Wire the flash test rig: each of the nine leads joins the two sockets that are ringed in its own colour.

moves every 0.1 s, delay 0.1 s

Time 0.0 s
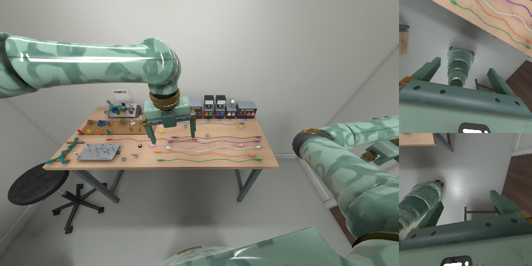C545 R652610318500600500598500522110e582575314 L483580324500600500597500522110e419518290 E488545

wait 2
L500499502501501500500
L500499505503501499500
R500499499 L500500509505502498500e498499499
L500499512507503498500e497497498
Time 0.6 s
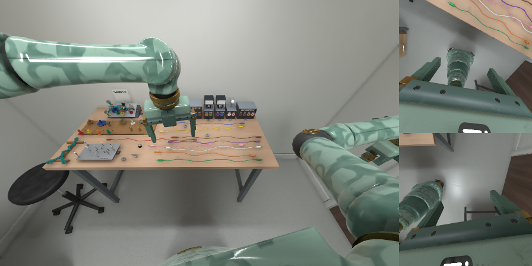C545 R652610318500600500598500522110e582575314 L483580326501600502598498521110e418518290 E488545

L499498515509505498500e496498498
L499497519510506498500e495500498
L500496523512508497500e495500498
L500494527515509497500e494498497
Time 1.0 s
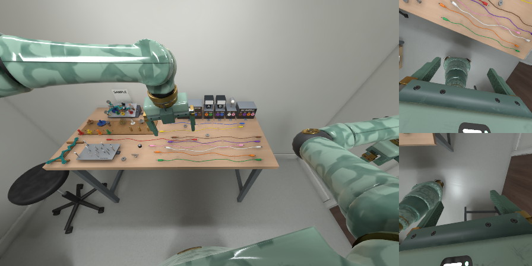C545 R652610318500600500598500522110e582575314 L483579333505599515599493513110e417517290 E488545

L500491529517511498500e493499497
L500488531519512498500e492498496
L501484533522515499500e490498495
L502480534524517500500e489500495
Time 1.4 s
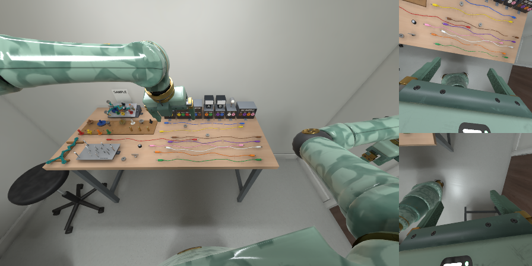C545 R652610318500600500598500522110e582575314 L483574348513590542599490490110e413517288 E488545

L503476533526519502500e490499495
L504472532527521503500e489498494
L505467529529523505500e488498493
L507463524531525508500e488498493
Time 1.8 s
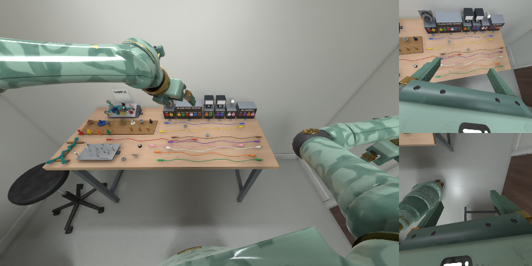C545 R652610318500600500598500522110e582575314 L484563362527569567591504459110e409516286 E488545

L509461519533526511500e488499493
L511460512534527513500e487499492
L513462503535529515500e487500492
L514464495536530518500e487498491
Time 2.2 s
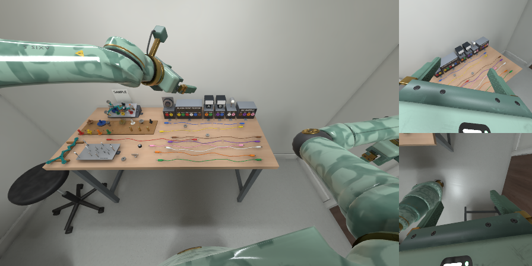C545 R652610318500600500598500522110e582575314 L488548368544543579569540440110e406515283 E488545

L515468487537531521500e487499491
L514475479537531523500e486502491
L514483472537531525500e486503491
L512492466538532527500e487502491
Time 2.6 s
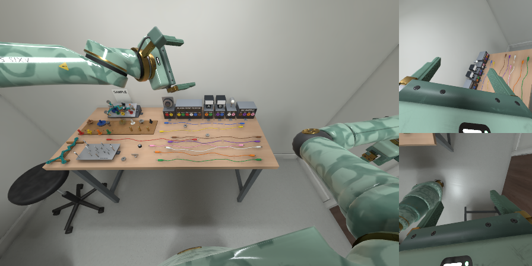C545 R652610318500600500598500522110e582575314 L494536361568521570522586454110e400514279 E488545

L508502461538533528500e487501490
L502513458537532530500e487500489
L496522457535532531500e487501489
L488531459533532532500
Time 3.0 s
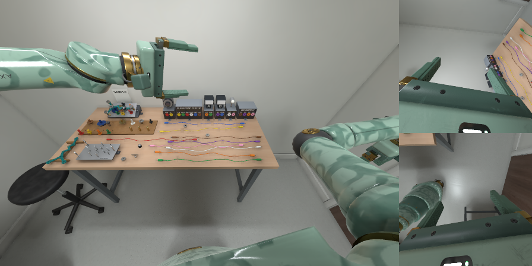C545 R652610318500600500598500522110e582575314 L497540342588526540465592517110e394514274 E488545

L480538462531532533500
L472542467529532533500e490500490
L464545471527532534500e489503490
L456546475524530534500e490503490
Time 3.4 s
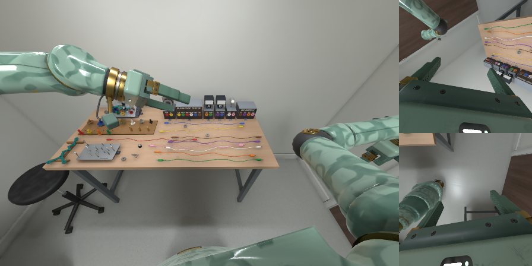C545 R652610318500600500598500522110e582575314 L485558328581556517450550571110e389515269 E488545

L450543480521529534500e491501490
L444539485518528534500e492502491
L440534490515526533500e492500490
R500500500 L438529493512523533500e493500491
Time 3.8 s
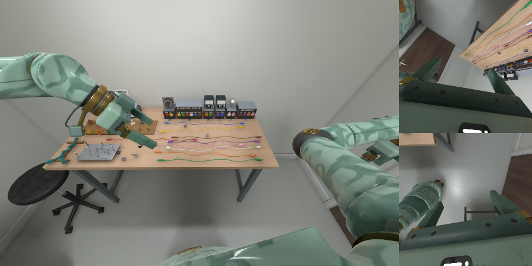C545 R652610318500600500598500522110e582575314 L462575321551585510472506596110e384516264 E488545

L437523495509521532500e493501491
L438517497507519531500e494499491
L441511499506516529500e495499492
L443505499504514527500e495500492
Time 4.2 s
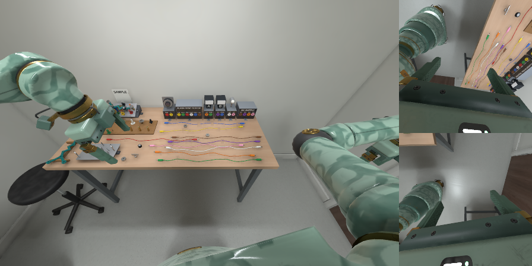C545 R652610318500600500598500522110e583575314 L436583320513599512501488599110e381516260 E488545

L447501498502512526500e495501493
L451498498501510524500e496501494
L457496499501508521500e497501495
L462494499500506519500e497500495
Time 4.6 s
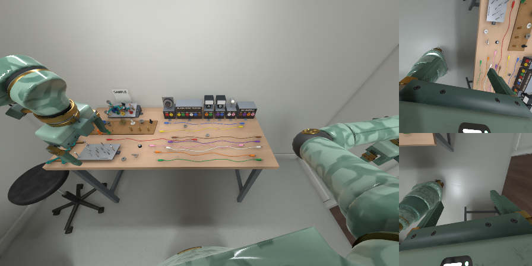C545 R652610318500600500598500522110e583575314 L415582319481597514521490597110e379517256 E488545

L466493498500504517500e497500495
L471493497499503514500e497500495
L476493497499502512500e498501497
L480493498499502510500e498501497
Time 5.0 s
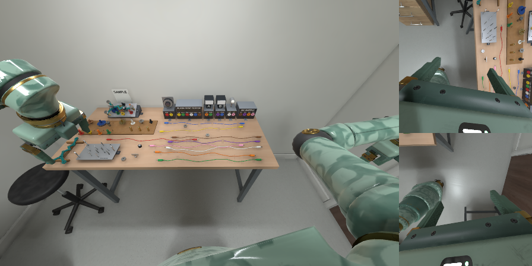C545 R652610318500600500598500522110e583575314 L402580318461591515528496596110e378518254 E488545

L484494498500502508500e499499497
L488495498500501507500e499500498
L493497498
L496498499500500502500
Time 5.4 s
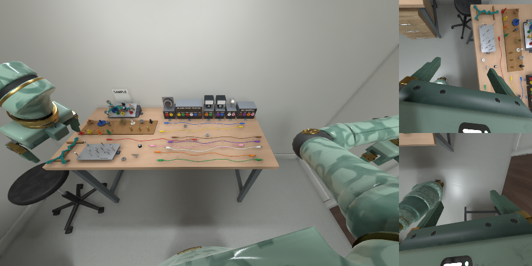C545 R652610318500600500598500522110e583575314 L397578317453587515530499595110e377518253 E488545

hold
hold
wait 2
R501498499499498499500
R503496498497496497500
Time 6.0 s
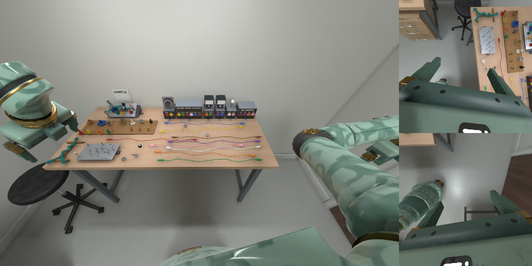C545 R652610318500600500598500522110e583575314 L396577317453587515530500595110e377518253 E488545

R505494496495494496500
R507492495493491495500e502505496
R510489495490488493500e502508495
R511486495488486492500e501508495
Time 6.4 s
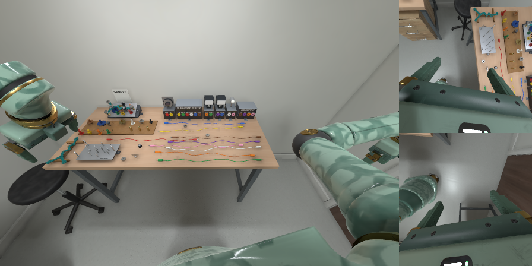C545 R655607317507599491594496533110e583577313 L396578317453587515530500595110e377518253 E488545

R511483495486483491500e501509495
R512479495483481490500e501510494
R512477497480479489500e501511493
R511473499476477489500e501512491
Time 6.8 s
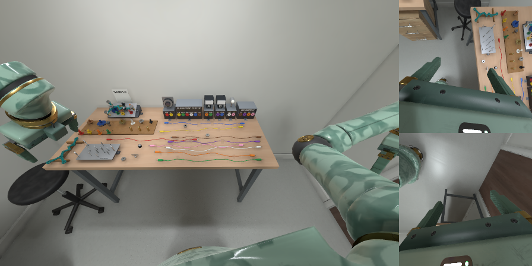C545 R660599315526593473582494557110e583581311 L396577317453587515530500595110e377517253 E488545

R509470502473476489500e501514490
R506468506470475489500e501515489
R503466510466475488500e501516488
R498464516462475488500e501517486
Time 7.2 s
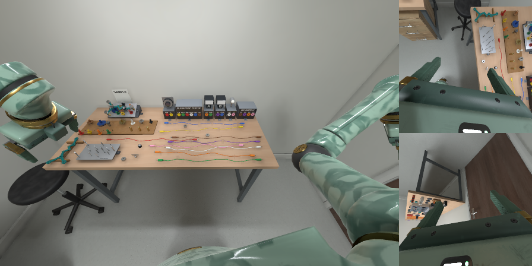C545 R663586317553571453556513582110e584587307 L396578317453587515530500595110e377518253 E488545

R492465522458475489500e502518485
R484467527454476488500e502518483
R476470532451479487500e501518481
R466472538448481485500e502518480
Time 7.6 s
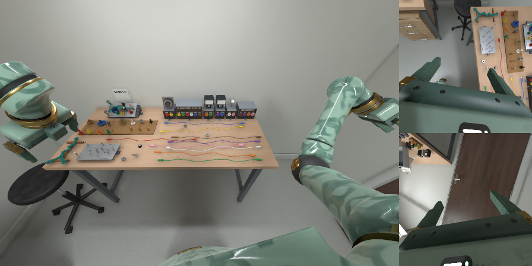C545 R658571327581525446532557575110e584594300 L396578317453587515530500595110e377518253 E488545

R457472541446484481500e505518479
R445464543446489473500e509515479
R428444543448495460500e516507482
R401419541452502443500e527498486
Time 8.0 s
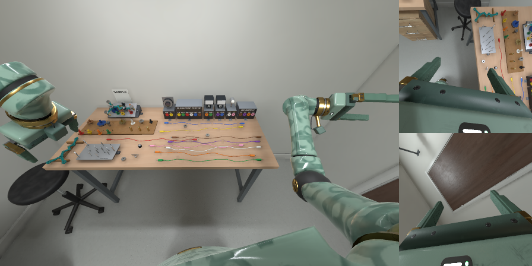C545 R637557345586459469548585522110e588600292 L396577317453587515530500596110e377517253 E488545

R374411531463509429500e537487492
R355426519476515422500e543477496
R352459507487519422500e544470498
R360497499496523424500e543465497
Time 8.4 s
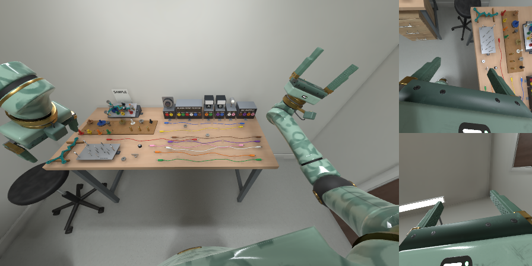C545 R591527356518402496597518485110e599595290 L396577317453587515530500596110e377518253 E488545

R373535495505527423500e542460496
R394565491517529424500e540455497
R422579486529524431500e533455499
R448572479537512444500e521461504
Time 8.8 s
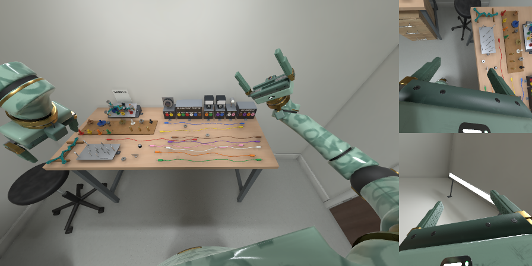C545 R533543354414448506540428443110e618576289 L396577317453587515530500596110e377518253 E488545

R462559469540499455500e510467510
R470546461539486464500e502471516
R477539457536477469500e495475520
R486538459533473470500e491477522
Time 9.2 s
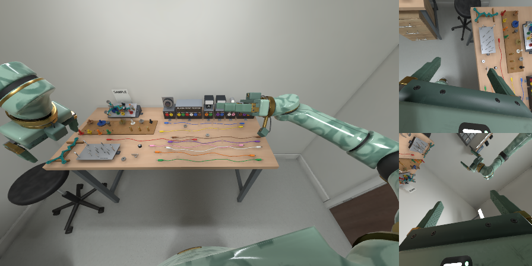C545 R518565342400502492507454411110e620567293 L396577317452587515530500596110e377518253 E488545

R497538467531473470500e489476522
R508536477529474469500e489474521
R518534488527476469500e489472519
R526530499525479469500e490472516
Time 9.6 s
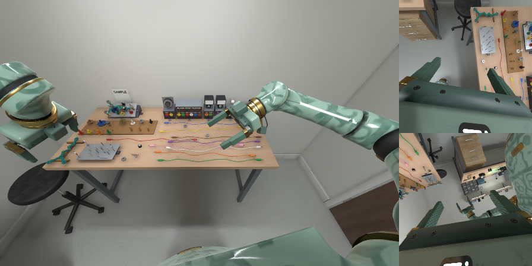C545 R516583328425557468535493407110e615554303 L396577317452587515530500596110e377518253 E488545

R532524508525482470500e491471513
R535517514523485471500e491472511
R537510519521488471500e492472509
R537502523520491473500e492473507
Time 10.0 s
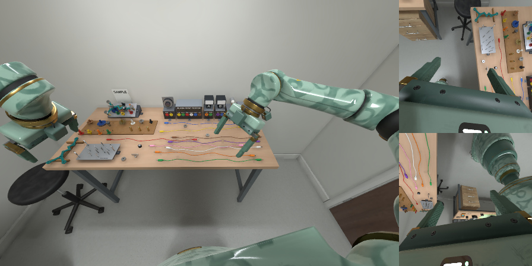C545 R530593332465591480557504418110e612543308 L396577317452587515530500595110e377518253 E488545

R537495525519492475500e494473504
R536490525518494476500
R534487523517496478500
R531483522516498480500
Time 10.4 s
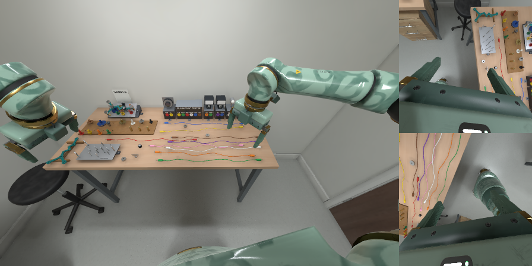C545 R546592342501600505567503425110e610533308 L396578317453587515530500595110e377518253 E488545

R527482520514499483500
R524481517512499485500
R521482514510500487500
R518483511509501489500
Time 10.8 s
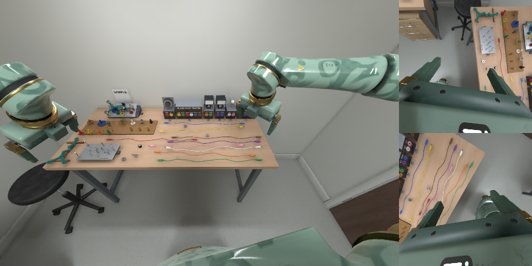C545 R556585350522595522568501427110e609527308 L396578317453587515530500595110e377518253 E488545

R514485509508501491500
R510488507506500493500
R507492504504500495500
R504495502
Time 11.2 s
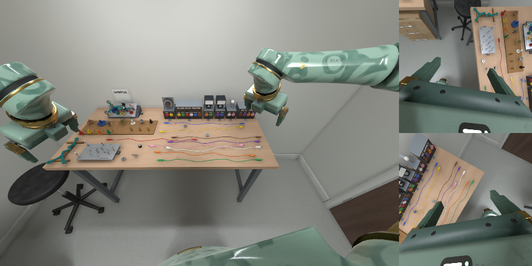C545 R562579354534588532568500427110e609522307 L396578317453587515530500595110e377518253 E488545

hold
hold
hold
R500501499 L500501500
R501505500e500504501 L500505500e500505501
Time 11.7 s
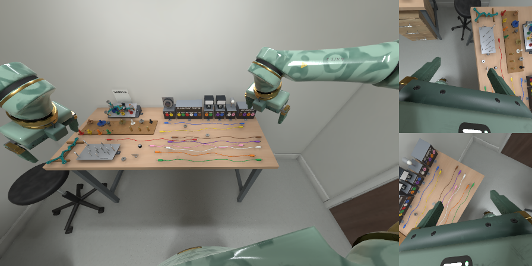C545 R563578355536587534568500427110e609521307 L396578317453587515530500595110e377518253 E488545

R501511500e499509501 L500511500e500510502
R500516500e499513502 L500516499499500500500e500515502
R500520500e499516502 L500520500e500517503
R500524500e499519503 L500524500e499519503
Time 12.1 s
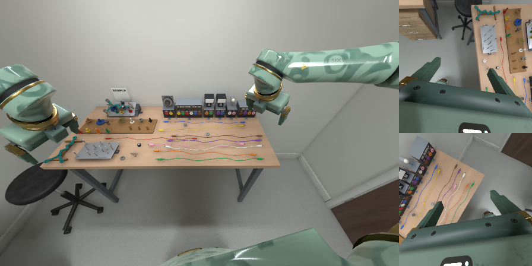C545 R564579354536587534568500427110e609520306 L396579316453587514530500595110e377517252 E488545

R500524499e500520504 L500524500e499520502
R500521500e500520503 L500521500e498521502
R500521500e500520503 L500521500e498521502
R500522500e500521504 L500522500e498521503
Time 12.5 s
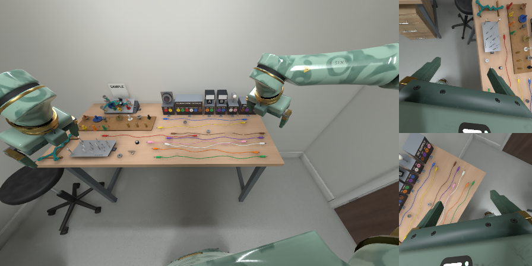C545 R564580351536587534568500427110e610520305 L397580313453587514530500595110e377517251 E488545

R500519499e500518504 L500519499e498519502
R500515499500500499500e500515503 L501515499e498516502
R501514499e500515503 L500514499e499515502
R500516500e500516503 L500516500e499516502
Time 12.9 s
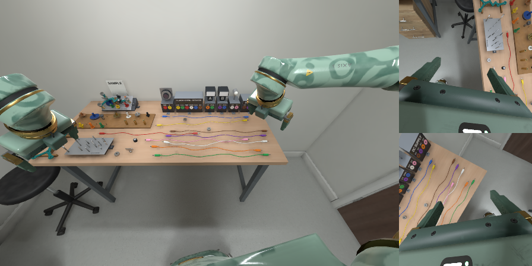C545 R565580349537587534568500427110e610520304 L397580311452587514530500595110e376518250 E488545

R500519500e501519503 L500519500e498520503
R500519500e501519503 L500519500e498520503
R500518500e501519503 L500518500e498519503
R500521499e501520504 L500520499e498520503
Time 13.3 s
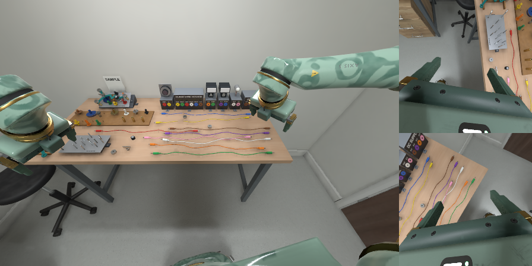C545 R565580346537586534568500427110e611518302 L398580309452587515530500595110e376516248 E488545

R500519500e502520503 L500520499e497521503
R500519500e502520503 L500519500e497521503
R500520499e502521504 L500520500e497522503
R500521499e502522504 L500521499e497522504
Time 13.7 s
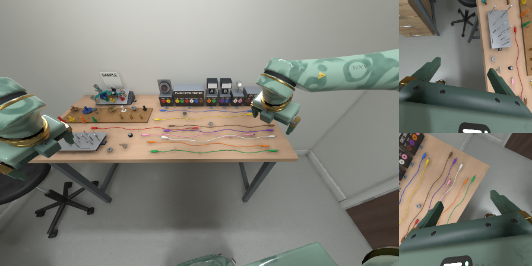C545 R566580343537587534568500427110e613518300 L399579305453587515530500595110e376516245 E488545

R500519500e502520504 L500519499e497520503
R501517499e502518503 L500518499e497519503
R501516499e502517503 L501517499e498518503
R500516499e502518503 L501516499e497519503
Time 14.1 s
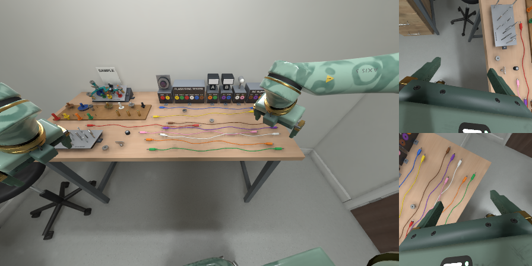C545 R567579339537587534568500427110e615519298 L400579301452587515530500595110e375517243 E488545

R500514499e502517503 L500513499e497518502
R500508499e502512501 L500508499e497512500
hold
L500500499
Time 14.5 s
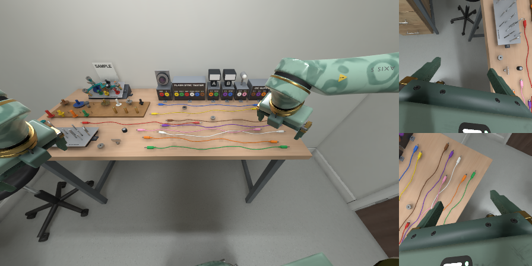C545 R568576335537587534568500427110e616518296 L401577297453587514530500595110e375516240 E488545

hold
hold
hold
E501501
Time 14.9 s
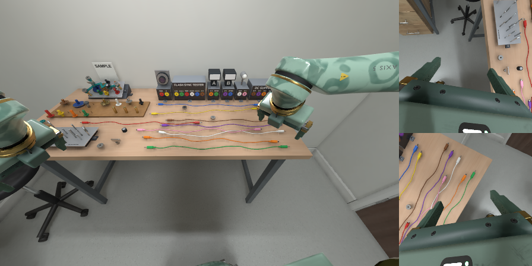C545 R568577335537586534568500427110e616518296 L400577298452587514530500595110e375516240 E488545

E514507
E535516
E551524
E547522
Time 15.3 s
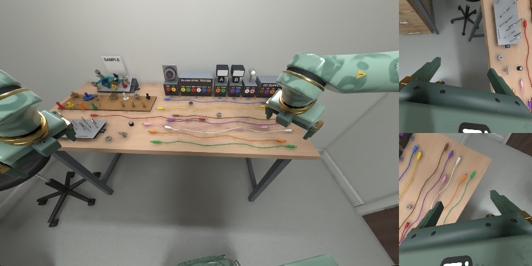C547 R576576330540587531562500422110e620517287 L406576306454587518537500593110e376515250 E492547

hold
hold
hold
hold
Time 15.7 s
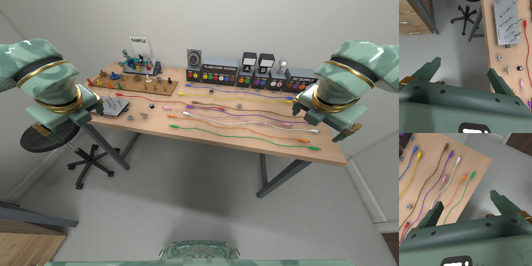C551 R588575320543587525551499414110e626516272 L417575319457587524549500587110e379514268 E500551

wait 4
B502500499
B504500498
B506500497
B508499497
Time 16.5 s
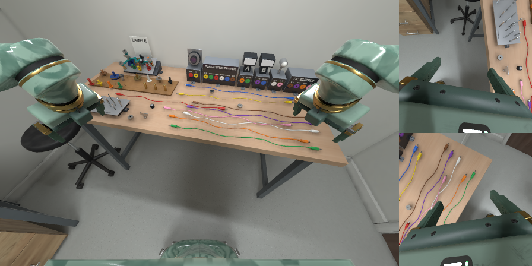C551 R588575320543587525551500414110e627516272 L417575319457587524549500587110e380514269 E500551

B511499496
B513499495
B514499494
B516499494
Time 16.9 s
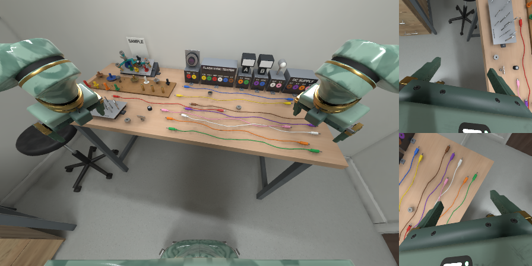C551 R588575320543587525551499414110e627516272 L417575319457587524549500587110e380514269 E500551

B518499493
B520499492
B521498491
B522498491
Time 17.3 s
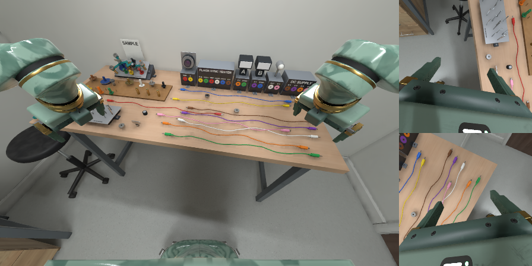C551 R588575320543586525551500414110e627516272 L417575319457587524549500587110e380514270 E500551

B523498491
B525499490
B526498490
B527498489
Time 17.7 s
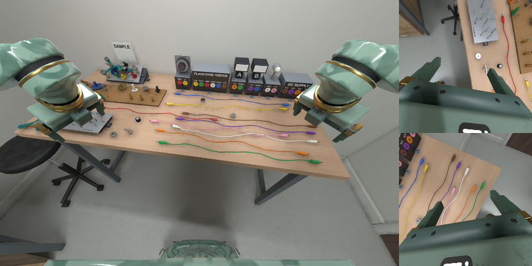C551 R588575320543587525551500414110e627516273 L417575319457587524549500587110e380514270 E500551

B527498489
B527498489
B528498489
B528498489
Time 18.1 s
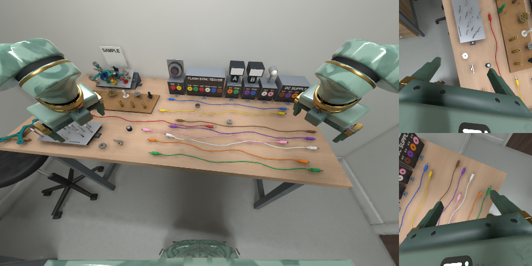C551 R588575320543586525551499414110e627516273 L417575319457587524549500587110e380514270 E500551

B528498489
L500499499501500500500 B528498489
B527498489
B526498489
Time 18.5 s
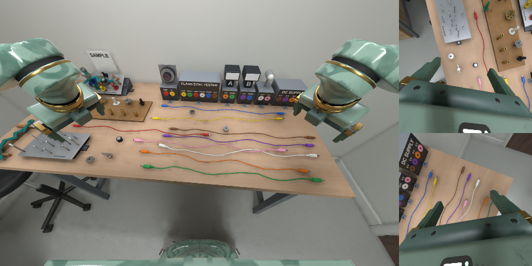C551 R588575320543587525551499414110e626516272 L417575319457587525549500587110e379514268 E500551

B526498489
B525498490
B524498490
B523499491
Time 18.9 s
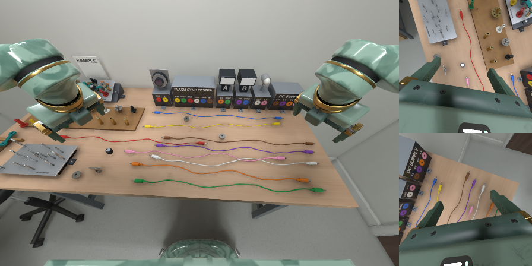C551 R588575320543587525551499414110e627516272 L417575319457587525549500587110e380514270 E500551

B522499492
L500500499 B520499492
B518499492
B517499493
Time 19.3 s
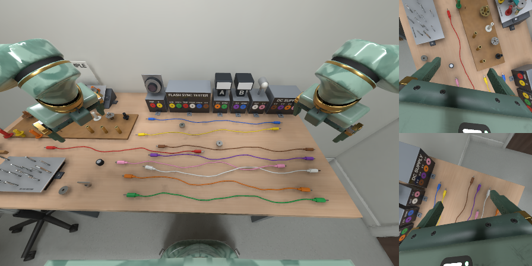C551 R588575320543587525551499414110e627516272 L417575319457587525549500587110e380514269 E500551

B516499494
B513499495
B512499495
B510499496
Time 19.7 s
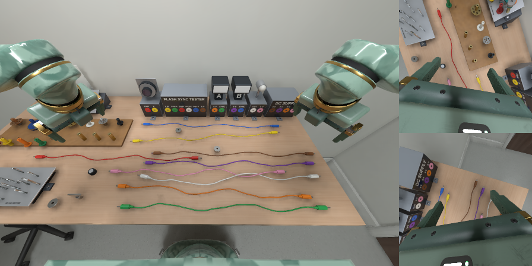C551 R588575320543587525551499414110e627516271 L417575319457587525549500587110e379514268 E500551

B507499497
B505500498
hold
hold
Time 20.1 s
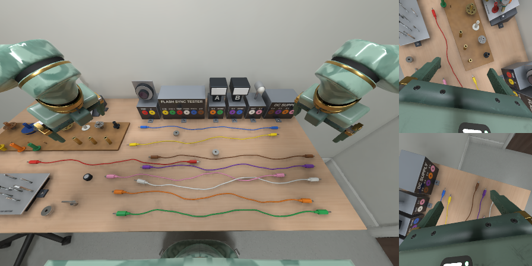C551 R588575320543587525551499414110e626516272 L417575319457587525549500587110e379514268 E500551

hold
hold
hold
R498506508502505500460 L508506508501496500460
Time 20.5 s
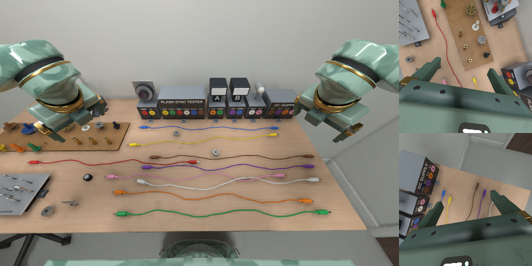C551 R588575320543587525551499414110e626516272 L417575319457587525549500587110e379514268 E500551

R496512518503510501460 L516512518503491499460
R494519528504514501460 L524519528504487499460
R492522532506517502460 L528522533505485499460
R491524534507518502460 L531523534506484498470
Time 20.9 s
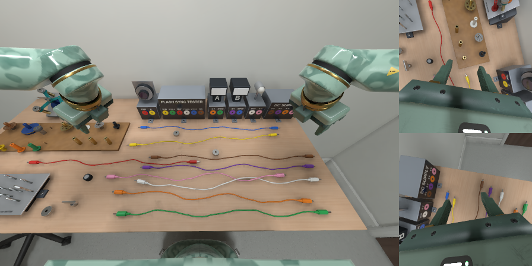C551 R587580327546586522539503408069e622518279 L423580326454586523539496592058e386515278 E500551

R491524535507518502489 L532523534506484498500
R491524535506517501500 L532524534506485498500
R491526534506515501500 L530525534506486498500
R494530530505512501500 L526529532505488499500
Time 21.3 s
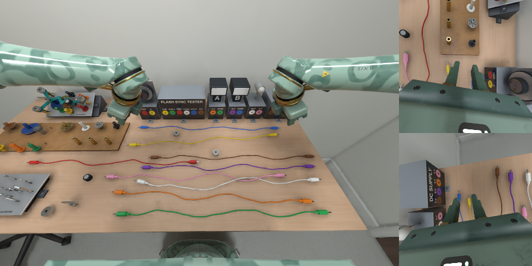C551 R582592344550585516510512401028e609527294 L438592343451585517513488598028e408524298 E500551

R498533522504509501500 L520532526504491499500
R502530512503505501500 L510531515503495499500
R504523504 L499526505502498499500
R503512500 L496515500
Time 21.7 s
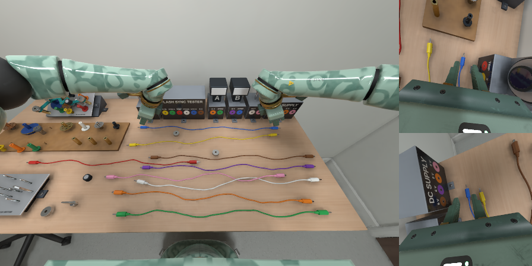C551 R582604351551585513499516401028e604534297 L444603351450585515502484599028e416532303 E500551

R501503499501500500500
hold
hold
hold
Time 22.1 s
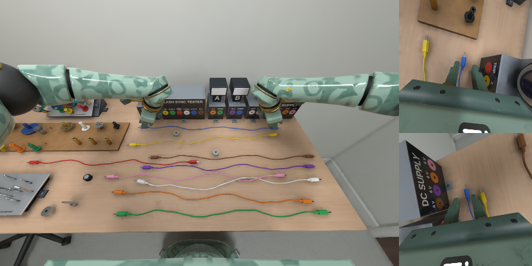C551 R582607352550585514499517402028e605536297 L444607352450585515501483599028e416535303 E500551

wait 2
R500498500
L499499499
R500499499
L500499500
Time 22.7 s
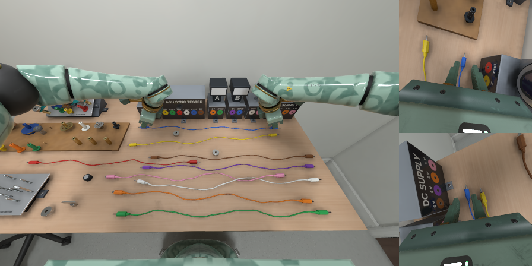C551 R582607352550585515499518402028e605536297 L443607352450585515501483599028e416535303 E500551

hold
R501500500499498500500 L499500499500500500487
R502502500496494500500 L497503498
R503503500494492499500 L496506498
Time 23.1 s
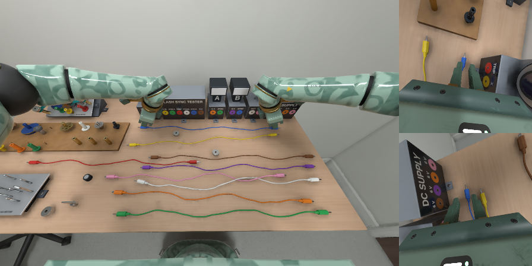C551 R583608352550585514503515401028e605536297 L443608352450585515501483599015e415535303 E500551

R503504499494491499500 L496507498
R503504499494490500500 L497507499501499500500
R504504499494489500500 L498507499
R504506500494490499500 L499507500
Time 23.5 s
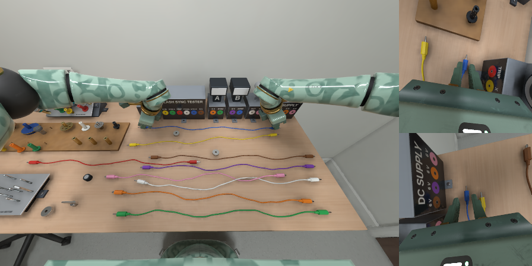C551 R584610352549586514517506402028e606536297 L442611351450585516500482598015e414537302 E500551

R502509500494491499500 L499507501
R501511500496493500500 L500507501
R501511500 L500505500
R501508499500499500500 L500502500
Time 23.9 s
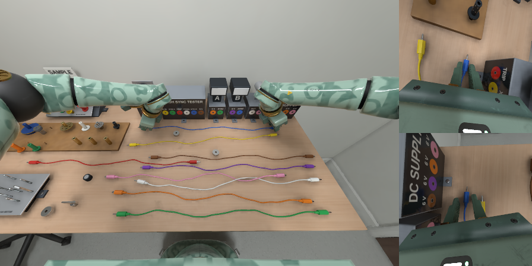C551 R585614352548587513527500404028e605538297 L441614352450585516500482598015e415539303 E500551

hold
hold
hold
R500501499500500500472 L500501500500500500485
L500500500
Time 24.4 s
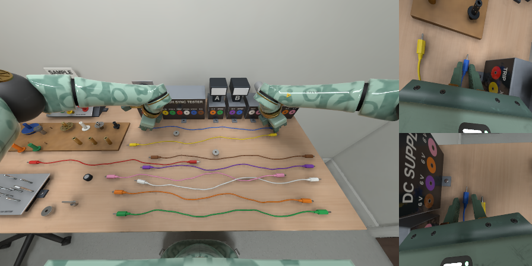C551 R585615352548587514527500404028e605538297 L441614352450585516500482598015e415539303 E500551

hold
hold
hold
hold
R500486499 L501484500500502500500
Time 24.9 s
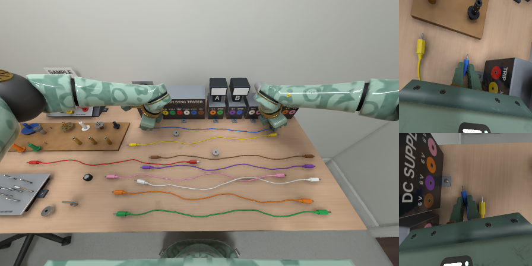C551 R585615352548587514527500404011e605538297 L441614352450585516500482598011e415539303 E500551

R499470499500498500500 L503467500500504500500e494481497
R496453499500492500500 L507451498499511501500e493470495
R493446497500486500500 L511443497498519502500e494463493
R491442497500482500500 L514439497498524503500
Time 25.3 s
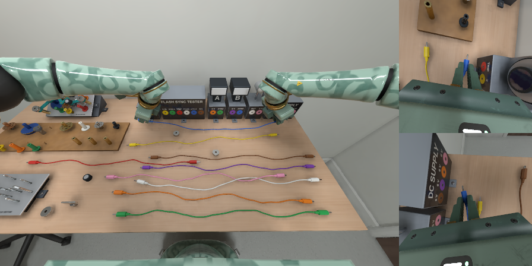C551 R584601352547587518535500406011e608531295 L443599351452585521512483598011e413531301 E500551

R490443497500480500500e509471486 L517441496498525503500
R487448497499479500500e510476485 L521450495497526503500
R484455495499478500500 L525462495497526503500
R480467494500476500500 L529474494498526502500
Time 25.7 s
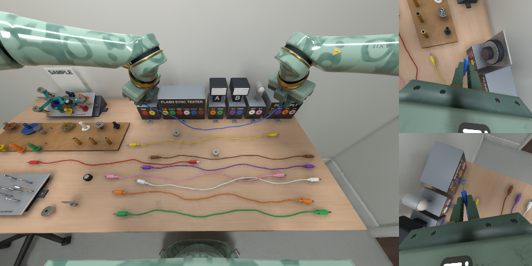C551 R578576350537587533565500424011e613517287 L453575350460584537553488584011e412513297 E500551

R477478492500476500500 L531482492498526502500
R475483492500475500500 L533484492497527502500
R475484491500475500500 L534485492497527502500
R472483490500475500500 L537484490498527502500
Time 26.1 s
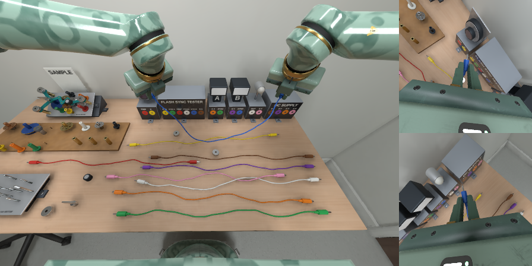C551 R569568347526587543586500449011e615514284 L465568347472584546579493561011e413509296 E500551

R469482488500476500500 L539483488498526502500
R466482486499476500500 L543483487498526503500
R466485486499476500500 L546484486497526503500e518495504
R470502491500479501500 L547493488497525502500
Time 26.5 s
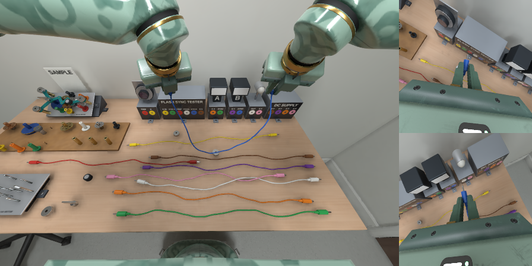C551 R554560341507587549599499486011e615511283 L485560342490585551598498522011e421504296 E500551

R478523497500485501500 L541507492498522501500
R488542505500492500500 L525530501499514501500
R496553508 L509551508
R499556510 L500561511
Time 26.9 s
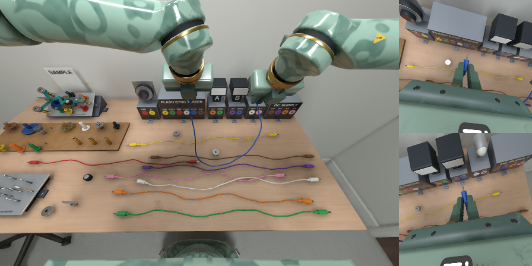C551 R548575342500587550600500501011e614518287 L497571341499586550600501501011e427511301 E500551

R500556511 L499562511
R500554514 L499560514
R501550518 L499556518
R501538521 L498542522e504533506
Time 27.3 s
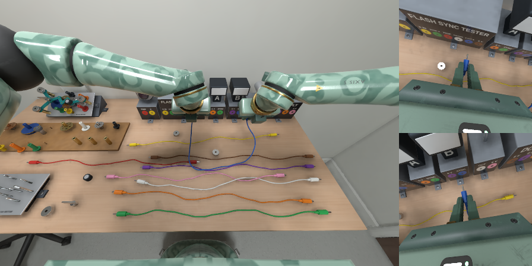C551 R547598348500587550600500501011e611531293 L497597348499587550600501501011e429527306 E500551

R501524520 L498526522
R501510512 L499511514
R501503504 L499503504
hold
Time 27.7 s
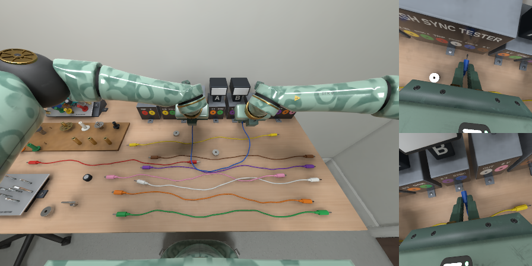C551 R548605354500587550600500501011e609535295 L496604354499587550600500501011e431533307 E500551

R500499500
hold
R500499502 L500499502
R500499504 L500499504
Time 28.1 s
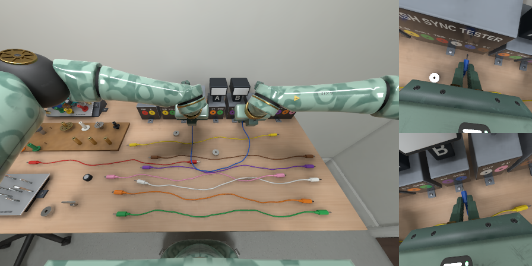C551 R548605355500587550600500501011e608535295 L496604354499586550600500501011e431533307 E500551

R500499505 L500500505
R500499506 L500500505
R500499506 L501499504
R500499505 L501499504
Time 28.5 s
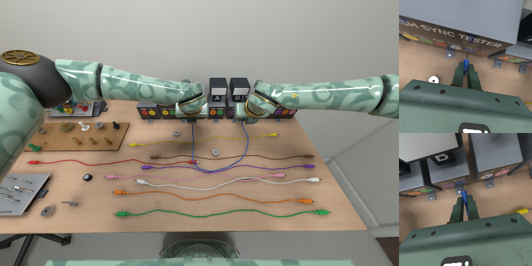C551 R548605357500587550600500501011e608535295 L496604356499586550600500501011e431533307 E500551

R499499504 L500500504
R500499504 L500500504
R500499505 L500499505
R500499505 L500499505
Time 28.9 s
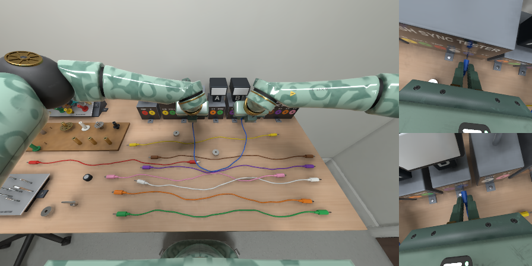C551 R548605359500587550600500501011e607535296 L496604358499586550600500501011e432534307 E500551

R500499506 L500499506
R500499507 L499500506
R500499508 L499500507
R500499509 L499500507
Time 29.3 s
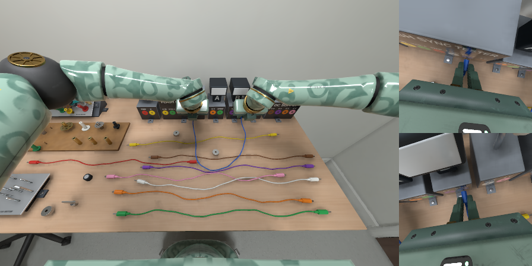C551 R548605361500587549600500501011e606535297 L497604361499587550600500501011e433534307 E500551

R500500510 L499500509
R500500511 L499500510
R500500512 L499500511
R500499512 L499500510
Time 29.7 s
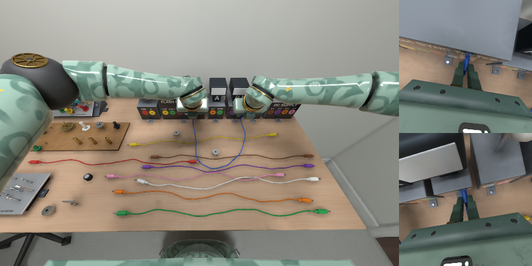C551 R547605363500588548600500501011e605535298 L496604363499587549600500501011e433535308 E500551

hold
R500499511
R500499509 L499500506
R500499506 L499500504
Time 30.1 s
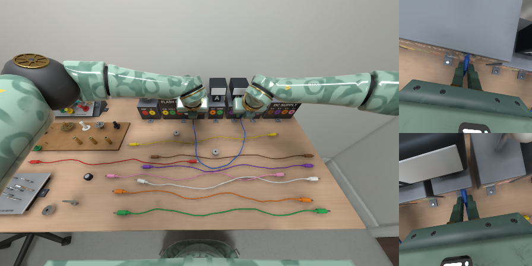C551 R547605363500588548600500501011e604535299 L497604363499587549600500501011e434535308 E500551

R500499505 L499500502
R500499505
R500499505 L499500502
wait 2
R500499503501500500510 L499500501500500500510
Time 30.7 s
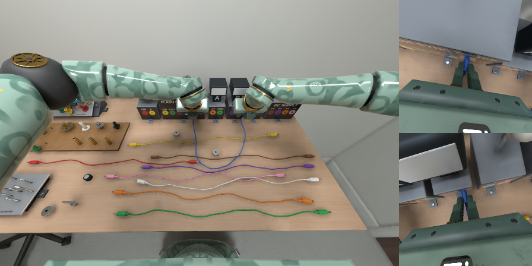C551 R548605362500588548600500501011e605535298 L497604362499587550600500501011e433534308 E500551

R500497499500500500508 L499498499500500500508
R500489489 L499488489
R501479480500502500500 L497477478501497500500
R507478476501511500500 L487476475501488500500
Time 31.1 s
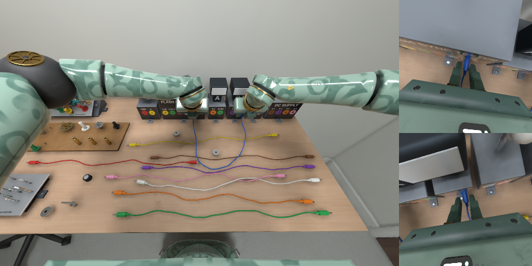C551 R548603360500588548600500501019e606534296 L496602360499587549600500501019e432533306 E500551

R513485478501519500509 L476483478500479500509
R515493482500524500500 L470490482499473500500
R516497484500526500500 L468493483499472500500
R516498484500526499500 L468494484500471500500
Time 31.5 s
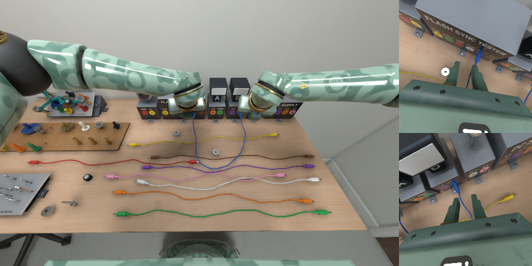C551 R553596351513587547596500473028e608528294 L487594350485587547595500531028e428524305 E500551

R516498484500526499500 L468494484500471500500
R516498484500526500500 L469494484500472500500e491496497
R516498485500526500500 L469495483499472500500e490497497
R516498486500526499500 L468496483499471501500e490498497
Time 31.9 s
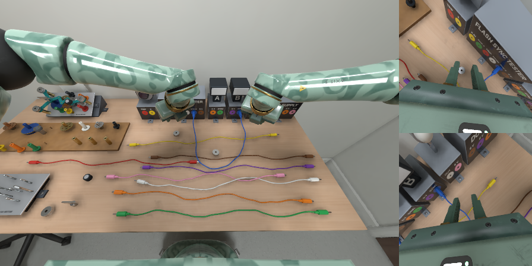C551 R560596344530587539579500438028e606527295 L473592344467587538574499567028e424522304 E500551

R515499489500525499500 L468498483500472501500
R516501494500526499500 L466503484500472500500
R517503498500526500500 L465508484500471500500
R517504501500526500500 L464511485499471501500
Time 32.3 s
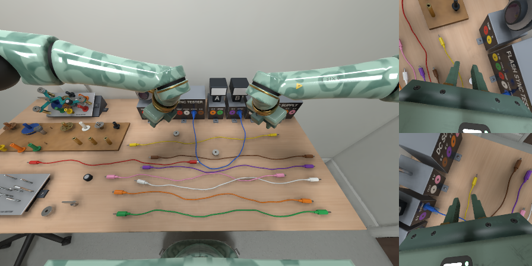C551 R567596341543587524550500413028e605527297 L459593337455587521541499591028e418523302 E500551

R517505502500525499500 L465511484499472501500
R517510501500524499500 L466515484500474500500
R517515501501522500500 L467521486500476500500
R514522501501513500500 L476526491500485500500
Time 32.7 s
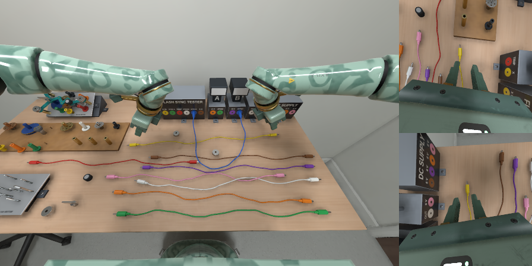C551 R574600342549587507515499401028e603530298 L445599330451587501502500600028e409528299 E500551

R510525501500505500500 L487526496
R505517500 L495517498
L499506499500500500500
hold
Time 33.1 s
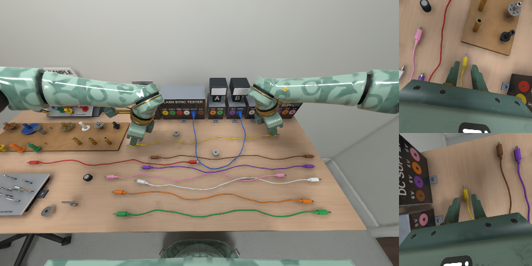C551 R578608342549587503506499400028e603535298 L439608328451587496493500600028e407533299 E500551

L500499500
R501500499500499500496 L500500500500500500496
R503504499 L497504499500499501500
R506509499 L495509499
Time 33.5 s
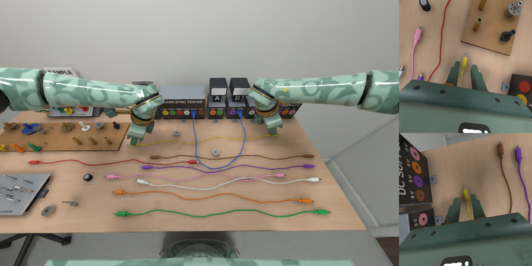C551 R578608342549587503508500400024e604535298 L439608329450587496492500600024e407534299 E500551

R506513500501500499500 L495513499500499500500
R503514500e501512500 L497513499
R501511500 L499511499
R500507499 L500507500
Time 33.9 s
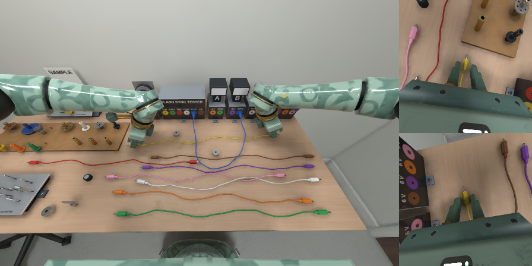C551 R580613342550586504508500400024e604538298 L437613328450587495491500600024e406536299 E500551

R500503499
R500501499500500500476 L500500499500500500476
hold
hold
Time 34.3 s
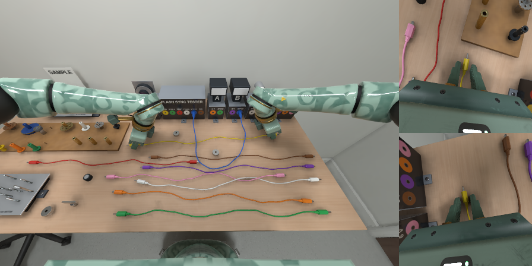C551 R580615342550586504507500400011e604540298 L437615328450587495491500600011e407537299 E500551

hold
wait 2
R499484498500499500500 L500484499
R499467496500498500500 L501467497500502500500
R497451489501495501500 L501449492500505500500e491469492
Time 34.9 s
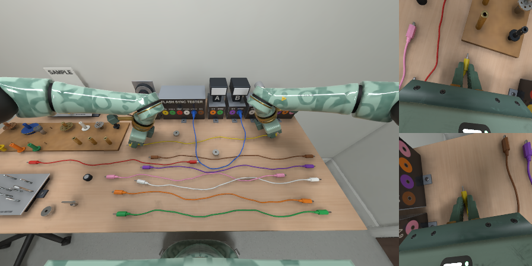C551 R580610341550586505509500400011e605535296 L437610328450587496492500600011e405533298 E500551

R494445481501492501500 L501442486500509500500
R490442476502490502500 L501440481500513500500
R487447472502488502500 L502445475500517501500
R479458464502483503500 L503457468500522501500
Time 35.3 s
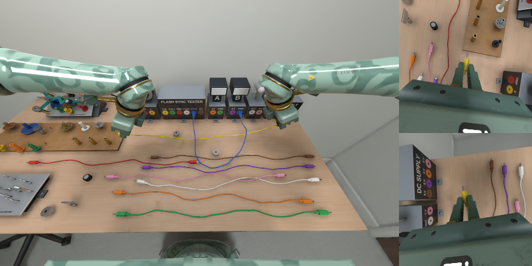C551 R576587334547587514521504402011e612520289 L438586322451587504508499600011e400516291 E500551

R471469458503478504500 L504470464499526501500
R465476458503475504500 L504477469499527500500
R460478465503474504500 L505479479499527500500
R450480482503474505500e488493509 L507481495499528500500
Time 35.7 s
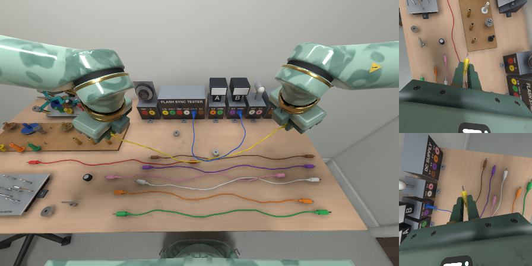C551 R564574317535588532551510415011e614514285 L440574309455587522544499590011e395508283 E500551

R441481499504474506500e477496518 L508482510500528500500
R437482509504473506500 L508482517500528500500
R435481513504473505500 L508481519500528500500
R436482515504474505500 L508482523500528500500
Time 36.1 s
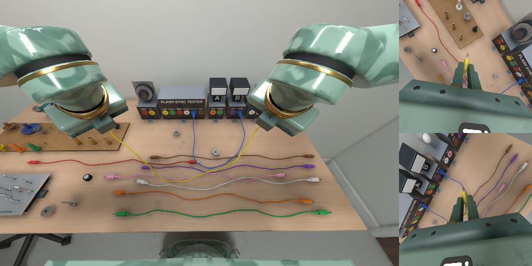C551 R540566317513588546578519441011e603511293 L443566313468587538577500564011e390505276 E500551

R436484519504475506500 L509483529500528500500
R438486525504476506500 L509484535501527500500
R439487529504477505500 L510487540501527500500
R439487530504478505500 L509497541500526500500
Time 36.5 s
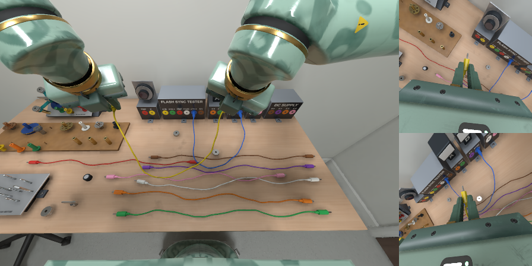C551 R514560326490585551592527472011e589512299 L447559326485587548596500529011e387507274 E500551

R441492530504479505500 L508511538500523500500
R454511527503484504500e476526515 L505533528501514500500
R469532523502489503500e483535514 L503553518
R484549518502494502500e493536510 L502562512501501499500
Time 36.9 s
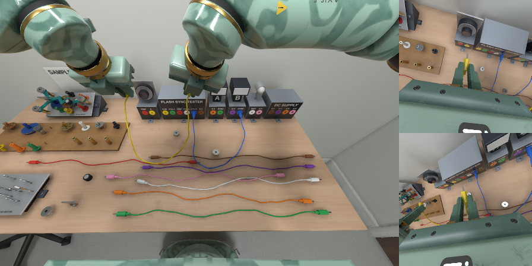C551 R492561337473582550595533498011e579521305 L450568341498587550600501502011e387516279 E500551

R494559514e496540508 L501565512
R498562512e500540505 L500563514500500500500
R499562511 L500560517
R500550509500500501500 L501544520
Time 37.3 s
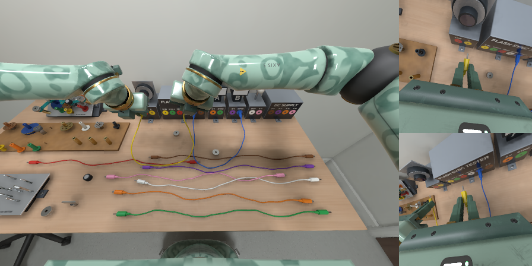C551 R490586344470581550594534502011e577537308 L450594347499587550600500501011e390528286 E500551

R500536506 L500528520
R500519503 L500513513
hold
hold
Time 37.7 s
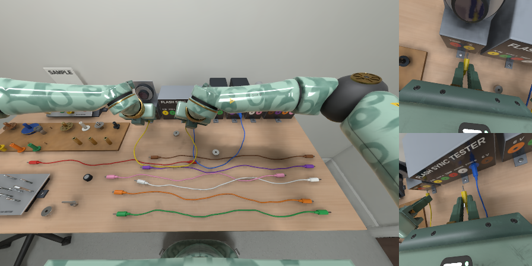C551 R489599346470581550594534502011e577543308 L450605354499587550600500501011e393533289 E500551

hold
hold
L500500500
L500500502
L500499504
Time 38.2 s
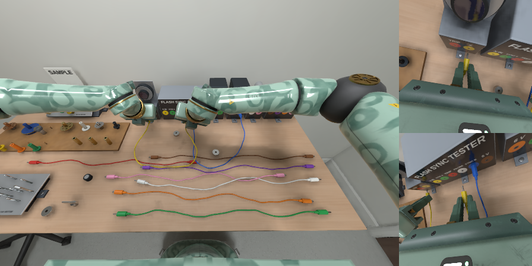C551 R489599346470581550594534502011e577543308 L450605355499587550600500502011e393533290 E500551

L500499505
L500499504
L500499504
L500499505
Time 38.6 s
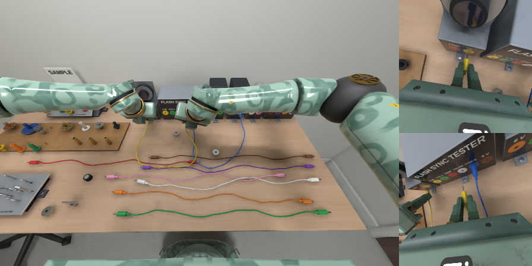C551 R489599346470581550594534502011e577543308 L450605357499587550600500502011e394533290 E500551

L500499505
L500499505
L500499506
L500499507
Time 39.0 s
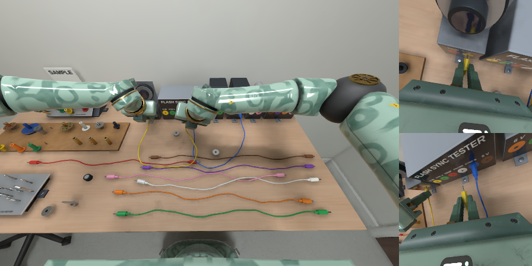C551 R489599346470581550594534502011e577543308 L450605359499587550600500502011e395533291 E500551

L500499507
L500499508
L500499509
L500500510
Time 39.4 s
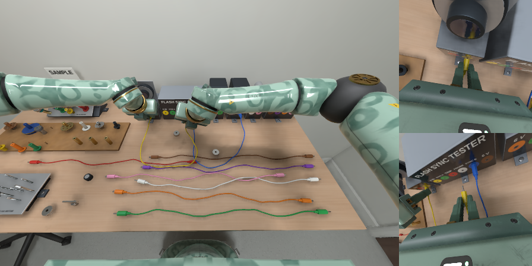C551 R489599346470581550594534502011e577543308 L450605360499587549600500502011e396533292 E500551

L500500510
L500499510
hold
L500499507
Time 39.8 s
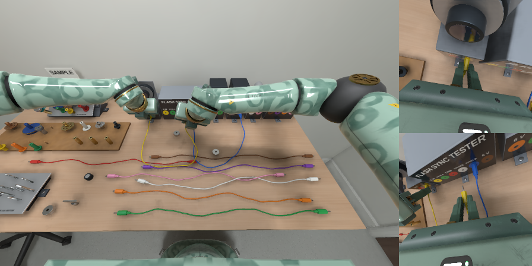C551 R489599347470581550594534502011e577543309 L450605362499588548600500502011e396534293 E500551

L500499505
L500499503
L500499502
hold
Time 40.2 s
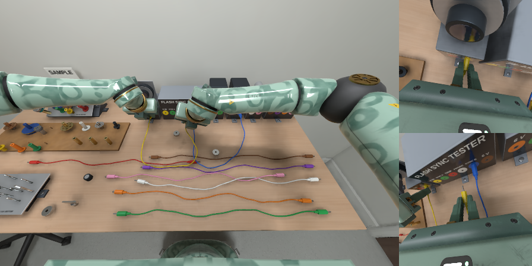C551 R489599346470581550594534502011e577543308 L450605361499587549600500502011e396533292 E500551

hold
L501500501501500500510
L501499499500500500508
L500491492
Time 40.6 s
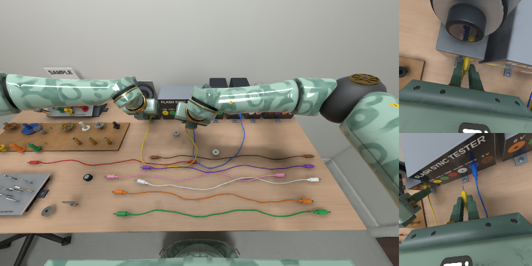C551 R489599346470581550594534502011e577543308 L450605361499587549600500502019e396533292 E500551

R499500499 L497482483
R489500500 L486477477500497500500
R477502502 L473478477500493500509
R465503504 L462482479500491500500
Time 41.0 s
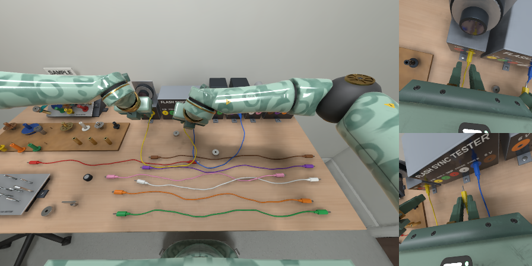C551 R485599347470581549594534501011e572544309 L444596353497587549600500507021e388529285 E500551

R459504505 L456487482500490500500
R456505508 L453489483500489500500
R460507511 L454489484500489500500
R474509514 L462491487500491500500
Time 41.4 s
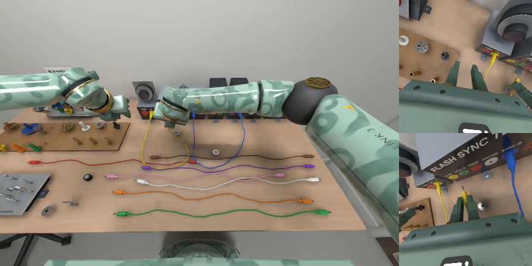C551 R467602350470582549594534501011e554546308 L425591345490587549598500521028e378528271 E500551

R489509515 L473494490500494500500
R498506511 L487496495
L496498498
R501499500500500500500 L499499499500499501500
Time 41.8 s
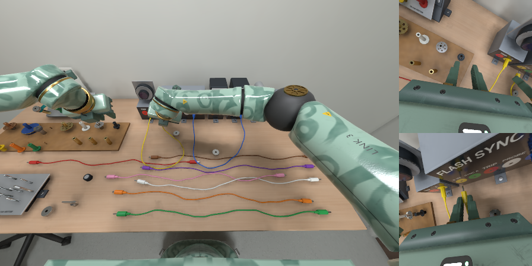C551 R464605355470581549594534502011e549549307 L418590343487587548596499526028e374529266 E500551

hold
L501499500500500500500
R500500500
hold
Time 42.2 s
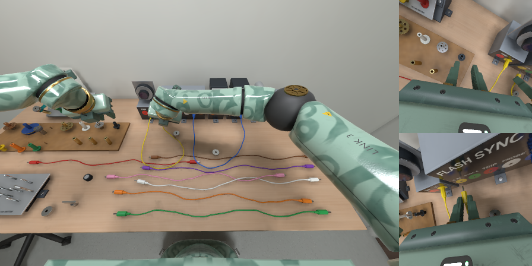C551 R464605355470582549594534501011e549548307 L418590343487587548596500527028e374529266 E500551

L500500499
R500499502
R500499504
R500499505
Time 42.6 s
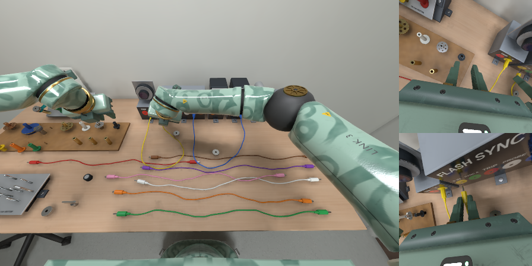C551 R464605355470582549594534501011e549549307 L418590343487587548596500527028e374529266 E500551

R499499505
R499499504
R500499504
R501499505
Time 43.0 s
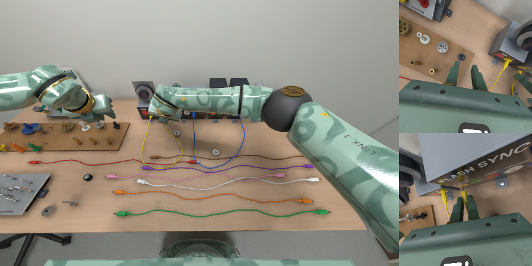C551 R464605357470582549594534501011e548549307 L418590343487587548596500527028e374529266 E500551

R501499507
R500500507
R500500507
R500500508
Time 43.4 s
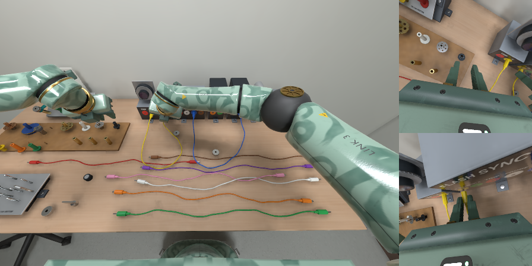C551 R464605360470582549594534501011e547549307 L418590343487587548596500527028e374529266 E500551

R500500509
R500500510
R500500511
R500500511
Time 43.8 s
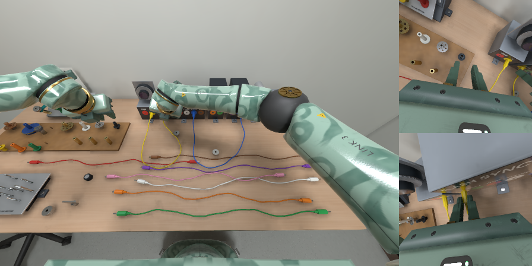C551 R464605361470582548594534501011e546549307 L418590343487587548596500527028e374529266 E500551

R500500512
hold
R500500510
R500500508
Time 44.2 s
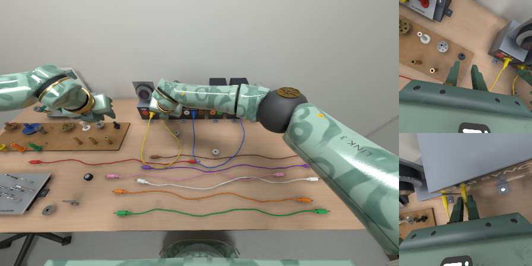C551 R464605362470583547594534501011e546549307 L418589343487587548596500527028e374529267 E500551

R500500505
R500499504
hold
hold
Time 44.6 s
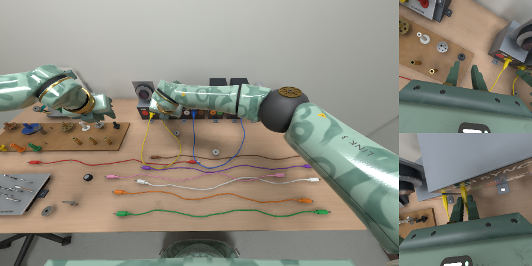C551 R464605361470582548594534501011e546549307 L418590343487587548596500527028e374529266 E500551

R500500502501500500510
R501498499500500500508 L501500500500499500500
R504489489500501500500e510496503 L507500498500496500500
R512479479500502500500 L515499494500492500500
R532479478499509498500 L523499491500488500500
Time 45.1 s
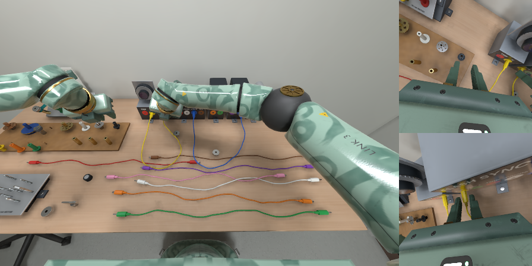C551 R466602358470583548594534500019e551546307 L420590342485587547595500531028e376528268 E500551

R552484480497517497509 L528500490500485500500
R563490482496522496500 L530500490500484500500
R566493484496524495500 L530500490500484500500
R567494484496526495500 L530500489500484500500
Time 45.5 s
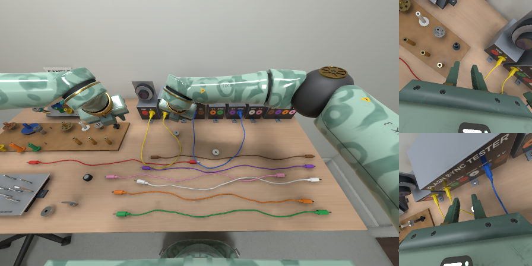C551 R487596350486585550593530476028e567537309 L431590338475587543586500551028e385524280 E500551

R568494484495526495500e534484496 L530500488500484500500
R568493484495525495500e534487494 L530500489500483500500
R568493483495525494500 L530501489500483500500
R567493483495526494500 L530501489500484500500
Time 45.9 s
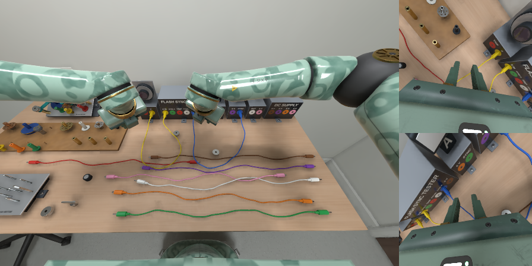C551 R515593344509588546580522443028e582530306 L444590334465587536571500570028e399522292 E500551

R567494482495526495500 L530500488500484500500
R566498480496524495500 L531500488500484500500
R566501479496522495500 L532501488500484500500
R564505478496520496500e537500481 L533503488500485500500
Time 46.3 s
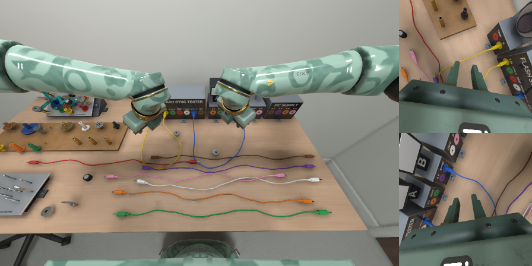C551 R542591336529589534556513418028e597526300 L457590329457587526552500585028e415522301 E500551

R564506477496520496500e541503477 L534504488500485500500
R564508476496520496500 L535505487500485500500
R563508476496520496500 L535504487500485500500
R563507476497519496500 L535505487500485500500
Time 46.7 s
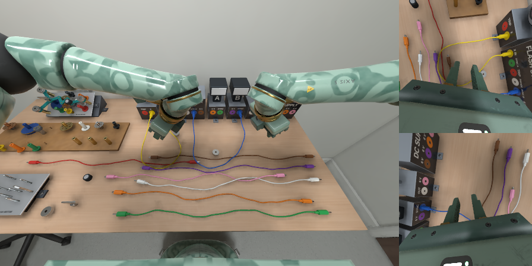C551 R569594327541589520531506405028e614527290 L472592324452586516531500595028e431525306 E500551

R562507477497519496500 L535505487500485500500
R560513478497518496500 L536505487500485499500e534515503
R555518480497516496500 L534505487500486499500
R537524487498510497500 L528504489500488500500
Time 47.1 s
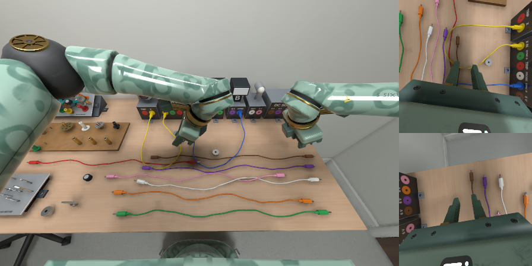C551 R594599319548587504506502400028e626530277 L487595319450587505509500600028e446531307 E500551

R519526494499505499500 L520503492500491500500e522502499
R506517498 L510501497e511497499
R502506499
hold
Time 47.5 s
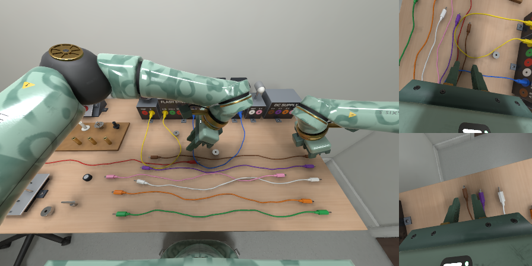C551 R602607316550587500499500400028e628534275 L495595316450586499499500600028e452531307 E500551

hold
R504505499500501500496
R508510499500502500500
R508513499
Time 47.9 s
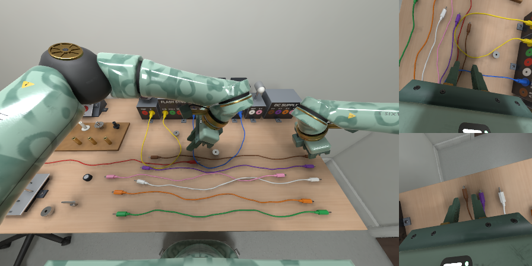C551 R603608316550587499499500400028e628534275 L495596316450587499499500600028e452531307 E500551

R505514500500501500500
R502511500
R500508500
hold
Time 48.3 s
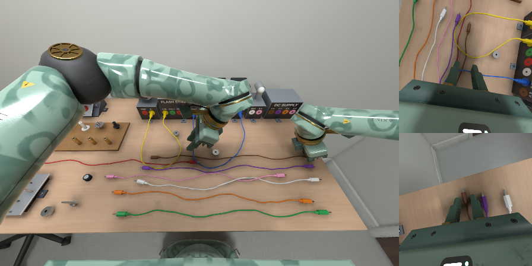C551 R605614316550587498497500400024e628537275 L495596316450587499499500600028e452531307 E500551

R499501499500500500477
hold
hold
hold
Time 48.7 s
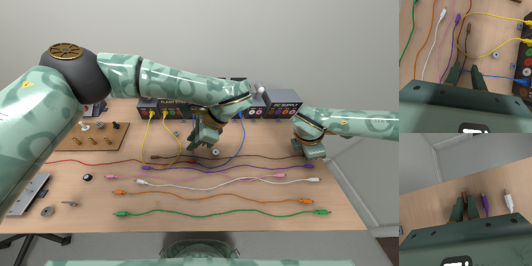C551 R605614317550586498496500400011e628537275 L495596316450587499499500600028e452531307 E500551

hold
hold
R507489499 L500503499
R517477499 L500507499
R530472500 L500510499
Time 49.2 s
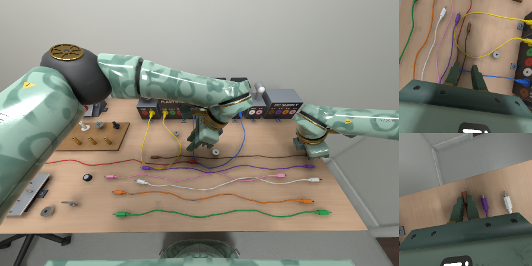C551 R608610316550587499497500400011e630535271 L495597316450587499499500600028e452532307 E500551

R541475499 L500511499
R548480500 L501512499
R550485500 L501512499
R542490500 L500510500501499500500
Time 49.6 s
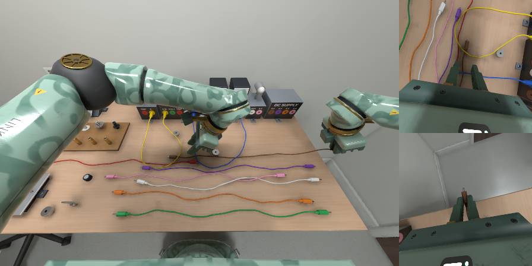C551 R628601317549587498497500400011e637534258 L495602315450586499499500600028e453536307 E500551

R530493500 L499507500
R516496500 L499504500
hold
hold
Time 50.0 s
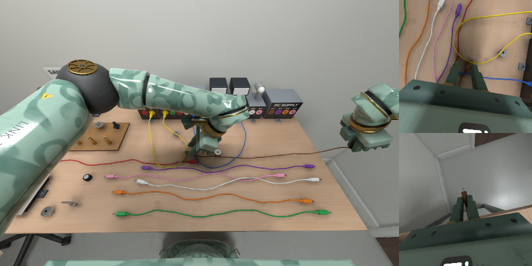C551 R636600317550587498497500400011e638535254 L495604316450586499498500600028e453537307 E500551

hold
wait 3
R499500500
hold
hold
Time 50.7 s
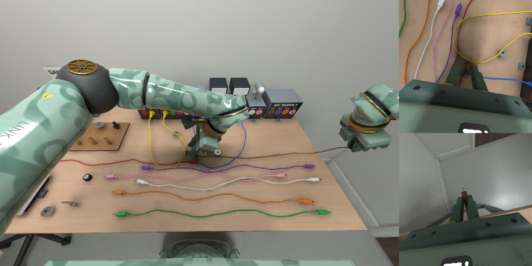C551 R636600317550587498497500400011e638535254 L495604316450586499498500600028e453537307 E500551

hold
R496499499 L499507503500503500495
R492499499 L498515506500506499500
R490499500 L498519506500506499500
R491499500 L498519504500504500500
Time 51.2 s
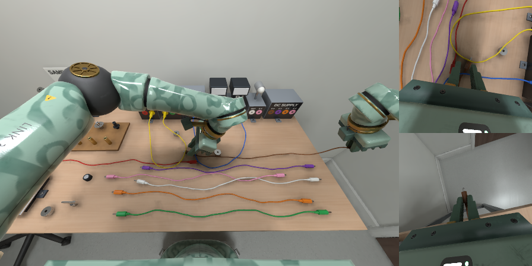C551 R634600317550587498497500400011e638534255 L494609317450587502504500600023e453540307 E500551

R491500500 L499515502
R491500499 L500511501500501500500
hold
R498499500 L500501499500500500477
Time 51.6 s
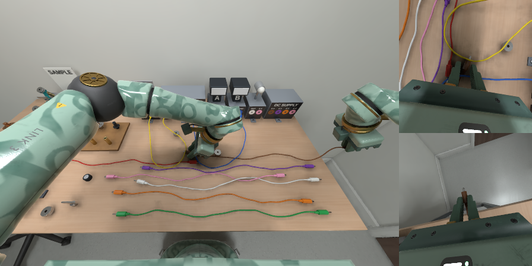C551 R630600317550587498497500400011e637534257 L494614318450587503506500600023e453543307 E500551

hold
hold
hold
hold
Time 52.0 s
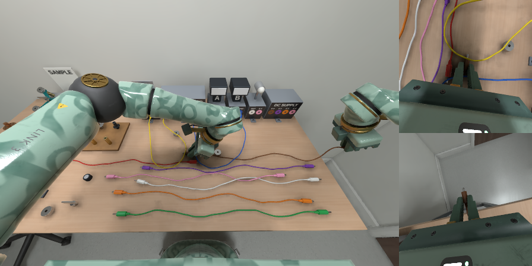C551 R630600317550587498497500400011e637534257 L494614318450586503506500600011e453543307 E500551

hold
R499486498500497500500 L508489499
R497472497500494500500 L516476498500501500500
R496458495500492500500 L513459496500504500500e507475498
R496452493500490499500 L504449495500506500500
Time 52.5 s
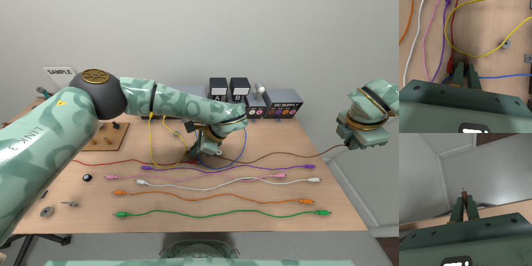C551 R629594316550587501501500400011e638533254 L497610318450587503507500600011e456539306 E500551

R492457489500485499500 L495445495500507500500
R489470484499481500500 L490446493500507500500
R487482481499478500500 L491450489500511500500
R485489480499477500500 L493457484499516501500
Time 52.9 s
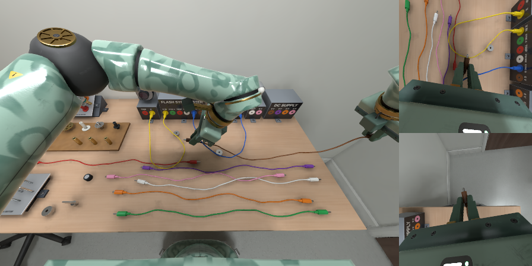C551 R626577311548587514526500404011e641534243 L496585316452587510519499598011e451519305 E500551

R483492485499477500500 L497472478499520501500e493477494
R482493494500477500500 L501485476500522500500e496487496
R478493506500477500500 L504491483500524500500e498490497
R475492514500477500500 L505491492500524500500e498489496
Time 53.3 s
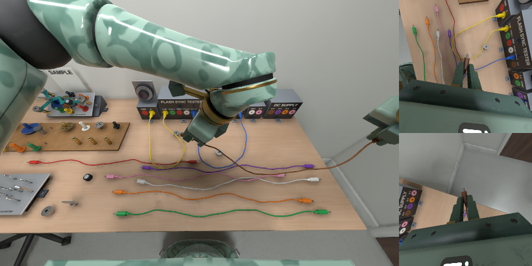C551 R619573306542586527554500416011e642539237 L495575308455587522544500590011e449513303 E500551

R473492518500477500500 L506491505500524500500e494491497
R473491519500477500500 L506491516500524500500
R473491521500477501500 L506491521500524500500
R472491525500476501500 L506490523500524500500
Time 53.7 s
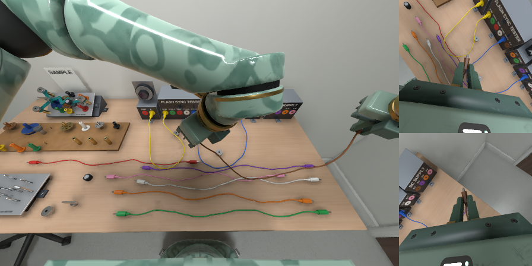C551 R608570313532586539579499439011e641535241 L498571309466587536572500569011e447508302 E500551

R471491533500477500500 L507490529500524500500
R470491540500477500500 L507490536500524500500
R469491545500477501500 L507490545500524500500
R469493546500478501500 L508490550500524500500e482509503
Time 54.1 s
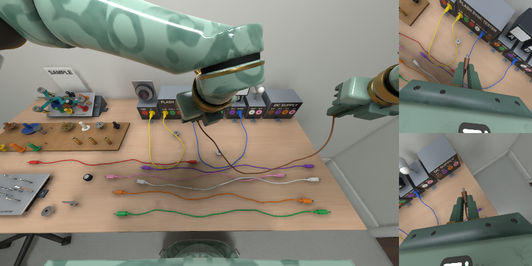C551 R594566329514587548596499473011e637525254 L501567324483587546594500535011e438506301 E500551

R472502543501480501500 L508496551501524499500
R477515537501483501500 L507506548501522499500
R487532524501490500500 L504526532501513500500
R496546512 L503545516501505500500
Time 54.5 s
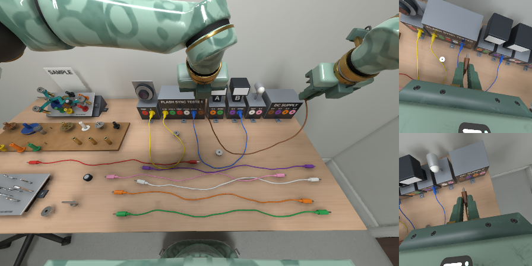C551 R584568344501587549600500498011e633522264 L504566343497587549600500505011e434512302 E500551

R501552506 L502555506
R502553506500500501500 L501556505
R501553510 L501555509e505538507
R501549515 L501551513e505538505
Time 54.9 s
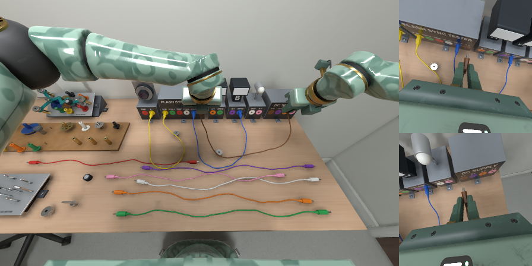C551 R583588349500587550600499501011e631529269 L505587348499586550600500501011e435524306 E500551

R501536519 L500538517
R501523519 L500524519
R501510511 L500510512
R501503503
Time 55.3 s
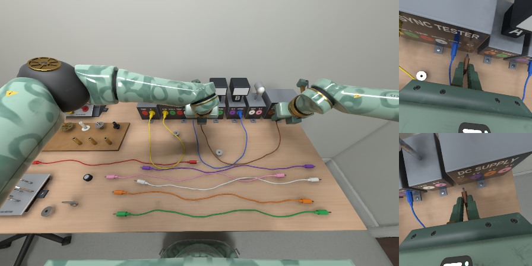C551 R583604356499587549600500502011e628535276 L505604355500587550600500501011e438537308 E500551

L499498499500500500500
hold
R500500500
L500500500
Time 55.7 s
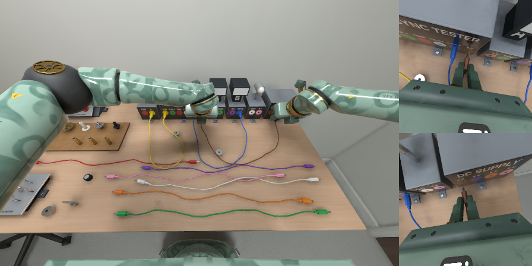C551 R583605357500587550600500501011e627535277 L505605356500587550600500501011e438538308 E500551

R500499502 L500499501
R500499504 L500499503
R500499505 L499499504
R500498505 L499500504
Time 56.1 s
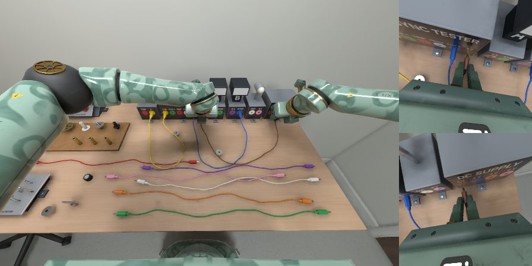C551 R583605359500587549600500501011e626535278 L505605357500587550600500501011e438538308 E500551

R500498505 L500500504
R500499505 L500500504
R500500505 L500499505
R500500506 L500499506
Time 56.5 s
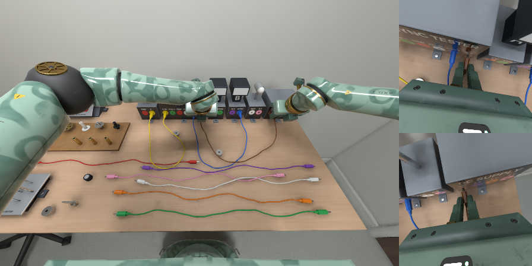C551 R583605361500587550600500501011e626535279 L505605359500587550600500501011e439538308 E500551

R500500507 L500500507
R500500508 L500500509
R500500510 L500500510
R500500511 L500500511
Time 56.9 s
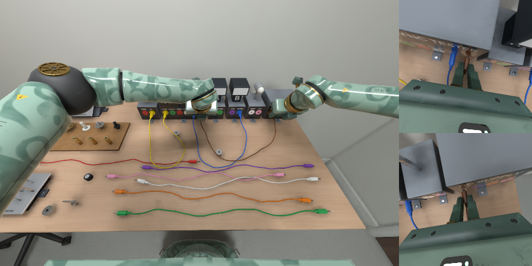C551 R583605362500587549600500501011e625535281 L505605361499587549600500501011e440539309 E500551

R500500512 L500500511
R500500512 L500500513
R500500513 L500500514
hold
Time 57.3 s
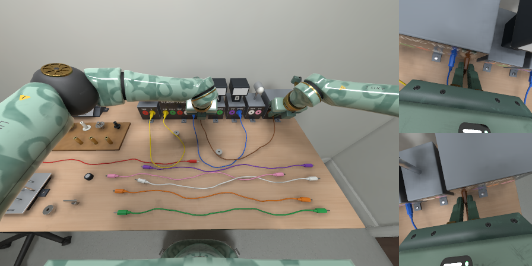C551 R583605364500588548600500501011e623535283 L505605362499588548600500501011e441539309 E500551

R500500511 L500500512
R500500509 L500500510
R500500506 L500500507
R500500505 L500500506
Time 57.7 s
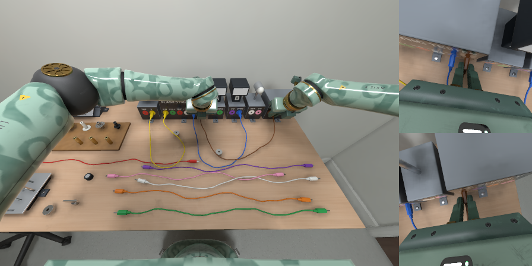C551 R583605364500588548600500501011e624535282 L505605362499588548600500501011e440539309 E500551

hold
hold
R500500503501500500510 L500500504501500500510
R500498500501500500508 L500498500500500500508
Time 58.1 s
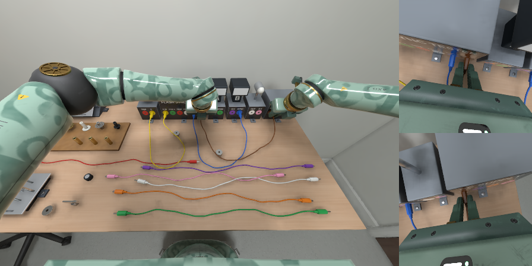C551 R584605363500587548600500501011e624535281 L505605362499588548600500501012e440538309 E500551

R500489490500500500500 L500489488
R500477478500502500500 L498477477500498500500
R503476471501511500500 L490475472501489500500
R506483471500521500509 L481482472500480500509
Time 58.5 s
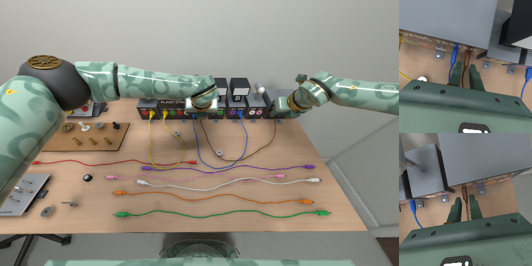C551 R584599357501587549600500498019e628532275 L504599355498588548600500504019e437532308 E500551

R507490474500525500500 L476489475500475500500
R507493476500527499500e499490500 L475492476500473500500
R507495476500527499500 L475493475500473501500
R507494476500527499500 L474493475500473501500e498494499
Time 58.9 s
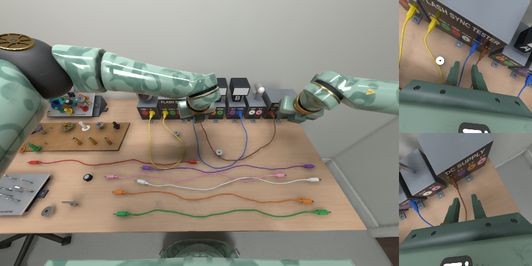C551 R586595348516587546594500467028e628530274 L496595346484587546594499534028e436527307 E500551

R508494476500527500500 L474493476500472501500
R507494476500528500500 L475494475500472500500
R507496474500527499500 L475495473500473500500
R506498472500527499500 L474498471500473501500
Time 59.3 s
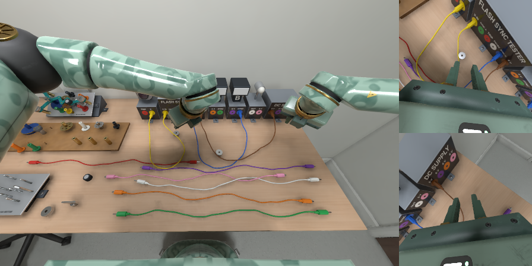C551 R590592336535587535570500429028e627526276 L484592334465587535570499571028e433524306 E500551

R507503468500527500500 L473503467499472501500
R507507464500527500500 L472508463499472501500
R507509461500527499500 L471510461500473501500
R506510460500527499500 L471512460500473501500e477518498
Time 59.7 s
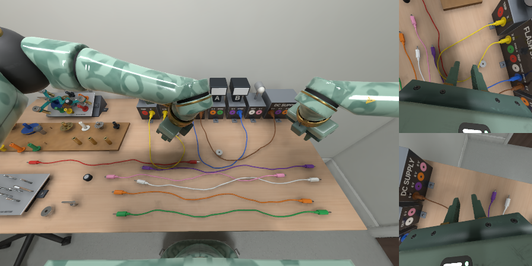C551 R593594322546587519537500407028e627527275 L472593320454587518537500593028e427526305 E500551

R507515462500526500500 L472517462500474500500e476523497
R508521467500523500500 L474522466500477500500e478520496
R508526479499515500500 L480526478499485501500e485518497
R507526492 L488526492499494501500
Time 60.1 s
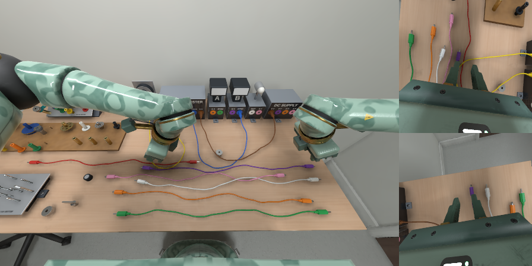C551 R596602308550586502503501400028e629532274 L461601305451587502503500600028e418535304 E500551

R504518498 L495518498
hold
hold
R500499500
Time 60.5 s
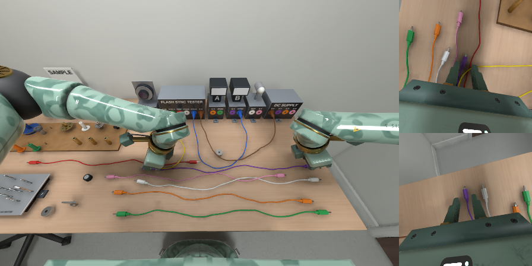C551 R598608307550586500501500400028e629534274 L459608304450587500500500600028e417538303 E500551

hold
hold
hold
R501499500
hold
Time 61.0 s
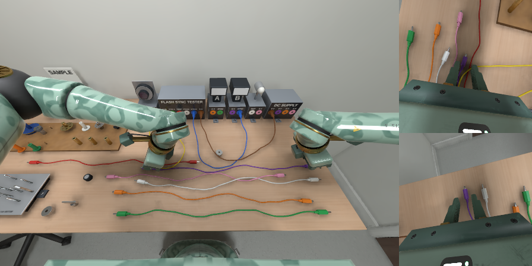C551 R598608307550586500501500400028e629534274 L459608305450587500500500600028e417538304 E500551

hold
hold
R487492503 L499495503
R474483507 L498491506
R462476512 L497487510
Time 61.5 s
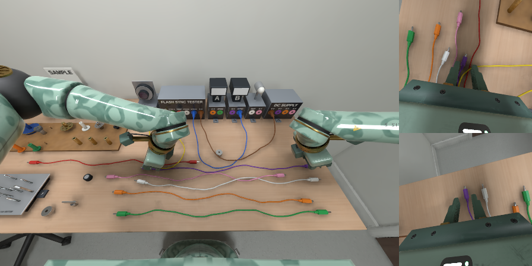C551 R594606308550587500501500400028e626533278 L459606306450587500501500600028e417536303 E500551

R455472514 L497484512500499500500
R450473516 L497483513
R449478516501501500500 L497485514
R447491516 L496487516501499500500
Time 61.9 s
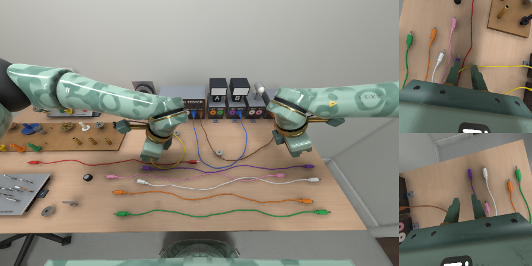C551 R575595314550586500501500400028e610527293 L458600311450587499500501600028e416531303 E500551

R447503516 L496489517
R456507514 L496493514
R468506510 L497495511
R483503505
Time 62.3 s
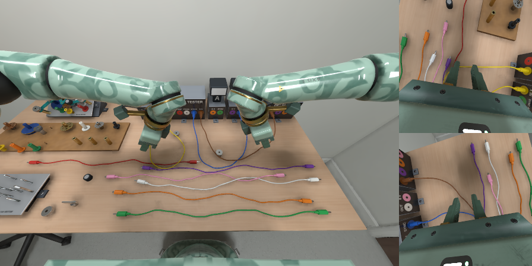C551 R555595320551586500500500400028e593528303 L456596317450587499499500600028e416527302 E500551

L500499501
hold
hold
hold
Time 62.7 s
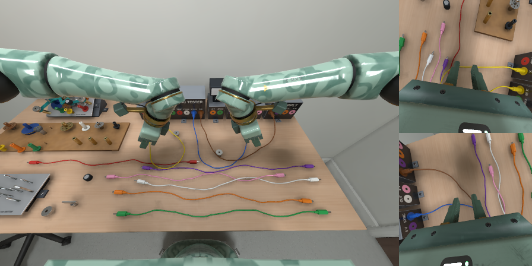C551 R552596321550586500500500400028e591529303 L456596318450587500499500600028e416527302 E500551

B498494500
B495485500
L502499499500500500500 B492474500
B489465500
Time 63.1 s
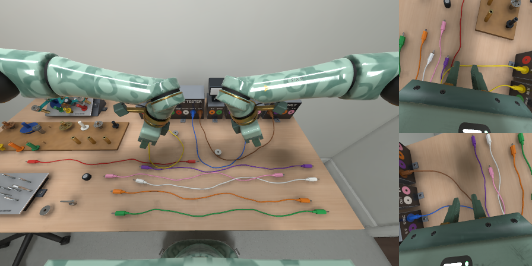C551 R552596321550586500500500400028e594529302 L456596318450587500499500600028e418527301 E500551

B486457500
B485453500
B484451500
B484451500
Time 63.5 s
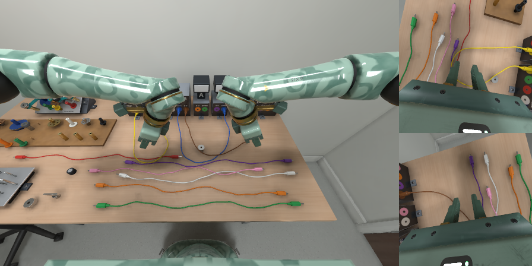C551 R552596321550586501500501400028e594529302 L456596318450587499499500600028e418527301 E500551

B485454500
B487460500
B489468500
B492476500
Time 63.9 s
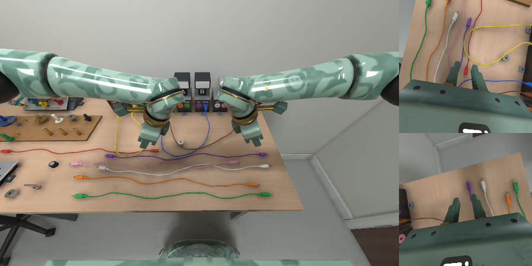C551 R552596321550587501500501400028e591529303 L456596318450587500499500600028e415527302 E500551

B496487500
hold
hold
hold
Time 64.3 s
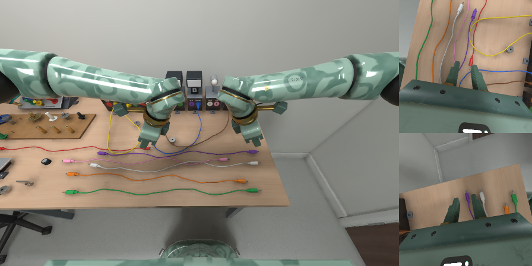C551 R552596321550587501500501400028e591529303 L456596318450587500499500600028e415527302 E500551

hold
hold
hold
hold
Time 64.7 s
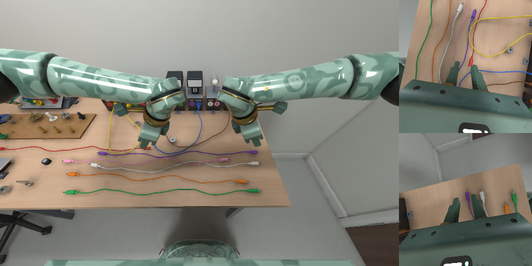C551 R552596321550587501500501400028e591529303 L456596318450587500499500600028e415527302 E500551

R501510499500500500496
R503520499
R504526499
R504526500
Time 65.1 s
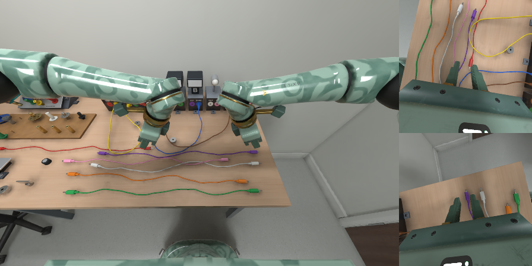C551 R552600321550586500500500400024e592531304 L456596318450587500499500600028e416527302 E500551

R503527499
R503525499500499500500
R502520500
R500513500
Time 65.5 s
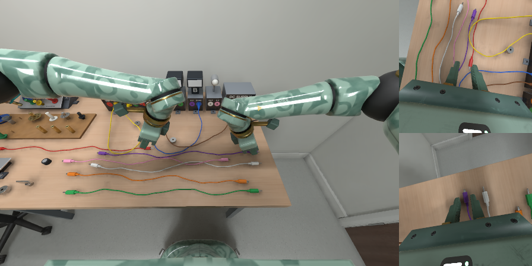C551 R554612321551586500500500400024e592539304 L456596318450587500499500600028e416527302 E500551

R500506499
R500501499500500501476
hold
R500501500500500500500
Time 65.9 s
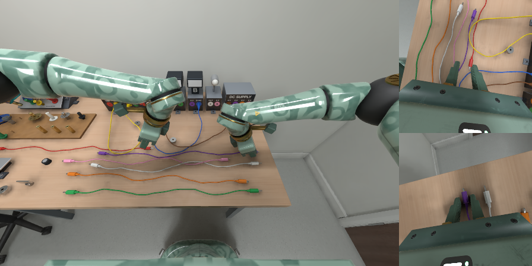C551 R554615321550587500501500400011e592541304 L456596318450587500499500600028e416528302 E500551

hold
hold
hold
R509491500 L500502500
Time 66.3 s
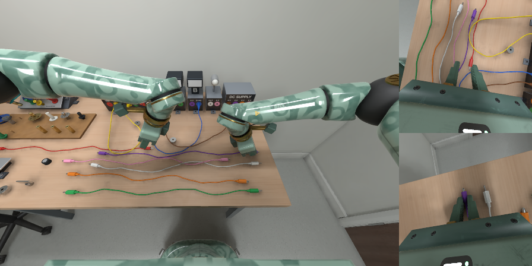C551 R554615321550586500501500400011e591541304 L456596318450587500499500600028e416528302 E500551

R519480499 L500505500
R531474499 L500507499
R541474499e536482480 L500508499
R548481500 L500509499
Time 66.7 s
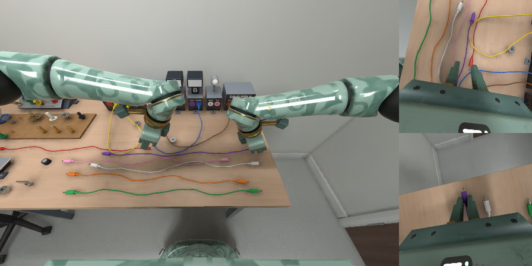C551 R564607321550587501501500400011e603534298 L456598318450587499499500600028e416529302 E500551

R551488500 L501509500
R553491500 L500509500
R550492499 L500509499
R541493499 L500507499
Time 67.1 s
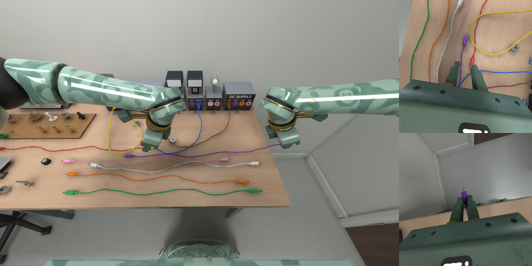C551 R583602321550587501501500400011e616530289 L456602318450587499499500600028e416531303 E500551

R529495499 L500505500
R516497500
R505498500
hold
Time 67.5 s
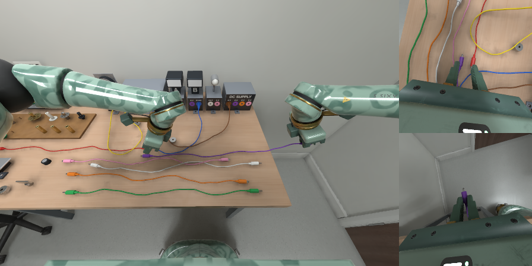C551 R596600321550587501501500400011e624529280 L456604318450587499499500600028e416533303 E500551

L500500499
hold
L500500499499500500488
R496500500 L499503498496500500500
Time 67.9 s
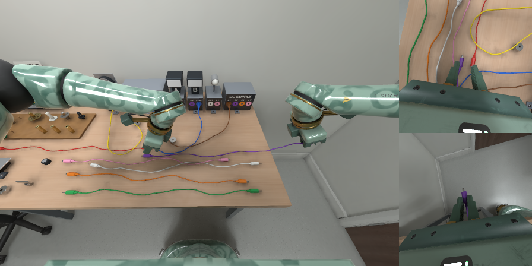C551 R596600321550586501501500400011e624528280 L456605318450587499499500600028e416533303 E500551

R492500500 L498507497493499500500
R490499499 L497509496492499500500
R490499499 L497510496491499500500
R491499499 L497513495492499500500
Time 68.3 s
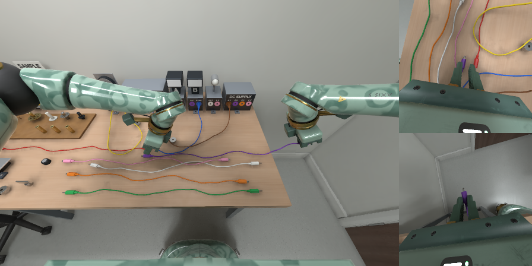C551 R593600321550586501501500400011e622528282 L455608317450586490498510599016e417535303 E500551

R492500499 L498514496494500500500
R494500499 L499513496
L500509497499500500500
L500504498
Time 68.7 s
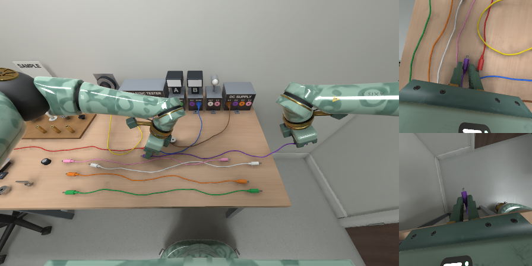C551 R590600321550586501501500400011e620528284 L454614315450585483497518598016e418539304 E500551

L500501499500500500484
R500499500
hold
hold
hold
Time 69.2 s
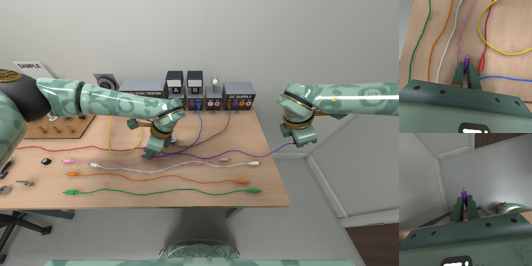C551 R590600321550586501501500400011e620528284 L454614315450585483497518598011e418540304 E500551

hold
R497487503500494500500 L500484500500501500500
R494473506500487500500 L501466501500504500500
R491460508500480500500 L505449505501511499500
R489454509500477500500 L508442509502519499500e503457495
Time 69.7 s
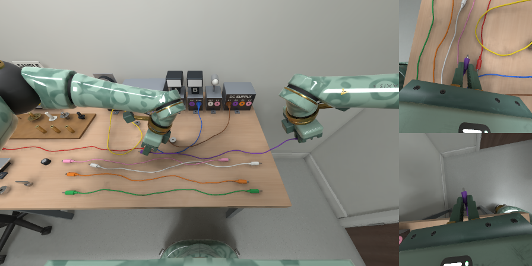C551 R588590323549587509518500402011e620522282 L455601317450586488505517598011e418530303 E500551

R487453512500475500500 L510439512502524499500
R485458513499475499500 L511440513502525498500
R481468516499474499500 L514448516502526498500
R477478518500474500500 L517460518502527498500
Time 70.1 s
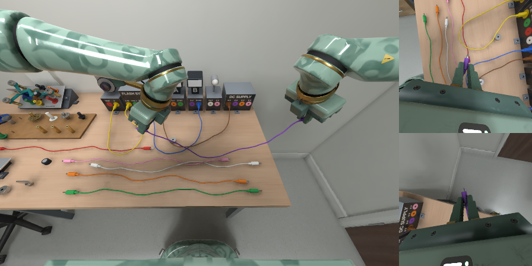C551 R581573329543586526553499415011e619513279 L460577323452587509541513590011e419511299 E500551

R475485519500475501500e496499504 L520474521502527498500
R475487519500475500500 L522482523502527498500
R474488519500474500500 L523486524503527497500
R473487520500474501500 L524486523503527497500
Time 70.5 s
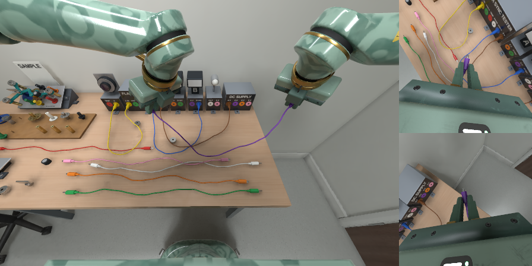C551 R572568336532587538578499437011e618512281 L468569331460588527570510571011e421506297 E500551

R470486522500474501500 L526486524503527497500e502501501
R467485524501474500500 L529485526502528497500e504504503
R464486525501475500500 L532485529502527497500
R463489525500476501500 L534486530503527497500
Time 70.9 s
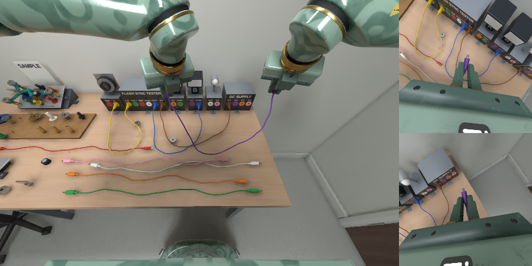C551 R557561347513587548597499475011e612510285 L482561343481588544594504533011e423506297 E500551

R467502525500478501500 L534494531503526497500
R475520524500482500500 L530507530502523498500
R486540520500490500500 L519530524502515498500
R496553515 L507551517
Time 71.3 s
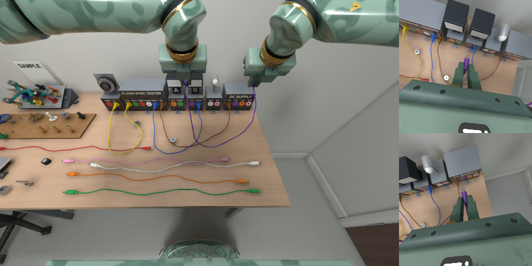C551 R545568357500587550600499501011e606516292 L494565356498587549600501502011e427512301 E500551

R501559512 L501562513
R501559512501500501500 L500564512500500500500e506541511
R501558516 L500564515e507543509
R501554519 L499559518e510541507
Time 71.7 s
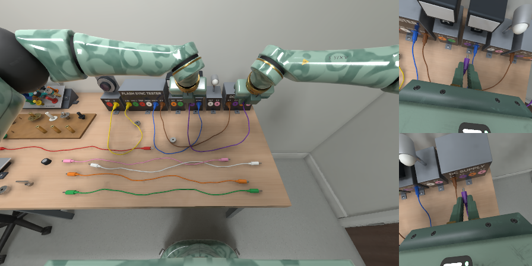C551 R545590363499587550600500501011e605526296 L494588361499587550600501500011e428524305 E500551

R502541521 L499544521
R501526520 L499528521
R501511512 L499513513
L499505504
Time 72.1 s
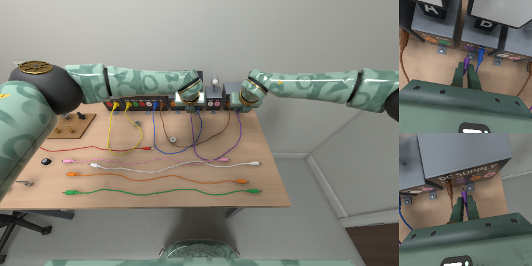C551 R546605372499587550600500501011e600537300 L494604370499587550600500501011e434538307 E500551

R501500499 L499501499
hold
hold
hold
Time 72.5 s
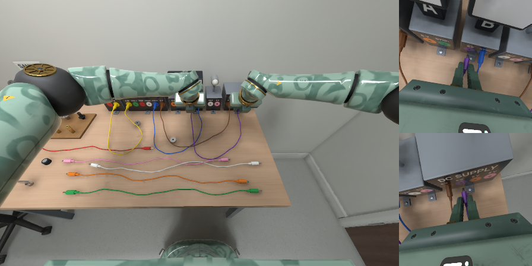C551 R546605372500587550600500501011e600537300 L494605370499587550600500501011e434539307 E500551

R500499500 L499499501
R499499503 L500499503
R499499505 L500500504
R499499505 L500500505
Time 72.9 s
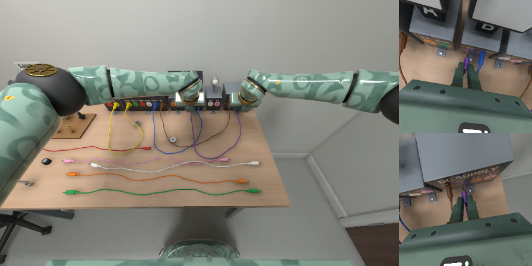C551 R546605373500587550600500501011e599537301 L494605371499587550600500501011e434539307 E500551

R499499504 L500499505
R500499504 L501499504
R500499505 L500499505
R500499505 L500499505
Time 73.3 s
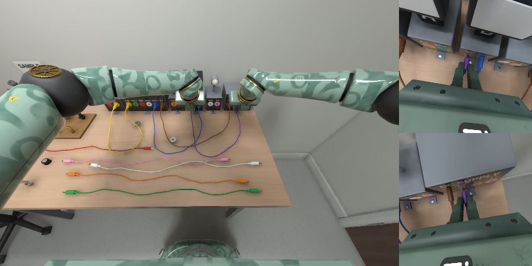C551 R545605375500587550600500501011e597538302 L494605374499587550600500501011e435540308 E500551

R500499506 L500499507
R500499507 L500499507
R500499508 L500499508
R500499510 L500500510
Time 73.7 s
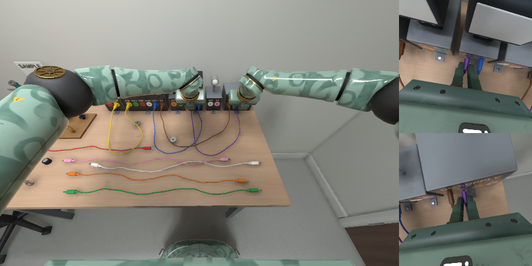C551 R545605377500587549600500501011e596538303 L494605376499587549600500501011e437540308 E500551

R500500511 L500500510
R500500511 L499500510
R500500511 L499500512
hold
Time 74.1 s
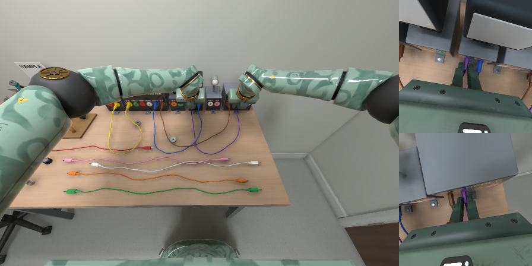C551 R545605379500588548600500501011e595539304 L494605377499588548600500501011e438541309 E500551

R500500510 L499501510
R501500507 L499501507
R500500505 L499501504
R500500504 L499501503
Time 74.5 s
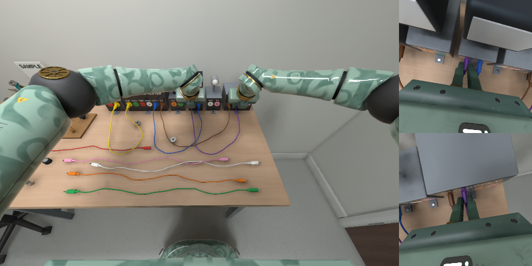C551 R545605378500587549600500501011e595538303 L494604377499587549600500501011e438540308 E500551

R500500504 L499501503
L499501503
hold
hold
R500500502501500500510 L499500502500500500510
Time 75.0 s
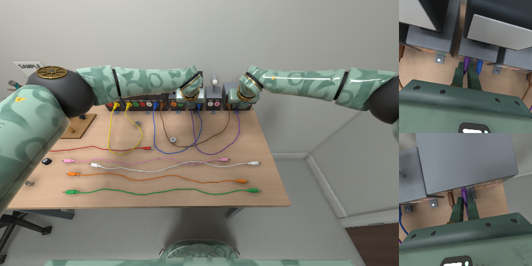C551 R545605378500587549600500501011e596538303 L494604377499587549600500501011e437540308 E500551

R500498499500500500508 L499498499500499500508
R500490489 L499489490
R500479479500502500500 L495478478500498500500
R498476468501510500500 L480475465500490500500
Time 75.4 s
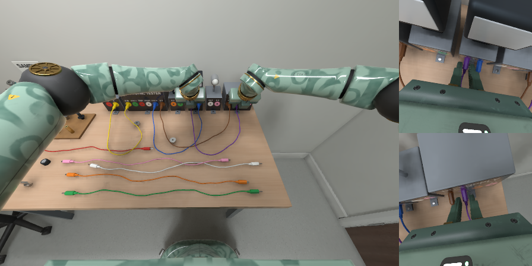C551 R545601373500587549600500500019e598535300 L493600372499587549600500502019e434536307 E500551

R497481463500518499509 L462481462500481500509
R496489464500522499500 L451489463500476500500
R495492465500525500500 L446493463500474500500
R495493464500526500500 L445494462500473501500e465489487
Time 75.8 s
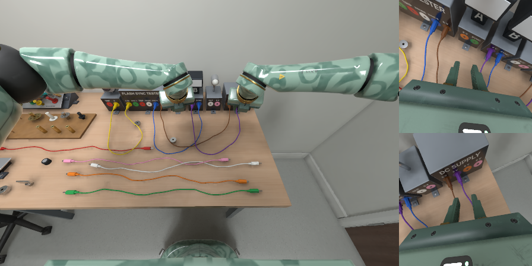C551 R544595358515587547596500470028e598528300 L475594357484587547594499533028e419527303 E500551

R495494464500526499500 L445493462499473501500
R495494464500526499500 L445494462499472500500
R495494464500525500500 L445494462499472500500
R495493463500525500500 L446495461500473501500
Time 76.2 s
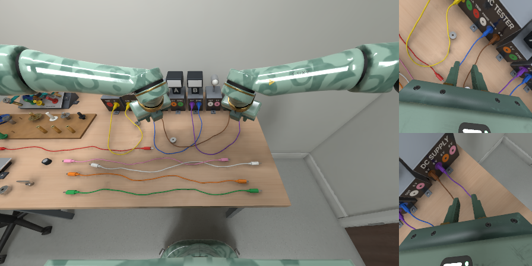C551 R542593346529587540581500441028e593525302 L455592343469587539578499563028e408525298 E500551

R494494462499526500500e482498506 L447498459500474501500
R493498459499526499500 L448502458499476501500
R492503456500526499500 L450506458499478501500
R492506451500526500500 L451507457499479501500
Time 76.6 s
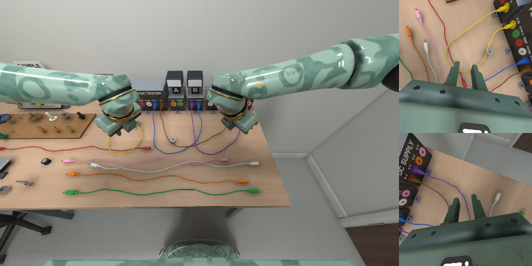C551 R540591329542587527554500416028e586522304 L433592326457587525551500586028e394523288 E500551

R492509448500525500500 L451508456500479500500
R491510447500525500500 L451509456500479500500
R491511447500525500500 L451510457499479501500
R493517450499524500500 L453514459499480501500
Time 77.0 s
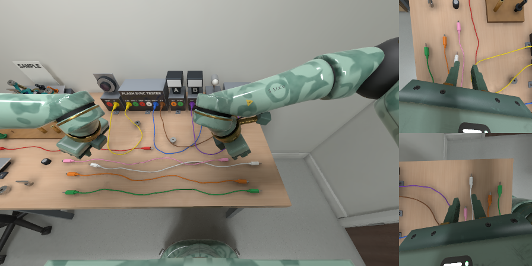C551 R536595308549587511520501402028e580527306 L413596309452587512524499597028e379526273 E500551

R496523456499522500500 L458519464500483501500
R500526471499514499500 L471525477500489500500
R504525489 L485526491
R504516498500501500500 L494517498499499501500
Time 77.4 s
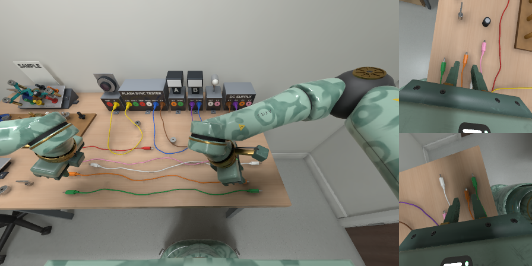C551 R536606293551586497495500400028e577542308 L398606297451587502503500600028e369534255 E500551

R502506499
hold
R500500500
R501501500500500500496 L499500499500500500496
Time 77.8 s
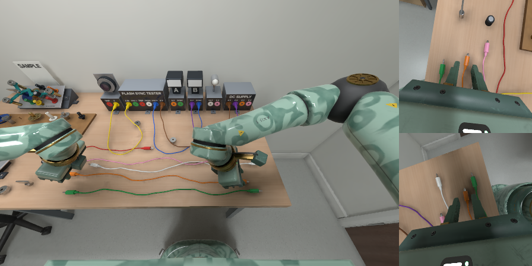C551 R536607293550586497495500400028e577543308 L397607297450586501503500600028e369534256 E500551

R502505500500500501500 L496504500
R503510499500499501500 L492509501
R503514499 L492513501
R501515499 L495515501
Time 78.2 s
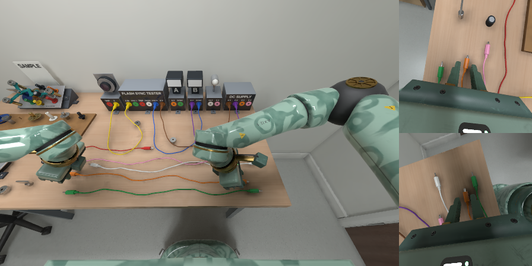C551 R537611293550587498496500400024e578545307 L394611297450586501503500600024e369536255 E500551

R500511499 L497512500501500500500
R500507499 L499508500
hold
R500502500500500500476 L501501500500500499476
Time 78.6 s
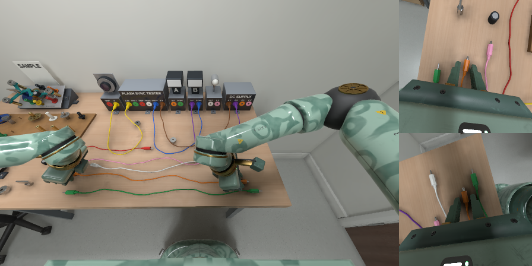C551 R537615293550587498496500400024e578548307 L394614297450586502503500600024e369537255 E500551

hold
hold
R501502500 L500501501
hold
hold
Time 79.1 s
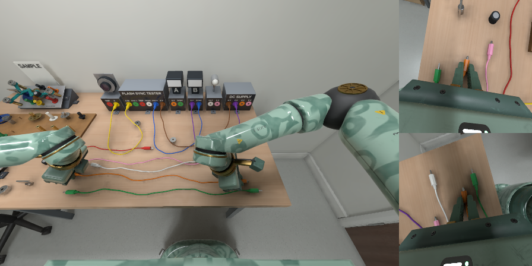C551 R537615293550587498496500400011e578547308 L394614297450587502503500600011e369537256 E500551

R501486501500498500500 L501485501500502500500
R501469504500495500500 L504467503500504500500
R502454510500488500500 L510452508501511500500
R504447515500481500500 L517445515500519500500
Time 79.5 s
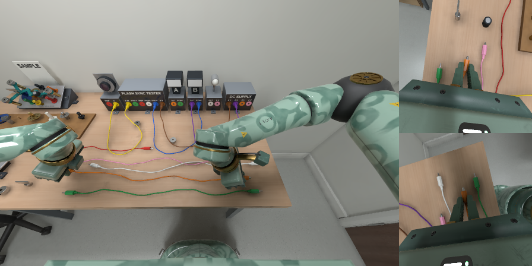C551 R537606294549587501501500400011e578542307 L395605298451587504508500600011e368536253 E500551

R506445519500476500500 L522442521500524500500
R506448521500475499500e513450488 L525445524500526501500
R506456525500475499500 L531455527500527501500
R507466529500474499500 L538467531500528501500
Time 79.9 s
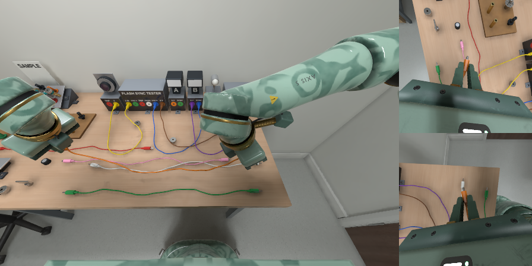C551 R540581304545587520540500408011e584516303 L406580309456587524546499589011e371525256 E500551

R509477534500473500500 L545477536500528500500
R510485537500473500500 L548484538500528500500
R510488538500474500500 L550487538500528500500
R509488539500474500500 L551487538500528499500
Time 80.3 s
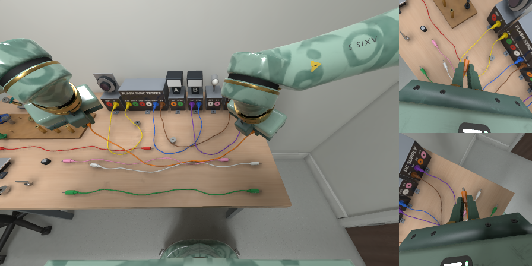C551 R543574317536587534569500427011e592509297 L423573323466586537575501567011e377518266 E500551

R509488539500474500500 L551487539501526499500
R510488541501474500500 L552488540501524499500
R511488547501473500500 L553489540501522499500
R513488552500473500500 L553489540500521500500
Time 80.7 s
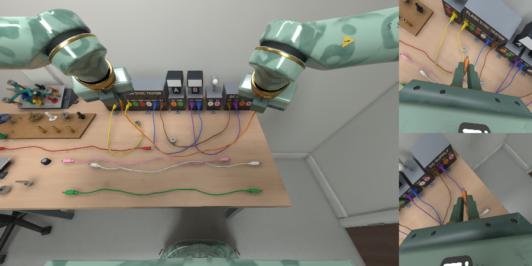C551 R547569335521587545591500459011e603509291 L445568339482587547594500535011e388514280 E500551

R514489554500474500500 L552489540501520500500
R513493553501475501500 L551494539501519499500
R510515541501481501500 L540513532501515499500
R506539527501489500500 L527534525501510500500
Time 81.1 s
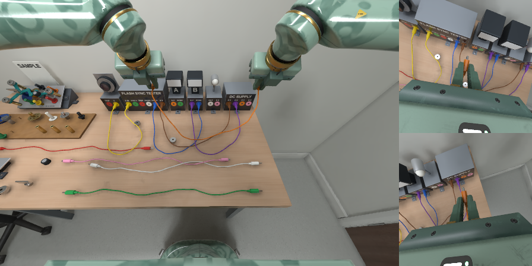C551 R553568359501587549600500497011e610516289 L468567357497587550600500506011e406515294 E500551

R502554516501495500500 L514551516501505500500
R500560509 L505561510
R499561509 L501564510
R498557513 L499560513500500499500
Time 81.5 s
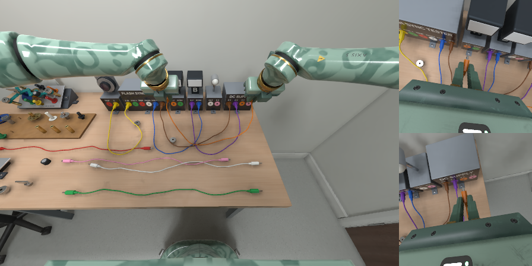C551 R554592365499586550600500502011e609528293 L472590363499586550600500501011e411528300 E500551

R498544518 L499546518
R499528519 L499529520
R499512511 L499513513
R499504503
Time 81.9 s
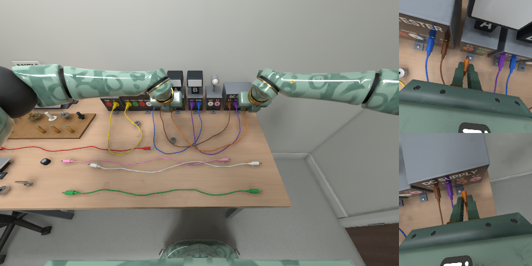C551 R553605372499587550600500502011e605536297 L472604370500587550600500501011e415537302 E500551

hold
hold
hold
hold
R500499500 L500500501
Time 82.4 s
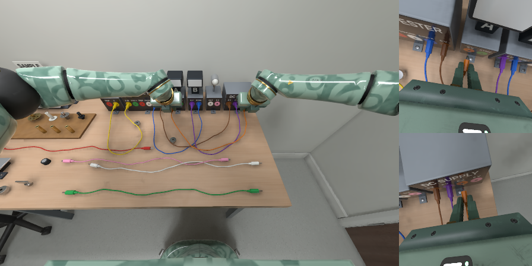C551 R553605372499586550600500501011e605536297 L472604371500586550600500501011e415537302 E500551

R500499502 L500500503
R500499503 L500501505
R499499504 L501501505
R499498504 L501500505
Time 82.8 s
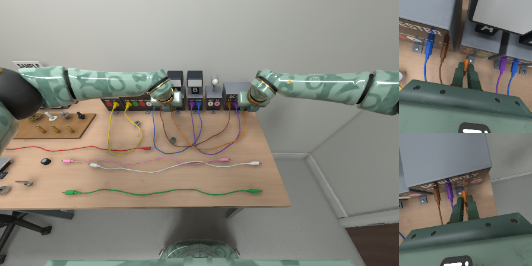C551 R553605373499587550600500501011e604536298 L472605372500587550600500501011e416538303 E500551

R500498504 L500499505
R500499505 L499499504
R499499505 L500499505
R500499506 L500499506
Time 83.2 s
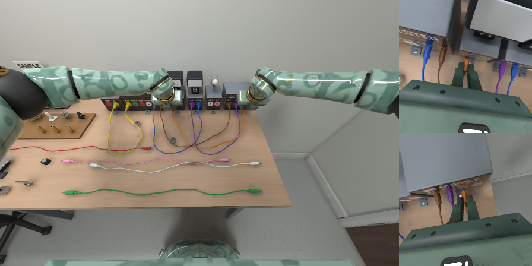C551 R553605375499587550600500501011e602537299 L472605374500587550600500501011e417538304 E500551

R500499508 L500499506
R500499509 L500499507
R500499510 L500499509
R500500512 L500499510
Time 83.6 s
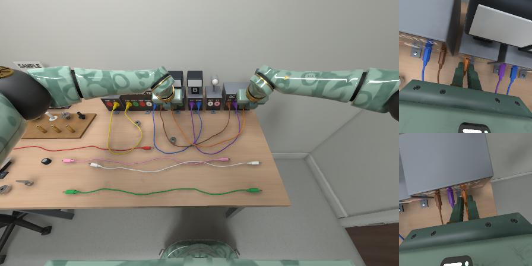C551 R553605377499587549600500501011e601537300 L472605376500587549600500501011e418538304 E500551

R499500512 L500499510
R500500513 L500499511
hold
hold
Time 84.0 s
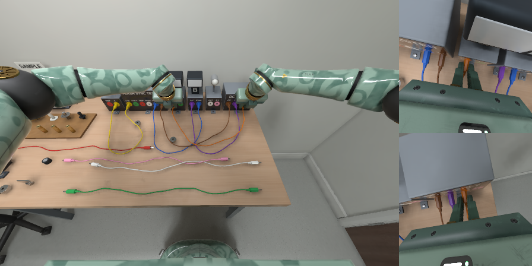C551 R553605379499588548600500501011e600537302 L472605378499588548600500502011e420539306 E500551

R499500510 L500500509
R499500508 L500500506
R499500506 L500500504
R499500505 L500500504
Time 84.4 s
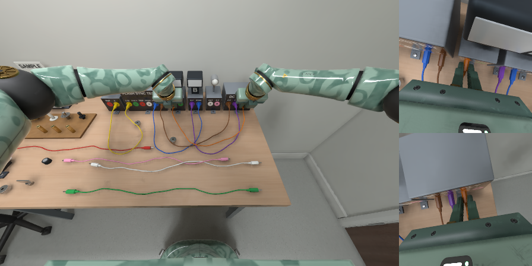C551 R553605378500588548600500501011e600537301 L472605377499587549600500502011e419538305 E500551

L500499504
hold
hold
R499500503501500500510 L500500502501500500510
R500498498500500500508 L500498499500500500508
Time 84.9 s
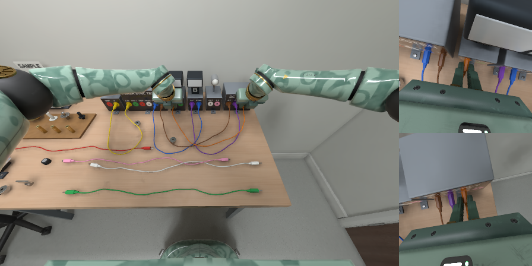C551 R553605378499587549600500501011e601537300 L472605377500587549600500502011e419538305 E500551

R500489488 L499490490
R499477478500502500500 L497479479500498500500
R493475471500511500500 L487476469500491500500
R488482468500519500509 L476481465500483500509
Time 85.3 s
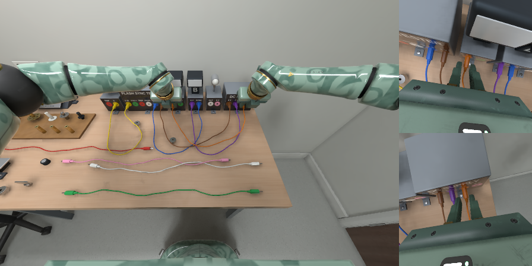C551 R553600373500588548600500500019e603533298 L472600372499587549600500503019e416535303 E500551

R484489469500524500500 L468488464500478501500
R483491470500526499500 L465491465500475501500
R483493471500527499500e475491511 L465492466500474500500
R482493471500527499500e473493511 L465493466500475500500
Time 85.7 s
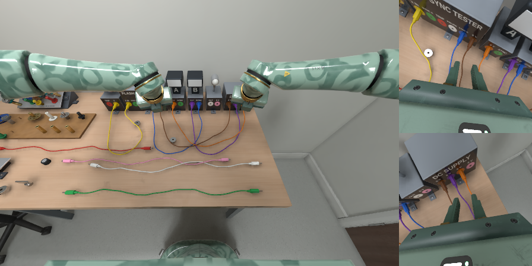C551 R547594360515587546595500468028e599527300 L460594358485587547595500531028e407527298 E500551

R482493471500527500500 L465494465500475501500
R482493471500526500500 L464494464499474501500
R482495469500526499500 L464496461499474501500
R480497466500527499500 L463500458500475500500
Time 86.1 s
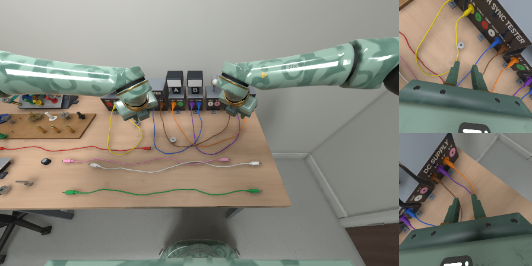C551 R539591346534587535572500431028e584523305 L443591341467587537574500567028e397523291 E500551

R479503463500526499500 L463504456500476500500
R478508458500526500500 L462508453499476501500
R477511456500526500500 L462510452499476501500
R477511456500526500500 L464512453499477501500
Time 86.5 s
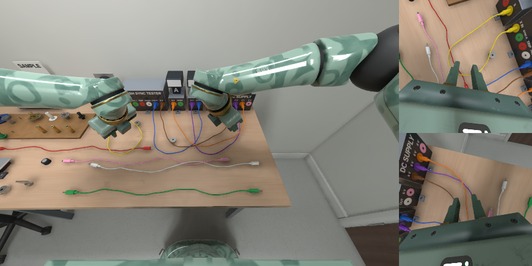C551 R530593330545587520540500408028e571525307 L428594323456587524548500588028e387524282 E500551

R478517457500525500500e476525505 L464517455500478501500
R482522462500522500500e482531504 L467522461500481500500e478519473
R492526476500514500500 L477526477499488500500e486520484
R501526491 L488526491
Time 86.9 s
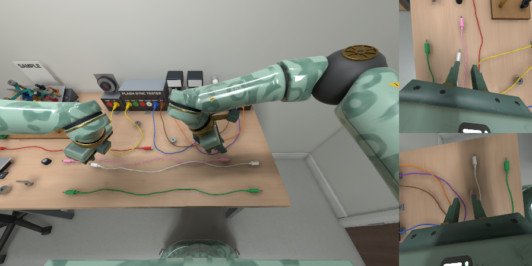C551 R521601313550587503507500400028e564536309 L414602306451587511520499598028e378531272 E500551

R505518499 L496516499
hold
hold
hold
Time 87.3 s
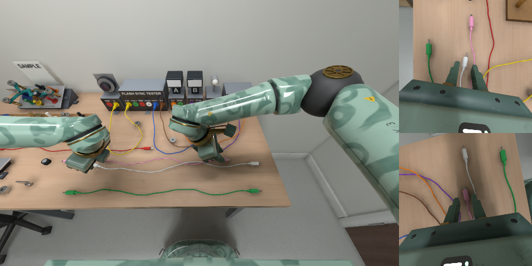C551 R522608312550587502505500400028e564540309 L412608305451587509519500598028e377533272 E500551

R503505500500499500489
R507510500
R507513500500499500500
R504514500500499500500
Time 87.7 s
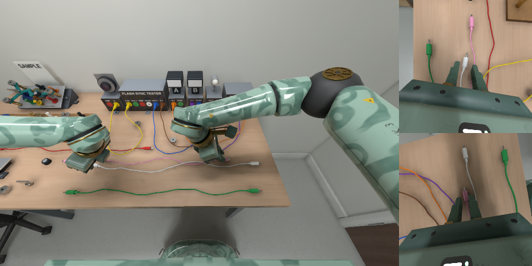C551 R524610312550587503506500400017e566542309 L412608305451587509519500598028e378533272 E500551

R501512500500499500500
R500508499
R500504499
R500501499500500500483
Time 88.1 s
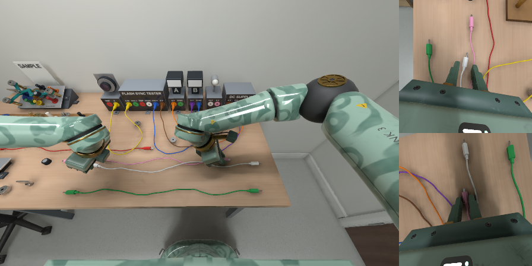C551 R525615312550587503507500400017e566544309 L412608305451587509519500598028e378533272 E500551

hold
hold
hold
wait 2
R500492499
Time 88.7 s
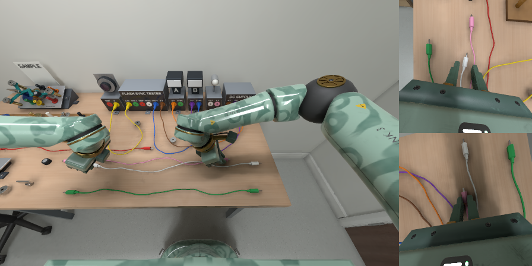C551 R525615312550587503507500400011e566544309 L412608305451587509519500598028e378533272 E500551

R500484498500501500500
R499482489500504500500
R497486479500507500500
R496492471500510500500
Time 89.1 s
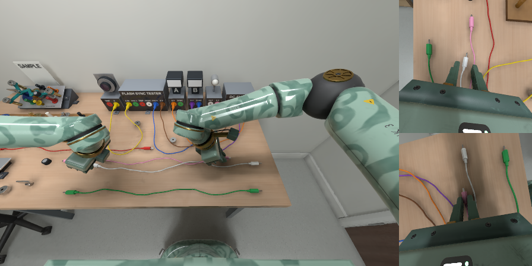C551 R524609309550587502503500400011e566541309 L412608305451587509519500598028e377533272 E500551

R496498468500511500500
R497507472500509500500
R498514480500507500500
R499516489
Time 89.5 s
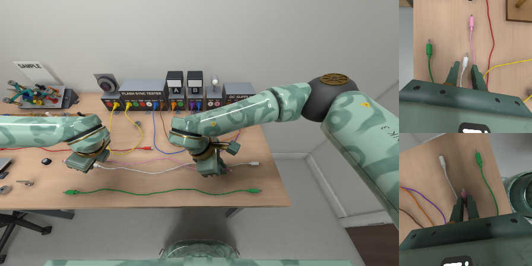C551 R523609299550587496491500400011e565544309 L412608305451587509519500598028e378533272 E500551

R499512496499501500510
R500506499500500500508
R500502499500500500500
hold
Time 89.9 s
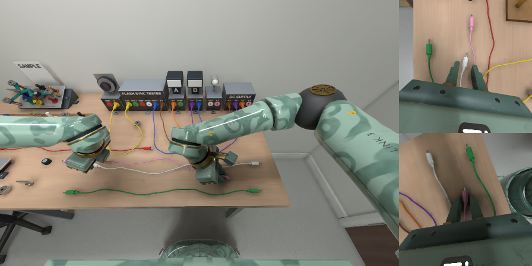C551 R523615296550587494487500401019e565549308 L412608305451587509519500598028e378533272 E500551

hold
hold
hold
R501486501500500500509
R505473503500499500500
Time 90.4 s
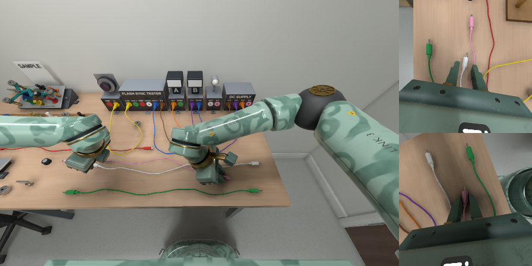C551 R523613296550587493487500401019e565548308 L412608305451587509519500598028e377533272 E500551

R521475512500495500500
R538485522500491500500
R548493527500490500500
R548498525500490500500
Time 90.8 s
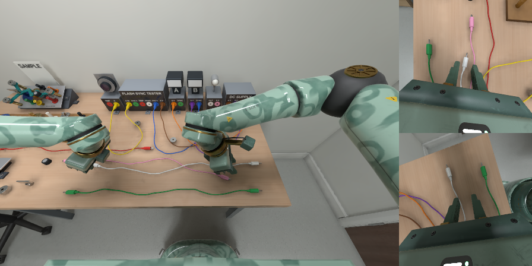C551 R536605304550587499498500400028e578537308 L412608305451587509519500598028e377533272 E500551

R540504516
R529508506500497499500
R515506501
R505502500
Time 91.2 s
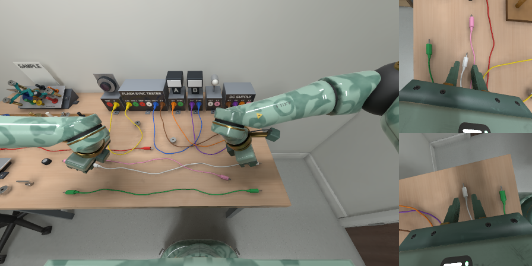C551 R549608309550587502504500400028e589535305 L412608305451587509519500598028e377533272 E500551

hold
hold
R504505500500500500496 L497505500500501500492
R508510500 L493510501500502500500
R507514500 L493513500
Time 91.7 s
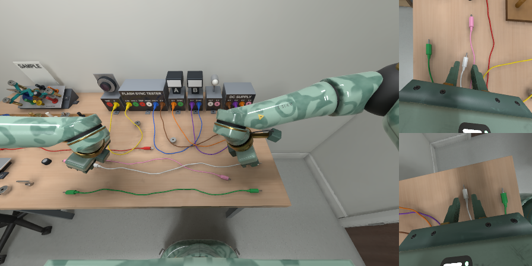C551 R550608309550587502504500400025e590536305 L411608306451587509519500598021e377533272 E500551

R504514500 L496514500501501500500
R502512500 L498512500
R501508500 L500508500
hold
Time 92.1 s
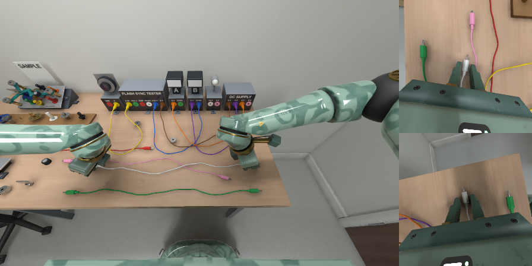C551 R552615309550586502504500400024e591539304 L409615306451587511521500598020e377536271 E500551

R500502500501500500476 L500501499500500500480
hold
hold
hold
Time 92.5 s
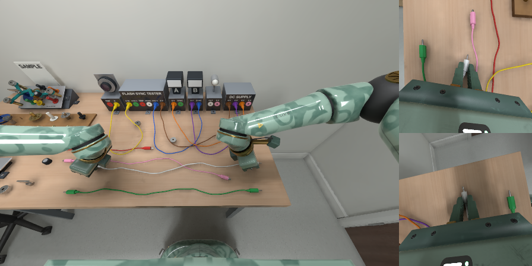C551 R552615309550586502504500400011e591540305 L409615306451586511521500598011e377537272 E500551

hold
hold
R499486501500499500500 L501486501500501500500
R498468502500497500500 L502470502500503500500
R495451506500489500500e502465497 L504455505500509500500
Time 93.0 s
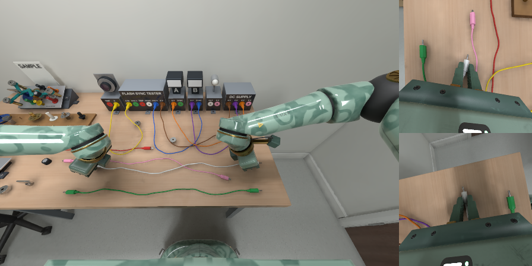C551 R552611309550586503505500400011e591534304 L409611306451586511522500598011e376533269 E500551

R493444510500481500500 L506447509500515501500
R491440514500477499500 L508443514500519501500
R490442517500475499500 L510445516500521500500
R487453520500474499500 L512452520500522500500
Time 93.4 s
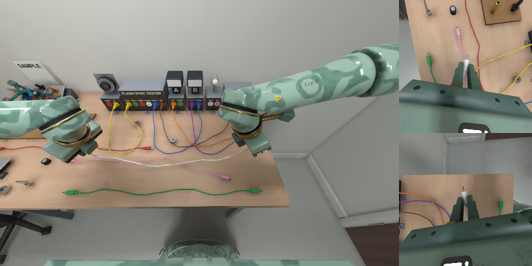C551 R548587314547586517533501405011e591515300 L412589310455586522543500590011e374523264 E500551

R484464523500474500500 L515460524500524500500
R482477527500474500500 L518472529500525501500
R480485529500474500500 L520482531500525500500
R478488529500473500500e498498500 L521486533500525500500
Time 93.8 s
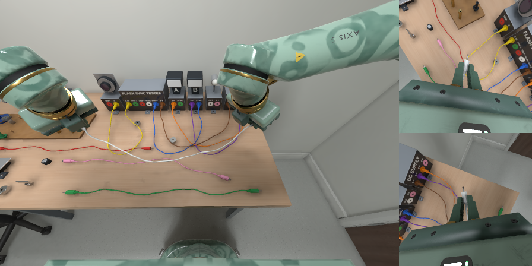C551 R541573324538586533566500425011e589507297 L419574321465586536572500569011e376518265 E500551

R478488528500473500500e500502501 L522487532500525500500
R477488526500473500500 L524487530501525500500
R474487524500473500500 L527487526501524499500
R471486520500474501500 L529485523500524499500
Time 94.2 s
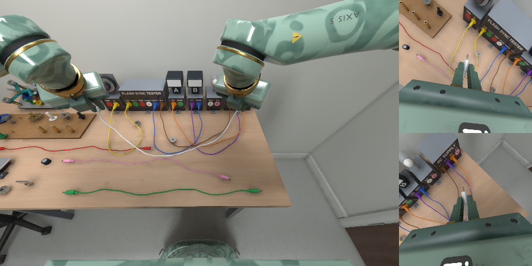C551 R531568336522586545590499457011e588507298 L429568335480586546592501539011e380516269 E500551

R469487518500474501500 L530487522500524500500
R470496520500475500500 L527500523500522500500
R474509522500478500500 L521517525500517499500
R484529525500487501500 L512535526500510499500
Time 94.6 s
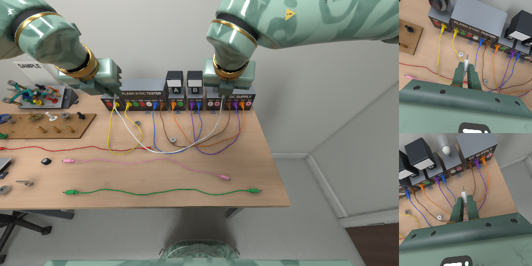C551 R519565345504587550600499492011e585509300 L440566345496587550600501507011e384517276 E500551

R494546526500495501500 L505547525
R500555526 L501553523
R501556525 L499553523
R501556527 L499552525
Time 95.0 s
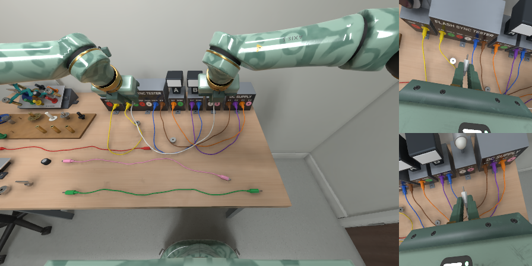C551 R516581355500587550600500501011e583519304 L443582354500587550600500500011e387524282 E500551

R501552529 L499548527
R501540528 L500537526
R501526524 L499524522
R501511513 L499511512
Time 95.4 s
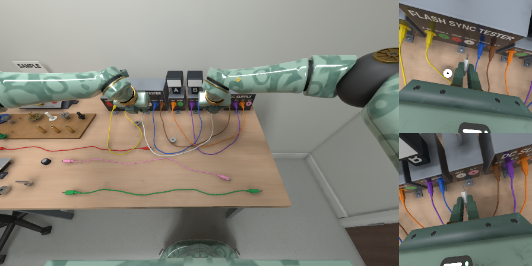C551 R516603368500587550600500501011e576535308 L443603367500587550600500500011e394535290 E500551

R501504503
hold
R500500499500500500500
hold
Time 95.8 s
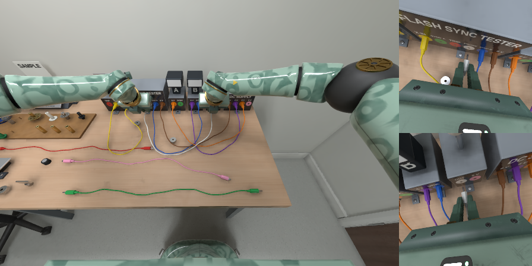C551 R516605371500587550600500500011e576536308 L443604369500587550600500501011e395536291 E500551

R500500499 L500500500
hold
R500500500 L500499501
R500500502 L500499503
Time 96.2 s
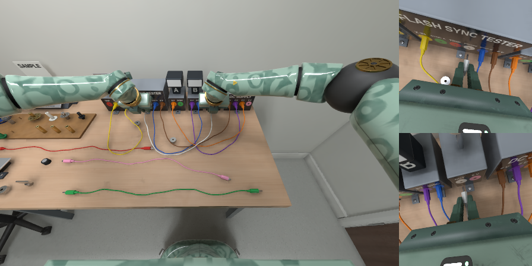C551 R516605371500587550600500501011e576536308 L443605369500587550600500501011e395536291 E500551

R499500503 L500500505
R499500503 L500500505
R500499503 L500499504
R500499504 L500499504
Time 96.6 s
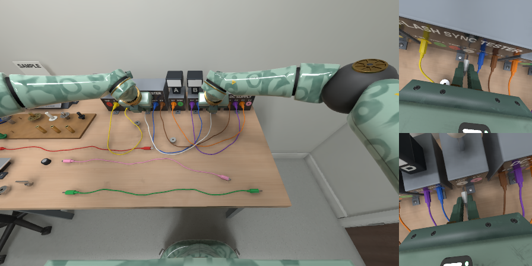C551 R516605372500587550600500501011e575537308 L443605371500587550600500501011e396536292 E500551

R500499505 L500499505
R500500505 L500499505
R500499505 L500499505
R500499507 L500500506
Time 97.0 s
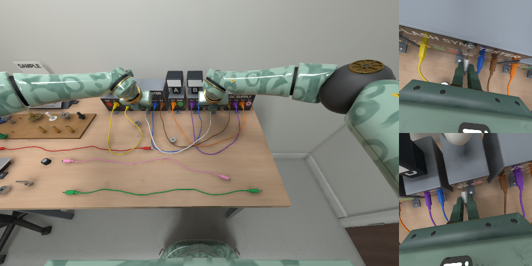C551 R515605374500587550600500500011e573537309 L442605374500587550600500501011e397537294 E500551

R501500508 L500500507
R500501507 L500500506
R500501507 L500500506
R500501509 L500500508
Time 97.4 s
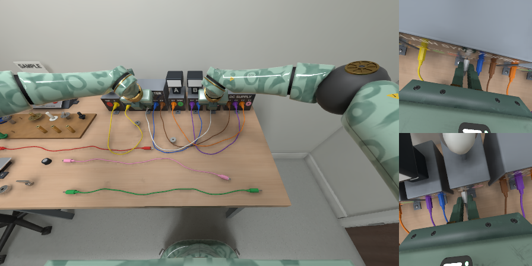C551 R515605376500587549600500500011e572538309 L442605376500587549600500501011e399537295 E500551

R500501511 L500500510
R500501512 L500500511
R500501510 L500500509
hold
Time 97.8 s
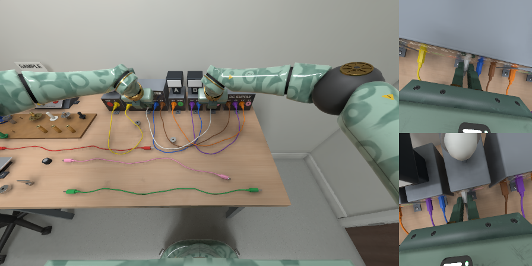C551 R515605378500587549600500500011e571538310 L442605378500587549600500501011e400537296 E500551

R500501507 L500500507
R500501505 L500500505
R500501503 L500500502
R500501502 L500500501
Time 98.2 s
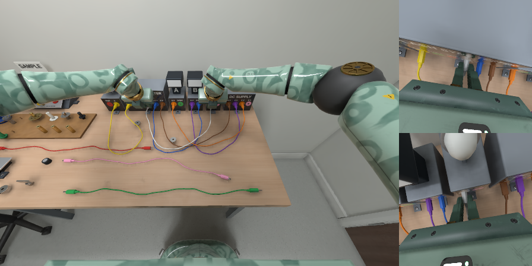C551 R515605377500587549600500500011e571538309 L442605377499587549600500501011e399537295 E500551

hold
R500500502 L500500502501500500500
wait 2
R500500500501500500510 L500500501500500500510
R500498498500500500508 L500498499500500500508
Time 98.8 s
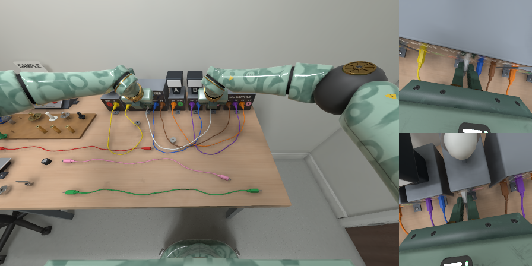C551 R515605377500587550600500500011e572538309 L442605377499587550600500501016e399537295 E500551

R501489489e509494498 L500489490
R501478478500502500500 L498479480501498500500
R501477469501510500500 L490477472501491501500
R502483465500519500509 L480483469500483500509
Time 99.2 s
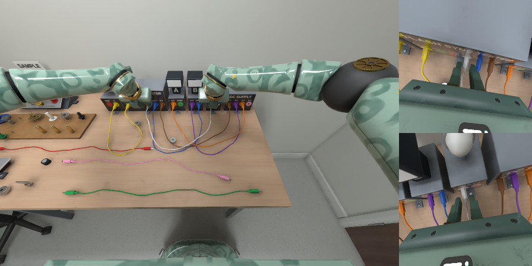C551 R516599371501587550600500497019e575533308 L442599371498586550600500504019e394533291 E500551

R502489465500524500500 L474488471499478500500
R502492466500526500500 L472492473499476500500
R502494467500527500500 L471494473500476500500
R502494466499527500500 L471494473500475500500
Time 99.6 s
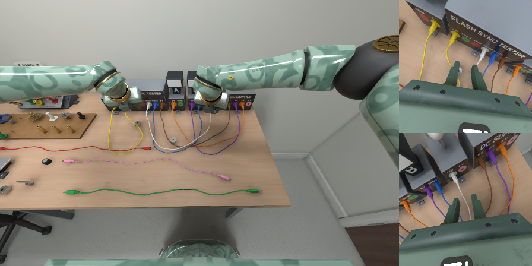C551 R517595357518586547593501464028e571526308 L431595359483587547594500535028e388529285 E500551

R502494466499526499500 L471494473500475500500
R502494466500526499500 L472494473500476500500
R502494465500527500500 L472494473499476500500
R501494464500527500500e488498500 L471495472499475501500
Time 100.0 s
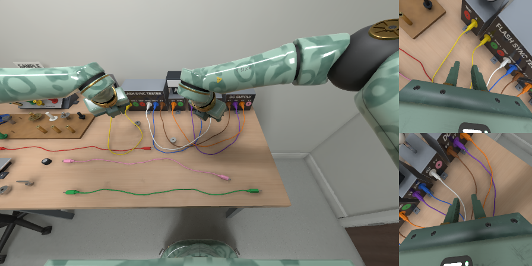C551 R517593343534587537573501431028e565523307 L419592348468586539576499565028e384527279 E500551

R501498461500527500500e489503501 L470498468500475501500
R501503457500527500500 L469503464500475500500
R500506454499526499500 L468506462500475500500
R499509451499526499500 L468508459499475500500
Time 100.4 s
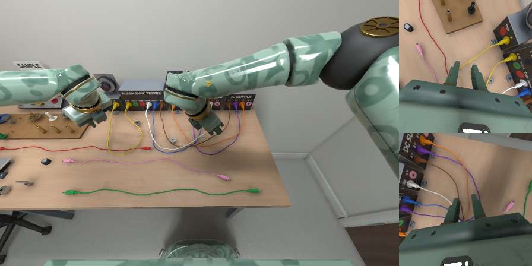C551 R518592326545587521541501409028e562524308 L406592334456587525548499588028e378527271 E500551

R499510450500526500500 L467510458499475500500
R500511450500526500500e499525503 L467511458499476501500
R501516452499525500500 L469516461500478501500
R502522458499522500500 L472522467500480500500
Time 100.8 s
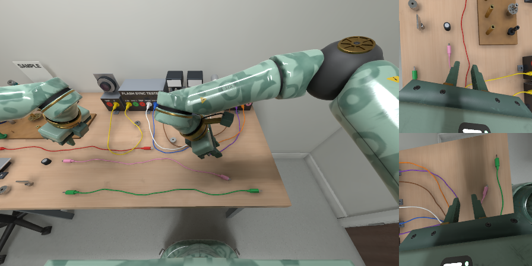C551 R518596308550587505509501400028e561531309 L394596319451587510519500598028e373530263 E500551

R504526473500514500500e503525501 L479527479499487500500
R506525489e504516500 L488525492
R505517497 L495515498
L499505500
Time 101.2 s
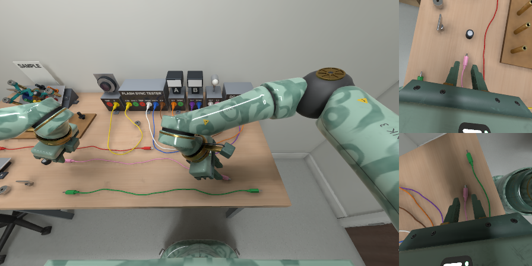C551 R520607296550587494487500401028e562543309 L385607309450587500500500600028e370535256 E500551

R500500500
hold
R501501500500501500497 L500500500500500500496
R504503500500504500500 L496504500
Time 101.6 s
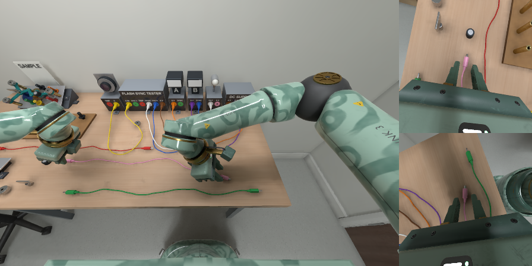C551 R520608296550587494487500401028e562543309 L385608310450586500500500600028e370535257 E500551

R507507500500507500500 L493509500500501500500
R507511500499507500500 L494512500
R506514500499506500500 L496513500501501500500
R504513500500504500500 L498512500
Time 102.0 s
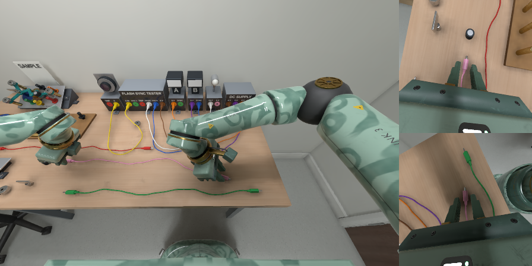C551 R522612296549586489478499402025e566547309 L383612310450586500501500600024e369537256 E500551

R501509500 L500508500
R500505499
R500502499500500501475 L500501499500500500476
hold
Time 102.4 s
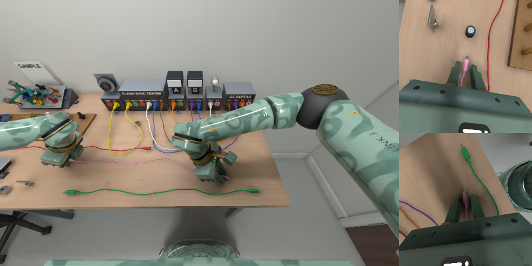C551 R523615296549586488476500403024e566549309 L382615310450586501501499600024e370538257 E500551

hold
L500501501
hold
hold
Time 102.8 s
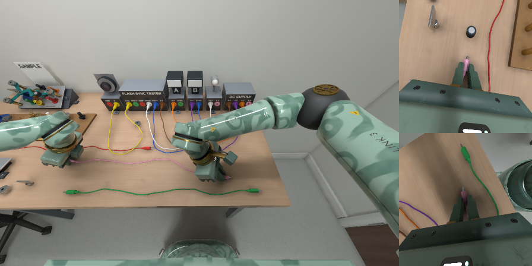C551 R523615296548587488476500403011e566549309 L382615310449586501501500600011e370538257 E500551

R501488500500499500500 L502485501501501499500
R502473502500497500500 L506467502501504499500
R504459506500491500500 L516453504502510499500
R507452509500485500500 L526447508503516498500e499483495
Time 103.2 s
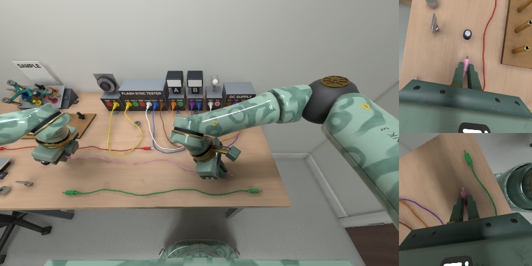C551 R524605297548587491482500402011e567540309 L386603311451587506509498600011e369535253 E500551

R510451512500481500500 L531447512503519497500
R511453514499479499500e509455494 L534448513503520496500
R510455514499478499500 L538451513503521496500
R510455515500477499500 L543455515504522496500
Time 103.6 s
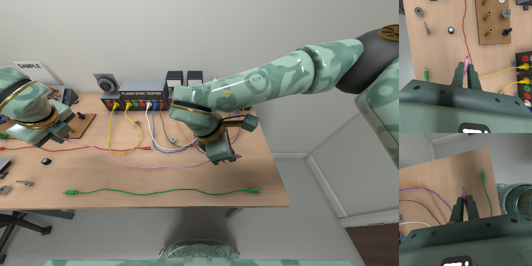C551 R528584303549587505512499401011e571520306 L400580316460589524537492593011e369527253 E500551

R512463517500477499500 L550467517504521496500
R515472521500477500500 L558479520504521496500
R517481524500478500500 L562486521503521496500
R518485525500478500500 L564488521503520496500
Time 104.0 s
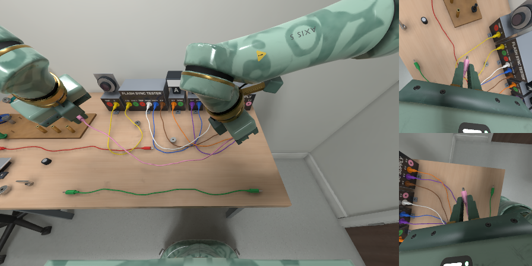C551 R533573311545587520541500409011e577509302 L420570323472588537560486579011e373522261 E500551

R518487525500477500500 L563488520503520496500
R518488525500477500500 L563488519504520496500
R518489525501478500500 L563488519504520495500
R517489525501478500500e532501486 L564489520503519495500
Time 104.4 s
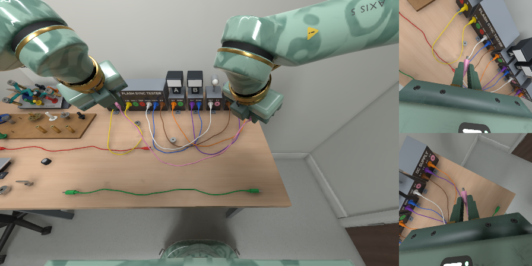C551 R541567323534587535572500430011e592503294 L449565333491587548581478555011e387515279 E500551

R519488526500478500500e533504485 L564490520503517496500
R521488528500477500500 L564491519503515497500
R523488531500477500500 L564492519503514497500
R525488533500477500500 L564492519503514497500
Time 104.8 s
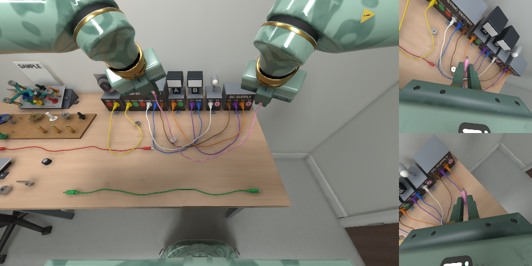C551 R549563334523587544589500454011e603505290 L473561340504586551589474536011e399513289 E500551

R526488535500478500500 L563492519503514496500
R526489535501478500500 L563492518503514496500
R524496534501478500500 L562492518503513497500
R521506532501480500500 L562494518503513497500
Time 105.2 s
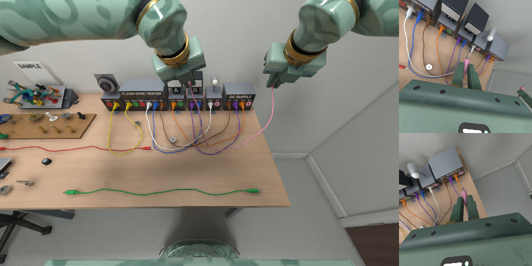C551 R560558349507587549599500485011e615510282 L499558348518584552594469517011e417513299 E500551

R512524525500488500500 L556507519502511497500
R502541517500495500500 L546523519502509497500
R496550512 L528541517502506498500
R495551510 L513555514501502499500
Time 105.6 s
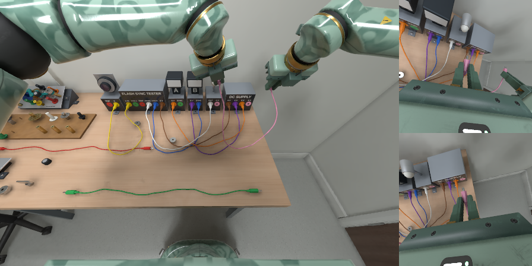C551 R564571359499587549600500501011e618518283 L521563356528582551594466502011e435518304 E500551

R495551509 L505562513
R495551510 L504563513
R496550514 L504563516
R497546518 L504558519
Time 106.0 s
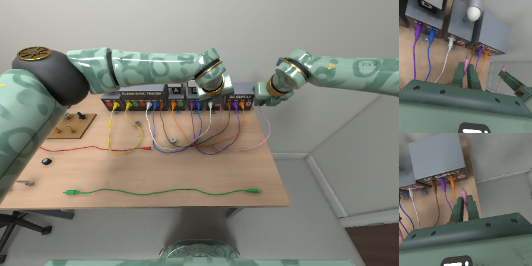C551 R562595365499587549600500501011e614531290 L524591363529581551594466501011e441536308 E500551

R497534520 L501545522
R497521519 L500528522
R498509511 L499514514
hold
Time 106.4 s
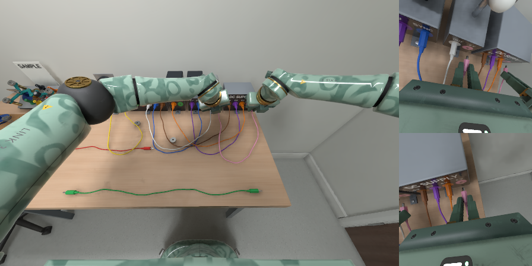C551 R562606372499587549600500501011e609537294 L524605371529581550594466501011e447546307 E500551

hold
hold
hold
hold
R499499501 L500500501
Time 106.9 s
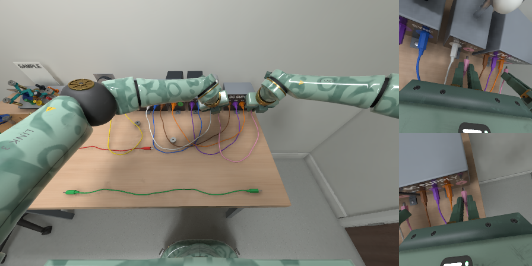C551 R562606372499587549600500501011e609537294 L524605371529581551594466501011e446546307 E500551

R499498502 L500500503
R499498503 L500500505
R499498503 L500500505
R499498504 L500500505
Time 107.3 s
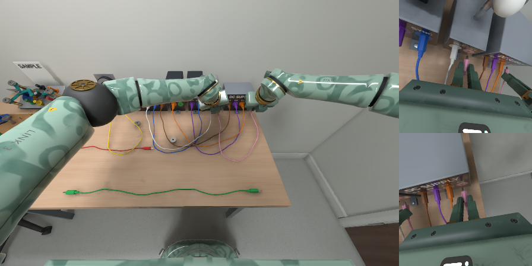C551 R561605373499587549600500501011e608537295 L524605373529581551594466501011e447546307 E500551

R500499504 L500500504
R500499504 L500499505
R500499505 L500499505
R499499506 L499499505
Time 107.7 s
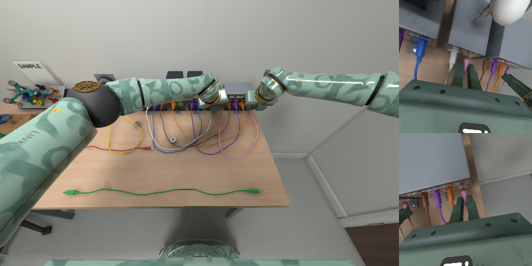C551 R561605375500587549600500501011e607537296 L524605375529581551594466501011e449547307 E500551

R499499507 L499499506
R500499508 L500499508
R500499509 L500499509
R500499511 L500499511
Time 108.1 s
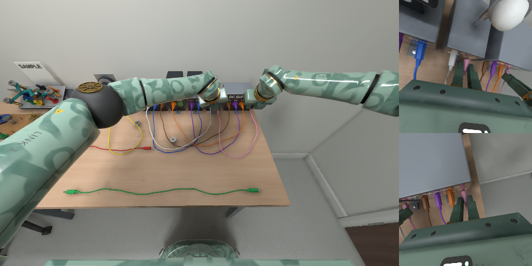C551 R561605377500588548600500501011e605537298 L524605377529582549594466502011e451547308 E500551

R500499512 L499499513
R499499512 L499499514
hold
hold
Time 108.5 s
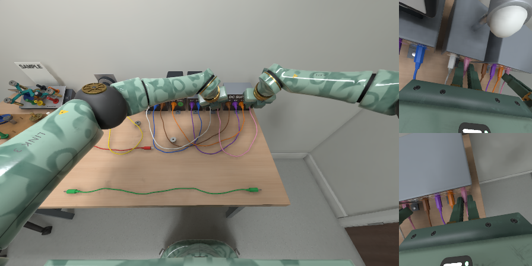C551 R561605379500588547600500501011e604538299 L524605379529582549594466502011e452548308 E500551

R500499510 L500500509
R500499507 L500500506
R500499505 L500500504
R500499504 L499500503
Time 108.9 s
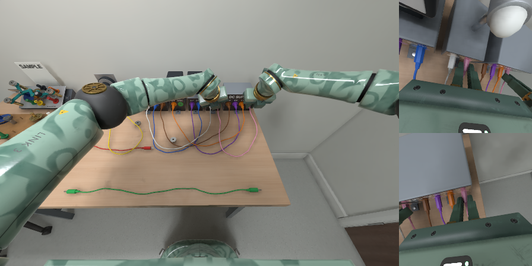C551 R561605378500588547600500501011e605537298 L524605378529582549594466501011e451548308 E500551

hold
R499499505
hold
R499499505502500500510 L499500504501500500510
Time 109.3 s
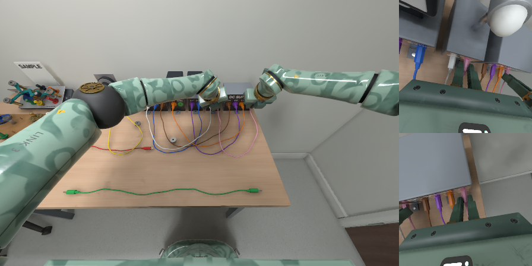C551 R561605378500588548600500501011e605537298 L524605378529582550594466501011e451548308 E500551

R499499503502500500508 L500500503501500500508
R500500499500500500500 L500500499500500500500
R501496492 L497491489
R500489489 L492481480
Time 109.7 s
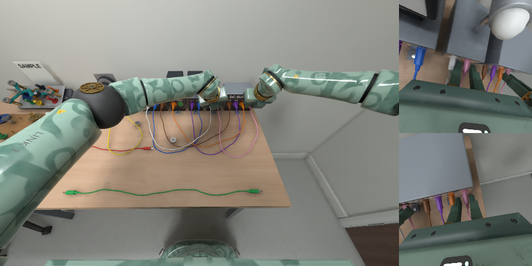C551 R561605377500588548600500501019e606537297 L524604376529582550594466501019e449546307 E500551

R499484485500501500500 L477478475499496501500
R498480482500502500519 L459481472498490503509e459479501
R495483481500506500500 L447486473497485505500
R491489483500510500500 L442491474497483505500
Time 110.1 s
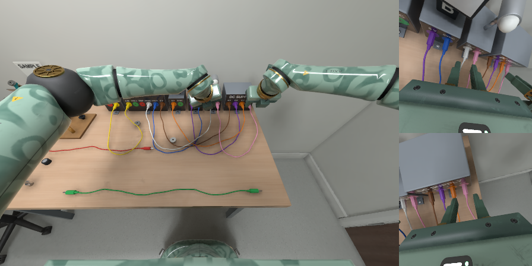C551 R560598370501587548600500497038e609532294 L509596365520583551594469513028e433537307 E500551

R489493485500512500500 L440493475496483505500
R488496486500513500500 L439494475496483506500
R489496487500513499500 L440493475496482506500
R489497487500513499500 L439493475496482506500
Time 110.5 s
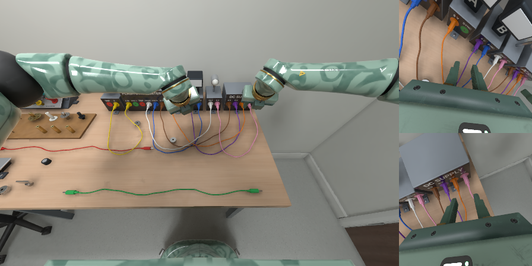C551 R556595364511587547598500478038e606529296 L484594355501587550590477537028e417529303 E500551

R488496487501513500500 L439492475496482506500
R488496486501513500500 L440492474497483506500
R488497486500512500500 L442491473497484505500
R488498486500512500500 L442489471497485505500
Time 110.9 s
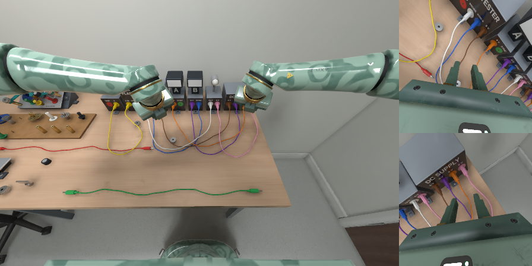C551 R551594359519587545592500460038e600527299 L459590344483588545580485559028e403523295 E500551

R488500486500513500500 L442487470497486505500
R487502485500513499500 L443487470497486505500
R486505484500513499500 L443487470497486504500
R485506484500513500500 L443487470497486504500
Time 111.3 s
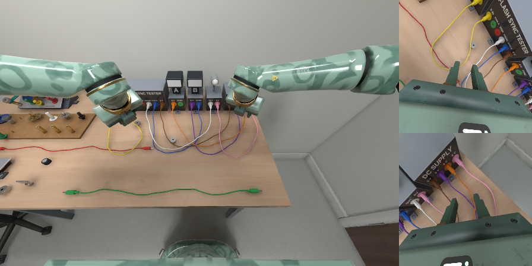C551 R545595352528587541582500443038e593526302 L435585332470588537567492574028e388518281 E500551

R485506484500513500500 L444486469497487505500
R485506484501512500500 L445486469497487505500
R488505486501510500500 L453488474497488504500
R491504489500508500500 L464492480498491503500
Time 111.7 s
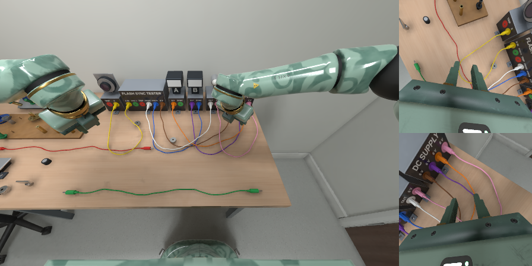C551 R539598347535586537572500431038e586526305 L415580321460587529555497584028e378518268 E500551

R495502494500505500500 L479495488498495502500
hold
hold
R500500500
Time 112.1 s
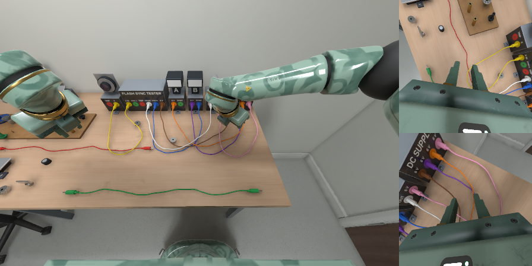C551 R538599344537586534568500426038e583527306 L407578317457587525550500587028e374519260 E500551

hold
B500503500
B499510500
B497520500
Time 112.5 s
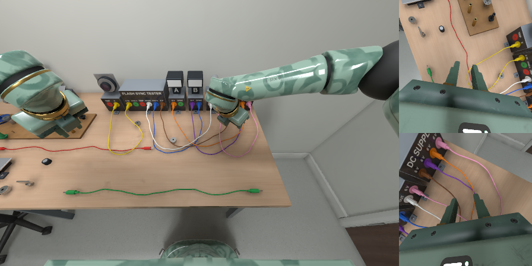C551 R537599344537586534568501426038e583527306 L407578317457587524549500587028e374519260 E500551

B495529500
B494537500
B494543500
B494548500
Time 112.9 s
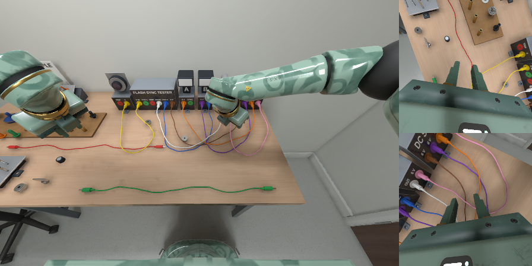C551 R537599345537586534568501427038e582527306 L407578317457587524549500587028e374519260 E500551

B493551500
B492553500
B492552500
B493550500
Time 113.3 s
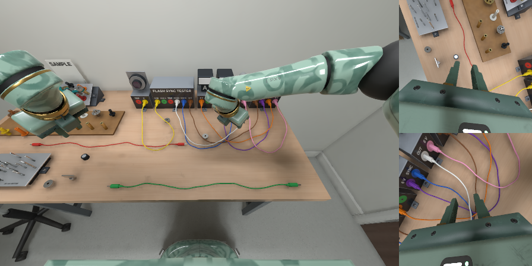C551 R537599344537586534568500427038e585527306 L407578317457587524549500587028e377519261 E500551

B494546500
B494540500
B495534500
B496525500
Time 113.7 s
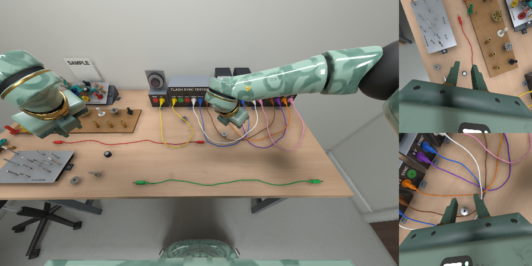C551 R538599344537586534568500426038e585527306 L407579317457587524549500587028e376519261 E500551

B498516500
hold
hold
hold
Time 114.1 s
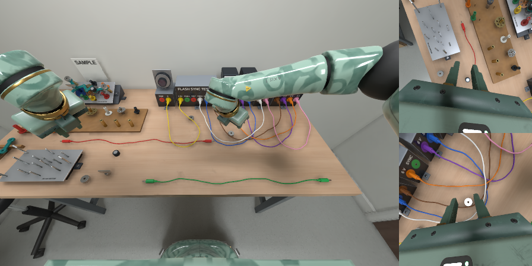C551 R537599344537586534568500426038e583527306 L407578317457587524549500587028e374519260 E500551

L500499499
hold
hold
hold
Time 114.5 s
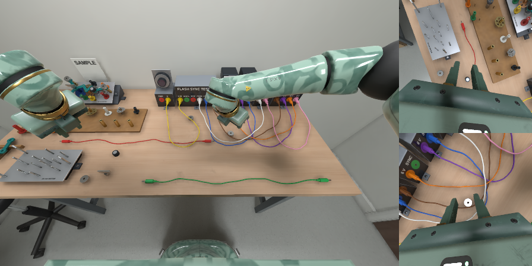C551 R537599344537586534568500427038e583527306 L407578317457587524549500587028e374519260 E500551

R500508499500500500497
R500516499500500500497
R500521499
R500521500
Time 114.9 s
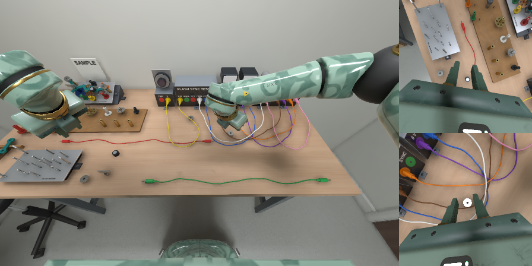C551 R537604344537586534568500426035e582531306 L407578317457587524549500587028e374519260 E500551

R499522500
R499520499
R500516499
R500510500
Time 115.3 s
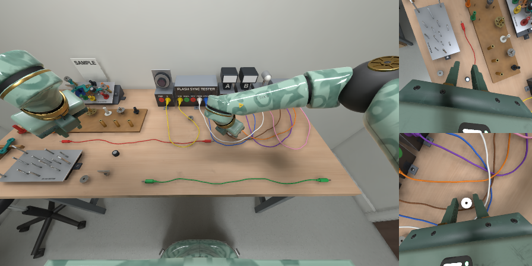C551 R537612344537586534568500426035e581535307 L407578317457587524549500587028e374519260 E500551

R500504500
R500501499499500500484
hold
hold
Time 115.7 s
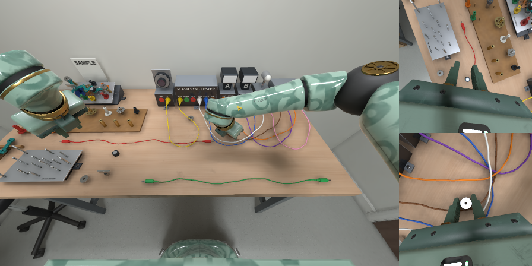C551 R537614344537587534568500426025e580537307 L407578317457587524549500587028e374519260 E500551

hold
R500499500501502500500
R498499499501515500500
R495499498500528500490
R493499497500534500500
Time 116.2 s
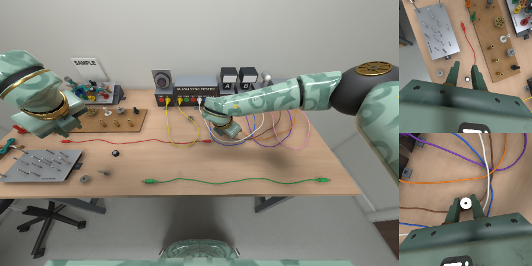C551 R536614344543587525551500414025e575538308 L407578317457587524549500587028e374519260 E500551

R494499497500533500500
R496499498500520500500
R498499499501507500510
R500499499501501500509
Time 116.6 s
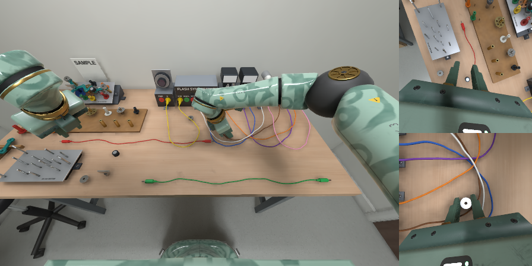C551 R535614343549587510522500402025e569540309 L407578317457587524549500587028e374519260 E500551

hold
hold
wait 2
R500485500e505493499
R497472498
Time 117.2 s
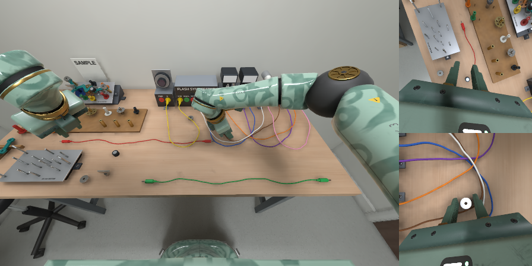C551 R535614343549586511521500402034e569539309 L407578317457587524549500587028e374519260 E500551

R481473492500504500500
R463483486500509500500
R450493482500512500500
R448501481500512500500
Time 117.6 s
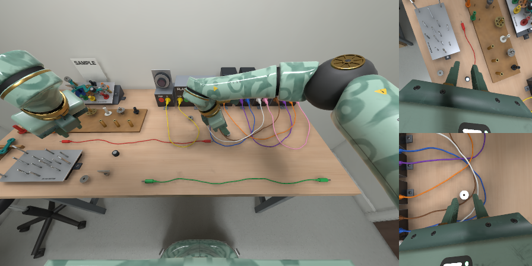C551 R527605340549587508516500401034e563535309 L407578317457587524549500587028e374519260 E500551

R458507484500510500500
R473510488500507501500
R487507494500503501500
R496503498
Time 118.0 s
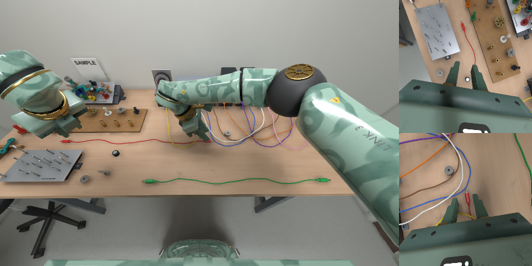C551 R509607334550587500501500400034e546539307 L407578317457587524549500587028e374519260 E500551

hold
hold
R504504500500500500490
R506510501
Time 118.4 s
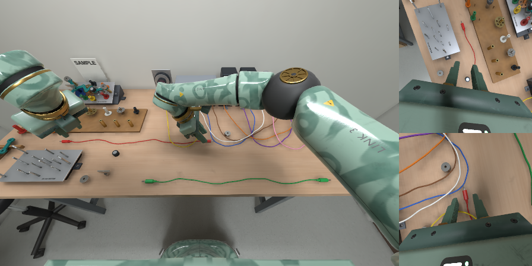C551 R508608333550587500500500400034e545540307 L407578317457587524549500587028e374519260 E500551

R506514501
R503514500
R501511499
R500507500e500509500
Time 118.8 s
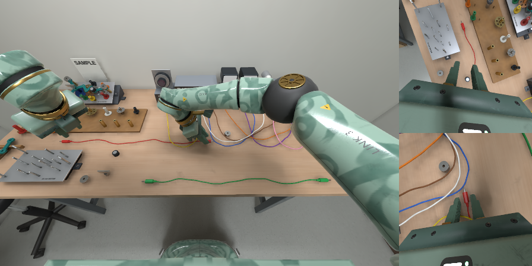C551 R510614334550587500500500400024e546544307 L407578317457587524549500587028e374519260 E500551

hold
R501501500500500500476
hold
hold
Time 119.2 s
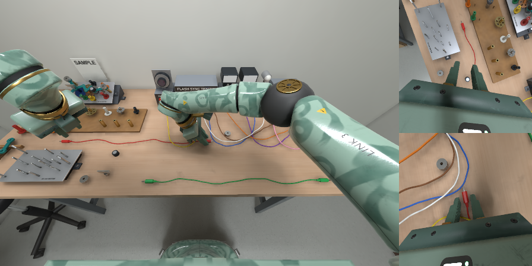C551 R510615334550587500500500400019e546545307 L407578317457587524549500587028e374519260 E500551

hold
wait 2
R499488499 L503504502500497500500
R501476500 L506509504500494500500
R515471499 L509514507500491500500
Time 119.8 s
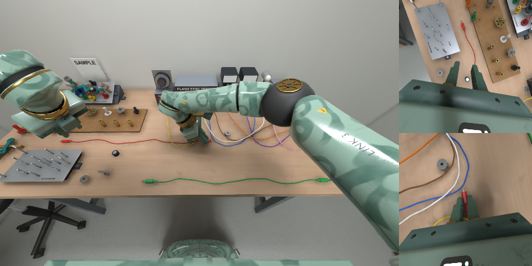C551 R510611334550587500500500400011e547541307 L408580317456587523547500588028e375519263 E500551

R532475497 L510516508500489500500
R543480495 L512518509501488500500
R547486495 L512518508501488500500
R549491495e548492498 L512518508500488500500
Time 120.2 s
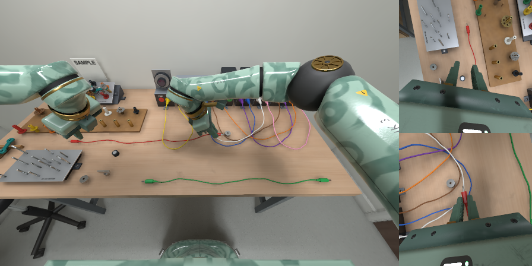C551 R523602333549587501501500400011e564533309 L412587321453587516532500595028e381520274 E500551

R549496494 L512519509500489500500
R550498494 L512520510501489500500
R550499495 L512520510501489500500
R549499495 L513520509500489500500
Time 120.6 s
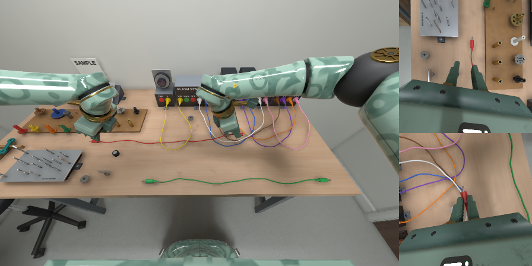C551 R544600331549587500500500400011e584531306 L417596325451587507515500599028e389524284 E500551

R547499495 L513520509500490500500
R539498495 L511516508501492500500
R528499496e524500489 L507511506501494500500
R515499498 L504506502
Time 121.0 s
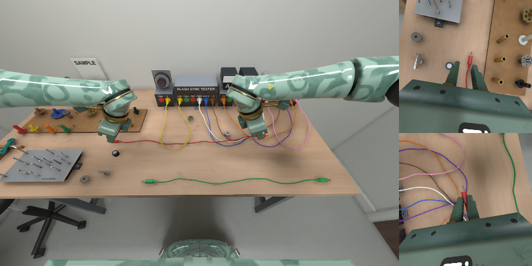C551 R561600329549587500500500400011e596529301 L422603329450586501502500600028e394528290 E500551

L501502500500499499500
hold
L499499500500500500500
hold
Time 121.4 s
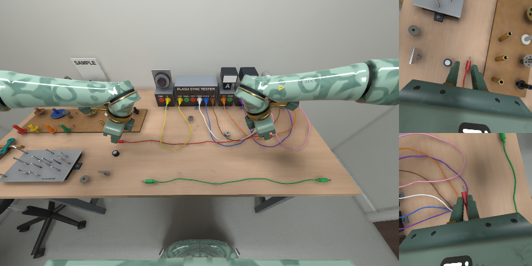C551 R565600329550587500500500400011e600530300 L423605330450587499499500600028e395530291 E500551

L500500500500500500496
R496499500 L500506503500501500500
R492499500 L499514506
R490499500 L499519506500502501500
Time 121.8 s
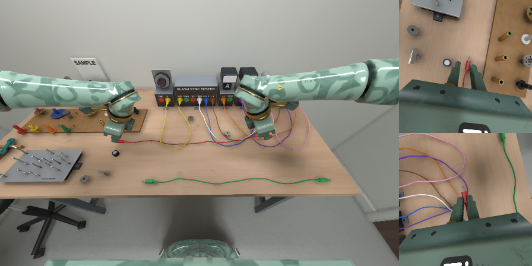C551 R564600329550587500500500400011e598530301 L423606331450587500500500600024e396531292 E500551

R490500499 L499520504
R491500499 L500515502
R492499499 L500509501
R495499500 L500505500
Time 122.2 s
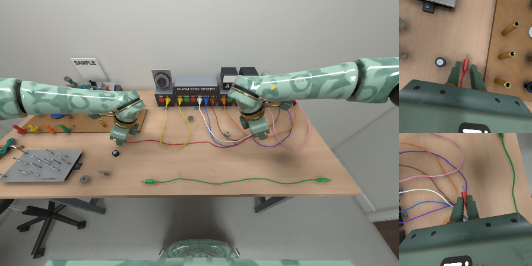C551 R560600329550587500500500400011e595530302 L423614332449586500501500600024e398535293 E500551

L500501499501500500476
hold
hold
hold
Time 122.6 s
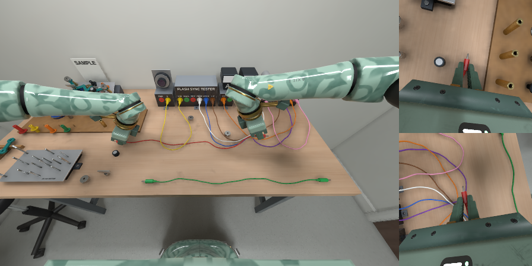C551 R559600329550587500500500400011e595530302 L423615332449586501501500600011e398535293 E500551

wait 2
R496488502501494501500 L500484500
R491475506502487502500 L500465499500501500500
R487462508503482503500 L501448497500504500500
R485456509504479504500 L502440495500507501500
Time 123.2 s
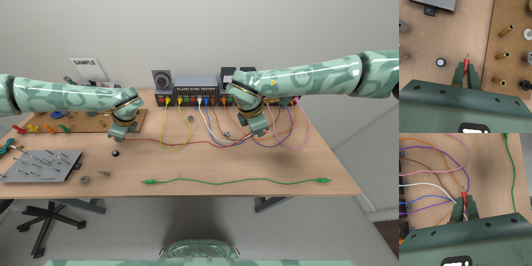C551 R556593331548588508513502401011e595523301 L423605332449586502503500600011e396527291 E500551

R483454511504477504500 L503435495500509501500
R481457512504476504500e503479492 L504437493499511500500
R477467514504476504500 L507452487499517500500
R472476516504476504500 L510468482499524501500
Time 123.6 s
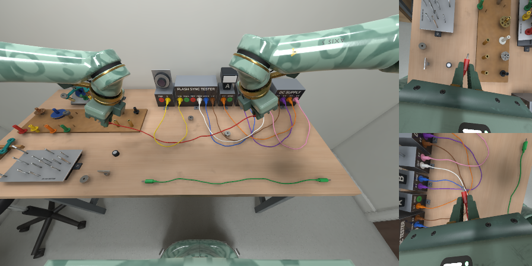C551 R550577335538589525541508409011e596515298 L424582330450586508515499599011e394515286 E500551

R469482517504477505500 L512480482499527501500
R467484517505477505500 L514485487499528500500e488495485
R467486517505476505500 L518485499499528500500
R466486517505476504500 L520484512500528500500
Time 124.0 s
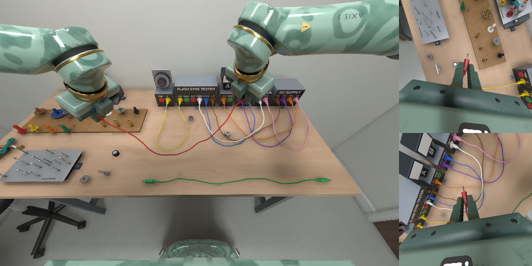C551 R537568342520589541568517429011e594513298 L429571324456586526551500586011e389509278 E500551

R465487518504476504500 L521483520500527500500
R461487518504476505500 L522483523500528499500
R457487518504476505500 L523483528500528499500
R453487518504476505500 L523483534500528500500
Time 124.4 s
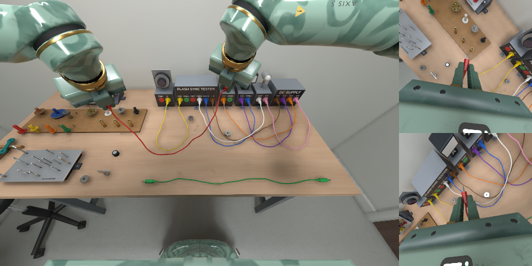C551 R519561351496586550589526463011e589515301 L439564332472586542584501554011e390507277 E500551

R451488518505476505500 L524484542500528500500
R453493519505477505500 L525488548500527499500
R466515518503484503500e482524511 L524499549500525499500
R479537518502491502500 L521514545501521500500
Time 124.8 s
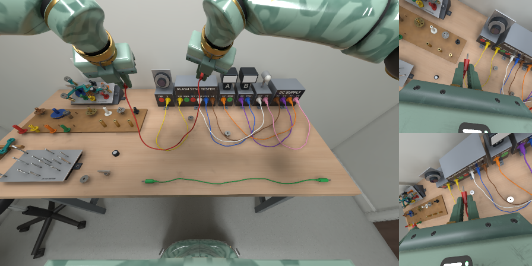C551 R502557358476583551594532493011e582518304 L448558348489587548598501521011e394507282 E500551

R490551517501496502500 L514536534501513500500
R496555515 L508553523
R497556513500500500500 L504561516
R498556514 L503564516
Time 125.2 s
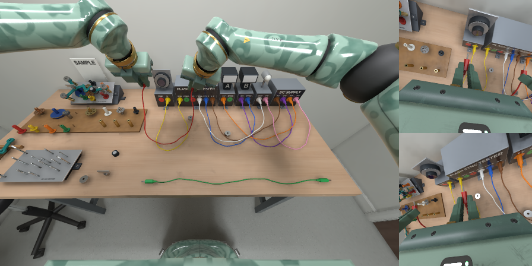C551 R495576365469581550594534501011e578532307 L454571363499587550600501501011e399516290 E500551

R498555518 L503564519
R499551521 L503559522
R500538522 L501544523
R500524520 L500528521
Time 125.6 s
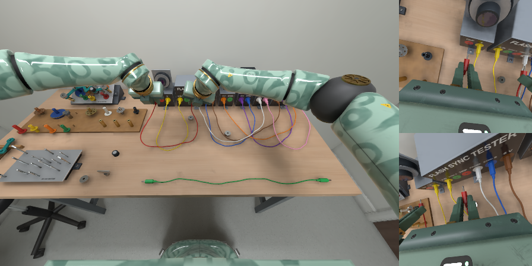C551 R494601374470582549594534501011e570547308 L456599373499587550600501501011e406533298 E500551

R501511512 L500513513
hold
hold
hold
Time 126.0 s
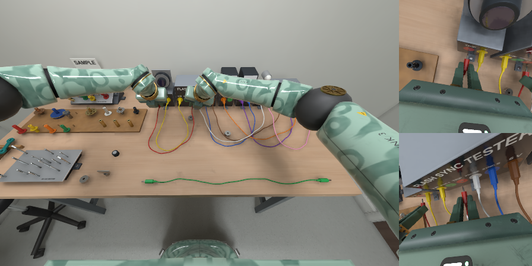C551 R494605379470581550594534501011e568549308 L456605378499587550600500501011e409536300 E500551

hold
hold
R500499501 L500500500
R500499503 L499500503
R500499504 L500500504
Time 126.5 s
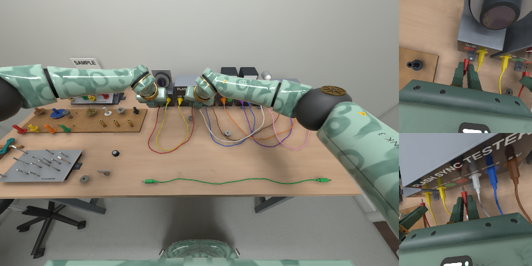C551 R494605379470582549594534501011e567549308 L456605378499587550600500501011e409536300 E500551

R501499505 L500500504
R500499505 L500499504
R500499505 L500499505
R500499505 L500499505
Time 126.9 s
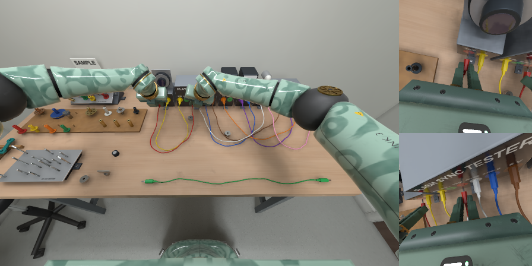C551 R494605381470582549594534501011e566550308 L456605380499587550600500501011e410536301 E500551

R500499505 L500499505
R500500506 L500500506
R500500506 L500501507
R500500507 L500501508
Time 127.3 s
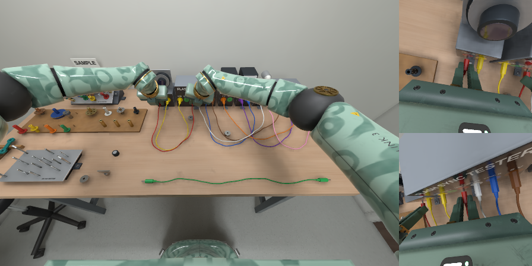C551 R494605383470582549594534501011e564550309 L456605383499587550600500501011e412537302 E500551

R500500508 L499501507
R499500509 L499501509
R499500511 L499501511
R499500512 L499501513
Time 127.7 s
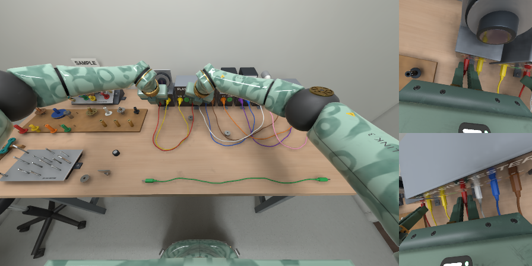C551 R494605385470582549594534500011e561550309 L456605385499587549600500501011e413538303 E500551

R499500510 L499501511
hold
R500500509 L499501509
R500500506 L499501506
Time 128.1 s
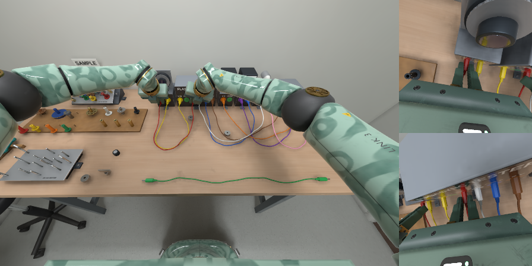C551 R494605386470583548594534500011e560550309 L456605386499587549600500502011e414538304 E500551

R500500504 L499501504
R500500502 L499501503
hold
L499500503
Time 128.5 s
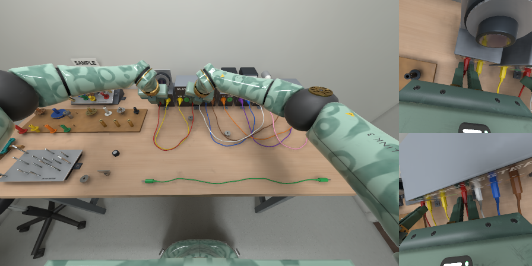C551 R494605385470582549594534501011e562550309 L456605385499587549600500501011e413538302 E500551

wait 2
R500500501500500500510 L500500501501500500510
R500498499500500500508 L500499499500500500508
R504489490 L500491491
R511480478500502500500 L500481481500498500500
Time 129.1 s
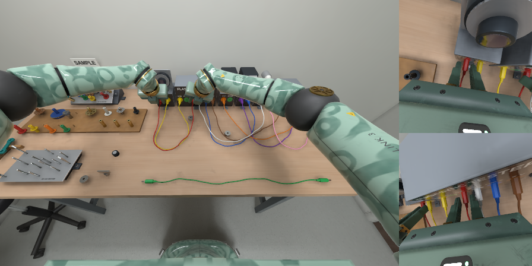C551 R495605384470582548594534501019e565548308 L456605384499587549600500501019e412536301 E500551

R526478468499509499500e540484498 L501478470500492500500
R540484462497516497509 L503481464500486500509
R549489461496521496500 L503487463500481500500
R552492461495524496500 L503492463500479500500
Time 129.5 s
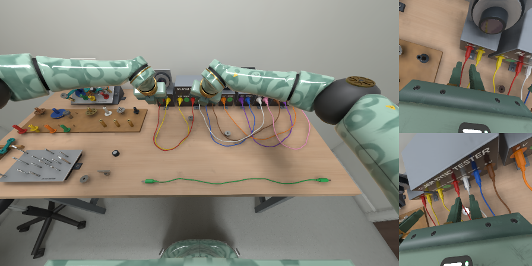C551 R507597371480584551594531485028e582541307 L457596371492587549599500515028e408528299 E500551

R553493461495525495500 L503494464500478500500
R554494459495526495500 L504494463500477500500
R554494459495526495500 L504495463499477500500
R553494460495526495500 L504495464499477500500
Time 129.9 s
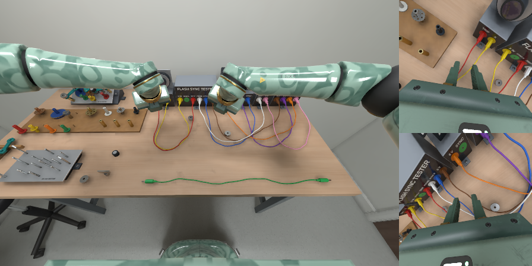C551 R526594357500587549586525455028e593535303 L458594358479587546591500542028e409524299 E500551

R552493459495525495500 L504495463500477501500
R552494458495525495500 L505494462500477501500
R552498457495524495500e525493483 L505495462499477500500
R551502457495522495500 L505497461499477500500
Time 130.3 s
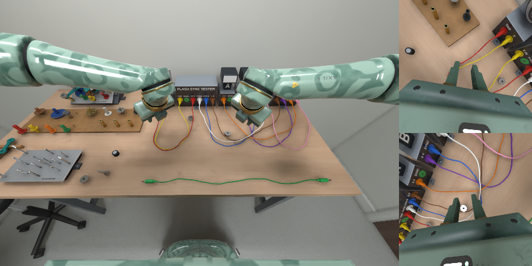C551 R548592340522589540565517426028e604528297 L460592343465586536572500569028e414520300 E500551

R550505456496520495500 L505501456500478500500e512504505
R549506456496519496500 L506505451500478500500
R549507455496520496500 L507508447499477500500
R549507455496520496500 L507509447499477500500
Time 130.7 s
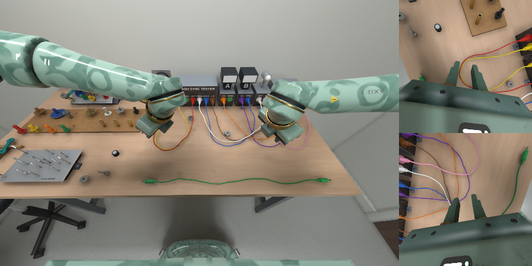C551 R572594320538589524539509408028e620528284 L462592322455587522542499591028e419521302 E500551

R548507456496519496500 L507510447500477500500
R547508457496518496500 L507511448500478500500
R546513458496518496500 L505516451499479500500
R541519462497516497500 L502522459499482500500e504536504
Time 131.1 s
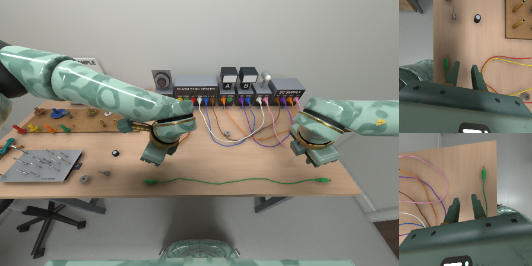C551 R590597304546588510516503401028e629529273 L465596303451587508515499599028e423527304 E500551

R528524476498510498500 L498526476499489500500
R515525489 L495524490
R506517497 L496515498
hold
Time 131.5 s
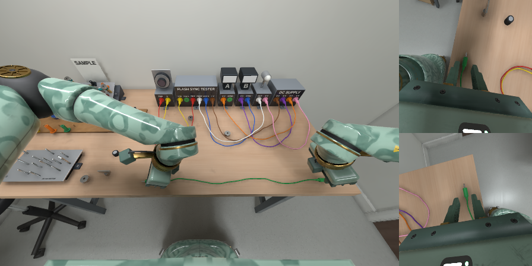C551 R602606294549587500501500400028e636535262 L465606292450587499498500600028e423539306 E500551

R500500499
hold
R500500500500500500496 L499501500500500500496
R505504500 L497505500500501500500
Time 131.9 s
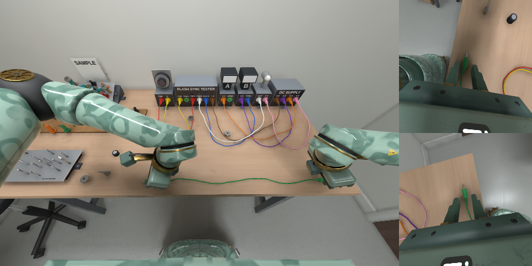C551 R603608294550587500501500400028e636536262 L464608292450587499498500600028e423540305 E500551

R509508500 L495509499500502500500
R508512500 L496513499500502500500
R505514500 L497514500
R502512500 L499511500
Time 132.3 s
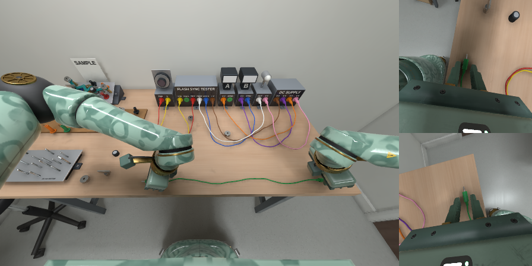C551 R606612294550587500501500400024e636538260 L463612292450587500500500600024e422543305 E500551

R500508500 L500507500
hold
R500501499500500500476 L500501499500501500476
hold
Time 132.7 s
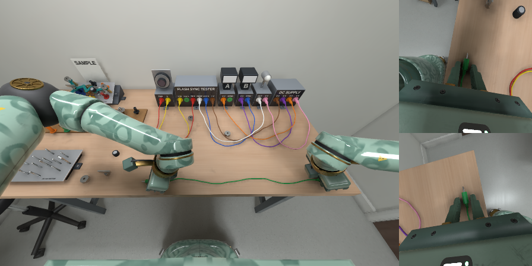C551 R606615294550587501501500400019e636539261 L463615292450587500500500600024e422544305 E500551

L500501499500500500500
hold
hold
hold
R499485501500499500500 L500486501500501500500
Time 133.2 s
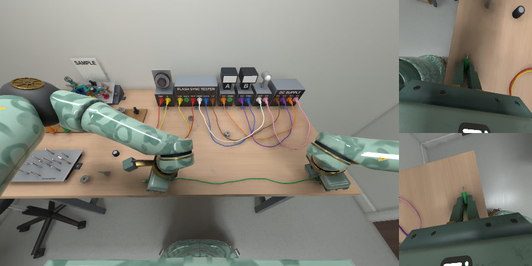C551 R606615294550587501501500400011e636539261 L463615292450587500500500600011e423544305 E500551

R497468505500496500500 L501469503500504500500
R492454516500490500500 L502454509501510499500
R488446525500483499500 L504446514502517499500e497455496
R485444529500479499500 L506444519502521499500
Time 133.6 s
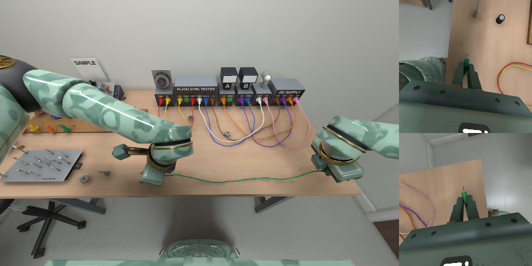C551 R603597301549587508515501401011e636532260 L464597296452587509515498599011e421530304 E500551

R483446527500477500500 L507445521502523499500
R480451525500476500500 L508450523502524498500
R475457524500475499500 L509458527502525498500
R469468528500474499500 L510470534502525498500
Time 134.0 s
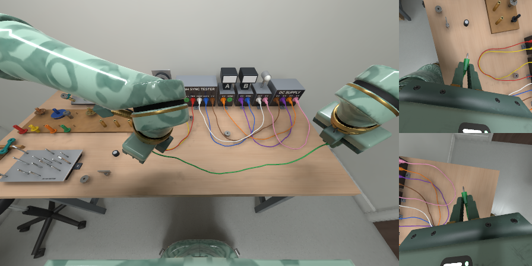C551 R594576312544587525549500413011e633522264 L467576306461588527549495587011e418511299 E500551

R465480532500474500500 L512480538502525498500
R462486535500473501500 L514485540503525498500
R461486535500473501500 L514486540503525497500e487503496
R459485534500473500500 L514486539503525497500
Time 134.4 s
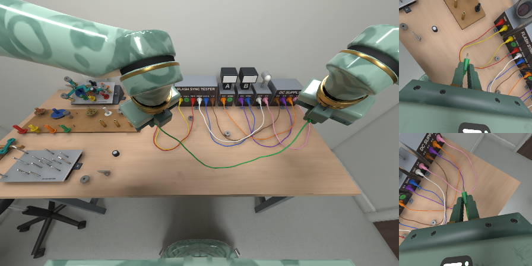C551 R578569326531587539578500438011e626516273 L473569322476588542576490564011e414508295 E500551

R457486535500474500500 L515486539503525498500
R454486537500474501500 L518485541503526498500
R452486538500475501500 L519485541502526497500
R450486538501476501500 L519485542502525497500
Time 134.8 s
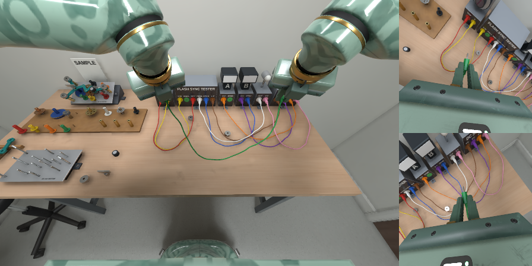C551 R562563339517587546594499467011e619513280 L479563337494587549593487535011e412509295 E500551

R451489537501478501500 L519489542502524497500
R459504536501481501500 L516507538502519498500
R470523535501486501500 L512528534502513499500
R484541531501492501500 L506545529501507499500
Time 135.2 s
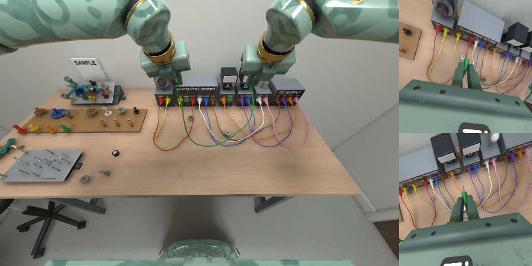C551 R541564356501587550600500499011e604515294 L486565356513586550599484503011e413517299 E500551

R495552526 L503553524
R500558522 L501557520
R502558522 L501557520
R502558525 L501556523
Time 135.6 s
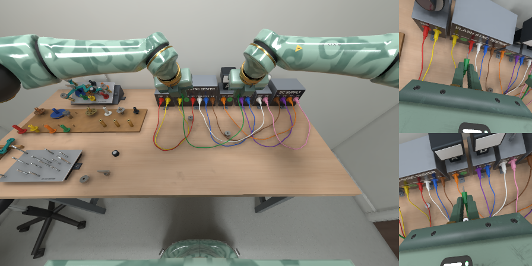C551 R540586367499587550600500502011e599528300 L487587367515585550599483501011e417531303 E500551

R501554528 L500552526
R501541526 L500539524
R502526522 L500525521
R502513513 L500512512
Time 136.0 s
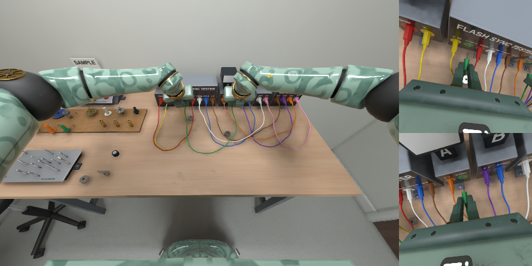C551 R539603377499587550600500501011e594537303 L487602376515585550598483501011e422540305 E500551

hold
L500501499
hold
hold
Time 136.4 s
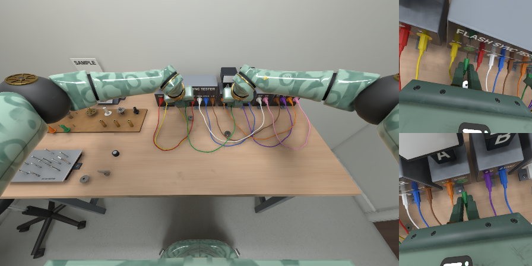C551 R540605379499586550600500501011e592540304 L487605379515585550598483501011e424543306 E500551

hold
hold
L501500499
hold
L500500499
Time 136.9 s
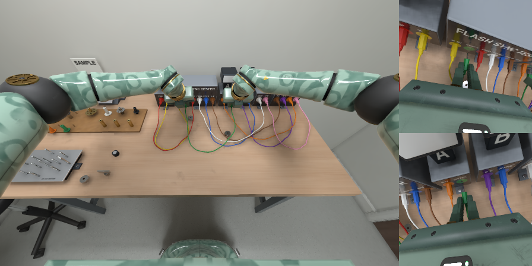C551 R540605379499587550600500501011e592540304 L487605378515585550598483501011e424543305 E500551

R500499500
hold
R500499501 L500499500
R500499503 L500499503
R500498504 L499498504
R500499505 L500498504
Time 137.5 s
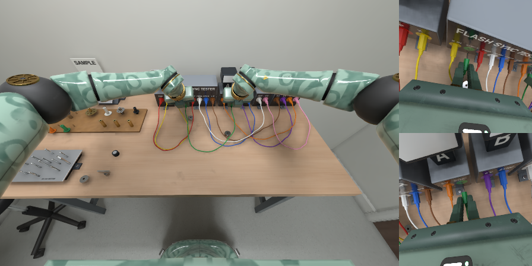C551 R540605380499587550600500501011e591540304 L487605379515585550598483501011e425543306 E500551

R500499505 L500498504
R500499504 L500499505
R500499505 L500500505
R499499505 L500500505
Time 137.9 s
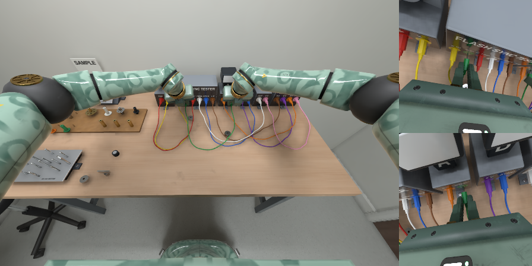C551 R540605382499587550600500501011e589541305 L487605381515586550598482501011e426543306 E500551

R500499506 L499500506
R500500507 L499500506
R500500507 L499500507
R500500507 L499500507
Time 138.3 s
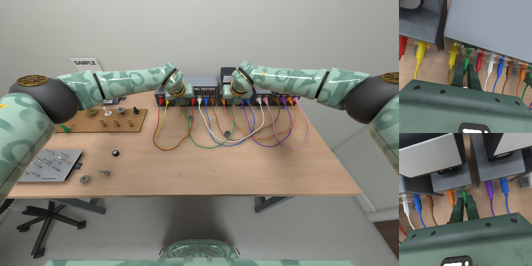C551 R540605385499587550600500501011e587541306 L487605383515586549598482501011e428544307 E500551

R500500509 L499500509
R500500511 L499500510
R500500510 L499500510
R500499510 L500500510
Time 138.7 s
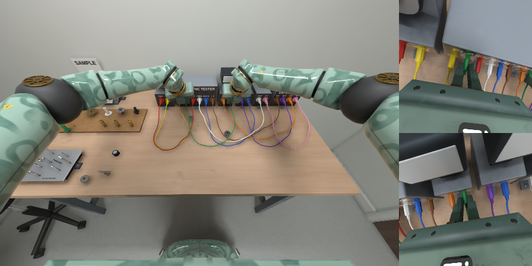C551 R540605386500587549600500501011e586542306 L487605385515586549598482501011e429544307 E500551

hold
R500500509 L499500509
R500500507 L499500506503500500500
R500500504 L499500504
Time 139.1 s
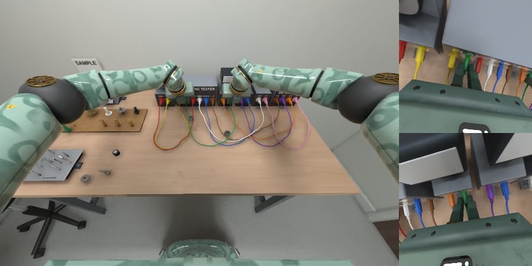C551 R540605387500588548600500501011e585542307 L487605386515586548598483501011e430544308 E500551

R500500503 L500499503
L500499503
R500499503
L499499503
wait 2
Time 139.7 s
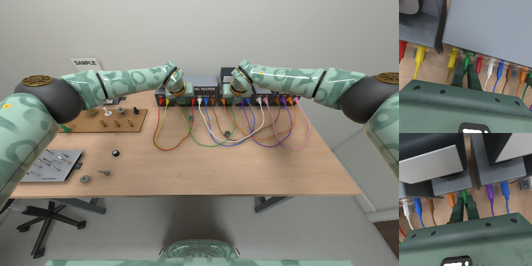C551 R540605386500587549600500501011e587541306 L487605385515586549598483501011e429544307 E500551

R500499502500500500510 L500499501501500500510
R500497499500500499508 L499497498501500500508
R500488489 L497488489
R503476476500501500500 L493477477500499501500e477486495
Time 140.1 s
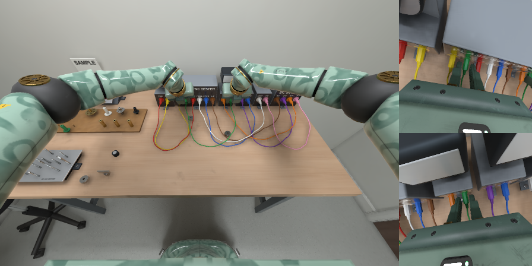C551 R540603384500587549600499501019e588539305 L486603382515586550598483501019e427542306 E500551

R515467465500504500500 L483468465500496503500
R528466460500507500540 L472466459500493504540
R536467457500509500540 L465467457499491506540
R539468456500510500536e542481471 L462468456499490507533
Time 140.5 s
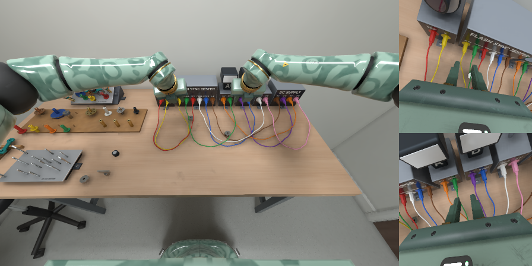C551 R550589369504587550600500492055e604529297 L476590367506586551599488509057e412531301 E500551

R540468456500511500500 L461469455499489507500
R539469458499511500500 L461470457498489507500
R532475465499509499500 L468475465498491506500
R524483474499506499500 L477482474498493505500
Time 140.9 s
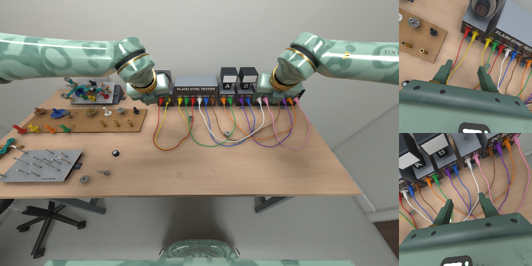C551 R564578354510587549598500479060e616524287 L462578352492586550597496522060e403521294 E500551

R513491487 L487491486499496503500
R505497496499502500500
L499499499
R500499499500500500500
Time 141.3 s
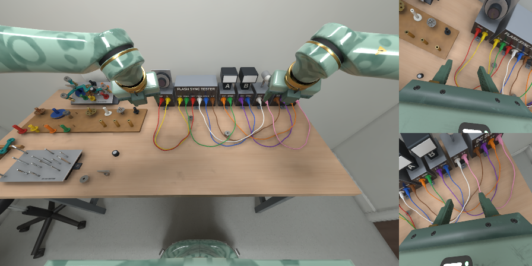C551 R569575349513587548597500475060e621522281 L458575346487586549596500527060e399517290 E500551

R500499499 L500499499
hold
hold
hold
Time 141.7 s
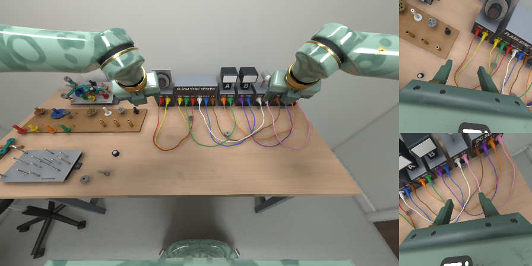C551 R569575349513587548597500475060e621522281 L458575346487586549596500527060e399516290 E500551

hold
hold
hold
hold
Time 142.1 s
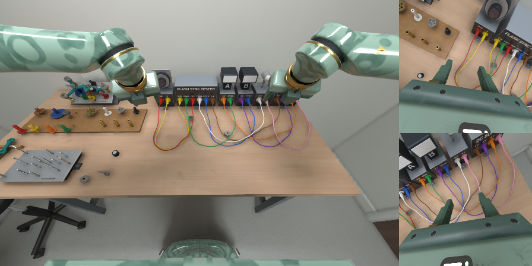C551 R569575349513587548597500475060e621522281 L458575346487586549596500527060e399516290 E500551

hold
hold
hold
hold
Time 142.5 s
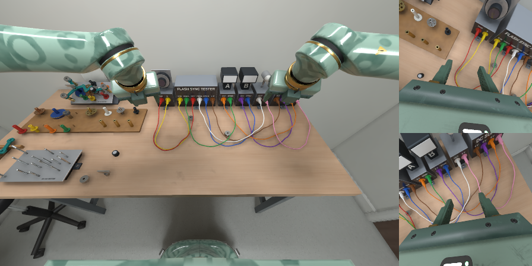C551 R569575349513587548597500475060e621522281 L458575346487586549596500527060e399516290 E500551

done
